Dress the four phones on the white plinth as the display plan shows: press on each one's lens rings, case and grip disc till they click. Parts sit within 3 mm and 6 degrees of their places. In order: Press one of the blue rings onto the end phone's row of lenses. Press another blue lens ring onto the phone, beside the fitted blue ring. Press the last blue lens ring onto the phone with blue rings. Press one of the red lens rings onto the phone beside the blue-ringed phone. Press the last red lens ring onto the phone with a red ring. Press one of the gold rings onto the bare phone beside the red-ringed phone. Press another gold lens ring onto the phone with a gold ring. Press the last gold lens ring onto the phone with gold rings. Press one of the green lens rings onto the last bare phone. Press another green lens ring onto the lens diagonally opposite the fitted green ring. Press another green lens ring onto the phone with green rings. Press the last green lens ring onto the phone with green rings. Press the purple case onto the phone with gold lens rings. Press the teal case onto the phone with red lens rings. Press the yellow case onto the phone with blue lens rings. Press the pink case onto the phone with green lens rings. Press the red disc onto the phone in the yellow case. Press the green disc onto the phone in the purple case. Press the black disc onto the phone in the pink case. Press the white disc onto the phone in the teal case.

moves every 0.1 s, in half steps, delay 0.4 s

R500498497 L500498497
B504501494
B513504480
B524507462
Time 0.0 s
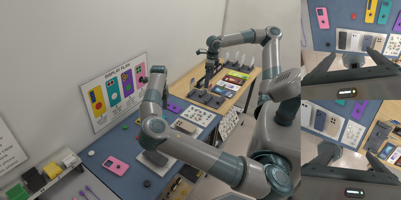C537 R588682533500600500543500591128e673614541 L506686456500600500542500591128e500632373

B534509448
R497500500 B540511440
B540511440
B535509446
B526507460
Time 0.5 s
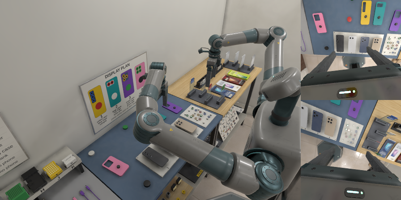C537 R592682537500600500549500587128e676614540 L504685467500600500549500587128e494632382

B514504478
hold
L502496491
hold
hold
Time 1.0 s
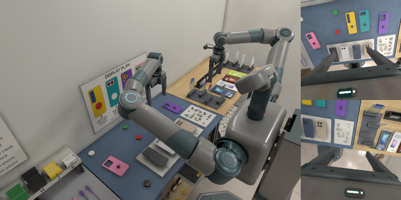C537 R602683548500600499565500576128e686614533 L502686496500600499565501576128e476632415

hold
hold
hold
hold
hold
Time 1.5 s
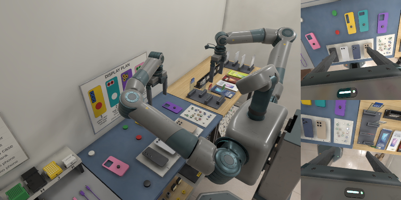C537 R603682547500600500565500576128e687614533 L503686496500600499565500576128e475632417

hold
hold
hold
R502498497
R506498499500502500500
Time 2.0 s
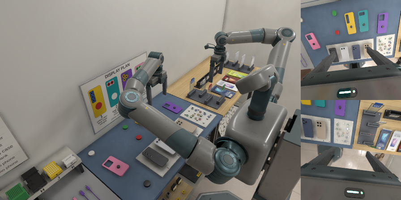C537 R602682547500600500565500576128e686614533 L503686496500600499565500576128e475632417

R510500500
R515502504502504501500
R518504506500506503500e515510496
R524508508500508503500e521512496
R528510509499510502500e525514494
R532512511499510502500e528520496
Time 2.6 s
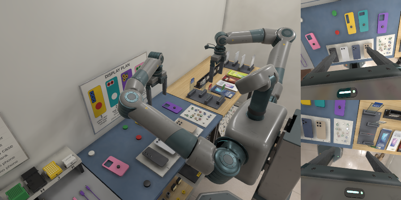C537 R603682548500600500565500576128e687614533 L503686496500600499565500576128e475632417

R536516512499512502500e531526495
R538518513500514503500e536532495
R542524511498514503500e539538494
R542528511498514503500e539542494
R540532510496514505500e538546496
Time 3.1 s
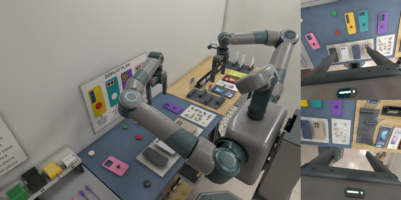C537 R608684550498600499569502572128e692618532 L503686496500600499565500576128e475632417

R538538509496514505500e538550496
R535542506495512504500
R532546504495512504500
R527550500495510504500
R520554497494510505500e525570506
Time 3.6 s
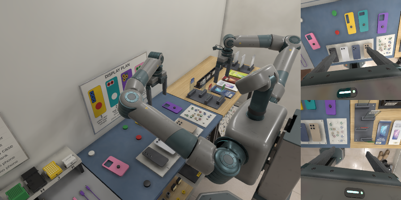C537 R615690553495600498576505565128e700626531 L503686496500600499565500576128e475632417

R512556494492508504500e518576513
R506558492492506504500e510580517
R498560489493504502500e504582521
R490560487493502502500e498580523
R482558484493500502500e490582527
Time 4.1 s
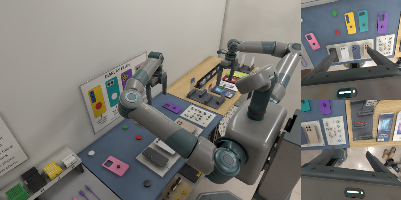C537 R621699554491599494580510559128e707638530 L503686496500600499565500576128e475632417

R475556484493498502500e479580532
R467554481494496501500e475578534
R462552481496494502500e468568536
R457548478497492500500e461564536
R454542478498492499500e457560535
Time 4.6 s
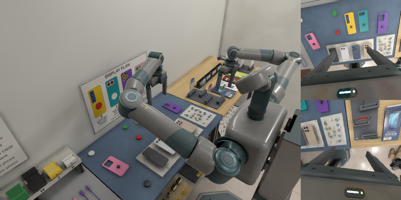C537 R621711553488599489582516555128e709652533 L503686496500600499565500576128e475632417

R451538479500490500500e451552539
R448532479501490498500e448544536 Le500500503
R448528479504488498500e445534537 Le502500501
R448524479505488496500e444526538
R449520482505486496500e440520537
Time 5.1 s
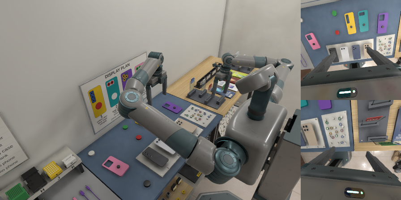C537 R613722549488598485580518558128e703665539 L503686496500600499565500576128e475632417

R452514484506486495500e441510536
R455510487508488496500e442506531
R460508487508488496500e444502528
R463504490508488496500e448498526
R464502491511490496500e449494525
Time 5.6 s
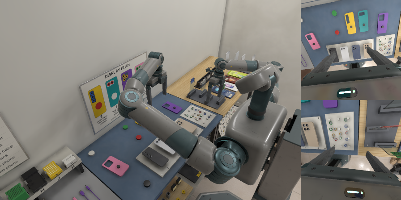C537 R603728546491599486575516564128e693672546 L503686496500600499565500576128e475631416

R469500492511490496500e453488523
R472498494511492496500e456488519
R476498495508492496500e462486517
R481496496508494496500e465488514
R484496498508494496500e470488513
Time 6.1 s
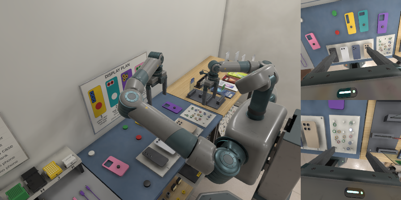C537 R595730544495599491570510571128e683672552 L503686496500600499565501576128e475631416

R487496498507494498500e473490510
R490496497507496498500e478492509
R492496497504496498500e482494507
R494496498e486498505
Re492500504
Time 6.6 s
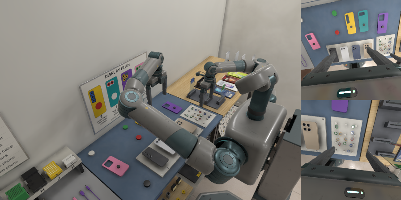C537 R590730544499600497566503575128e675670555 L503686496500600499565500576128e475631416

hold
hold
hold
hold
R501496496
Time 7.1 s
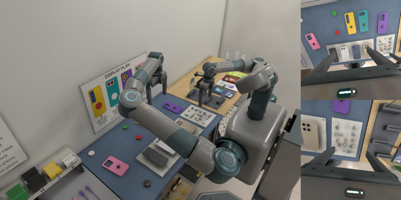C537 R589730544500600500564500576128e673668556 L503686496500600499565500576128e475631416

hold
R501494496
R501496496
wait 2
R500498497500500500460 L493502482
R500498497500500500460 L482506467
R500498497500500500460 L469512445
R501496496502500501460 L456516425
R501496496502500501460 L446520405
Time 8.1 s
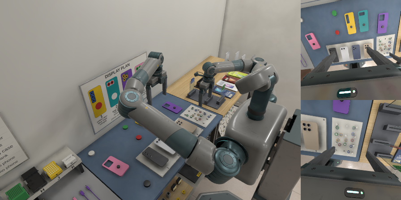C537 R589729543500600500564500576128e673668556 L503686496500600499565500576128e475631416

R501496496500500500476 L438524392
R500498497 L433526383
L431528379
L431530379e458530376
L431530379e464530374
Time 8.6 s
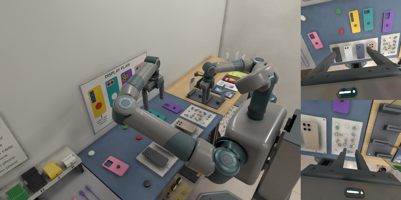C537 R589729543500600500564500576036e673668556 L497688486500600500565500576128e468634406

L431530379e472530374
R498498499 L431530379e477534373
R491506506503498500500 L429530377e484536374
R480516517503494500500 L429530377e491534371
R465532531503490500500 L429530377
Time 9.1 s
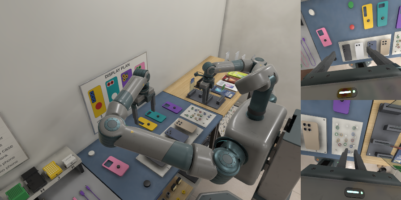C537 R589729543500600499564501576024e673668556 L483694463500600500565500576128e459640382

R452546541500486500500 L431528379500498500500
R444564548500482500500 L431530379
R443580550502480501500 L432528380
R456586539502482501500e453528510 L432528380
R472584527502484501500 L434528384
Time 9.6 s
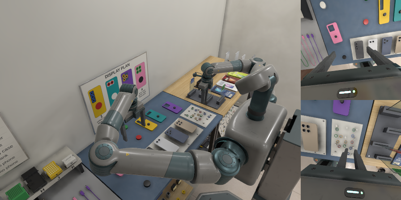C537 R586732546500600500563500578024e670669557 L469700439500600500565500576128e456646356

R488568513502488501500 L442526394
R496552505 L449522407
R499530502 L463514430
L474510451
R501504498502500501500 L484506471
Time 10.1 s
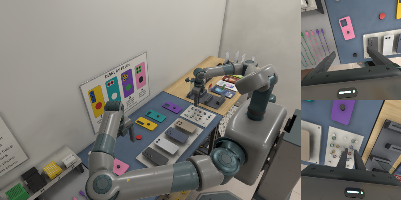C537 R576746554500600500553500585024e661674559 L455706416501600501564499576128e459654332

R501500498
hold
hold
hold
hold
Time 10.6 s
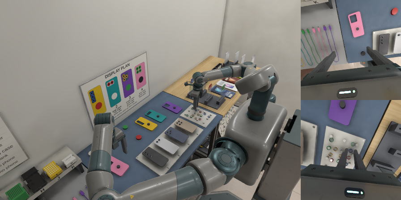C537 R575753555500600500550500587024e660677559 L447710403501600500564499577128e463658320

hold
R502498501 L503496500
R503500502
hold
hold
L504498498
R501498498
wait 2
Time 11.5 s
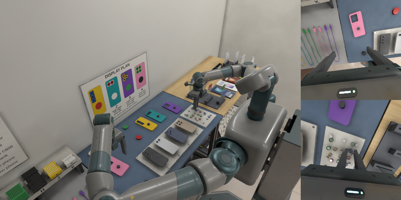C537 R576754555500600500550500586024e660677559 L447710402500600500564500577128e463658320

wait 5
R500508500
R498518499
R498526499
R500526500
R501518498
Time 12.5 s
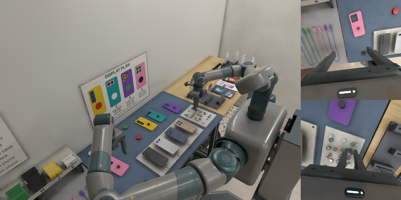C537 R576754555500600500550500586024e660677559 L447710402500600500564500577128e463658319

hold
hold
hold
hold
R500498500500500500476
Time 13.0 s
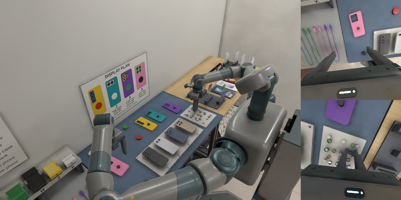C537 R575758555500600500550500586024e660679559 L447710402500600500564500577128e463658319

hold
hold
R501498498
R501490498
R501476498
R498452493
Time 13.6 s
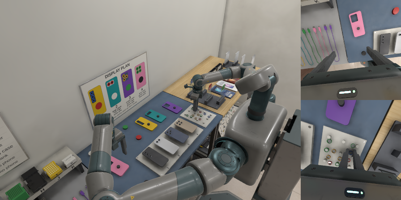C537 R575758555500600500550500586017e660679559 L447710402500600500564500577128e463658319

R491428486500502500500
R473418465
R448420439500504500500e436472512
R426438415500504500500 Le499492504
R411462399498506499500
R404480388
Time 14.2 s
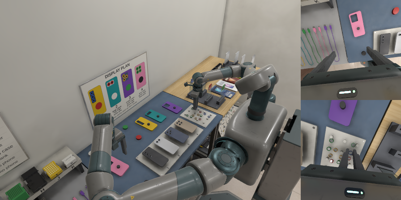C537 R575753555500600501550500586017e660677559 L447710402500600500564500577128e463658319

R402492384498504499500
R402496384500504500500
R402498384500506500500
R402498384
R400498383499506502500e355506470
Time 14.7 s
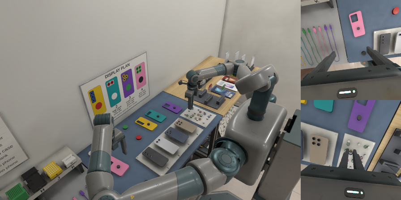C537 R561742539500600500553500585017e643673561 L447710402500600500564500577128e463657319

R400498383e353500460
R400500383499506502500
R402500384 L503498500
R400498386500506503500
R400498386
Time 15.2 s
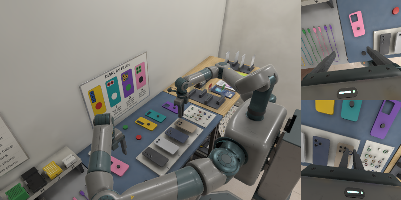C537 R541741517501600501556499583017e614675558 L447710402500600500564500577128e463657319

R402498384500504503500
R402498384499504502500
R402498384499506502500
R402498384
R402498384500506503500
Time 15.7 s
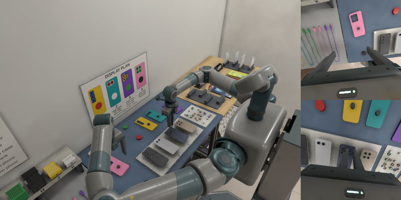C537 R520741494501600501559499581017e586675548 L447710402500600500564500577128e463657319

R400498386
R400500386500506503500
R407504394
R417510403
R438518426500502503500
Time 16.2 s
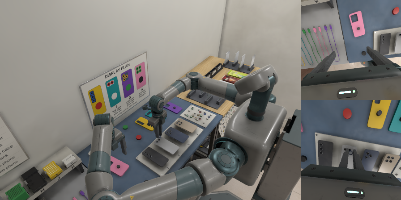C537 R500741471501600500562499579017e562676529 L447710402500600500564500577128e463657319

R460526453
R481524478499502502500
R493516492
hold
R501502498499500502500
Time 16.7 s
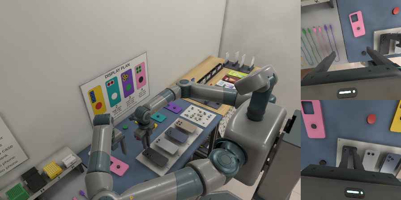C537 R482743451501600501564499577017e545676507 L447710402500600500564500577128e463657320

hold
hold
R504498501
hold
R504500501
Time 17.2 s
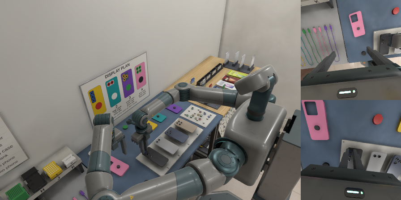C537 R479746448500600500564500576017e543678504 L447710402500600500564500577128e463657320

R504506501
R504510501
R504514501
R503514502
R503512500
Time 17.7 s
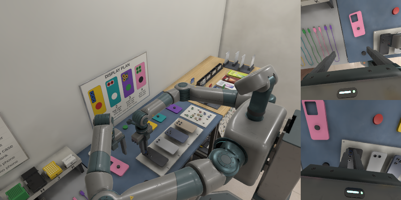C537 R480747448500600500564500577017e544678504 L447710402500600500564500577128e463657320

R503514500
R503518500
hold
R503518500
R504512501
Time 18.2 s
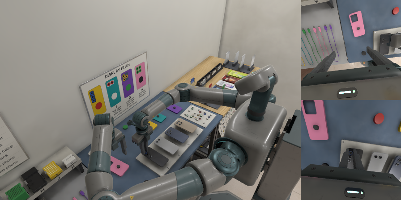C537 R480748448500600500564500577017e544679504 L447710402500600500564500577128e463657320

R504502501
R504496501
hold
hold
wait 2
R503496500500500500510
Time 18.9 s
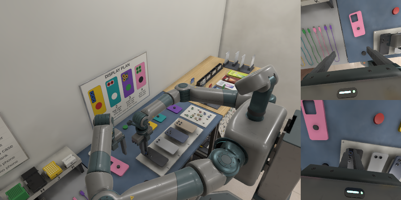C537 R480749448500600500564500577017e544680504 L447710402501600500564500577128e463657320

R503496500500500500508
R504494501
R505480504500502500500
R513466510500506500500
R534458528500512500500
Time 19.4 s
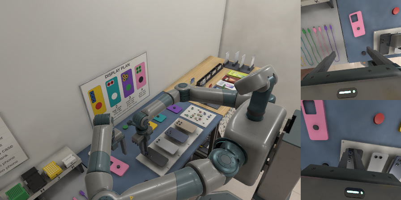C537 R480749448500600500564500577027e544680504 L447710402500600500564500577128e463657320

R561462548500516500500
R589472571500522500500
R604482588500526500500
R614490595501528498500
R617494597501530498500
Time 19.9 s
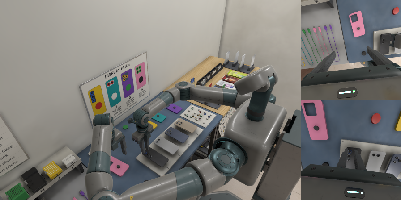C537 R481745449500600500566500575025e545677507 L447710402501600500564499577128e463657320

R620496597500530497500
R622498598500530497500
R622498598498530499500
R622500598498530499500
R620500597500530500500
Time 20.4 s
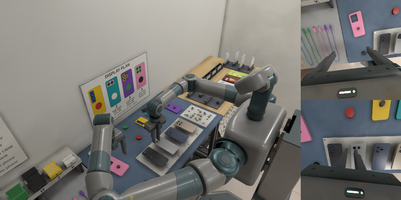C537 R500741465499600500578500563025e559676527 L447710402501600500564500577128e463657320

R620500597501530498500
R619498598500530497500
R620498600500530497500
R620500600500530497500
R622500598501530498500
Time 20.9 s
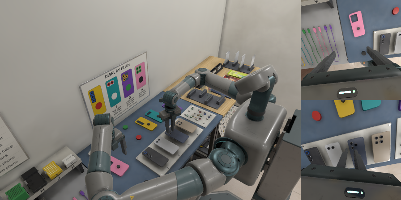C537 R523741485499600500589501545025e583677546 L447710402501600500564499577128e463657319

R620500597501530498500
R620498597501530498500e661490525
R617498597500530500500e668488515
R618498596500530500500e666486504
R618498596500530500500
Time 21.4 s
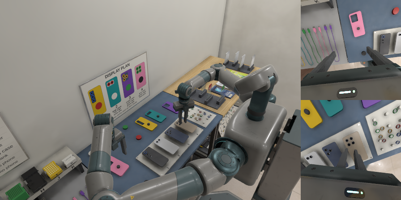C537 R546741504499600500596501526025e612677558 L447710402501600500564499577128e463657319

R620502597501530498500
R617510597500530497500
R611522592501530498500
R593542576500528500500
R571556555500524500500
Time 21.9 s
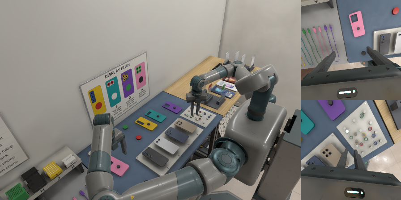C537 R569741524499600500600501506025e646675561 L447710402500600500564499577128e463657319

R543558532501516498500
R522550517
R508532506
hold
hold
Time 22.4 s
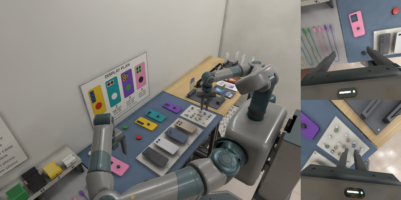C537 R589746540499600500599501486025e673675556 L447710402500600500564500577128e463657319

hold
hold
R500510497
R500522497
R500530497
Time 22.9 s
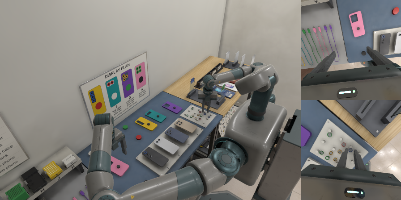C537 R592753543500600500598500483025e675677555 L447710402500600500564500577128e463657320

R501528498
R501520498
hold
hold
hold
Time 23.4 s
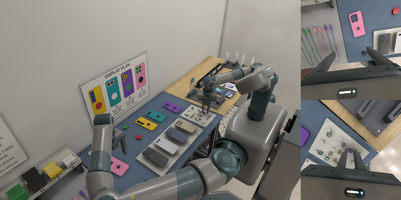C537 R591756542500600500598500483025e675678555 L447710402500600500564500577128e463657319

hold
R501498498499500502475
hold
hold
hold
R502490501e496488502
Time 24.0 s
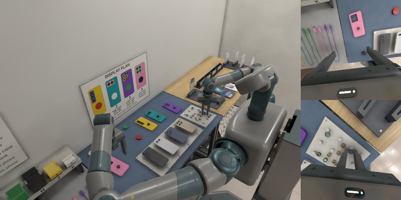C537 R591759542500600500598500483025e674679555 L447710402500600500564500577128e463657319

R502478501e496486502
R498456496500498500500
R493434490500492500500
R475420474500486500500
R451420451501478498500
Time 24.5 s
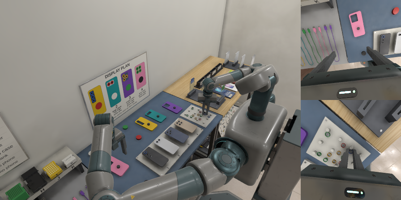C537 R591758542500600500598500483017e675679555 L447710402500600500564500577128e463657319

R427434431501474498500
R409456415501472498500
R401476406500472500500e352500527
R398488402500472500500
R397494401499472502500
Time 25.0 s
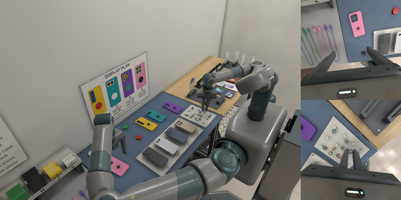C537 R588747539499600500599501489017e671675556 L447710402500600500564500577128e463657319

R395496400499472502500
R395498400499472502500
R395498400499472502500
R395498400499472502500e340504473
R395498400499472502500
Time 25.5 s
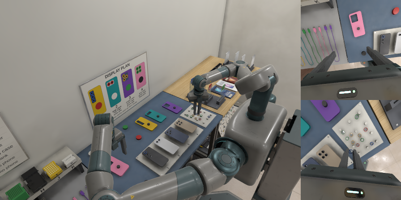C537 R569741522500600501600499508017e643675561 L447710402500600500564500577128e463657320

R397498401499472502500
R397498401500472500500
R397500401499470502500
R397498401500470503500
R397498401500472503500
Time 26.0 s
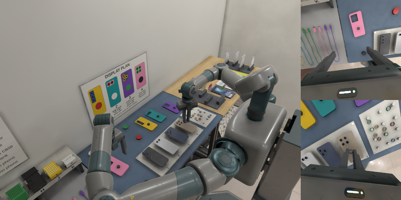C537 R548741502500600500596500527017e611677558 L447710402500600500564500577128e463658319

R397498401500472503500
R397498401499472502500
R397498401499472502500
R397498401499472502500
R397498401500472503500
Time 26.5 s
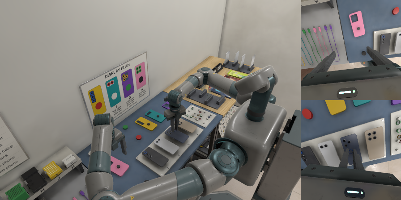C537 R526741483501600500589499545017e583677546 L447710402500600500564500577128e463658319

R396500402500472503500
R397500404500472503500
R404504411500474503500
R417510421500476503500
R437518441500482503500
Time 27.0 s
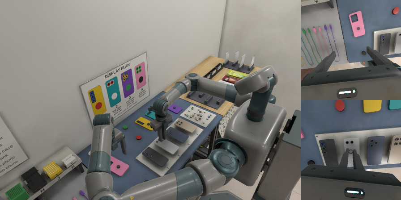C537 R505741463501600500579499562017e560677528 L447710402500600500564500577128e463658320

R462526464499488502500
R480524483
R495516494499496502500
hold
hold
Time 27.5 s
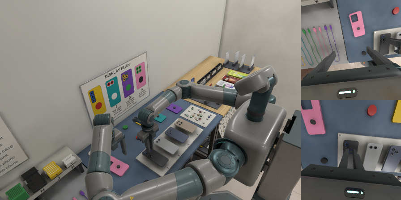C537 R487743446501600501567499574017e545677507 L447710402500600500564500577128e463658320

hold
hold
hold
hold
hold
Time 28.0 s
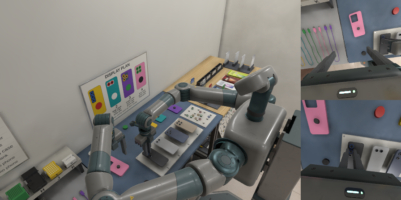C537 R484746444500600500565500576017e544679505 L447710402500600500564500577128e463658320

R503498502
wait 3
R504504501
R503510500
R503516500
R503516500
R503514500
R502512501
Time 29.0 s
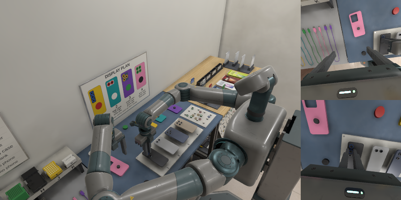C537 R485746444500600500565500576017e544679505 L447710402500600500564500577128e463658320

R502516501
R502518501
R502518501
R503516502
R503506502
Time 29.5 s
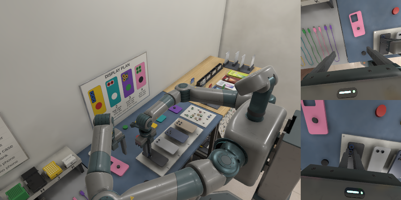C537 R485749444500600500565500576017e544680505 L447710402500600500564500577128e463658320

R503496502
R503494502
hold
hold
hold
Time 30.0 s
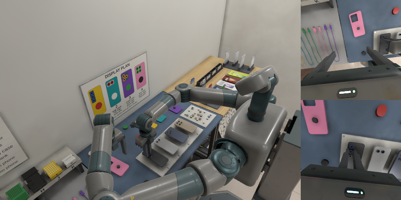C537 R485749444500600500564500576017e544680505 L447710402500600500564500577128e463658320

R503494502502500501500
hold
hold
R503498500500500500500
hold
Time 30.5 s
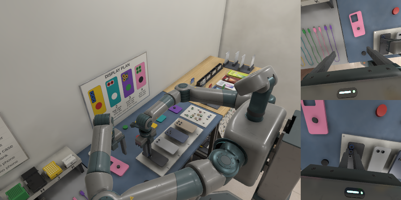C537 R485749444500600500564500576017e544680505 L447710402500600500564500577128e463658320

hold
hold
R504498501500500500510
R504498501500500500508
R504496501
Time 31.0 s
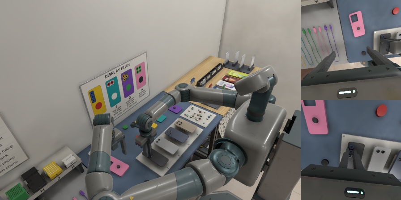C537 R485749444500600500564501576017e544680505 L447710402500600500564500577128e463658320

R505484504500502500500
R510466507502504501500
R529456524502508501500
R556458542500514500500
R582468564500520500500
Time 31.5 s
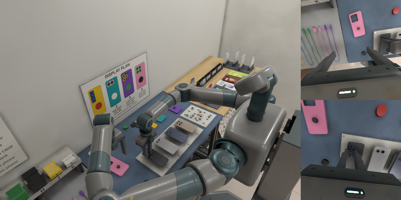C537 R485749444500600499564501576025e544680505 L447710402500600500564500577128e463658320

R602480581500524500500
R613488589501526498500
R619494591500528497500
R621498592500528497500
R621500592500528497500
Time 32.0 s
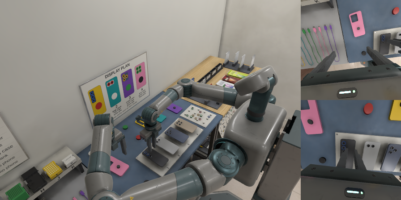C537 R493742451499600500570501571025e549677513 L447710402501600500564499577128e463658320

R622500594498528499500
R622500594498528499500
R622500594500528497500
R622500594500528497500
R622500591501528498500
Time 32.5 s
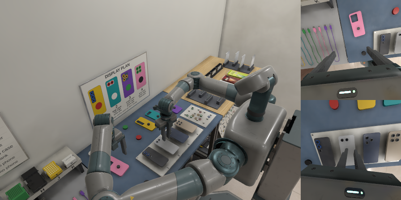C537 R516741469499600500582501557025e566677534 L447710402501600500564499577128e463658319

R624500592501528498500
R624500592501528498500
R622498594500528497500
R621498592500528497500
R621498592498526499500e676490529
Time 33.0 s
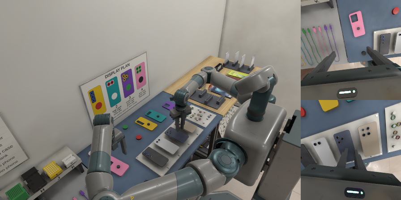C537 R539741487499600500592501540025e592678551 L447710402501600500564499577128e463658319

R621500592500526500500e675486516
R621500592501528498500
R619500591501528498500
R619500591501528498500
R618508590500528500500
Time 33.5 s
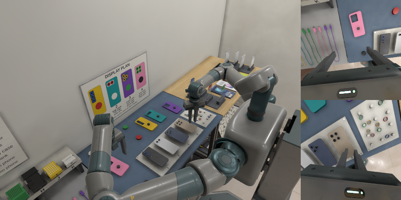C537 R563741506499600500598501522025e624678560 L447710402501600500564499577128e463658319

R616520589500526500500
R597538574501524498500
R575556556501522498500
R547560535501516498500
R524552518
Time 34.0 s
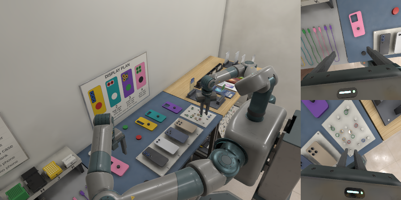C537 R586742524499600500600501503025e660675559 L447710402500600500564500577128e463658319

R510534507
hold
hold
hold
R501500498
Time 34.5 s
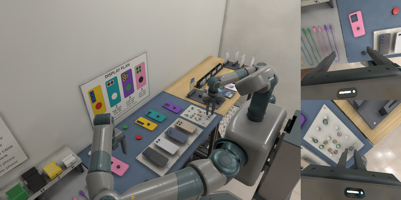C537 R597752533500600500600500491025e680677553 L447710402500600500564500577128e463658320

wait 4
R500500497
hold
hold
R500498497
hold
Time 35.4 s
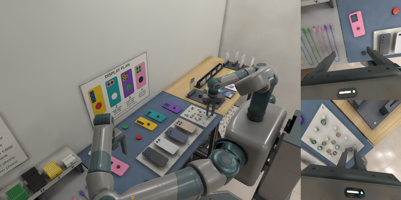C537 R598754533500600500600500491025e680677553 L447710402500600500564500577128e463658320

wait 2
R500510500e493496502
R500520500
R500526500
R501524498
R501516498
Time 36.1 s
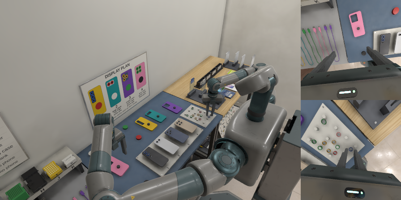C537 R597754533500600500600500491025e680678553 L447710402500600500564500577128e463658320

hold
hold
hold
hold
R503500500500500500475
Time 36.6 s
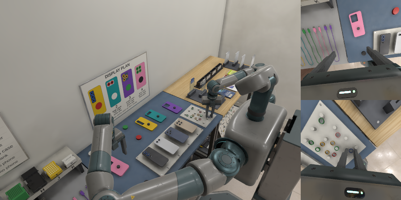C537 R597758533500600500600500491025e679678553 L447710402500600500564500577128e463658320

hold
hold
R501498498
R501490498
R501476498
R496452495500498500500
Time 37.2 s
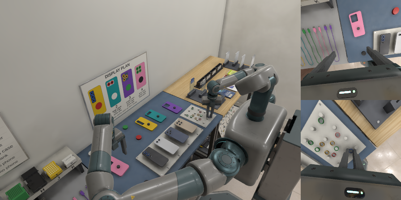C537 R597759533500600500600500491017e679678553 L447710402500600500564500577128e463658320

R488428489500492500500
R469418472500484500500
R441420449500478500500
R418438426500474500500
R400460410500472500500e339498539
R392480404500472500500
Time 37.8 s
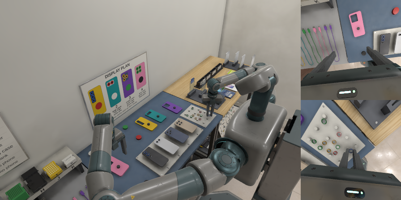C537 R597753533500600500600500492017e679677553 L447710402500600500564500577128e463658320

R388490399500472500500
R388496399500472500500
R386498398500472500500
R386498398499472502500e314510481
R386498398499472502500e321502472
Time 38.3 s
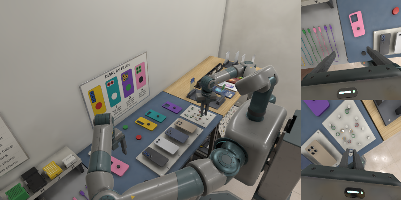C537 R581742519500600500600500509017e655676560 L447710402500600500564500577128e463658320

R388498399499472502500
R388498399499472502500
R388498399499472502500
R388498399499472502500
R388498399500472503500
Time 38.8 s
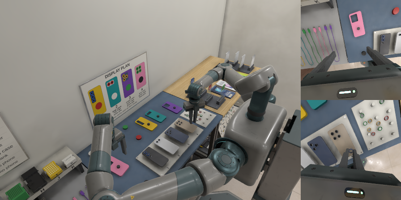C537 R558741500501600500596499528017e618677559 L447710402500600500564500577128e463658320

R388498399500472503500
R388498399500472503500
R388498399499472502500
R387498401499472502500
R387498401499472502500
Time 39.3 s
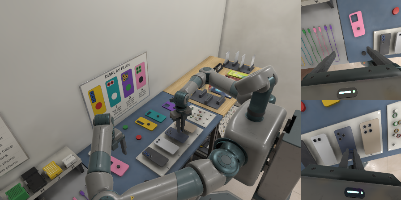C537 R535741480501600500589499546017e586678547 L447710402500600500564500577128e463658319

R387500401500472503500
R387500401500474503500
R395504407499474504500
R407510418499476504500
R429518437499482504500
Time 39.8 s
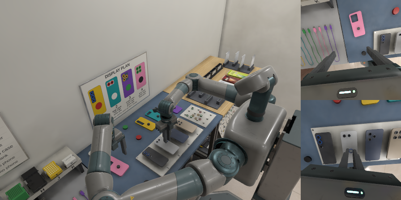C537 R512741460501600500579499562017e561678529 L447710402500600500564500577128e463658320

R454526461500488503500
R477524480
R492516494499496502500
hold
hold
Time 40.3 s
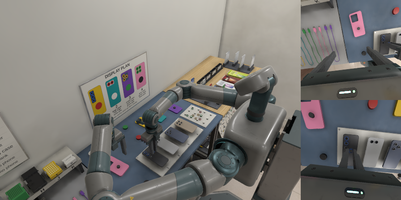C537 R492743442501600500567499574017e546678508 L447710402500600500564500577128e463658320

hold
R503498500
hold
hold
hold
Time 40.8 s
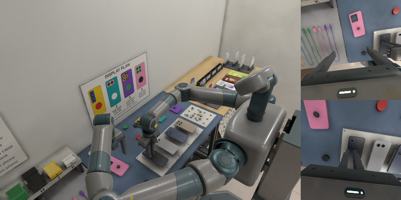C537 R489746440500600500565500576017e544680505 L447710402500600500564500577128e463658320

R504498501
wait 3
R503504500
R503510500
R503514500
R503516500
R503514500
R503514500
R503516500
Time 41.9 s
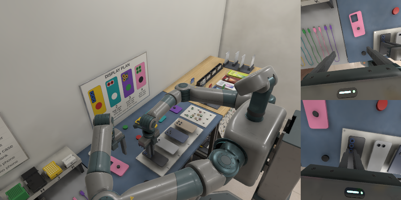C537 R489747440500600500565500576017e544680505 L447710402500600500564500577128e463658320

R503518500
hold
hold
R502506501
R503496502
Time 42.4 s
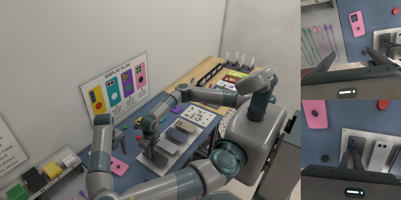C537 R489749440499600500565500576017e544681505 L447710402500600500564500577128e463658320

R503494502
hold
hold
hold
hold
hold
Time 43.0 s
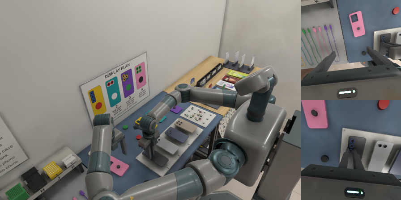C537 R489749440500600500564500576017e544681505 L447710402501600500564500577128e463658320

R503498500
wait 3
R504498501500500500510
R504498501500500500508
hold
hold
R502490501
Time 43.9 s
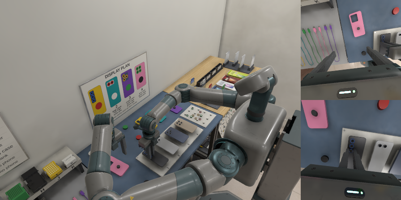C537 R489749440500600500565500576018e544681505 L447710402500600500564500577128e463658320

R505474504
R515460516
R536456539500502500500
R561462565
R582474588500502500500
R594484602500502500500
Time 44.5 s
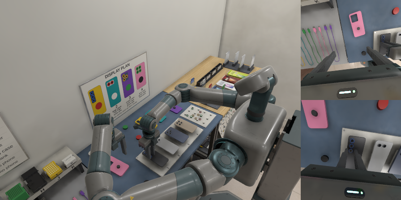C537 R490748440500600500565500576025e544680505 L447710402500600500564500577128e463658320

R599492608
R602496611
R604498612501502498500
R604498612500504497500
R604498612
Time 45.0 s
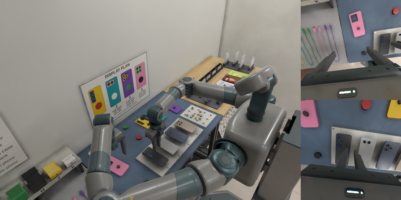C537 R500741452499600500565500576025e553677519 L447710402501600500564499577128e463658320

R604500612
R604500612501502498500
R604500612501502498500
R604498612501504498500
R605498610
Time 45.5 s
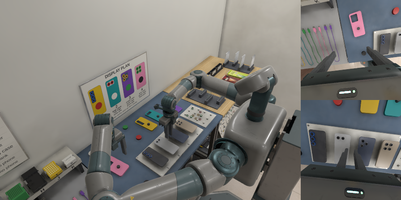C537 R520741474499600500567501574025e574677540 L447710402501600500564499577128e463658319

R605498610
R604500612500502500500
R604500612500502500500
R604500612500504500500e659490521
R604498612
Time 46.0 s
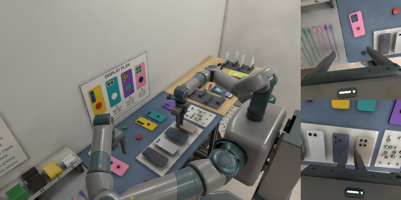C537 R540741497499600500568500573025e602677555 L447710402501600500564499577128e463658319

R604498612
R604498612501502498500
R602504611
R600514610501504498500
R590528600
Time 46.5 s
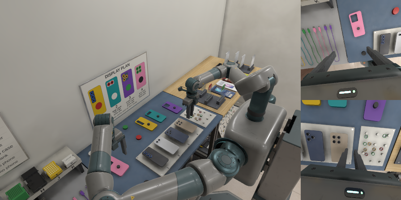C537 R560741519499600500569501572025e634676561 L447710402500600500564500577128e463658319

R573548579
R554558555e556506485
R530558530
R515544514
R505526504
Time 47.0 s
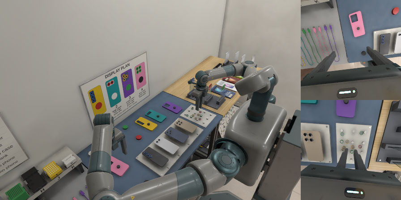C537 R579743541500600499571501571025e663675559 L447710402500600500564500577128e463658319

hold
hold
hold
hold
hold
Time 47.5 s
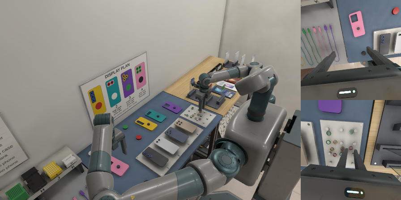C537 R585753548500600500571500571025e670677557 L447710402500600500564500577128e463658320

hold
hold
R500500497
hold
hold
R501498498
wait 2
R500508500
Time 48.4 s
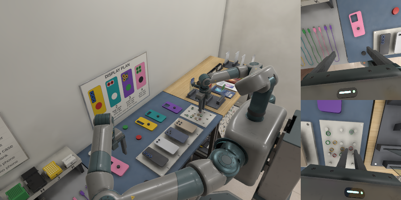C537 R585754548500600500571500571025e670677557 L447710402500600500564500577128e463658320

R500520500
R500528500
R503526500
R501518498
R501508498
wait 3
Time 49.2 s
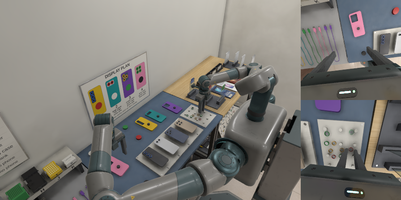C537 R585757548500600500571500571025e669678557 L447710402500600500564500577128e463658320

R501498498500500500475
hold
hold
hold
R500490500
R502476501
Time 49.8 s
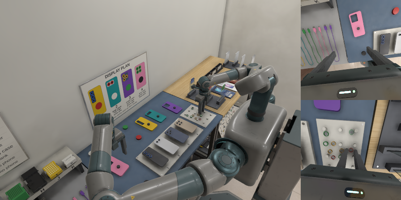C537 R585758548500600500571500571017e669679557 L447710402500600500564500577128e463658320

R498452496500504500500
R490428487500510500500
R471416468500518500500
R443420443500524500500
R419438422500528500500
R402462407500528500500e368494524
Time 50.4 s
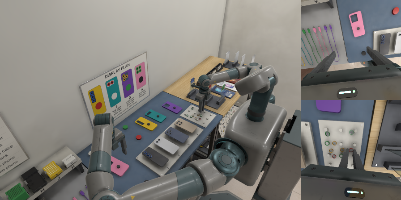C537 R585754548500600500572500570016e669678557 L447710402500600500564500577128e463658320

R396480398500530500500
R393492396500530500500
R392496394499530502500
R392496394499530502500
R390498393499530502500e342508485
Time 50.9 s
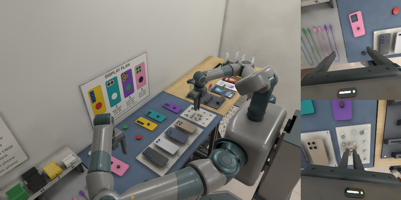C537 R572742535500600500582500557016e656675560 L447710402500600500564500577128e463658320

R390498393499530502500e342506475
R393498393499530502500e343506463
R393498393499530502500e345502454
R393498393499530502500e351508446
R392498394499530502500e355504440
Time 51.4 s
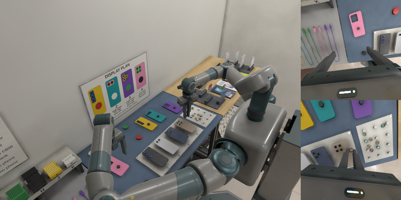C537 R550741515500600500592500539016e625677560 L447710402500600500564500577128e463658320

R392498394500530503500e361504432
R392498394500530503500e364506421
R393498396500530503500e370504413
R393500396499530502500
R400504403499528502500
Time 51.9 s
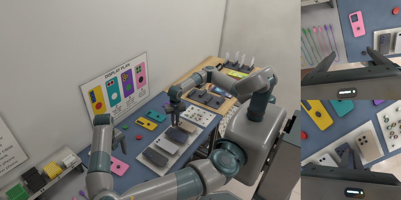C537 R528741494501600500598499519016e594677552 L447710402500600500564500577128e463658319

R411512412499524502500
R431518431500520503500
R458526456
R478524479500508503500
R493516492
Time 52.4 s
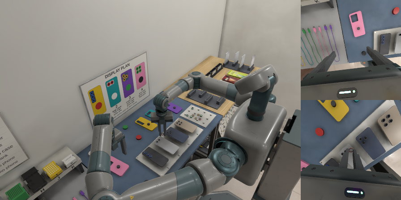C537 R506741474501600500600499498016e568678535 L447710402500600500564500577128e463657319

hold
hold
R503500500
hold
hold
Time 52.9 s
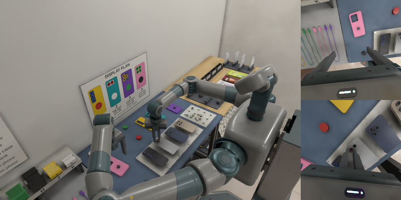C537 R499746466500600500600500491016e559680526 L447710402500600500564500577128e463657319

hold
hold
R503498502
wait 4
R504504498
R504512498
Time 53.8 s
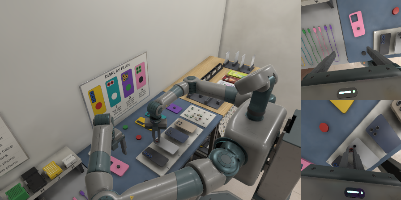C537 R499746467500600500600500491016e560681526 L447710402500600500564500577128e463657319

R504516498
R503516500
R503514500
R503514502
R503516502
R503518502
hold
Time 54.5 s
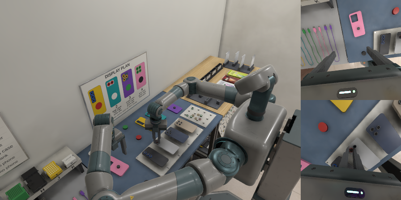C537 R499748466500600500600500491016e560682526 L447710402500600500564500577128e463657319

hold
R503506502
R503496502
R503494502
hold
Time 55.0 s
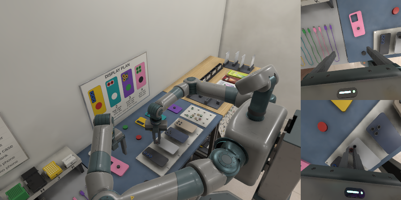C537 R499749466500600500600500491016e560682526 L447710402500600500564500577128e463657320

hold
hold
hold
hold
R503498500500500500500
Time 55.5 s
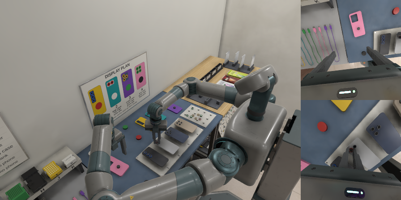C537 R499749466500600500600500491016e560682526 L447710402501600500564500577128e463657320

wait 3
R503498500500500500510
R503498500500500500508
hold
hold
R503492502
R506474505502502501500
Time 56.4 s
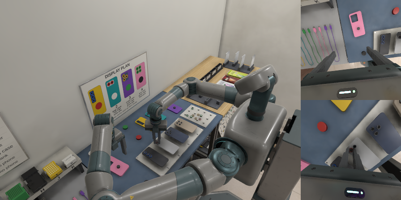C537 R499749466500600500600500491019e560682526 L447710402500600500564500577128e463657319

R518460513502506501500
R540456530502512501500
R566464549500520500500
R589474568500526500500
R605484580500530500500
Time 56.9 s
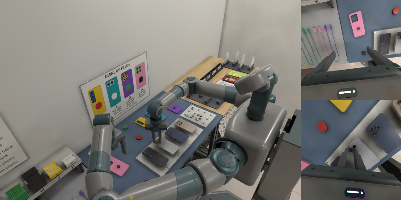C537 R499747467500600500600500490024e560682526 L447710402500600500564500577128e463657319

R614492585500532500500
R615496586498532499500
R618498586498534499500
R617498587498534499500
R617500587501534498500
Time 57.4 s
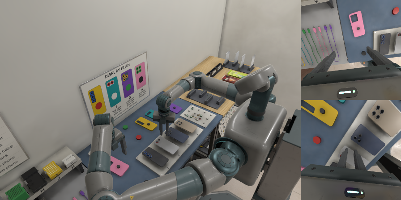C537 R513741478499600501597501475024e570678537 L447710402501600500564499577128e463657319

R617500587501532498500
R618500586501532498500
R620498587500532497500
R619498588498534499500e653488532
R617498587498534499500
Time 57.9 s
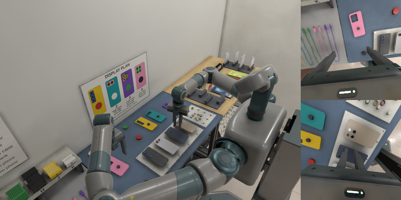C537 R536741495499600500589501454024e595679552 L447710402501600500564499577128e463657319

R617500587500534500500
R617504584501532498500
R614516585501532498500
R603530576501530498500
R582550561500528500500
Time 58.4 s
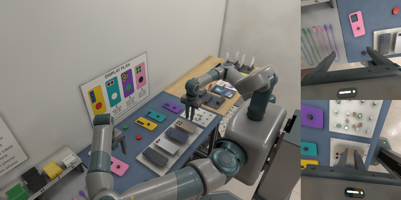C537 R559741512499600500576500435024e626678560 L447710402501600500564499577128e463657319

R557558540500522500500
R532556521
R516542509501508498500
hold
R503510500
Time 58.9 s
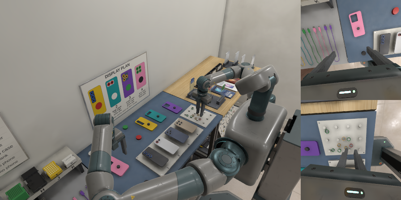C537 R578746527499600500561500421024e656678560 L447710402500600500564500577128e463658319

hold
hold
hold
hold
hold
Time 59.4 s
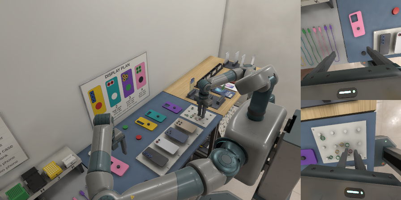C537 R581753529500600500557500418024e661681558 L447710402500600500564500577128e463657319

R501500498
R500500497
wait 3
R500510500
R502520501
R502526501e496506499
R503526500
R501518498
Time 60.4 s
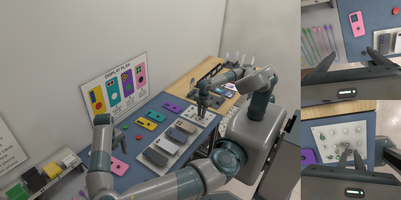C537 R581754529500600500557500418024e660682558 L447710402500600500564500577128e463657319

hold
hold
hold
hold
R501498498500500500475
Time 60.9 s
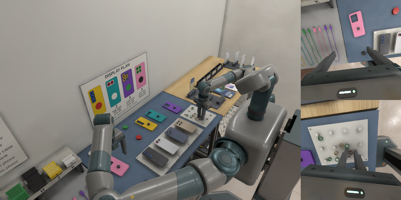C537 R581758529500600500557500418024e660683558 L447710402500600500564500577128e463657319

hold
hold
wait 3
R503492500
R503478500
R498458499500498500500
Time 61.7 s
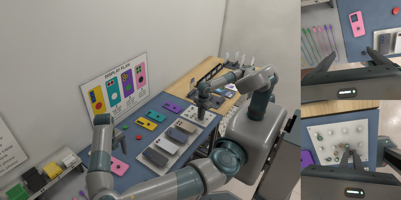C537 R581758529500600500557500418016e660683558 L447710402500600500564500577128e463657319

R492436494500492500500
R474422481500486500500
R449420462500480500500
R423434443500476500500e390480518
R405454430500474500500
R396474422500472500500
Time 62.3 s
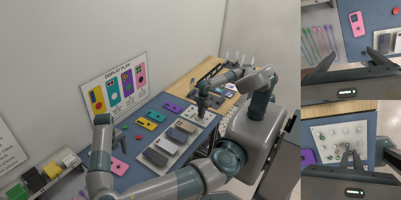C537 R580753529500600500558500418017e660681559 L447710402500600500564500577128e463657319

R391486419500472500500
R388494416500472500500
R388496416499474502500e344508476
R386498415499474502500e347504468
R388498416499474502500e353502460
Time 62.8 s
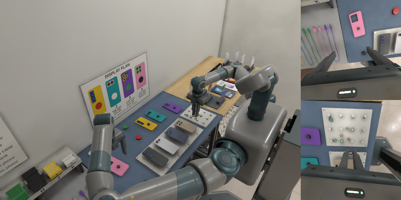C537 R566742519500600500570500429017e639678561 L447710402500600500564500577128e463657319

R388498416500472503500e357502454
R388498416500472503500e362504444
R388498416500472503500e367504438
R389498418499472502500e373500433
R389500418499472502500
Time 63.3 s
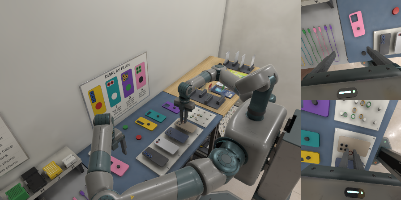C537 R543741503501600500582499443017e608679557 L447710402500600500564500577128e463657319

R391502419500474503500
R399506425500476503500
R412512434500478503500
R434518451500482503500
R460524470
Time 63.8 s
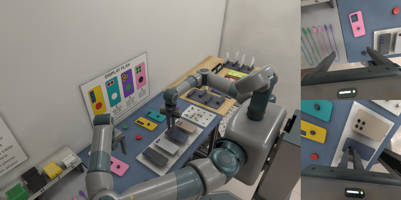C537 R521741486501600500591499459017e581679545 L447710402500600500564500577128e463657319

R482522484
hold
R500506497
hold
hold
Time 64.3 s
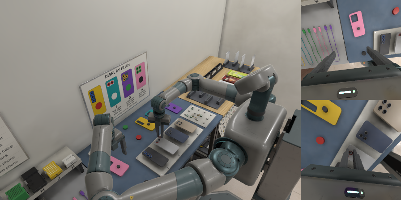C537 R504744474500600500596500473017e565680532 L447710402500600500564500577128e463657319

hold
hold
hold
hold
R504498501
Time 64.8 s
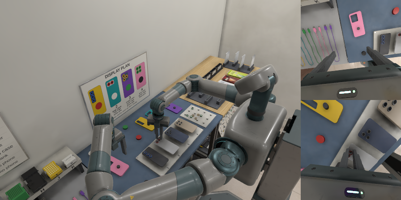C537 R503746473500600500596500473017e565681531 L447710402500600500564500577128e463657319

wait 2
R503506502
R503512502500498500500
R504516501
R504516501
R503514500
R503516500
R503514502
R503518502
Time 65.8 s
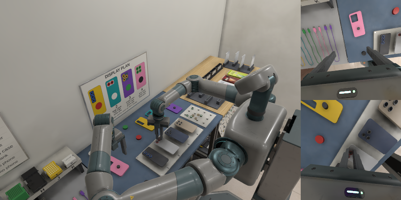C537 R503748474500600500597500474017e565682532 L447710402500600500564500577128e463657319

hold
R503514502
R503506502
R503496502
R503494502
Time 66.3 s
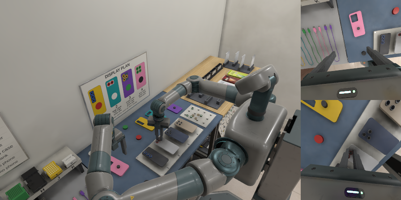C537 R503749473499600500597500474016e565683532 L447710402500600500564500577128e463657319

hold
hold
hold
hold
hold
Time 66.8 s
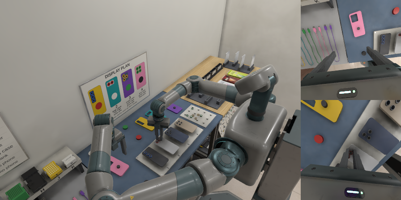C537 R503749473500600500597500474016e565683532 L447710402501600500564500577128e463657320

R503498500
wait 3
R503498500500500500510
R503498500500500500508
hold
hold
R503492502
R506474505500498500500
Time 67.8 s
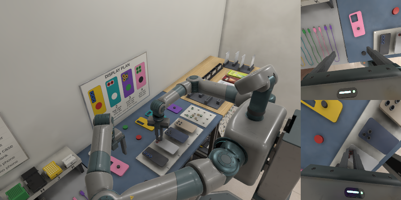C537 R503749473500600500597500474025e565683531 L447710402500600500564500577128e463657319

R516460515500494500500
R538456533500488500500
R562464554500480500500
R584474575500474500500
R598484586498470499500
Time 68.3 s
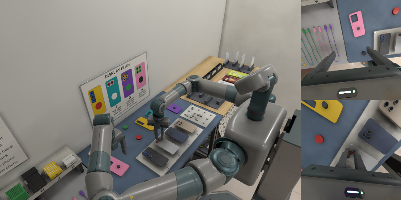C537 R503747474500600500597500474024e565682532 L447710402500600500564500577128e463657319

R605492590498468499500
R608496593498468499500
R608498596500468500500
R608498596501468498500
R608498596501466498500
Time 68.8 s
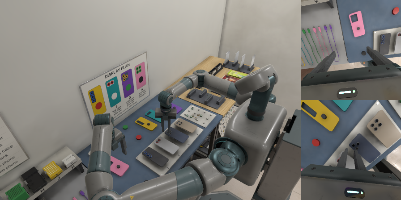C537 R516741486499600500599501489024e577678542 L447710402501600500564499577128e463657319

R610498594501466498500
R610500594501466498500
R610500594501468498500
R608500596501468498500e643488522
R608500596500468500500e649486514
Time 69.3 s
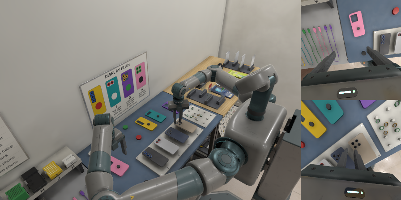C537 R537741505499600500599501512024e602678555 L447710402501600500564499577128e463657319

R608500596500468500500
R608504593500466500500
R606516592501468498500
R596532582501468498500
R575548563501472498500
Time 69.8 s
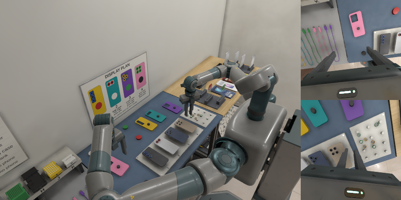C537 R558741523499600500594501534024e632676561 L447710402501600500564499577128e463657319

R551558543501478498500
R528554523501486498500
R514542511
hold
R503510500
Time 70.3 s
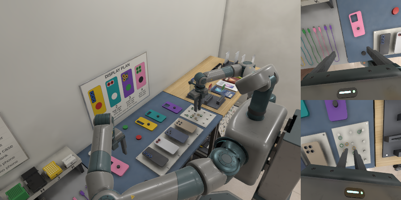C537 R576747540499600500585501553024e658676559 L447710402500600500564500577128e463657319

hold
R501500498
hold
hold
hold
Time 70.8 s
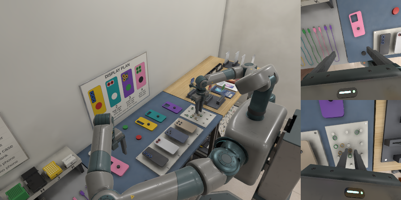C537 R579753542500600500582500557024e662679558 L447710402500600500564500577128e463657319

hold
hold
R500498497
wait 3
R501510498
R501520498
R501528498
R500526500
R500518500
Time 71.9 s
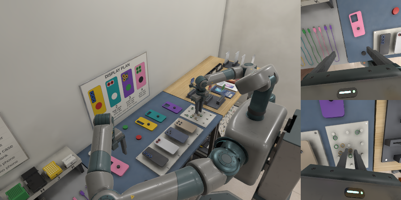C537 R578753542500600500582500557024e662679558 L447710402500600500564500577128e463657319

hold
hold
hold
hold
R503500500500500500475
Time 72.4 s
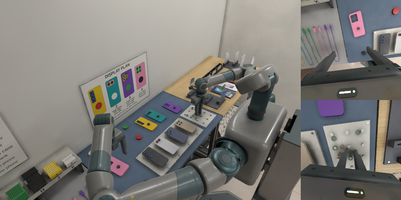C537 R578758542500600500582500557024e661681558 L447710402500600500564500577128e463657319

hold
hold
R501498498
R501490498
R501476498
R496452495499494502500e495476504
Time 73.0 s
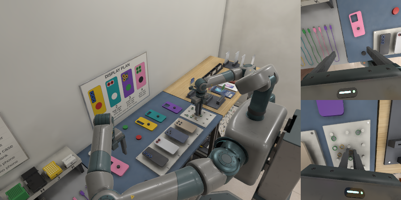C537 R578759542500600500582500557017e661681558 L447710402500600500564500577128e463657319

R490428490499488502500
R470418473500478500500
R443420450500470500500
R418438426500466500500
R400460413500462500500
R390478406500462500500
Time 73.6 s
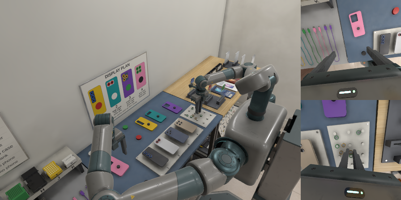C537 R577751541499600500580501560017e661678559 L447710402500600500564500577128e463657319

R388490402500462500500e338504497
R388494399500462500500e335502487
R388496399500462500500e337500478
R387498401499462502500e345502470
R387498401499462502500
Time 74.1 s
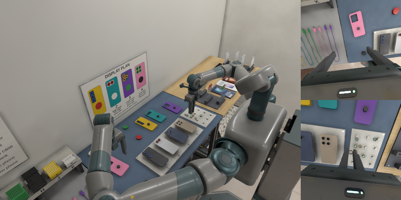C537 R560741526500600500564500577017e641676561 L447710402500600500564500577128e463657319

R387500401499462502500
R388502402500462503500
R395506407500464503500
R407510418500468503500
R429516437499476502500
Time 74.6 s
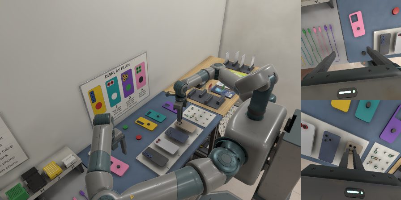C537 R537741507501600500542500591017e609676557 L447710402500600500564500577128e463657319

R457524461499484502500
R478524479499490502500
hold
hold
hold
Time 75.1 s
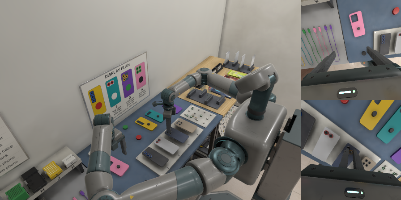C537 R518743491501600500521500598017e584677546 L447710402500600500564500577128e463657319

hold
hold
hold
hold
hold
R504498501
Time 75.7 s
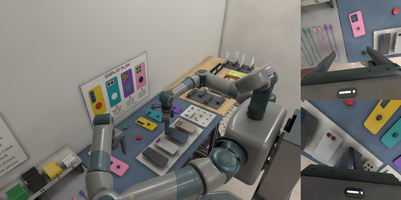C537 R516746489500600500517500598017e581679544 L447710402500600500564500577128e463656319

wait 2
R503506502
R503512502
R504518501
R503516500502500501500
R503514500
R503514500
R503516500
R503518500
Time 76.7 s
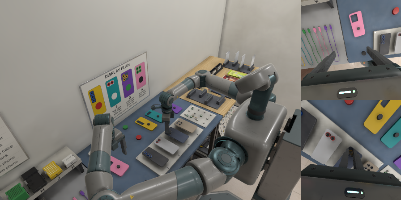C537 R516748489500600500517500598017e581680544 L447710402500600500564500577128e463657319

hold
hold
R503506502
R504498501
R504496501
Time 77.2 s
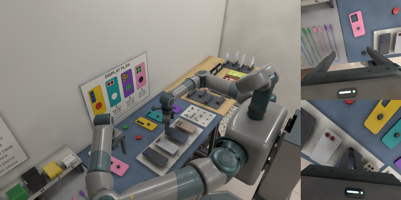C537 R516749489500600500517500598017e581681544 L447710402500600500564500577128e463656319

hold
hold
hold
R504494501500500500510
R504494501500500500508
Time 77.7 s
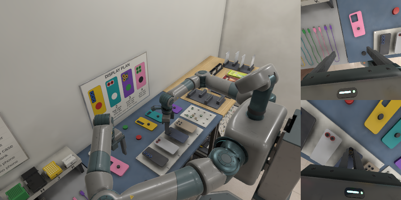C537 R516749489500600500517500598017e581681544 L447710402501600500564500577128e463657319

R502496501
hold
R502490501500502500500
R506476502500504500500
R520464513500512500500
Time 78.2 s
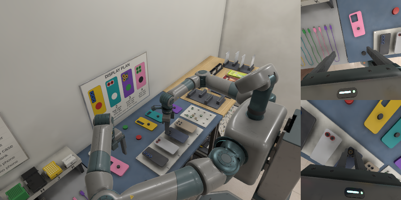C537 R517748489500600500517500598025e581681544 L447710402500600500564500577128e463656319

R544460528500524500500
R567466547500534500500
R586476559500542500500
R597486567500546500500
R602492571500548500500
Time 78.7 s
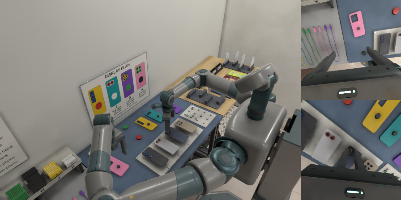C537 R518745490500600500521500598025e582679545 L447710402501600500564500577128e463656319

R602496571498548499500
R602498571498548499500
R602500571498548499500
R605500570500550500500
R605500570501550498500
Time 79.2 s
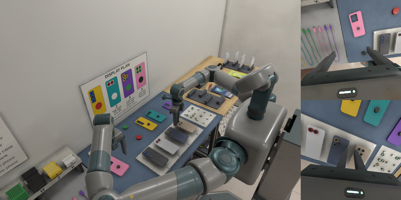C537 R534741502499600500548500588025e599677554 L447710402500600500564499577128e463657319

R603502572501550498500e631488515
R602508571501548498500
R599518568500548500500
R587534560498546499500
R570552547498542499500
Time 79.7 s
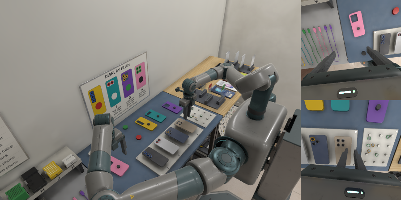C537 R554741516499600500575501567025e625678560 L447710402500600500564499577128e463657319

R547558530500532500500
R525554516501520498500
R511538506
R504520501500504500500
hold
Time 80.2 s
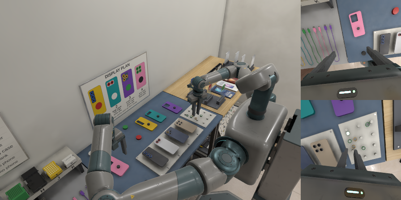C537 R571747528500600499592501540025e649678561 L447710402500600500564500577128e463657319

hold
hold
hold
hold
hold
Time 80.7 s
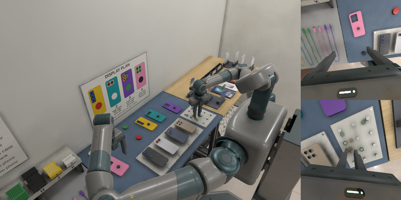C537 R573753530500600500594500534025e653681560 L447710402500600500564500577128e463657319

R498500499
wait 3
R501498498
hold
hold
R501510498
R501520498
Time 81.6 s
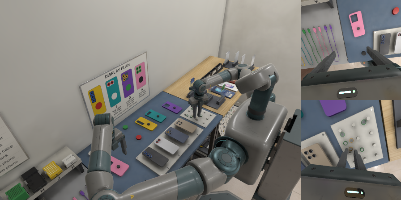C537 R573754529500600500594500534025e652681560 L447710402500600500564500577128e463657319

R502526497
R501526498
R501518498
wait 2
R503500500
hold
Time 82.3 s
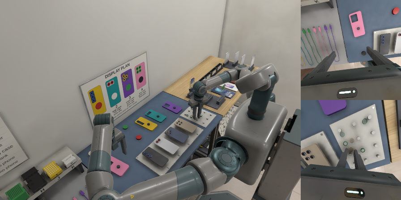C537 R573757529500600500594500534025e652683560 L447710402500600500564500577128e463657319

hold
hold
R501498498500500500475
hold
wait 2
R503496500
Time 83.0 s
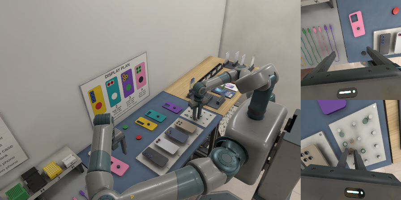C537 R573759529500600500594500534025e652683559 L447710402500600500564500577128e463657319

R503484500
R501466498
R495442494
R483422482
R457418461e433468510
R432426437e391470509
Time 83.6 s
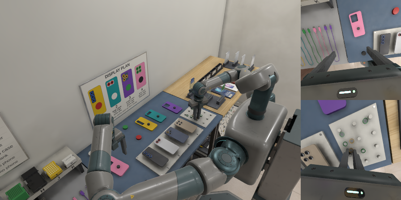C537 R573758529500600500594500534017e652683559 L447710402500600500564500577128e463657319

R411448419501500498500
R399470408
R393486403
R391492399
R391496399
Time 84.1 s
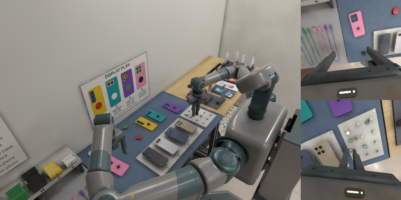C537 R568745524500600500594501534017e644678561 L447710402500600500564500577128e463657319

R391498399
R392500400
R394502401e360506440
R404508411e379506442
R419514425
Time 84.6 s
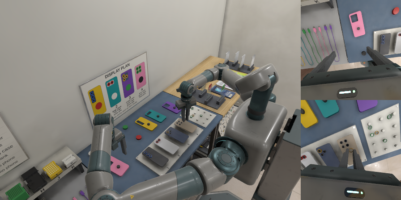C537 R546741506501600500594499534017e613678558 L447710402500600500564500577128e463657319

R445524449
R470526470
R488522486
hold
R501504498
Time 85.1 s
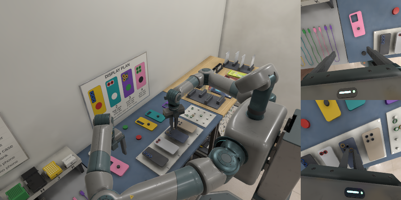C537 R526742488501600501594499534017e586680547 L447710402500600500564500577128e463656319

hold
hold
hold
hold
hold
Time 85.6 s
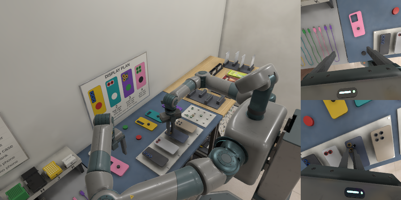C537 R522746484500600500594500534017e581682544 L447710402500600500564500577128e463657319

R504498501
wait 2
R504504501
R504510501
R504516501
R502516501
R502514501
R503516502
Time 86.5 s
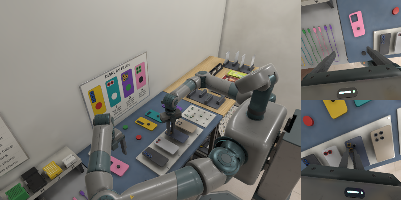C537 R522747484500600500594500534017e581682544 L447710402500600500564500577128e463657319

R503516502
R503518502
hold
hold
R504506501
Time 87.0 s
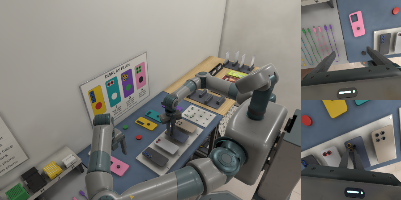C537 R522749484500600500594500534017e582684544 L447710401500600500564500577128e463656319

R504498501
R504494501
hold
hold
hold
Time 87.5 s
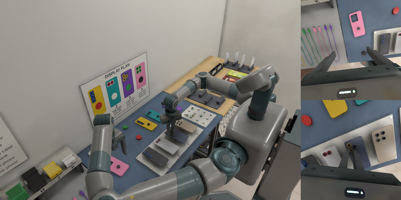C537 R522749484500600500594500534017e582684544 L447710402500600500564500577128e463657319

hold
hold
R503498500500500500500
hold
hold
hold
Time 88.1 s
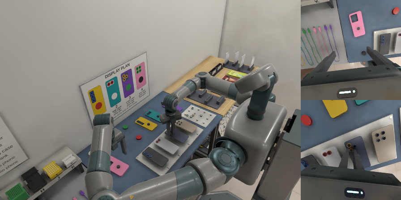C537 R522749484500600500594500534017e582684544 L447710402500600500564500577128e463657319

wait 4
R503498500500500500510
R503498500500500500508
hold
R505488504500502500500
R507470508500506500500
R524458525500514500500
R543456549500524500500
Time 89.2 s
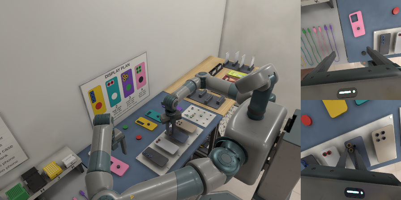C537 R522749484500600500594500534025e582684544 L447710402500600500564500577128e463657319

R567466577500536500500
R584476598500544500500
R596488609500550500500
R600494614500550500500
R600498614500552500500
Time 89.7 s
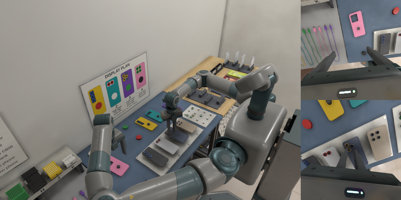C537 R524744487500600500596500528025e585681546 L447710402501600500564499577128e463657319

R601498615500552500500
R601500615500552500500
R601500615501552498500e646486519
R601506615501552498500
R598514613501552498500
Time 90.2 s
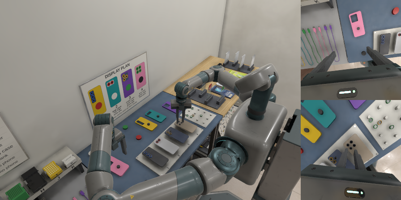C537 R542741508499600500600501496025e611679557 L447710402500600500564500577128e463657319

R586532599500548500500
R569552579500542500500
R546560552500532500500
R525556526501520498500
R512540511
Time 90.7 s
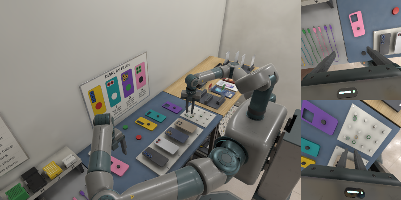C537 R561742530500600500592500461025e640678561 L447710402500600500564500577128e463657319

hold
hold
hold
hold
hold
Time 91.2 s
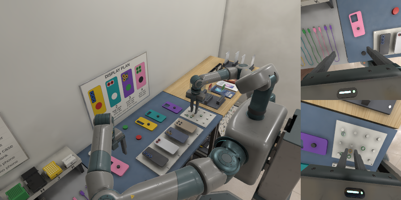C537 R570752541500600500582500443025e653681560 L447710402500600500564500577128e463657319

hold
hold
R500498497
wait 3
R501500498
R501510498
R501522498
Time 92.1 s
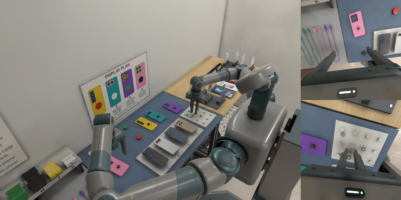C537 R570753541500600500582500443025e653682560 L447710402500600500564500577128e463657319

R501528498
R502526501
R502518501
hold
R501502498
hold
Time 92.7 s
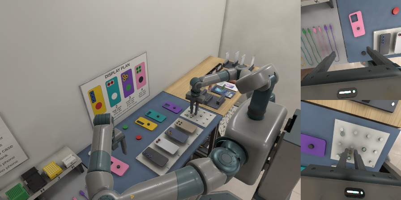C537 R570756541500600500582500443025e652683560 L447710402500600500564500577128e463657319

hold
R501498498500502500475
hold
hold
hold
R502490501
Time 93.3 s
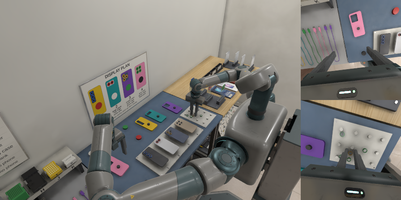C537 R570758541500600500582500443025e652684559 L447710402500600500564500577128e463657319

R502476501
R498454496
R493432490500498500500e488468506
R477420470500496500500
R452420447
R429436422500494500500
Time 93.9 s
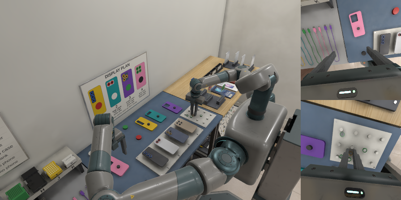C537 R570757541500600500581500442017e652684559 L447710402500600500564500577128e463657319

R410458406
R404476398500494500500
R402490394
R401494392499494502500e351504479
R401498392
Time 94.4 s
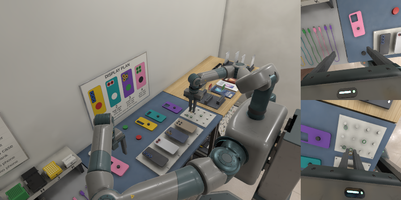C537 R563744534500600500583500444017e644678561 L447710402500600500564500577128e463656319

R401498392499494502500
R402500394
R407506401499496502500
R418512412500496503500
R439520432
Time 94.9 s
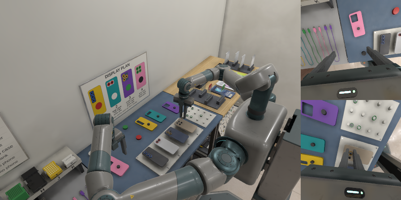C537 R544741514500600500585500447017e616679558 L447710402500600500564500577128e463657319

R462526457
R483524480
R496516492
hold
hold
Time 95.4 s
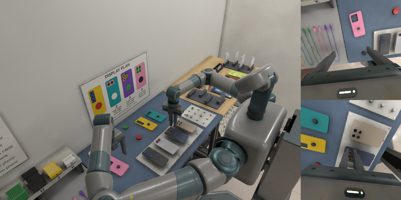C537 R526743495500600500586500449017e591681550 L447710402500600500564500577128e463657319

hold
R501506498
R501512498500498500500
R503516500
R502516501
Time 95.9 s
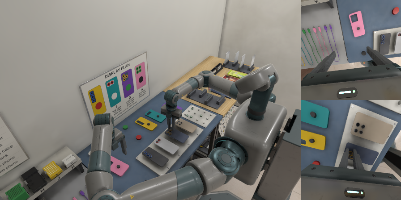C537 R523746493499600500586501449017e588684548 L447710402500600500564500577128e463657319

R502514501
R502514501
R502516501
R502520501
hold
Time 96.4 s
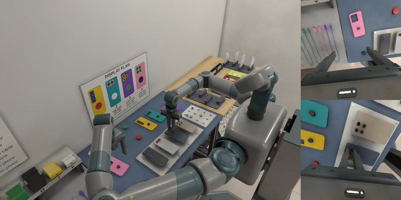C537 R523748492500600500587500450017e588685548 L447710402500600500564500577128e463657319

R502516501
R502508501
R502498501
R502496501
hold
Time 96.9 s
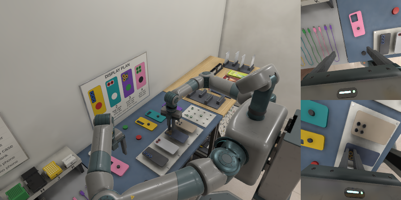C537 R523749492499600500587500450017e588685548 L447710402500600500564500577128e463657319

hold
hold
R502496501500502500510
R502496501500502500508
hold
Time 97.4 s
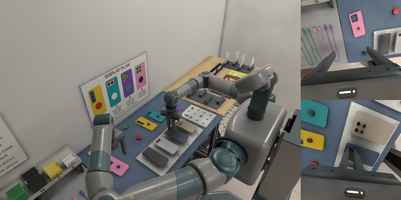C537 R523749492500600500587500450017e588685547 L447710402501600500564500577128e463657319

R503498500
R504490501500498500500
R508474503500496500500
R520462517500492500500
R540458540500484500500
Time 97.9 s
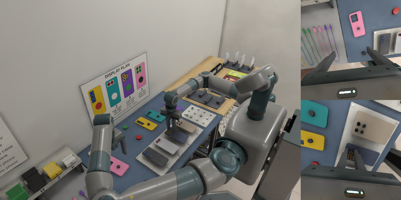C537 R523748493500600500586500449025e588685547 L447710402500600500564500577128e463657319

R564466568500478500500
R584476588500472500500
R598486600500470500500
R601494605500468500500e641486545
R603498606500466500500e644482537
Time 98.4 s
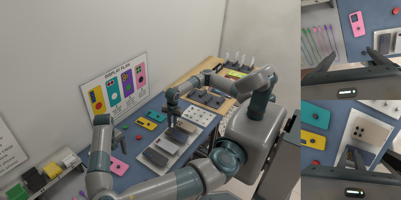C537 R526743496500600500589500454025e590682549 L447710402501600500564499577128e463657319

R604500608500466500500
R603506606501466498500
R602516604501468498500
R589532591501470498500
R571552573500472500500
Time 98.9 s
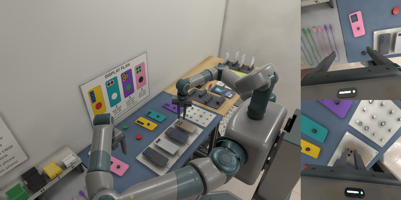C537 R545741516499600500597501474025e615679558 L447710402500600500564500577128e463657319

R547560547500478500500
R526556525
R513540510
hold
hold
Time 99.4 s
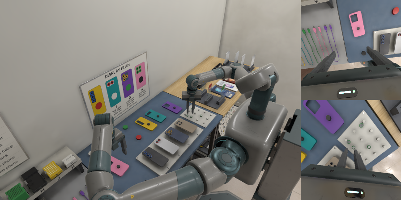C537 R562747534500600500600500495025e642679561 L447710402500600500564500577128e463657319

hold
hold
R501506498
R500512500
R502516501
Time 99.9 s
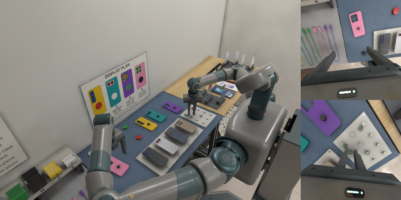C537 R564753536500600500600500499025e646682560 L447710402500600500564500577128e463657319

R502516501
hold
R501506498500498500500
hold
hold
hold
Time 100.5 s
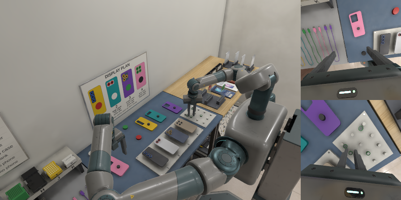C537 R564756536500600500600500499025e646683560 L447710402500600500564500577128e463657319

R503498500500500500475
hold
hold
hold
R501496498
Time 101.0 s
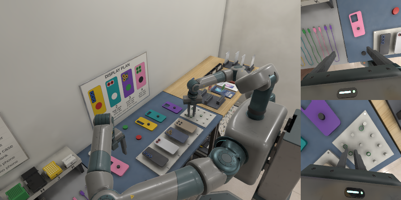C537 R564757536500600500600500500025e646683560 L447710402500600500564500577128e463657319

R501484498
R500468497
R493444492500498500500
R480428483500496500500
R454424461500494500500e434468505
R427436441501492498500
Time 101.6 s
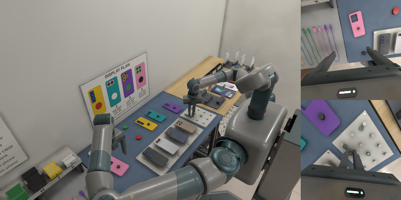C537 R564756536500600500600500500017e646683560 L447710402500600500564500577128e463657319

R407458424501492498500
R398480416500492500500
R404498421500492500500
R419512432499492502500
R446522452
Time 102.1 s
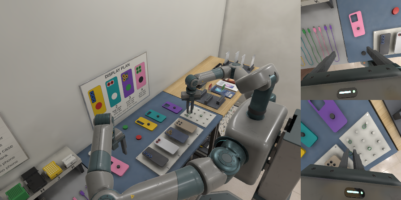C537 R558744532500600500600500503017e638678561 L447710402500600500564500577128e463657319

R470526473
R490522487
hold
hold
hold
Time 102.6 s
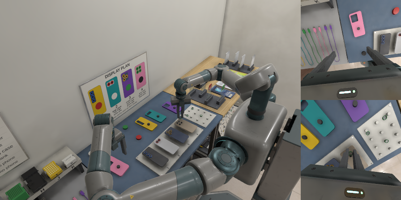C537 R540743517501600500600499508017e614680558 L447710402500600500564500577128e463657319

hold
R502504501
R502510501
R502516501
R503516500502500501500
R503516500
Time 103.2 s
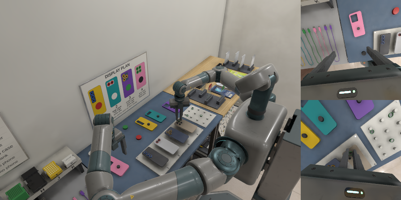C537 R539746516500600500600500508017e613682558 L447710402500600500564500577128e463657319

R503514500
R503516500
R503520500
hold
R502516501
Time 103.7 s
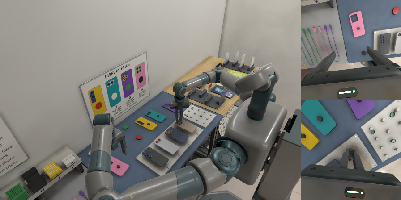C537 R539749516500600500600500508017e613683557 L447710402500600500564500577128e463657319

R502506501
R503496500
R503494500
hold
hold
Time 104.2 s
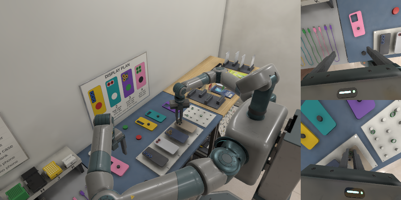C537 R539749516500600500600500508017e613683557 L447710402500600500564500577128e463657319

hold
hold
hold
R503498500
hold
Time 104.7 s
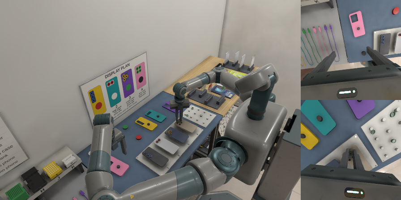C537 R539749516500600500600500508017e613683557 L447710402500600500564500577128e463657319

hold
hold
hold
hold
hold
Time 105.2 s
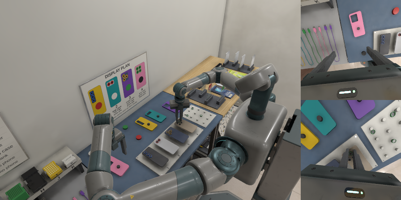C537 R539749516499600500600501508017e613683557 L447710402500600500564500577128e463657319

hold
R503498500500500500510
R503498500500500500508
hold
R502488501
R503472502
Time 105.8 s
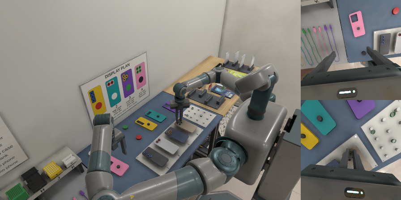C537 R539749516499600500600501508017e613683557 L447710402500600500564500577128e463657319

R514460518500504500500
R531458538500508500500
R551464565500512500500
R568476586500514500500
R579486599500516500500
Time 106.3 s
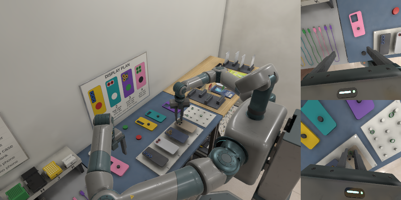C537 R539747516500600500600500508025e613682558 L447710402500600500564500577128e463657319

R582492604500516500500
R583496607500518500500
R584500608501518498500
R583510607501518498500
R579522601501516498500e589494494
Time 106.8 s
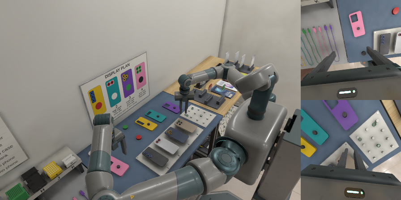C537 R549741530499600500600501500025e627679560 L447710402500600500564500577128e463657319

R567538585500516500500
R549554561500514500500
R531558538
R516550519
R507532508
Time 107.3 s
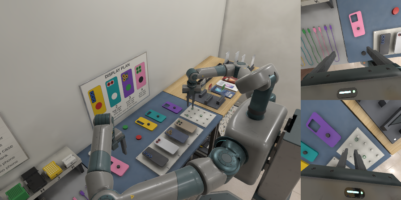C537 R565743551500600500599500488025e648677561 L447710402500600500564500577128e463657319

hold
R501506498
hold
R501500498
hold
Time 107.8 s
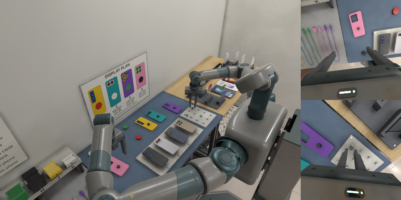C537 R570753558500600500599500483025e655680559 L447710402500600500564500577128e463656319

hold
R503506500
R503516500500502500500
R503524500
R501528498
R501522498
hold
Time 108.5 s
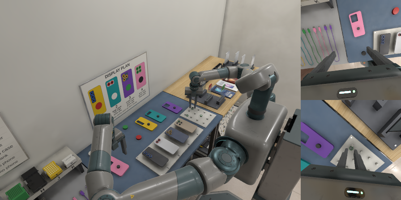C537 R570754558500600500599500483025e655680559 L447710402500600500564500577128e463656319

hold
hold
hold
R501498498500500500475
hold
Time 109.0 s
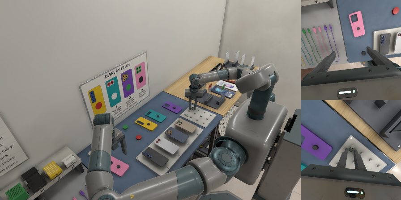C537 R570758558500600500598500482025e655682559 L447710402500600500564500577128e463656319

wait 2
R501496498
R501484498
R501468498
R498444493500496500500
R493428482500494500500
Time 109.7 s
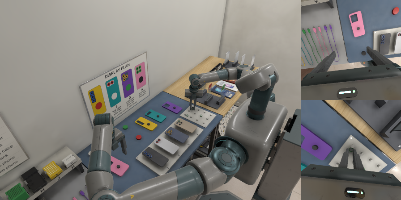C537 R570758558500600500598500482016e655682559 L447710402500600500564500577128e463656319

R478420456500490500500
R463426430500488500500
R447444403500486500500e426482509
R438466389500484500500
R436482382500484500500
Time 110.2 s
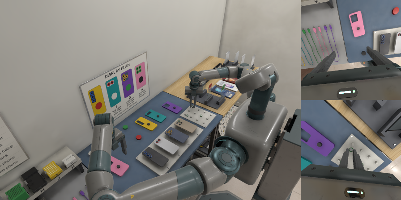C537 R569750556500600500599500484016e655680560 L447710402500600500564500577128e463656319

R434492378500484500500
R434496378500484500500
R434498378498484499500
R435500379497484500500
R437504383499486502500
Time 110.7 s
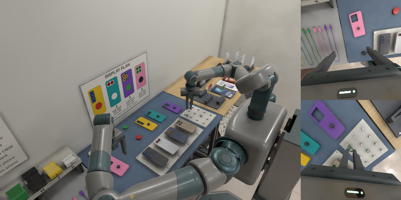C537 R558741537500600501600500494016e642677561 L447710402500600500564500577128e463657319

R445510397499488502500
R456516415499490502500
R472524444
R485526469500496500500e470514490
R495520486
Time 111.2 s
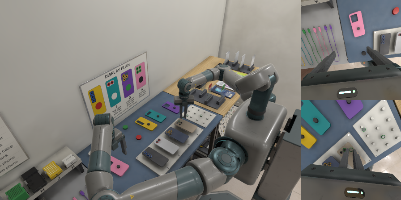C537 R545742514500600501600500504016e619680559 L447710402500600500564500577128e463657319

R499510494500498500500
hold
hold
hold
hold
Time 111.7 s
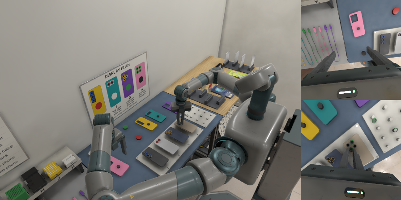C537 R540746504500600501600500508016e607683556 L447710402500600500564500577128e463657319

R503504502
R503512502
R503516502
R503516500
R503514500
R503514500
R503516500
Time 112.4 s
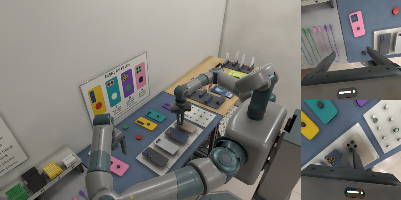C537 R540747504500600500600500509016e607683556 L447710402500600500564500577128e463657319

R503520500
hold
R503516500
R503506500
R503496500
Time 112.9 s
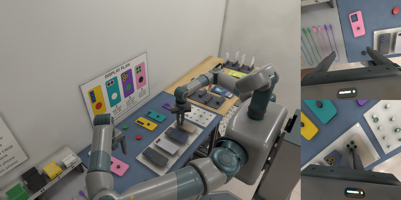C537 R540749504500600501600500509017e607684556 L447710401500600500564500577128e463656319

R503494500
R503494500499500502500
hold
hold
hold
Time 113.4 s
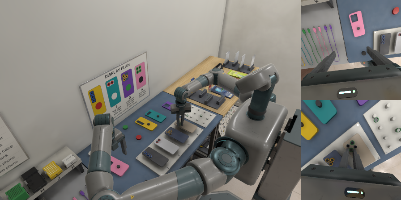C537 R540749504500600501600500509016e607685555 L447710402500600500564500577128e463657319

hold
R503498500
hold
hold
hold
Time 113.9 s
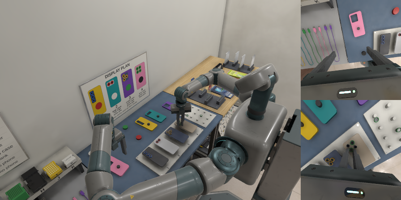C537 R540749504500600500600500509016e607685556 L447710402500600500564500577128e463657319

hold
hold
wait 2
R503498500500500500510
R503498500500500500508
hold
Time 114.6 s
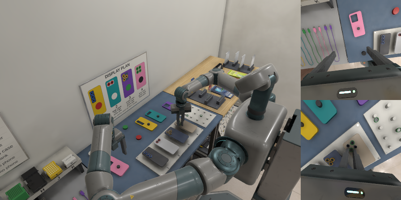C537 R540749504500600500600500509016e607685556 L447710402500600500564500577128e463657319

hold
R502496501
R503480502500498500500
R511464508500494500500
R530458523500484500500
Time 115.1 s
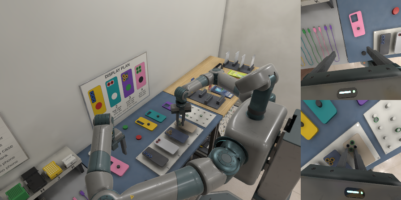C537 R540749504500600500600500509024e607685556 L447710402500600500564500577128e463657319

R555460541500474500500
R577470560500466500500
R595480573500460500500
R606490582500456500500
R609496584500454500500
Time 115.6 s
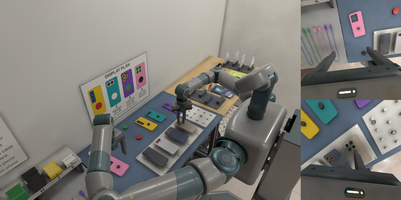C537 R542744506500600500599500513024e609682556 L447710402501600500564499577128e463657319

R611500585500454500500
R609504584501454498500
R606516582501456498500e640488490
R598530576501456498500e622492484
R577546560501462498500e592500484
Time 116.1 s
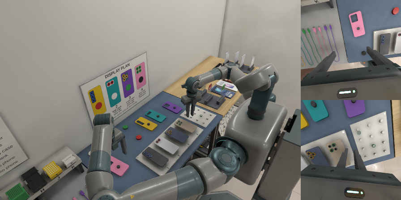C537 R560741521499600500591501541024e633679561 L447710402500600500564500577128e463657319

R555556541500468500500
R530554523500478500500
R516544509
R506526502
R503512500
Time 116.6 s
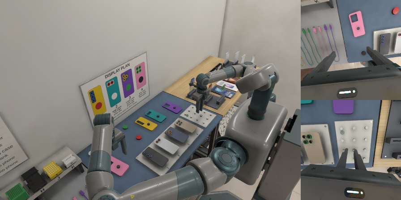C537 R579746536500600500576500565024e660677559 L447710402500600500564500577128e463657319

hold
hold
hold
R501506498
R501512498
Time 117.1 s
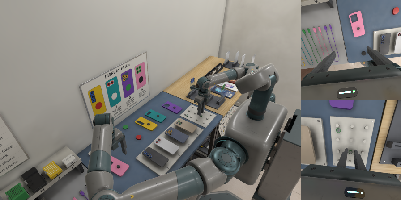C537 R582753538500600500571500571024e664679558 L447710402500600500564500577128e463657319

R500516500
R500514500
R500510500
hold
hold
hold
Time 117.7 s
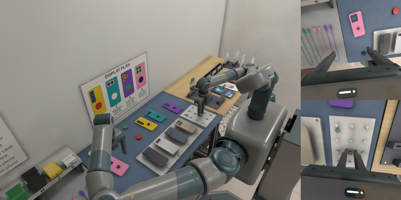C537 R582755538500600500571500571024e664680558 L447710402500600500564500577128e463657319

hold
R501498498500500500475
hold
hold
hold
R501492498
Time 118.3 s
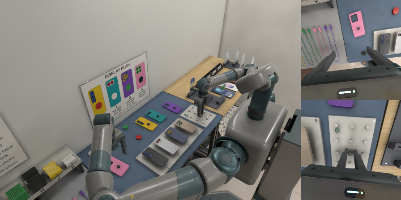C537 R581757538500600500571500571024e664680558 L447710402500600500564500577128e463657319

R501478498500498500500
R498460496500490500500
R489440492500480500500
R470430480501470498500
R446432465500462500500
R425444454500456500500
R411462446500454500500e379490515
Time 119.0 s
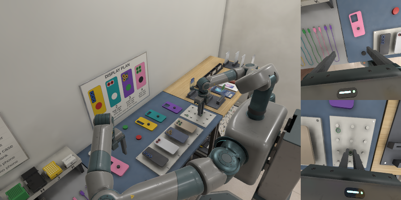C537 R581754538500600500570500572017e664680558 L447710402500600500564500577128e463657319

R401478442500452500500
R400488440500452500500
R399494438500452500500
R399498438500454500500
R398500436502454501500
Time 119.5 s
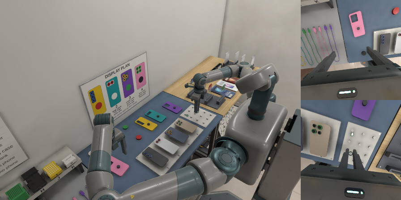C537 R571743531500600500550500587017e651677560 L447710402500600500564500577128e463657319

R398502439500454503500
R404506441500454503500
R414512448499458502500
R435518459499468502500
R459524475499480502500
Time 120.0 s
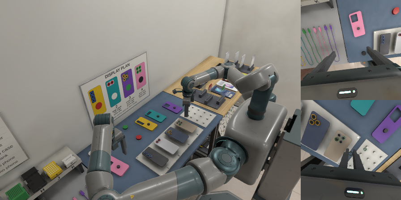C537 R550741520501600500520500598017e624677560 L447710402500600500564500577128e463657319

R482524487500488503500
hold
hold
R501502498500500500500
hold
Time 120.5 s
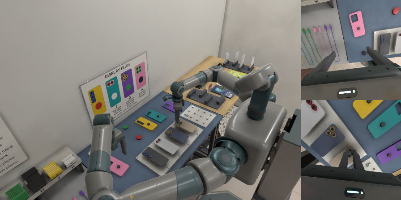C537 R534744510501600500494500600017e606680556 L447710402500600500564500577128e463657319

hold
hold
R504504501
R504510501
R504516501
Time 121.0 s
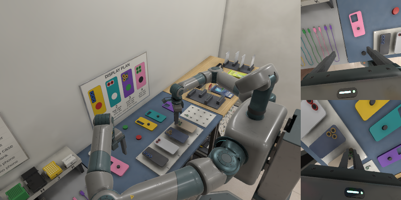C537 R533746509500600500491500600017e605681555 L447710402500600500564500577128e463657319

R502516501
R502514501
R503512500
R503516500
R503520500
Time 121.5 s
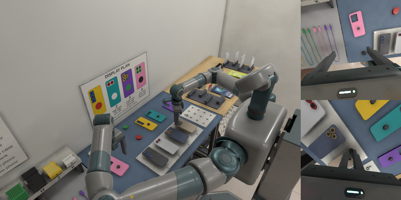C537 R533748509500600500492500600017e605682555 L447710402500600500564500577128e463657319

hold
R503516500
R503506500
R503498500
R503496500
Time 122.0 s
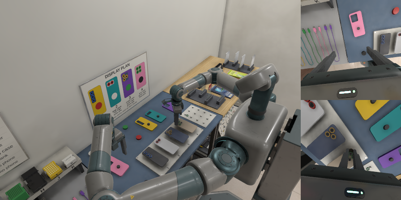C537 R533749510500600501492499600016e605683555 L447710402500600500564500577128e463657319

hold
hold
hold
hold
R503496500500500500510
R503496500500500500508
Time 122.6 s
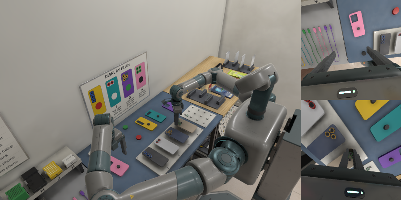C537 R533749510500600500492500600017e605683555 L447710402501600500564500577128e463657319

hold
hold
R502496501
R503484502
R508470506500504500500
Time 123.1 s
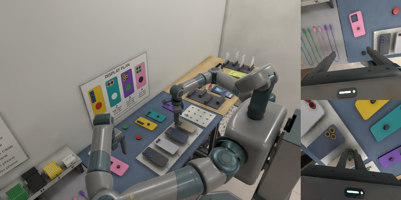C537 R533749510500600500492500600025e605683555 L447710402500600500564500577128e463657319

R523462522500508500500
R541462543500514500500e551474518
R561470565500520500500e578476523
R575478583500524500500e601480525
R585490593500528500500e613488522
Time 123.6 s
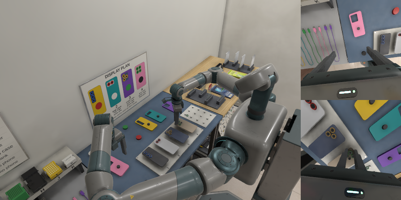C537 R534746510500600500493500600025e605682555 L447710402500600500564500577128e463657319

R588500596500528500500e621496518
R587514595500528500500e616498512
R582530588500528500500e604506505
R563544569500524500500
R544556548501520498500
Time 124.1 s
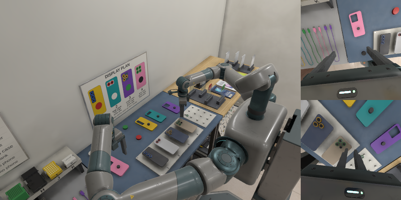C537 R546741524500600500507500600025e621677560 L447710402500600500564500577128e463657319

R526554525501514498500
R513544512
R505526504
R502512501
hold
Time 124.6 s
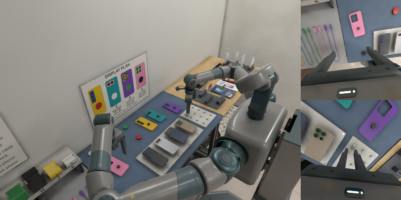C537 R559749539500600500524500597025e640679561 L447710402500600500564500577128e463657319

hold
hold
R501510498
R501520498499500502500
R504528498
R503526500
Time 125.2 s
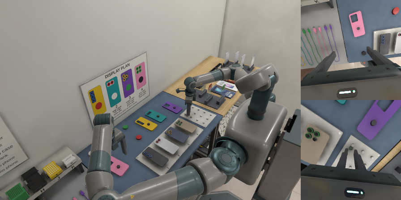C537 R560753540500600500526500596025e642681561 L447710402500600500564500577128e463657319

R503518500
hold
hold
hold
hold
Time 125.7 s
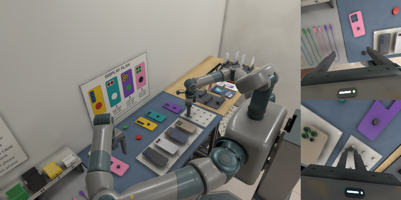C537 R560758540500600500526500596025e642683560 L447710402500600500564500577128e463657319

R501500498500500500475
hold
hold
hold
R503490500
R503476500
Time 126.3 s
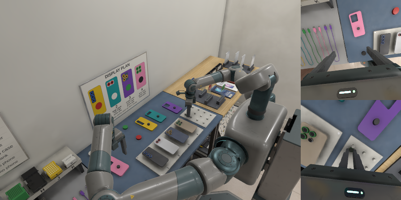C537 R560758540500600500526500596017e642684560 L447710402500600500564500577128e463657319

R501452496500496500500
R496428489500488500500
R483416465500478500500
R469420435500472500500
R454438404500466500500
R443462385500464500500
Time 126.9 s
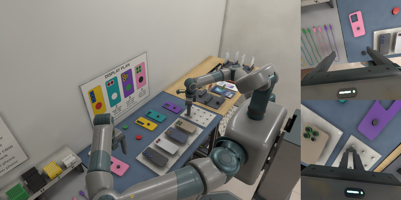C537 R560754539500600500525500597017e642682560 L447710402500600500564500577128e463657319

R442484380500466500500e386498490
R447502391500470500500
R460516413500476500500
R476526445500484500500
R490526470
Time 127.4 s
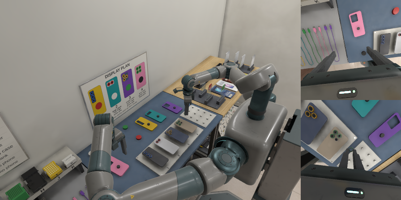C537 R552742524500600500505500600017e631678561 L447710402500600500564500577128e463657319

hold
R501508496499498502500
hold
hold
hold
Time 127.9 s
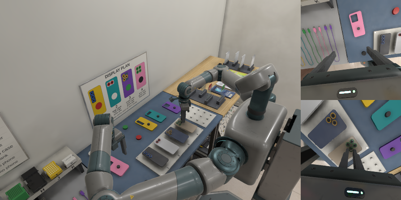C537 R545745511500600501492499600017e615680558 L447710402500600500564500577128e463657319

R502504501
R502510501
R503516502
R503516500
R503514500
R503514500
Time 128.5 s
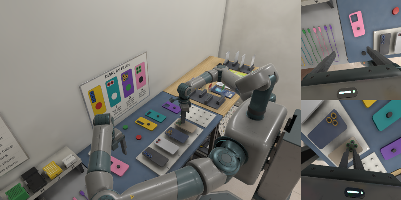C537 R545747510500600500491500600017e615681558 L447710402500600500564500577128e463657319

R503516500
R503518500
R503518500
R503516500
R503506500
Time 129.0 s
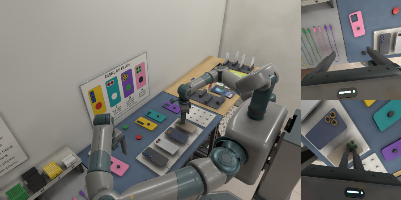C537 R545749511499600500492500600017e616682558 L447710402500600500564500577128e463657319

R503496500
hold
R503494500
hold
hold
hold
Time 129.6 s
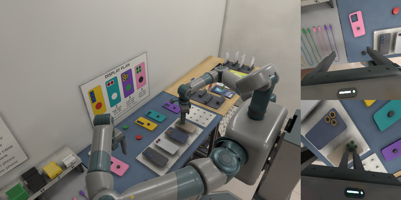C537 R545749511499600500492500600016e616682558 L447710402500600500564500577128e463657319

R503498500
hold
hold
hold
hold
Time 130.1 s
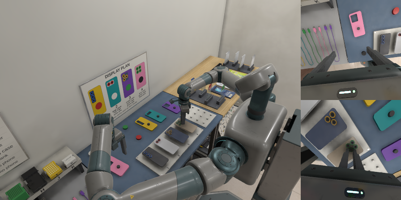C537 R545749511500600500491500600017e616682558 L447710402500600500564500577128e463657319

hold
hold
hold
R503498500500500500540
R503498500500500500540
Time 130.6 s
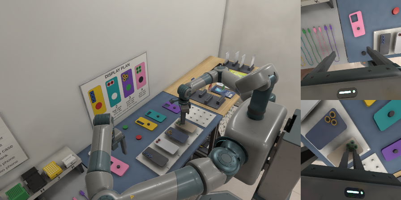C537 R545749511500600500491500600017e616682558 L447710402500600500564500577128e463657319

R503498500500500500540
R502500501500500500540
R502500501500500500539
hold
hold
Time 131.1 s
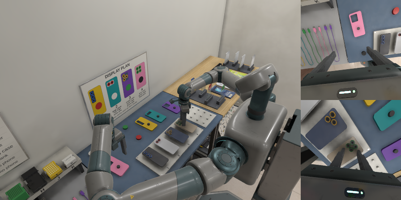C537 R545749510500600500491500600057e616682558 L447710402500600500564500577128e463657319

R502486501500502500500
R502468504500506500500
R496452525500514500500
R489448554500524500500
R480456587500536500500
R472470614500544500500
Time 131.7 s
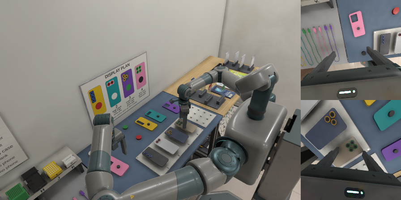C537 R545749511500600500492500600097e616682558 L447710402500600500564500577128e463657319

R469482632500550500500
R469490639500552500500
R468496641502552501500
R466498642502552501500
R468508641502552501500
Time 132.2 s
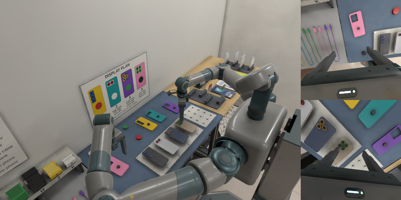C537 R542740522500600500509500600097e618677559 L447710402500600500564500577128e463657319

R469518639502552501500
R473538620503548500500
R478558593504544501500
R487564560504534501500
R493558532
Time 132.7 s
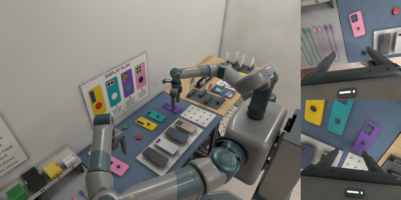C537 R535740549500600499543501590097e620676560 L447710402500600500564500577128e463657319

R499542512502510501500
R500524503
hold
hold
hold
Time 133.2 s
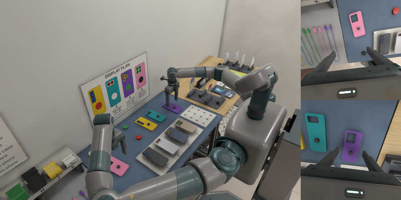C537 R531749567501600499566500575097e616681558 L447710402500600500564500577128e463657319

hold
R503508500
R506518499
R506528499
R504532498
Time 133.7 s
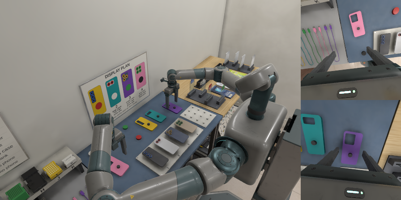C537 R531753568500600500567500574097e615682558 L447710402500600500564500577128e463657319

R503530500
R501524498
R503516500
hold
hold
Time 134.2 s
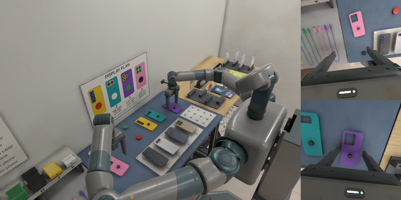C537 R531757568500600500567500574097e616684558 L447710402500600500564500577128e463657319

hold
hold
R501498498502502501460
R501498498502502501460
R501498498500500500460
R503498500500500500490
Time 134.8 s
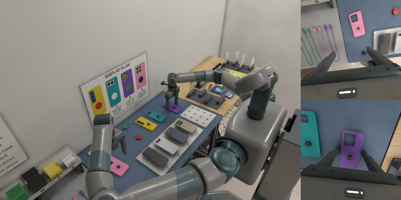C537 R531760568500600500567500574097e616686558 L447710402500600500564500577128e463657319

R502492501500500500490
R502478501500500500490
R502454497
R502430491
R502414474e501456506
R502406447500498500500
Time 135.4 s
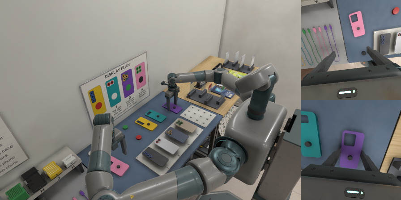C537 R531759568500600500568500574078e616686558 L447710402500600500564500577128e463657319

R503418412
R503440385
R504464368498498499500
R504482358
R503492355498498499500
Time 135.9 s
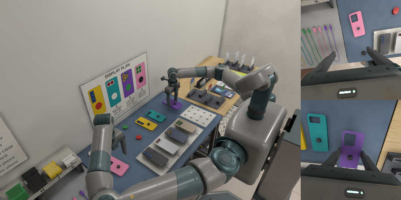C537 R531746563500600500567500574078e617679559 L447710402500600500564500577128e463657319

R504496354
R504498354498498499500
R504500354
R504500354497498500500
R504500354
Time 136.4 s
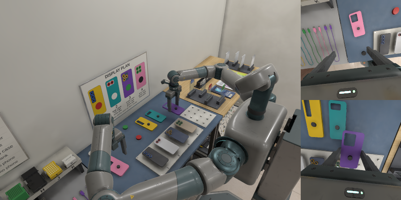C537 R531739537500600501567499575078e614677558 L447710402500600500564500577128e463657319

R503502355497498500500
R505504356
R504512368498498499500
R505520386500498500500
R503530415e445522469
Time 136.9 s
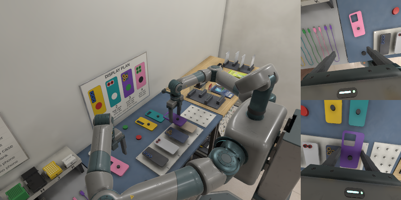C537 R531740508500600501566500575078e603679555 L447710402500600500564500577128e463657319

R504534448e468522479
R504528475e487516490
R504518491
hold
hold
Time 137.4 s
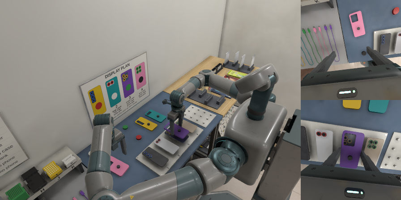C537 R531743485500600501565499576078e588682548 L447710402500600500564500577128e463657319

hold
R502506501500498500500
R502514501
R502520501
R503520500
R503518500
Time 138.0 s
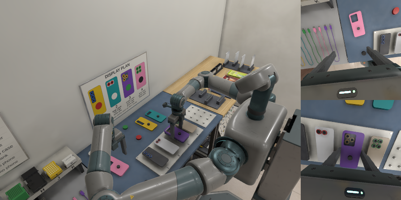C537 R532746483500600500565500576078e587684547 L447710402500600500564500577128e463657319

R503518500
R503518500
R503520500
R503524500
R503528500
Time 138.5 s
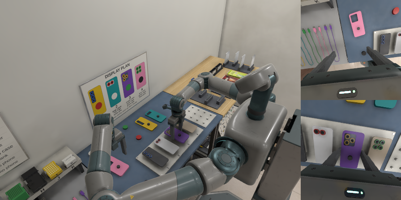C537 R532750483500600500564499577078e587686547 L447710402500600500564500577128e463657319

R500528500
R502526501
R502512501
R502500501
R503498500
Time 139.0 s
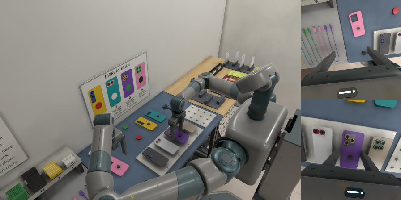C537 R532751483500600500564500577078e588687547 L447710402500600500564500577128e463657319

hold
hold
hold
hold
hold
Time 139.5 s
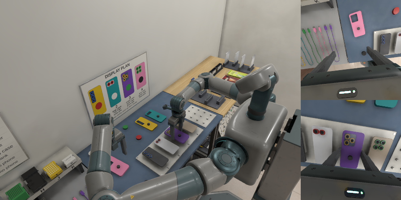C537 R532751483500600500564500577078e588687547 L447710402501600500564500577128e463657319

R500498500500500500519
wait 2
R503498500
R504488501
R504472501
R495454514
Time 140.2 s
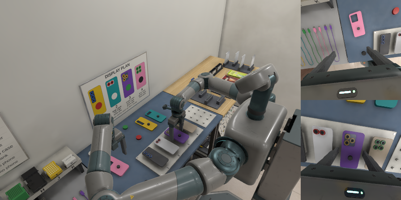C537 R531751483500600500564500577097e587687547 L447710402500600500564500577128e463657319

R481442536
R463444567
R448456596500498500500
R437474615
R431486626
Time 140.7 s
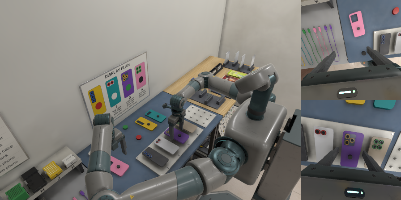C537 R531747484500600500564500577097e587685547 L447710402500600500564500577128e463657319

R429494629
R429498629
R428498631
R428500631502498501500
R429506629
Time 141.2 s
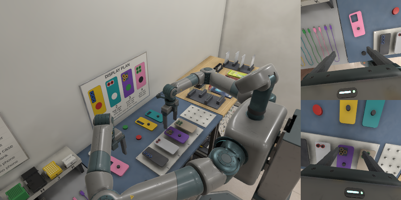C537 R521740501501600500564500577097e590679550 L447710402500600500564500577128e463657319

R430518627
R439536612
R454556585
R473564557
R485560531
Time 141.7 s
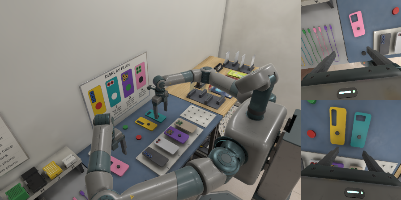C537 R506740527501600499563500578097e588677549 L447710402500600500564500577128e463657319

R495544514
hold
R502510501
hold
hold
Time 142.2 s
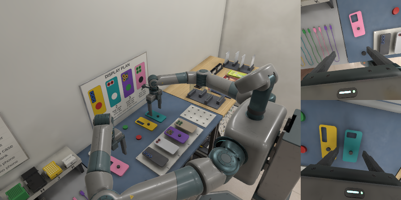C537 R497749543501600499563500578097e582680545 L447710402500600500564500577128e463657319

hold
hold
hold
hold
hold
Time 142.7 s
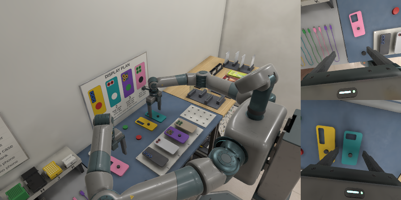C537 R497753543500600500563500578097e582682545 L447710402500600500564500577128e463657319

R504498501
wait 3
R506508499
R506518499
R506528499
R504532501
R504530501
R503524500
R503514500
hold
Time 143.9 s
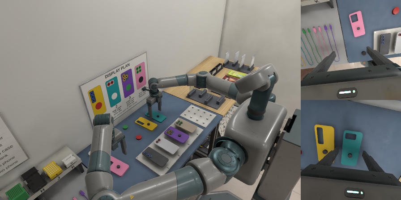C537 R497755544500600500563500578097e583683545 L447710402500600500564500577128e463657319

R503502500
hold
hold
hold
R503498500500498503460
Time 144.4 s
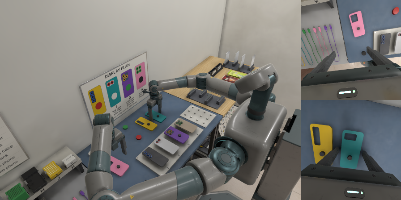C537 R497760544500600500563500578097e582686544 L447710402500600500564500577128e463657319

R503498500499498502460
R503498500500500500460
R502498501500500500490
R503496500500500500490
R503484500500500500490
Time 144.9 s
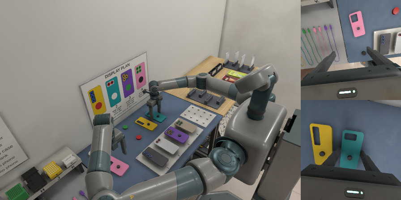C537 R497760544500600500563500578075e583686544 L447710402500600500564500577128e463657319

R503468500
R502442497
R504422488
R510408463
R517408433
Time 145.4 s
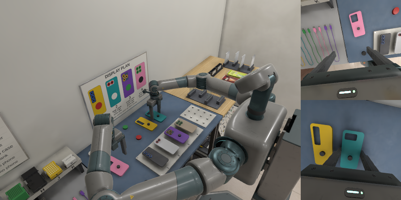C537 R497759544500600500562500578075e583686544 L447710402500600500564500577128e463657319

R524426404
R530450380
R529474367498502499500
R531488361
R531496358
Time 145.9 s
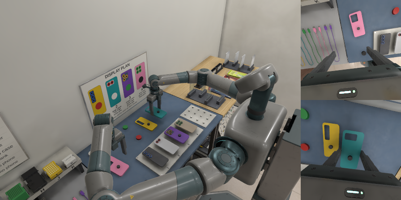C537 R498744537500600500563500578075e584679546 L447710402500600500564500577128e463657319

R532498357
R534498358
R534498358
R534498358
R532500359500502500500
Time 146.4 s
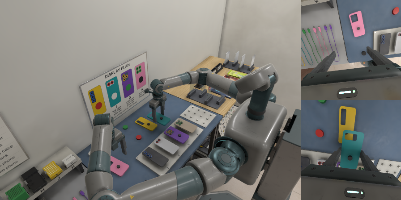C537 R504739511500600501563500577075e582677545 L447710402501600500564500577128e463657319

R531502361
R530508365
R527516380497500500500
R524526401
R516532435
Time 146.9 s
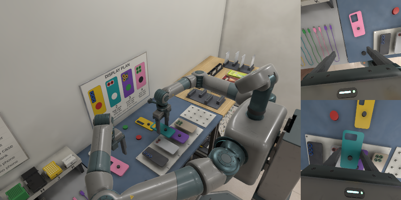C537 R510740483500600501564500577075e574679540 L447710402500600500564500577128e463657319

R511534466
R506524485
hold
hold
hold
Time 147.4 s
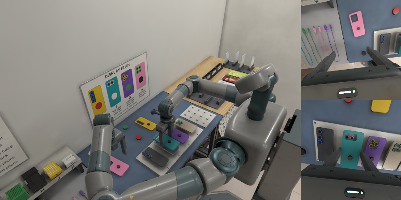C537 R514744463500600500564500577075e565682531 L447710402500600500564500577128e463657319

hold
R502506501
R499514502
R500520500500502500500
R500520500
R503518500
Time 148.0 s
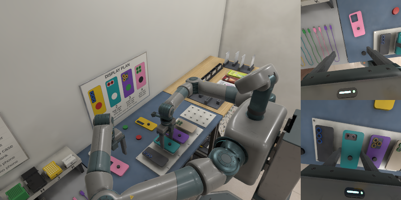C537 R514746462500600500564500577075e564685530 L447710402500600500564500577128e463657319

R503518500
R503518500
R503518500
R503524500
R503528500
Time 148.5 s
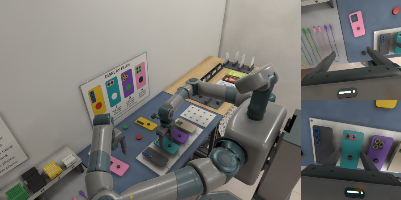C537 R514750462500600500565500576075e564687530 L447710402500600500564500577128e463657319

hold
R503524500
R503512500
R503498500
R503494500
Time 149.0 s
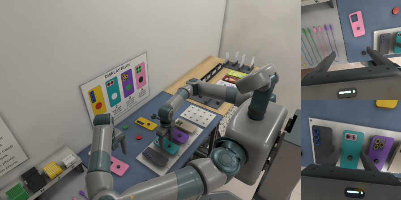C537 R514751462500600500565500576075e564687530 L447710402500600500564500577128e463657319

hold
hold
hold
hold
hold
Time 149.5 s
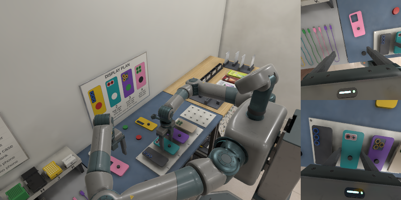C537 R514751462500600500565500576075e564687530 L447710402501600500564500577128e463657319

R503498500
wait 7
R503498500500500500522
hold
hold
hold
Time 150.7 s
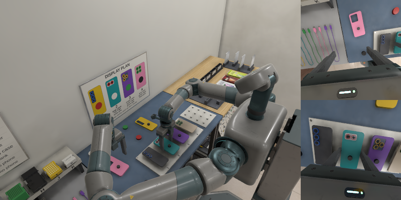C537 R514751462500600500565500576075e564687530 L447710402500600500564500577128e463657319

R502494501
R502478501
R500458507
R487444528500498500500
R472440554
R455452587500498500500
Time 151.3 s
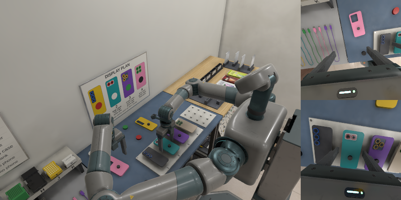C537 R514750462500600500565500576097e564687530 L447710402500600500564500577128e463657319

R442466609500498500500
R434482623
R430490627500496500500
R430494630
R430496630500496503500
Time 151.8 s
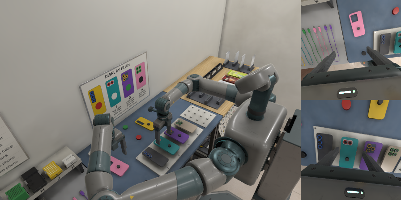C537 R508741471500600500564500577097e566681532 L447710402500600500564500577128e463657319

R429498632
R429502632
R430514627503498502500
R434528618
R448548596503496502500
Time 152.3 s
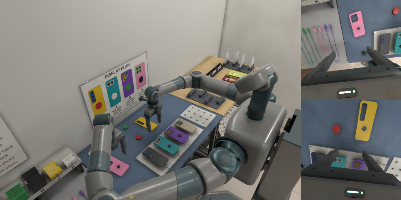C537 R494739496501600499562500578097e569677536 L447710402500600500564500577128e463657319

R464562568
R480562540
R491550518
R498530506
R502516501
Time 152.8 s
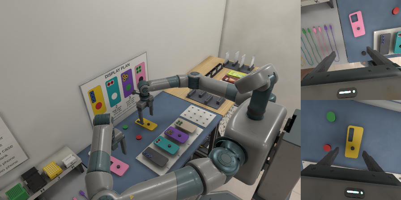C537 R481744519501600499561500579097e566677533 L447710402500600500564500577128e463657319

hold
hold
hold
hold
R503506500
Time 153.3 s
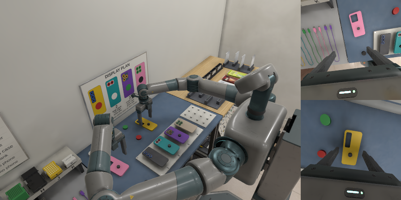C537 R479752522500600500560500580097e564681531 L447710402500600500564500577128e463657319

R504516501
R504528501
R504532501
R503530500
R503526500
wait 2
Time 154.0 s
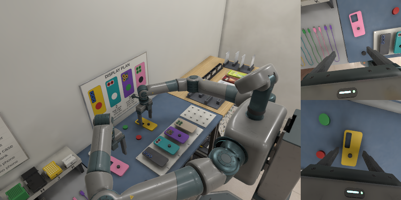C537 R479755522500600500560500580097e565683531 L447710402500600500564500577128e463657319

hold
hold
R503498500500500500460
R503498500500500500460
R503498500500500500460
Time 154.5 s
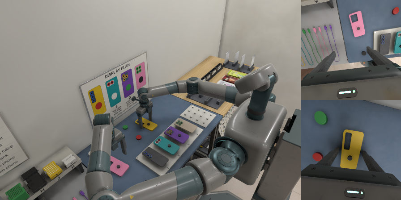C537 R479760522500600500560500580097e565685530 L447710402500600500564500577128e463657319

R503498500500500500490
R503496500500500500490
R503484500500500500490
R503468500
R504442495
R507422488500502500500
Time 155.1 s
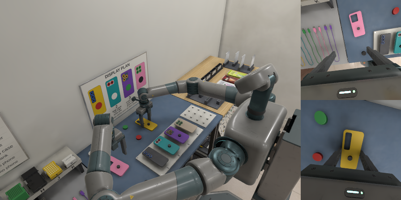C537 R479760522500600500560500580072e564685530 L447710402500600500564500577128e463657319

R510410463
R516408435498502499500
R523426402498502499500
R527448380
R531474368498502499500
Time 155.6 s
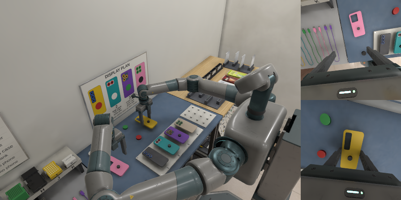C537 R480751521500600501561500580072e565681531 L447710402500600500564500577128e463657319

R531488361
R532494359498502499500
R531498358498502499500
R531498358e462518457
R532498359498502499500
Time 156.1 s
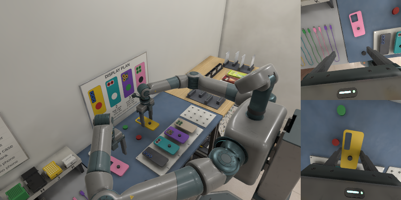C537 R483740501500600501562500579072e564675531 L447710402500600500564500577128e463657319

R532498359
R532498359500502500500
R531502361500502500500
R530506365
R527516380497502500500
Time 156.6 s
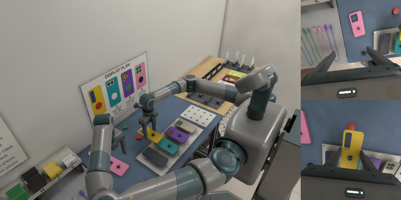C537 R489739473500600500563500578072e558677525 L447710402501600500564500577128e463657319

R523524402497502500500
R516530435
R510532463
R505524486
R504512495
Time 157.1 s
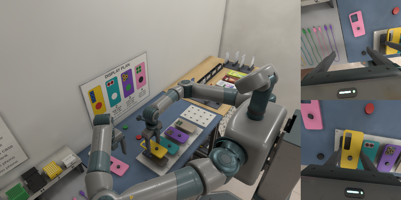C537 R494741447500600500564500577072e549679513 L447710402500600500564500577128e463657319

hold
hold
hold
R502508501
R502516501
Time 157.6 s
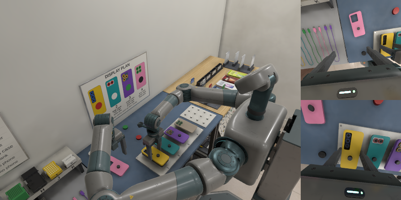C537 R495746441500600500564500577072e547683508 L447710402500600500564500577128e463656319

R502520501
R503520500
R503518500502500501500
R503516500
R503516500
R503518500
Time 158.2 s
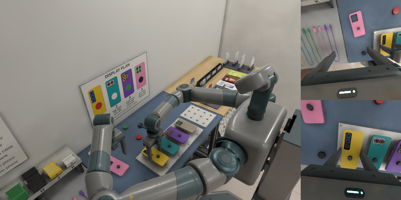C537 R495748441500600500564500577072e547684508 L447710402500600500564500577128e463657319

R503524500
R503528500
hold
R503524500
R503510500
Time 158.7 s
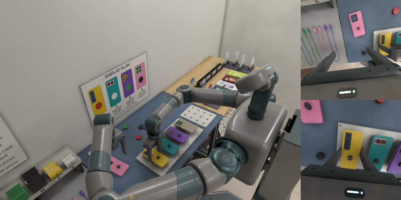C537 R495750441500600500564500577072e547685508 L447710402500600500564500577128e463656319

R503498500
R503494500
hold
hold
hold
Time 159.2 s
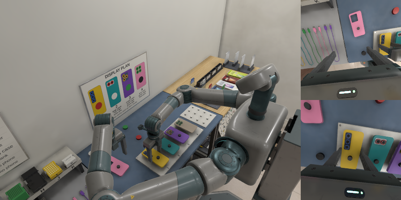C537 R495751441500600500564500577072e547686508 L447710402500600500564500577128e463657320

hold
hold
R503498500
hold
hold
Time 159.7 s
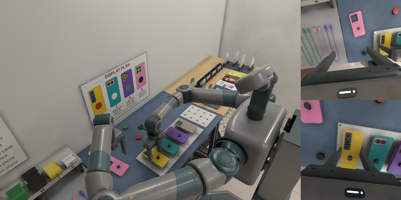C537 R495751441500600500564500577072e547685508 L447710402500600500564500577128e463657319

hold
R503498500500500500525 L503498500500500500469
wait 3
R504492501
R503474500
R503450502
R507424508
R517406520
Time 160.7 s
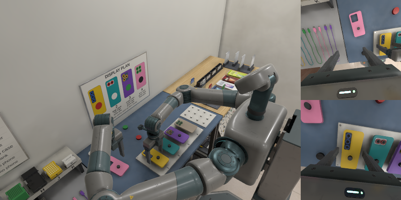C537 R495751441500600500564500577097e547685508 L447710402501600500564499577097e463657319

R532396541
R549400564
R564418588
R575440603e571448595
R582460611e585454601
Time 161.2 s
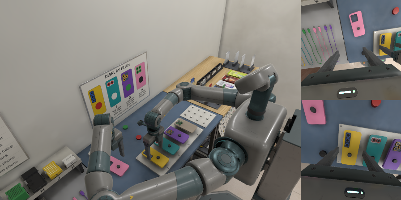C537 R496741442499600500564500577097e547679509 L447710402501600500564499577097e463657319

R586470616e595464600
R587478617e605478600
R587480617 Le499504502
R587480617
R589480619
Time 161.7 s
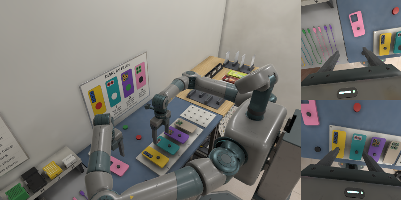C537 R507726458499600500564500577097e558669526 L447710402501600500564499577097e463657319

R586480619
R589480619 L501500506
R587480617e633490562 L498512516
R587480617 L492526531499496502500
R587480617 L484546548499494502500
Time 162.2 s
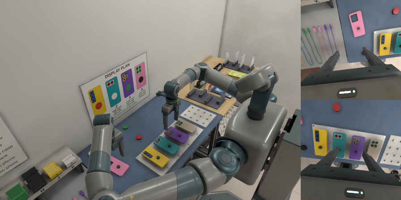C537 R524722481499600500564501577097e580666544 L447710402501600500564499577097e463657319

R586480619 L477560565500492500500e475512561
R586480619 L470574580502492501500e472512574
R587480617 L469586589502490501500e471518586
R587480617 L468594591502490501500e472530591
R587480617 L469600589502488501500
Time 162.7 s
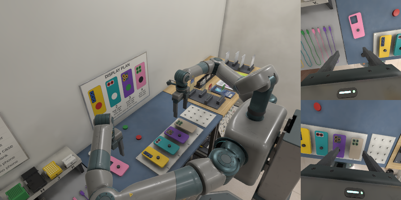C537 R540718504499600500564501577097e606664557 L446713405500600500563500577097e461658323

R587480617 L471604583502488501500
R587480617 L476606569500490503500
R586480616 L482600551500490503500
R582480611 L489588532
R574482598 L494568515
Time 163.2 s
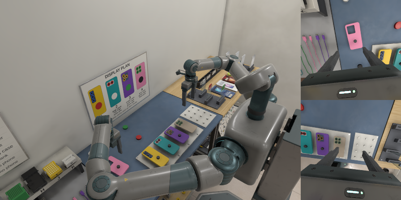C537 R557714528499600500564501577097e634664561 L439730422501600500558500581097e456662339

R562484581 L498548506502498501500
R547488560 L500526500
R532492541
hold
R508496509
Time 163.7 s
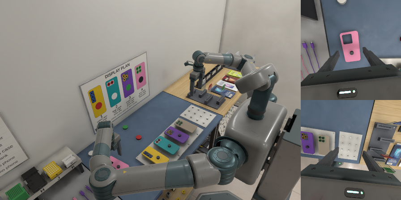C537 R573711551499600500564501577097e655664560 L436749432500600499553500585097e454671350

L501500498
hold
R501498498
hold
hold
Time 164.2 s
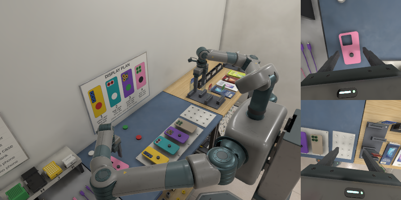C537 R579709559500600500564500577097e662665559 L436753433500600500553500585097e454672350

hold
R500498497 L500498497
R498498496
hold
hold
R501498498
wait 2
L503508500
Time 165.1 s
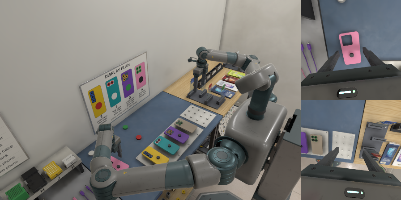C537 R579709559500600500564500577097e661665559 L435753432500600500553500585097e454672350

L503518500
L503528500
L501532498
L501530498
L501526498
hold
L501508498
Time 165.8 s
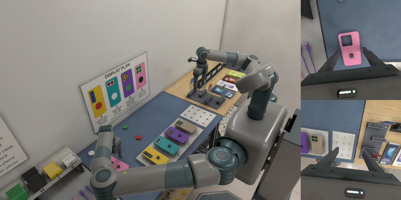C537 R579709559500600500564500577097e661665559 L436756433500600500553500585097e454673350

hold
hold
hold
L501498498500500500460
L501498498500500500460
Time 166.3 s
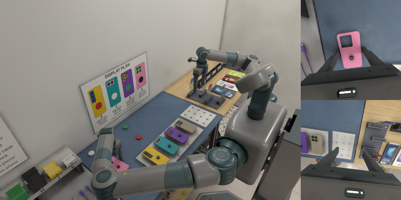C537 R579709559500600500564500577097e661665559 L436760433500600500553500585097e454676351

L501498498500500500460
L501498498500500500490
L501496498500500500490
L501482498500500500490
L501466498
L504438501e498466499
R501498498 L514418505500502500500
L539406521
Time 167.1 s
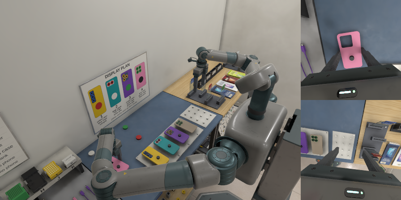C537 R579709559500600500564500577097e661665559 L436760432500600500553500585082e454676351

L566408539500504500500
L594430558
L611454568500504500500
L622476574498506499500
L625488576
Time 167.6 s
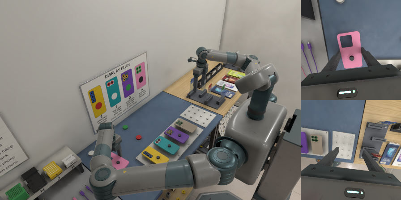C537 R579709559500600500564500577097e661665559 L437749434500600500553500585082e454670350

L627494577501504498500e501496593
L627498577501504498500e506494599
Re500494500 L627498577501504498500
L627498577501506498500
L629496578
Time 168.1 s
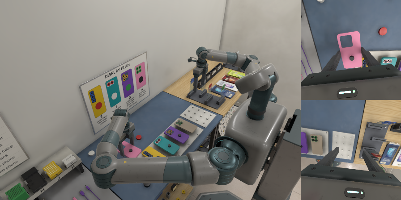C537 R579709559500600500564500577097e661665559 L458740447500600500556501583082e453666362

L630498577501504498500
L628500576501504498500
L627500577500504500500
L627498577500506500500
L627498577
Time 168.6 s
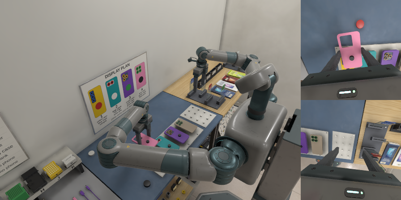C537 R579709559500600500564500577097e661664559 L483739463500600500558500581082e455665383

L627498577501504498500
L628498576501504498500
L628498576503504500500
L627498574503504500500
L625500576503504500500
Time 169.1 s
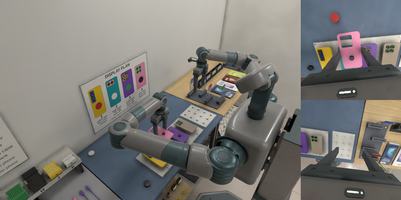C537 R579709559500600500564500577097e661664559 L508739478500600499560501580082e463665407

L622506574501504498500
L610516567501504498500
L592526554
L561532535503504500500
L534534518
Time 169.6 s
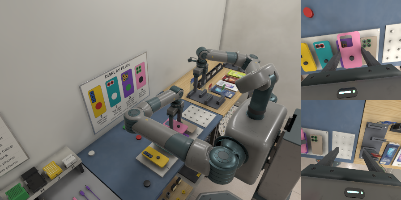C537 R579709559500600500564500577097e661664559 L533740494500600499562501578082e477666431

L512524507
hold
hold
hold
hold
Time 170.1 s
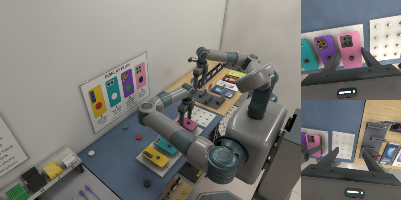C537 R579709559500600500564500577097e661663559 L549745505500600500564500577082e490670444

hold
L499506494
L499514494
L498520496
L498520496
L500518497
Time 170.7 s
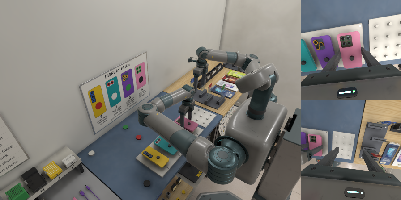C537 R579709559500600500564500577097e661663559 L550747505500600500565500576082e490671444

L500518497
L500518497
L500518497
L500522497
L500526497
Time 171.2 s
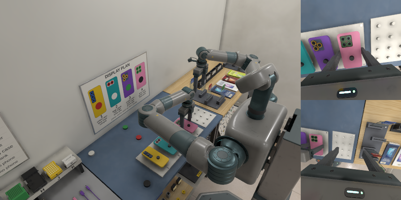C537 R579709559500600500564500577097e661663559 L549750505500600500564500576082e490674444

L500526497
L501524498
L501510498
L501498498
L501496498
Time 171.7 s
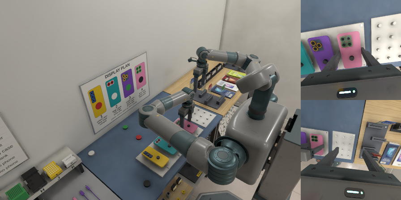C537 R579709559500600500564500577097e661663559 L549751505500600500564500576082e490674444

hold
hold
hold
hold
hold
L501496498500500500516
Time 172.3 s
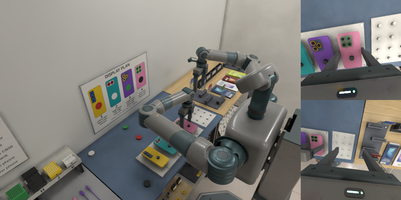C537 R579710559500600500564500577097e661664559 L549751505500600500564500576082e490674444

hold
hold
hold
L501490496
L499474494
L489454494
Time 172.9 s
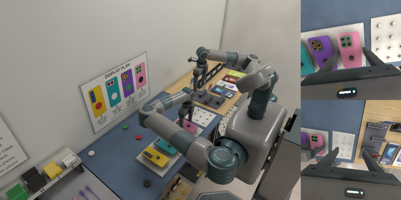C537 R579709559500600500564500577097e661663559 L550751505500600500564500576098e490674444

L469440492
L441440486
L408450479
L383466473
L370480470
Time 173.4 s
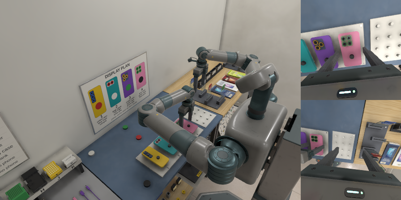C537 R579709559500600500564500577097e661663559 L549747504500600500564500576098e490672444

L365490470
L364496471e440496423
L363498470e446492425
L363498470e453494430
L363498470
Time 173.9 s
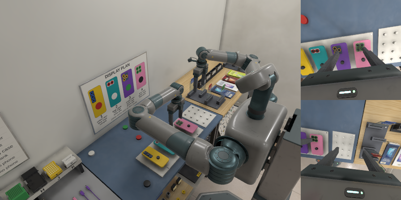C537 R579709559500600500564500577097e661663559 L529739501500600500565500576098e480667434

L363496470
L362500467
L362502467
L367512468
L372526472
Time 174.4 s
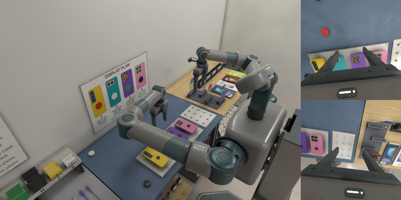C537 R579709559500600500564500577097e661664559 L502739496500600500565500576098e469666419

L391544476
L422560481
L452564487
L476556492
L491538496
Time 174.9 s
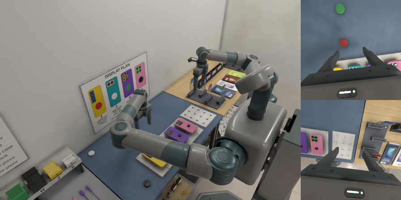C537 R579709559500600500564500577097e661664559 L476741490501600500565500576098e462667407

L497522498
hold
hold
hold
hold
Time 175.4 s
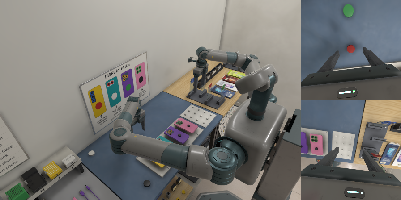C537 R579709559500600500564500577097e661664559 L468752488500600500565500576098e461673404

L501508498500500500460
L501518498500498500460
L501528498500498500461
L501532498
L500530497
L500524497
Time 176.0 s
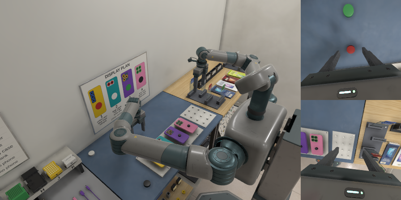C537 R579709559500600500564500577097e661664559 L468753489500600500564500576076e461674404

L501516498
L501508498
hold
hold
hold
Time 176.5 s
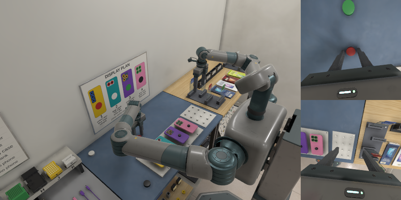C537 R579709559500600500564500577097e661664559 L467759489500600500564500577053e462678404

L500498497502500501460
L500498497502500501460
L500498497500500500460
hold
L501490498
L501476498
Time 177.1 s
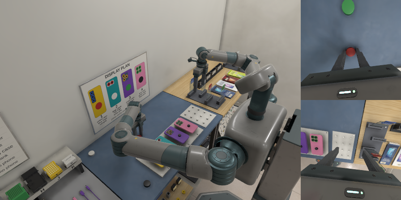C537 R579709559500600500564500577097e661664559 L468760489500600500564500577038e462678405

L502454497
L503430492
L512412477
L527402453
L545412426
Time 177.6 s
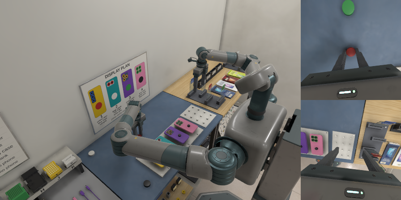C537 R579709559500600500564500577097e661664559 L467758489500600500564500577037e462678405

L560434403e474458421
L569460387
L575482376
L577494373
L577498373
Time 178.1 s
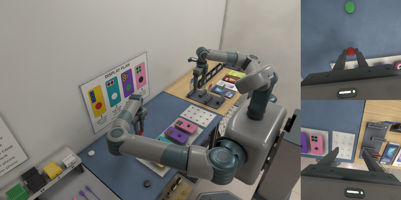C537 R579709559500600500564500577097e661664559 L472742482499600500564500577037e459669399

L577500373
L577504373e490500423
L573510382
L565518396
L549526421
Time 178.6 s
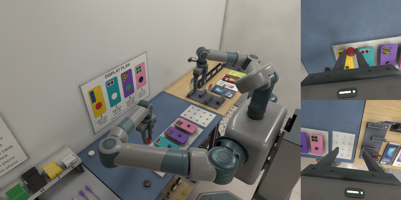C537 R579709559500600500564500577097e662664559 L486739458499600501564500577037e455666381

L531532451
L518528473
hold
hold
hold
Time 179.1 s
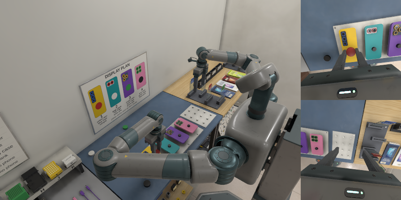C537 R579709559500600500564500577097e662663559 L499741438499600500564500577037e453667368

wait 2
L498506499
L498514499502502501500
L498518499
L500518497
L501516498
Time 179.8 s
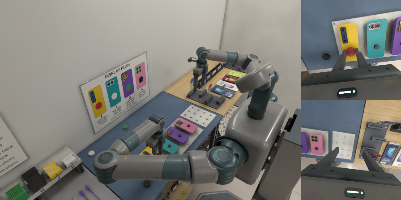C537 R579709559500600500564500577097e662663559 L500745436500600500564500577037e453669366

L501516498
L501518498
L501522498
hold
hold
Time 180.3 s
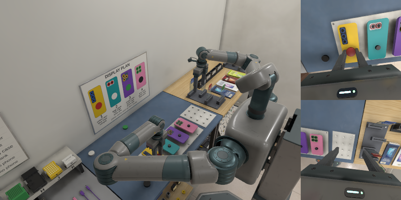C537 R579709559500600500564500577097e662663559 L500747436500600500564500576037e453671366

L500510497
L500500497
L500498497
hold
hold
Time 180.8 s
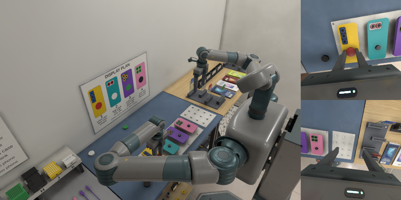C537 R579709559500600500564500577097e661663559 L500747436499600500565500576037e453671366

hold
hold
hold
hold
hold
hold
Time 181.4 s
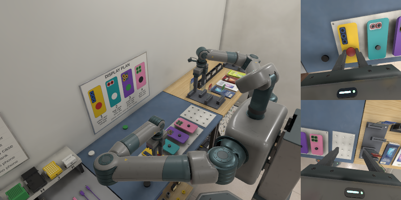C537 R579709559500600500564500577097e662663559 L500747436500600500565500576037e453671366

L498496499
hold
hold
L501498498
hold
hold
hold
L500498497500500500516
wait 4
L501486498
L497468500500498500500
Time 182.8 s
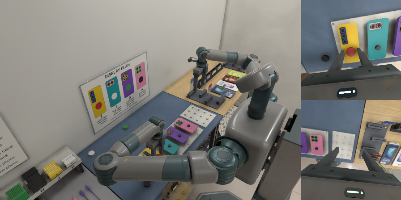C537 R579709559500600500564500577097e662663559 L500747436500600500565500576053e453671366

L479456514
L455454534500496500500
L427462555
L406474572500496500500
L395486581500496500500e503490537
L389492585502494501500e504492545
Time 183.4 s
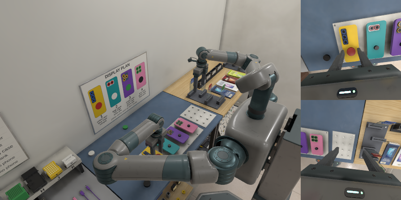C537 R579709559500600500564500577097e662663559 L498743438500600500564500577053e453669366

L385496587502494501500
L384498588
L384498588502496501500
L384498588502494501500
L384498588
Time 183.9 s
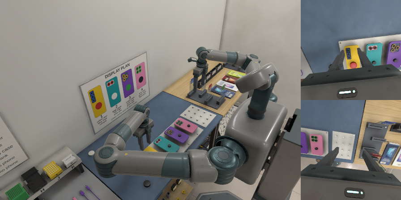C537 R579709559500600500564500577097e662663559 L480739453501600500562500579053e453666371

L384498588502494504500
L384500588
L385502587502494504500
L391512583
L398524576500496503500
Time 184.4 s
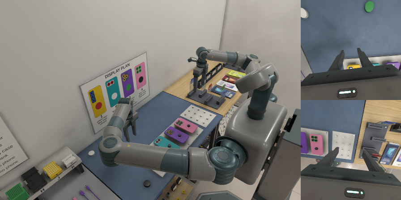C537 R579709559500600500564500577097e662663559 L457739471501600500559499581053e455667384

L415540564500496503500
L435558547
L458564529502496504500
L478560513
L489542504
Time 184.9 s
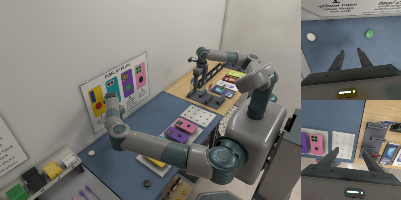C537 R579709559500600500564500577097e662663559 L435741488501600500556499583053e461669404

L496524499
hold
hold
L502500497
hold
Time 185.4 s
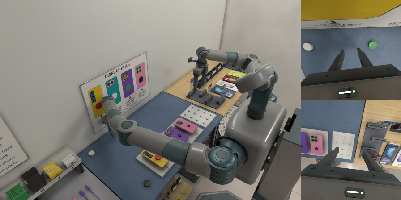C537 R579709559500600500564500577097e662663559 L428751493500600500555500584053e468675417

hold
B500500495
B500500481
B500500465
B500500458
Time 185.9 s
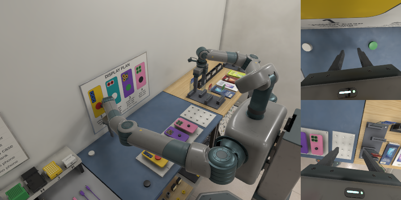C537 R579709559500600500564500577097e662663559 L428752493500600500555500584053e468676417

B500500464
B500500480
hold
hold
hold
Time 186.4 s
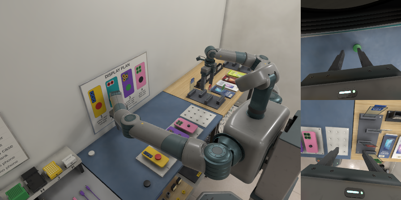C537 R596709562500600500572500570097e675663554 L439752511500600500563500578053e470676430

hold
hold
hold
hold
hold
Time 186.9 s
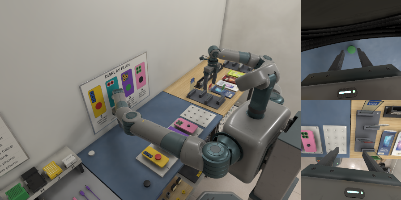C537 R599709562500600500573500568097e681663552 L441752515500600500564500577053e471676435

L502508497
L505518499
L504530500
L503536499
L502534497
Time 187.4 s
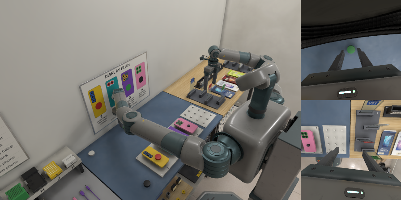C537 R599709562500600500573500568097e681663552 L441752515500600500564500576053e471676435

L500528496
L500516496500500500500
hold
hold
L502500497
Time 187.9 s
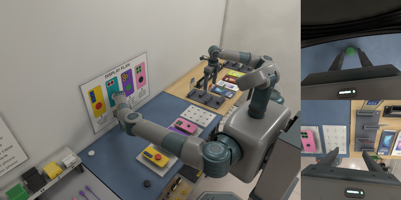C537 R599709562500600500573500568097e681663552 L442758515500600500564500576053e473679436

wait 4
L503498495
hold
hold
hold
L502498497500500500460
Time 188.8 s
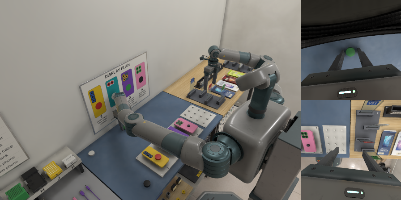C537 R599709562500600500573500568097e681663552 L442760515500600500564500576053e473680436

L502498497500500500460
L502498497500500500462
hold
L502494497
L502482497
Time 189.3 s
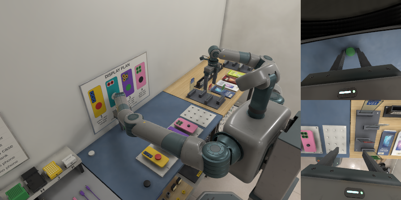C537 R599709562500600500573500568097e681663552 L442760515500600500564500576038e473680436

L502464497
L505438496
L512414491
L539402481
L571404469
L601424456
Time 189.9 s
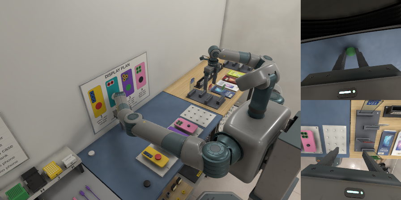C537 R599709562500600500573500568097e681663552 L442758515500600500564500577038e473679436

L623450450
L636474444
L641488442
L644496442
L644498442
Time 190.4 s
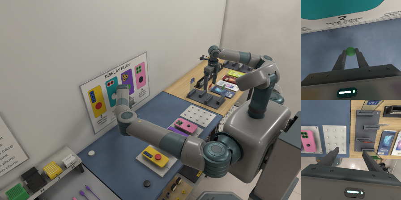C537 R599709562500600500573500568097e681663552 L451742512499600501564500577038e466669427

L644500442
L644500442
L644500442
L644500442e508500518
L646500443e513498526
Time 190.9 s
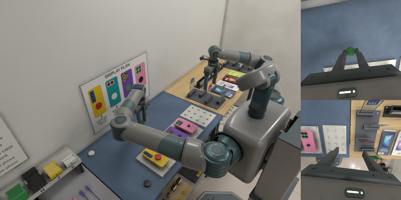C537 R599709562500600500573500568097e681663552 L477738502499600501564500577038e460667418

L646500443e519500536
L643502443e524504543
L640506444e527506550
L625514450
L608522456
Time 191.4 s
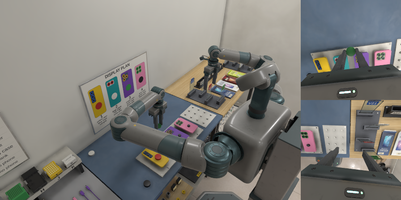C537 R599709562500600500573500568097e681663552 L505738491499600501564500577038e461667418

L573528468
L543530481
L519524490
L507514495
hold
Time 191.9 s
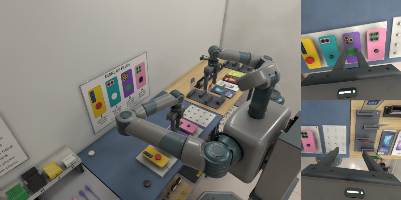C537 R599709562500600500573500568097e681664552 L531740481499600500564500577038e466668427

hold
hold
hold
hold
hold
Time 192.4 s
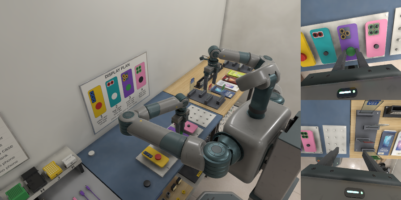C537 R599709562500600500573500568097e681663552 L537745479500600500564500577038e468671430

L498498499
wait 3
L498506496
L498512496
L498518496
L499518497
L499516497
L499516497
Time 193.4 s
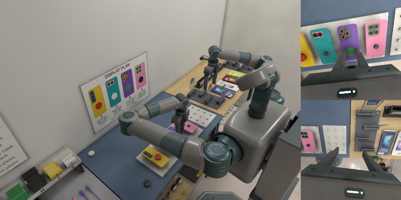C537 R599709562500600500573500568097e681664552 L536745479500600500564500576038e468671430

L499518497
L499522497
hold
L498518499
L498508499
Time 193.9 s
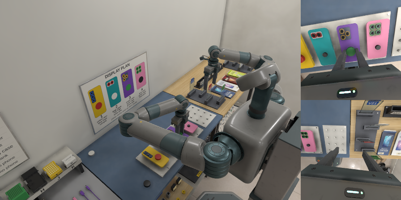C537 R599709562500600500573500568097e681663552 L536747479500600500564500576038e468673430

L498498499
L499496497
hold
hold
hold
L498496499500500500516
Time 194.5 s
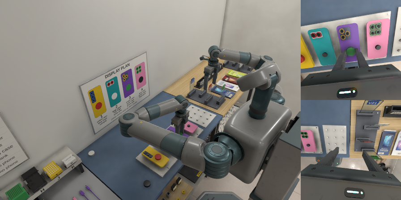C537 R599709562500600500573500568097e680664552 L536747479500600500564500576038e468674430

hold
hold
hold
L502490497
L500472496
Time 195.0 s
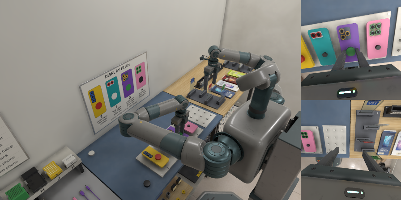C537 R599709562500600500573500568097e681664552 L536747479500600500564500577053e468673430

L490458481
L472454456
L452460427
L434472402
L422484386e437486372
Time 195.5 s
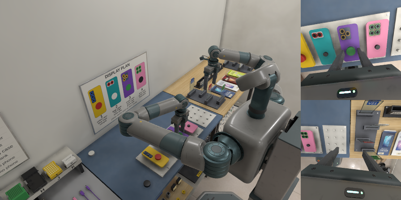C537 R599709562500600500573500568097e681663552 L536745479500600500564500577054e468673430

L418492377500500500500e440490355
L417496375e446494345
L417498375e454496335
L417500375
L416500374
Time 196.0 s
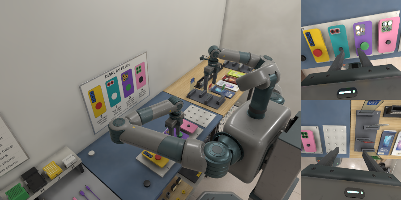C537 R599709562500600500573500568097e681663552 L525739464500600500564500577054e459668415

L416500374
L416500374
L417500375
L417502375499500502500e528500306
L419510376e542500314
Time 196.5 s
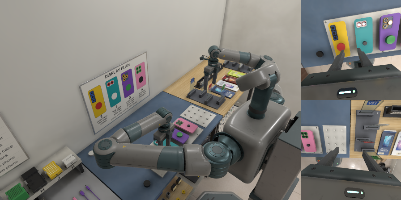C537 R599709562500600500573500568097e681664552 L509739439501600501565499576054e450667381

L422522379e554502321
L433542395
L449560420
L467566449
L483560474
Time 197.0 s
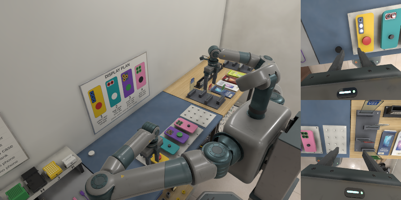C537 R599709562500600500573500568097e681664552 L492740415501600501565499576054e453668342

L493542489
L499524495
hold
hold
hold
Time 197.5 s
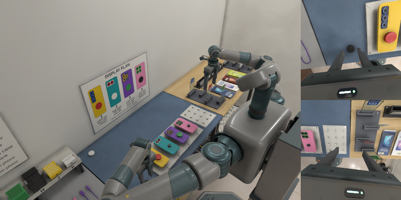C537 R599709562500600500573500568097e681664552 L484751402501600500565499576054e461671321

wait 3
L502498501
hold
L502498501
hold
hold
L503508499
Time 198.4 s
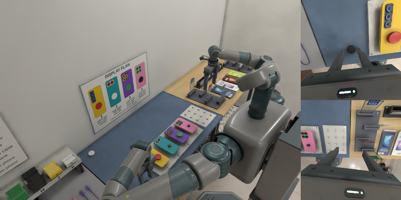C537 R599709562500600500573500568097e681664552 L483753402500600500564500576054e461672321

L504516500
L504526500
L503530499
L501530498
L501524498
L501516498
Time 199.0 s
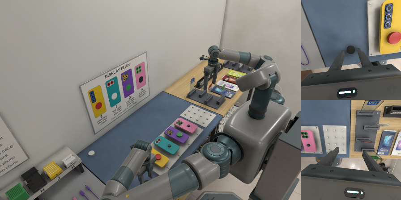C537 R599709562500600500573500568097e681664552 L484754402500600500564500576054e461672322

hold
hold
hold
hold
L500498500500500500460
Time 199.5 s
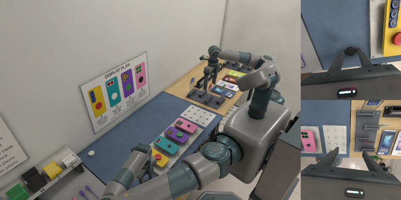C537 R599709562500600500573500568097e681664552 L484759403500600500564500576054e460674323

L500498500500500500460
L500498500500500500462
hold
L503490499
L503476499
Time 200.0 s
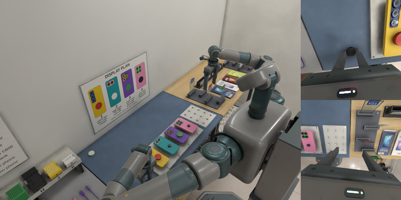C537 R599709562500600500573500568097e681664552 L484760402500600500564500576038e460674323

L503454499
L505430503
L515412518
L532404541
L553416569e455470608
L569438592
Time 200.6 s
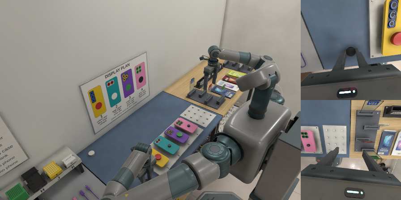C537 R599709562500600500573500568097e681664552 L484757403500600500564500576037e460673322

L579462607
L584480615
L589492615e470496695
L589496615e488496695
L588498617e502496694
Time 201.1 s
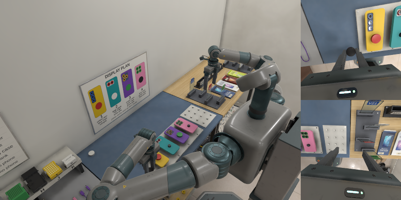C537 R599709562500600500573500568097e681663552 L490741412500600500564500577037e455668335

L588498617
L587498619
L589498618
L589500618
L588498617e553504657
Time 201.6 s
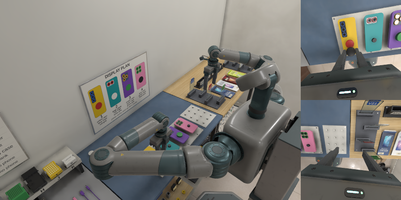C537 R599709562500600500573500568097e681664552 L507739435500600499564501576037e449667373

L588498617e560500645
L588498617e568500640
L588498617e573502631
L586498616e579502623
L586500616e582502614
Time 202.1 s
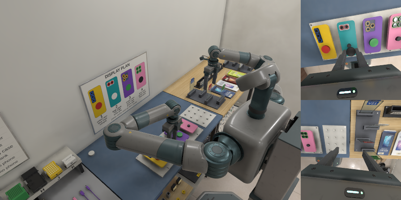C537 R599709562500600500573500568097e681664552 L524739459500600499564501576037e456668408

L584502615
L579508607
L568516594
L552524571
L531528543
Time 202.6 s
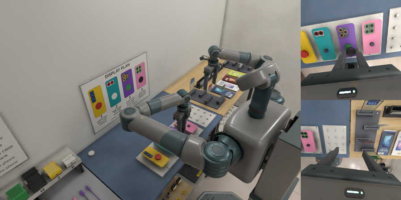C537 R599709562500600500573500568097e681663552 L541739482500600499564501576037e471667435

L514526520
hold
hold
hold
hold
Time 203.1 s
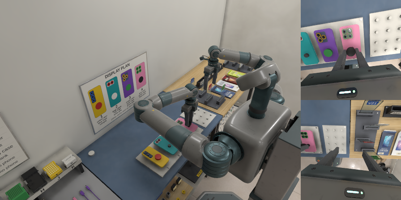C537 R599709562500600500573500568097e681663552 L554742500500600499564501576037e485670450

hold
hold
hold
L498498496
hold
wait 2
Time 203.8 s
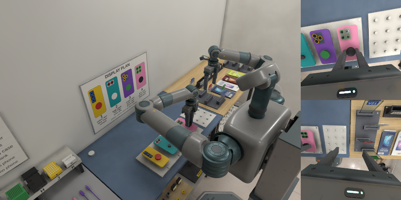C537 R599709562500600500573500568097e681663552 L554744501500600500564500576037e486671451

L500506496
L500512496
L500516496
L499516497
L499516497
L499516497
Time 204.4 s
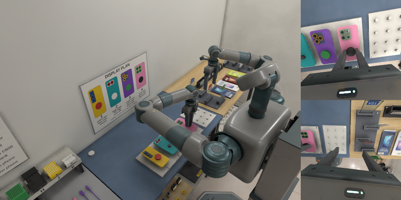C537 R599709562500600500573500568097e681663552 L554745501500600500564500576037e486671450

L499518497
L499520497
L499522497
L499518497
L499508497
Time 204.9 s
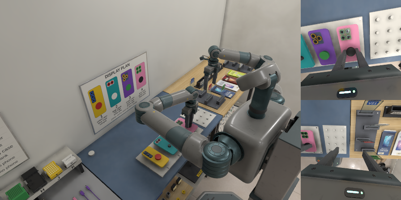C537 R599709562500600500573500568097e681663552 L554747501500600500564500576037e486673450

L499498497
L499496497
hold
hold
hold
hold
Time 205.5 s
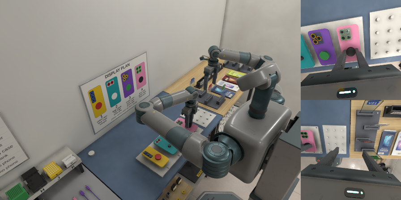C537 R599710562500600500573500568097e680664552 L554747501500600500565500576037e486673450

hold
L499496497500500500516
hold
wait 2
L501488498
L499472497
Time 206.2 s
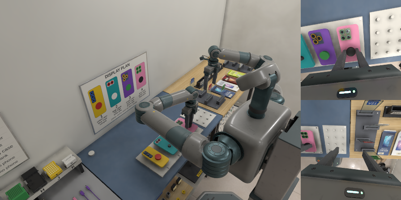C537 R599709562500600500573500568097e681663552 L554747501500600500565500576052e486673450

L482458492500498500500
L450454483
L414462474500496500500
L384472466
L366484460500496500500
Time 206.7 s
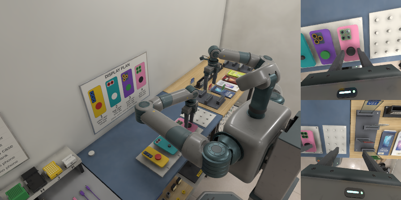C537 R599709562500600500573500568097e681663552 L554745501500600500565500576053e486672450

L358492458500496500500
L356496457500496500500
L356498457500496500500
L354498458500496500500
L354500458499496502500
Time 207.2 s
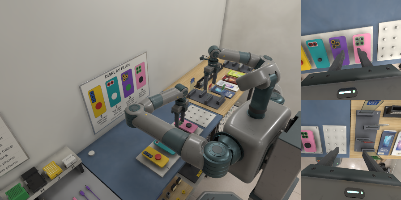C537 R599709562500600500573500568097e681663552 L535739496500600500563500578053e475668439

L354498458499496502500
L354498458499494502500e458496407
L352498457e465494408
L354498458e469496413
L355500456500496500500e473500418
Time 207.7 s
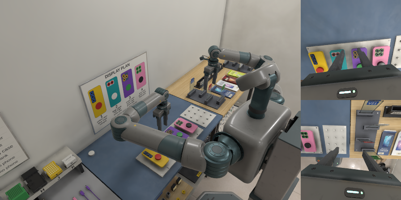C537 R599709562500600500573500568097e681663552 L506739488500600500561500579053e461668418

L355500456500494500500e478502425
L355498456e483502433
L354498458501496503500e487500442
L354498458501496503500
L354498458501496503500
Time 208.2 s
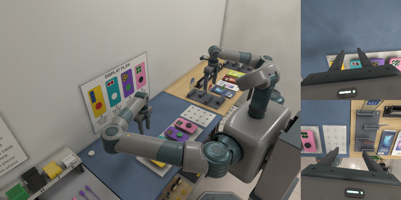C537 R599709562500600500573500568097e681663552 L477739480501600500558500581053e454667400

L355498456499494502500
L355498456
L355500456499494502500
L355500459
L355500459501496503500
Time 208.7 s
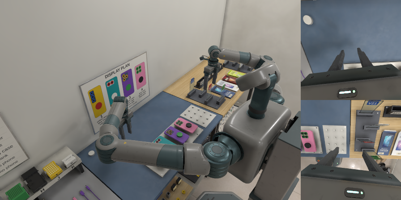C537 R599709562500600500573500568097e681663552 L448739472501600500556500583053e451667388

L355500459501496503500
L357506460501496503500
L361520462501496503500
L379538466501496503500
L407560473501496503500
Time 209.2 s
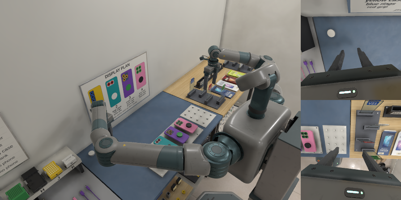C537 R599709562500600500573500568097e681663552 L420739464501600500553500585053e450668385

L442568481
L471560490
L489544496
hold
hold
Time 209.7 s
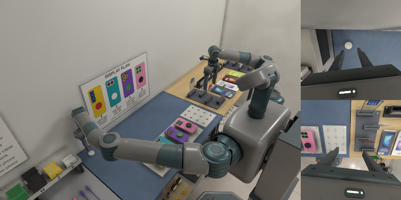C537 R599709562500600500573500568097e681663552 L395745458502600500551499586053e452671394

hold
hold
hold
hold
hold
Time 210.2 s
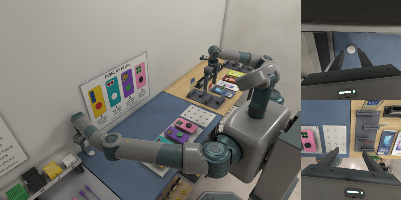C537 R599709562500600500573500568097e681663552 L392753457500600500551500586053e453676397

L505498499
hold
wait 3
L503508499
L503516502500498500500
L503526502
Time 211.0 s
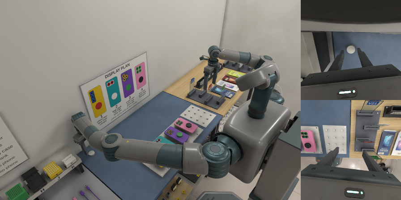C537 R599709562500600500573500568097e681663552 L393753457500600500550500586053e453676397

L502530501
L503530499
L504526498
L504516498
hold
hold
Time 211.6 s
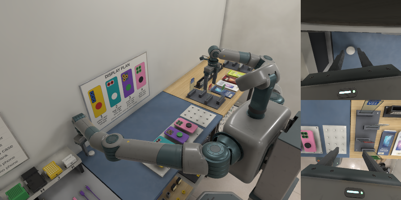C537 R599709562500600500573500568097e681663552 L393756458500600500550500587053e454678398

hold
L501498498500500500460
L501498498500500500460
L502498497500500500460
L502498497500500500490
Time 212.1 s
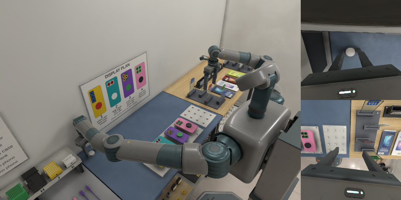C537 R599709562500600500573500568097e681663552 L393760458500600500550500587053e454680399

L502496497500500500490
L502484497500500500490
L504466498
L508438498
L517414498
L547402499
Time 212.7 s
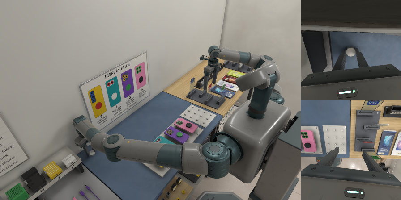C537 R599709562500600500573500568097e681663552 L393760458500600500550500587037e454680399

L577404498
L610426496e483458417
L634452496e487470419
L647474496
L653490498
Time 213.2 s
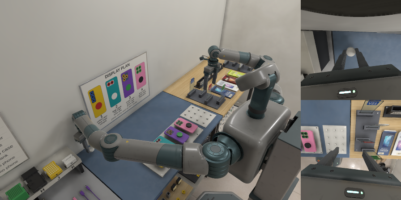C537 R599709562500600500573500568097e681663552 L395748458500600500550500587037e452674394

L655496499
L655498499
L655498499
L656500497
L654500496
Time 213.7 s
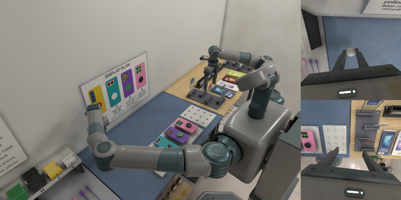C537 R599709562500600500573500568097e681664552 L419739458499600500550501587037e449667378

L654500496
L655500499e499500522
L655500499e502498533
L655500499e503496543
L655502499
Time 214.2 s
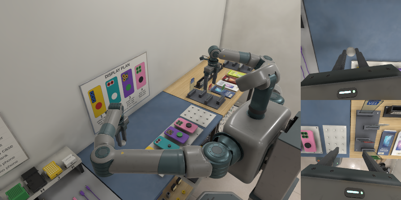C537 R599709562500600500573500568097e681664552 L449738458499600500550500587037e449668373

L655502499
L655500499
L653502498
L649504497
L635512497
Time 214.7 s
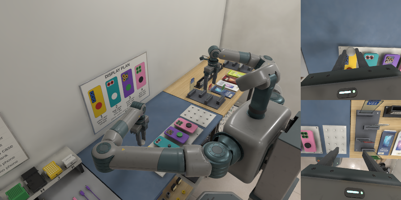C537 R599709562500600500573500568097e681663552 L479739458499600500550500587037e450667378

L615518496e521512584
L580526497
L545530498
L520524498
hold
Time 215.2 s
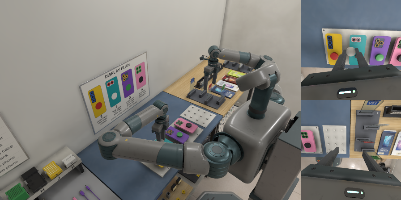C537 R599709562500600500573500568097e681664552 L508739458499600500550501587037e452668395

hold
hold
hold
hold
hold
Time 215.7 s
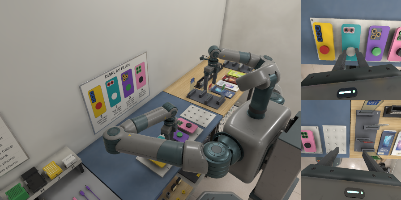C537 R599709562500600500573500568097e681663552 L518744458500600499550500587037e454671403

L498498496502500501500
hold
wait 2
L499500497
hold
hold
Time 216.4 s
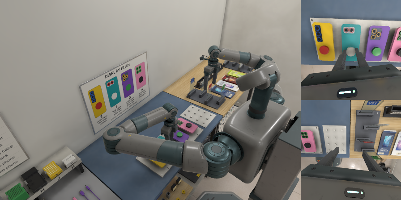C537 R599709562500600500573500568097e681663552 L518744458500600500550500587037e454671403

L499506497
L499512497
L499516497
L499516497
L499516497
L499516497
L499518497
L499522497
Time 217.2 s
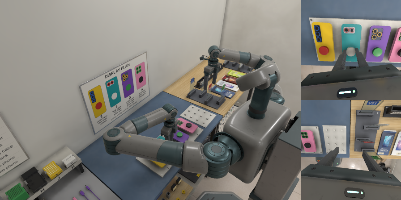C537 R599709562500600500573500568097e681664552 L518746458500600500550500587037e454673402

hold
hold
L499510497
L499500497
L499496497
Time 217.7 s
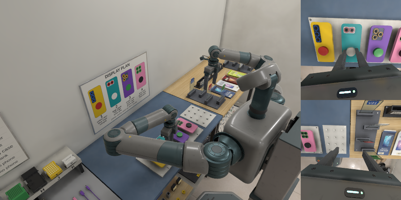C537 R599709562500600500573500568097e681663552 L518747458500600500550500587037e454673402

hold
hold
hold
hold
hold
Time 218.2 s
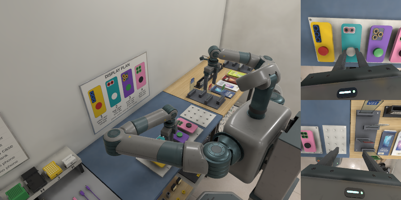C537 R599710562500600500573500568097e680664552 L518747458500600500550500587037e454673402

L499496497500500500516
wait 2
L501500498
L501490498
L501474498
L497448494500502500500
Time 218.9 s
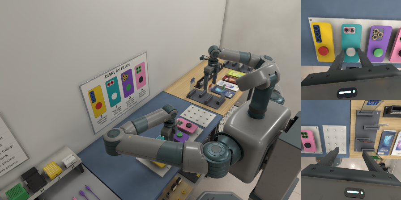C537 R599709562500600500573500568097e681663552 L518747458500600500550500587053e454673402

L488424489500504500500
L471408474500506500500
L447404456500506500500e482436423
L424414436500506500500e478446389
L406430423500506500500e478458361
L396448413500508500500
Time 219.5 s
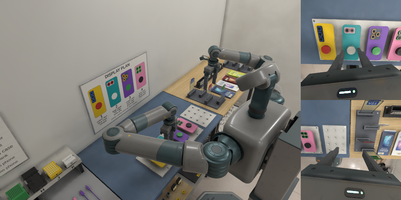C537 R599709562500600500573500568097e681663552 L517741457500600500550500586053e454669401

L390458410500508500500
L389464409500508500500
R501498498 L387468408499506502500
L387468408499506502500e517500358
L387470408499506502500e523498366
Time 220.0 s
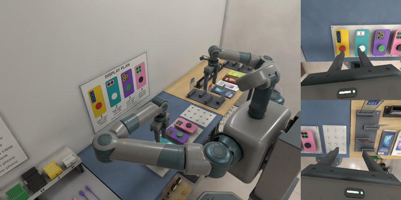C537 R599709562500600500573500568097e681664552 L503725446500600500554500584053e450659380

L387470408497508501500
L387470408497508501500
L387468408499508502500
L389468409499506502500
L395470414499506502500
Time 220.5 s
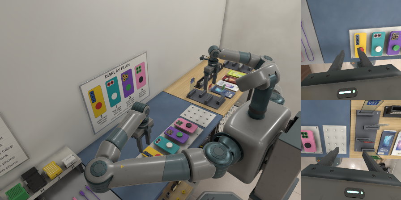C537 R599709562500600500573500568097e681664552 L481718429500600501558499581053e452659349

L407474424499506502500
L425478439
L444484452499504502500
L465488469
hold
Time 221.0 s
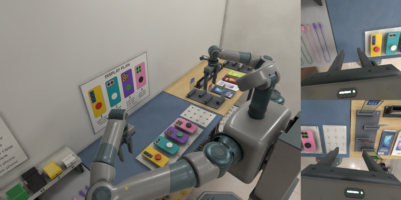C537 R599709562500600500573500568097e681664552 L458712411501600500562499578053e458661327

L493496492
hold
hold
hold
hold
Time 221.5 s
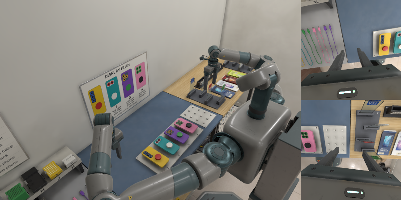C537 R599709562500600500573500568097e681664552 L447710402501600500565499576053e461662321

hold
L503498502
hold
hold
hold
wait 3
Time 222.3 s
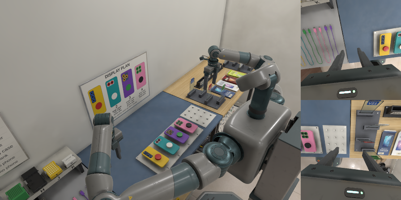C537 R599709562500600500573500568097e681664552 L447709402500600500565500576053e461662321

hold
hold
hold
hold
hold
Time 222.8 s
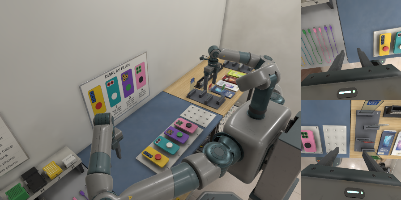C537 R599709562500600500573500568097e681664552 L447709402500600500565500576053e461662321

hold
hold
hold
hold
hold
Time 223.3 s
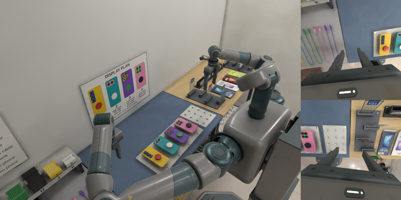C537 R599709562500600500573500568097e681664552 L447709402500600500565500576053e461662321

done
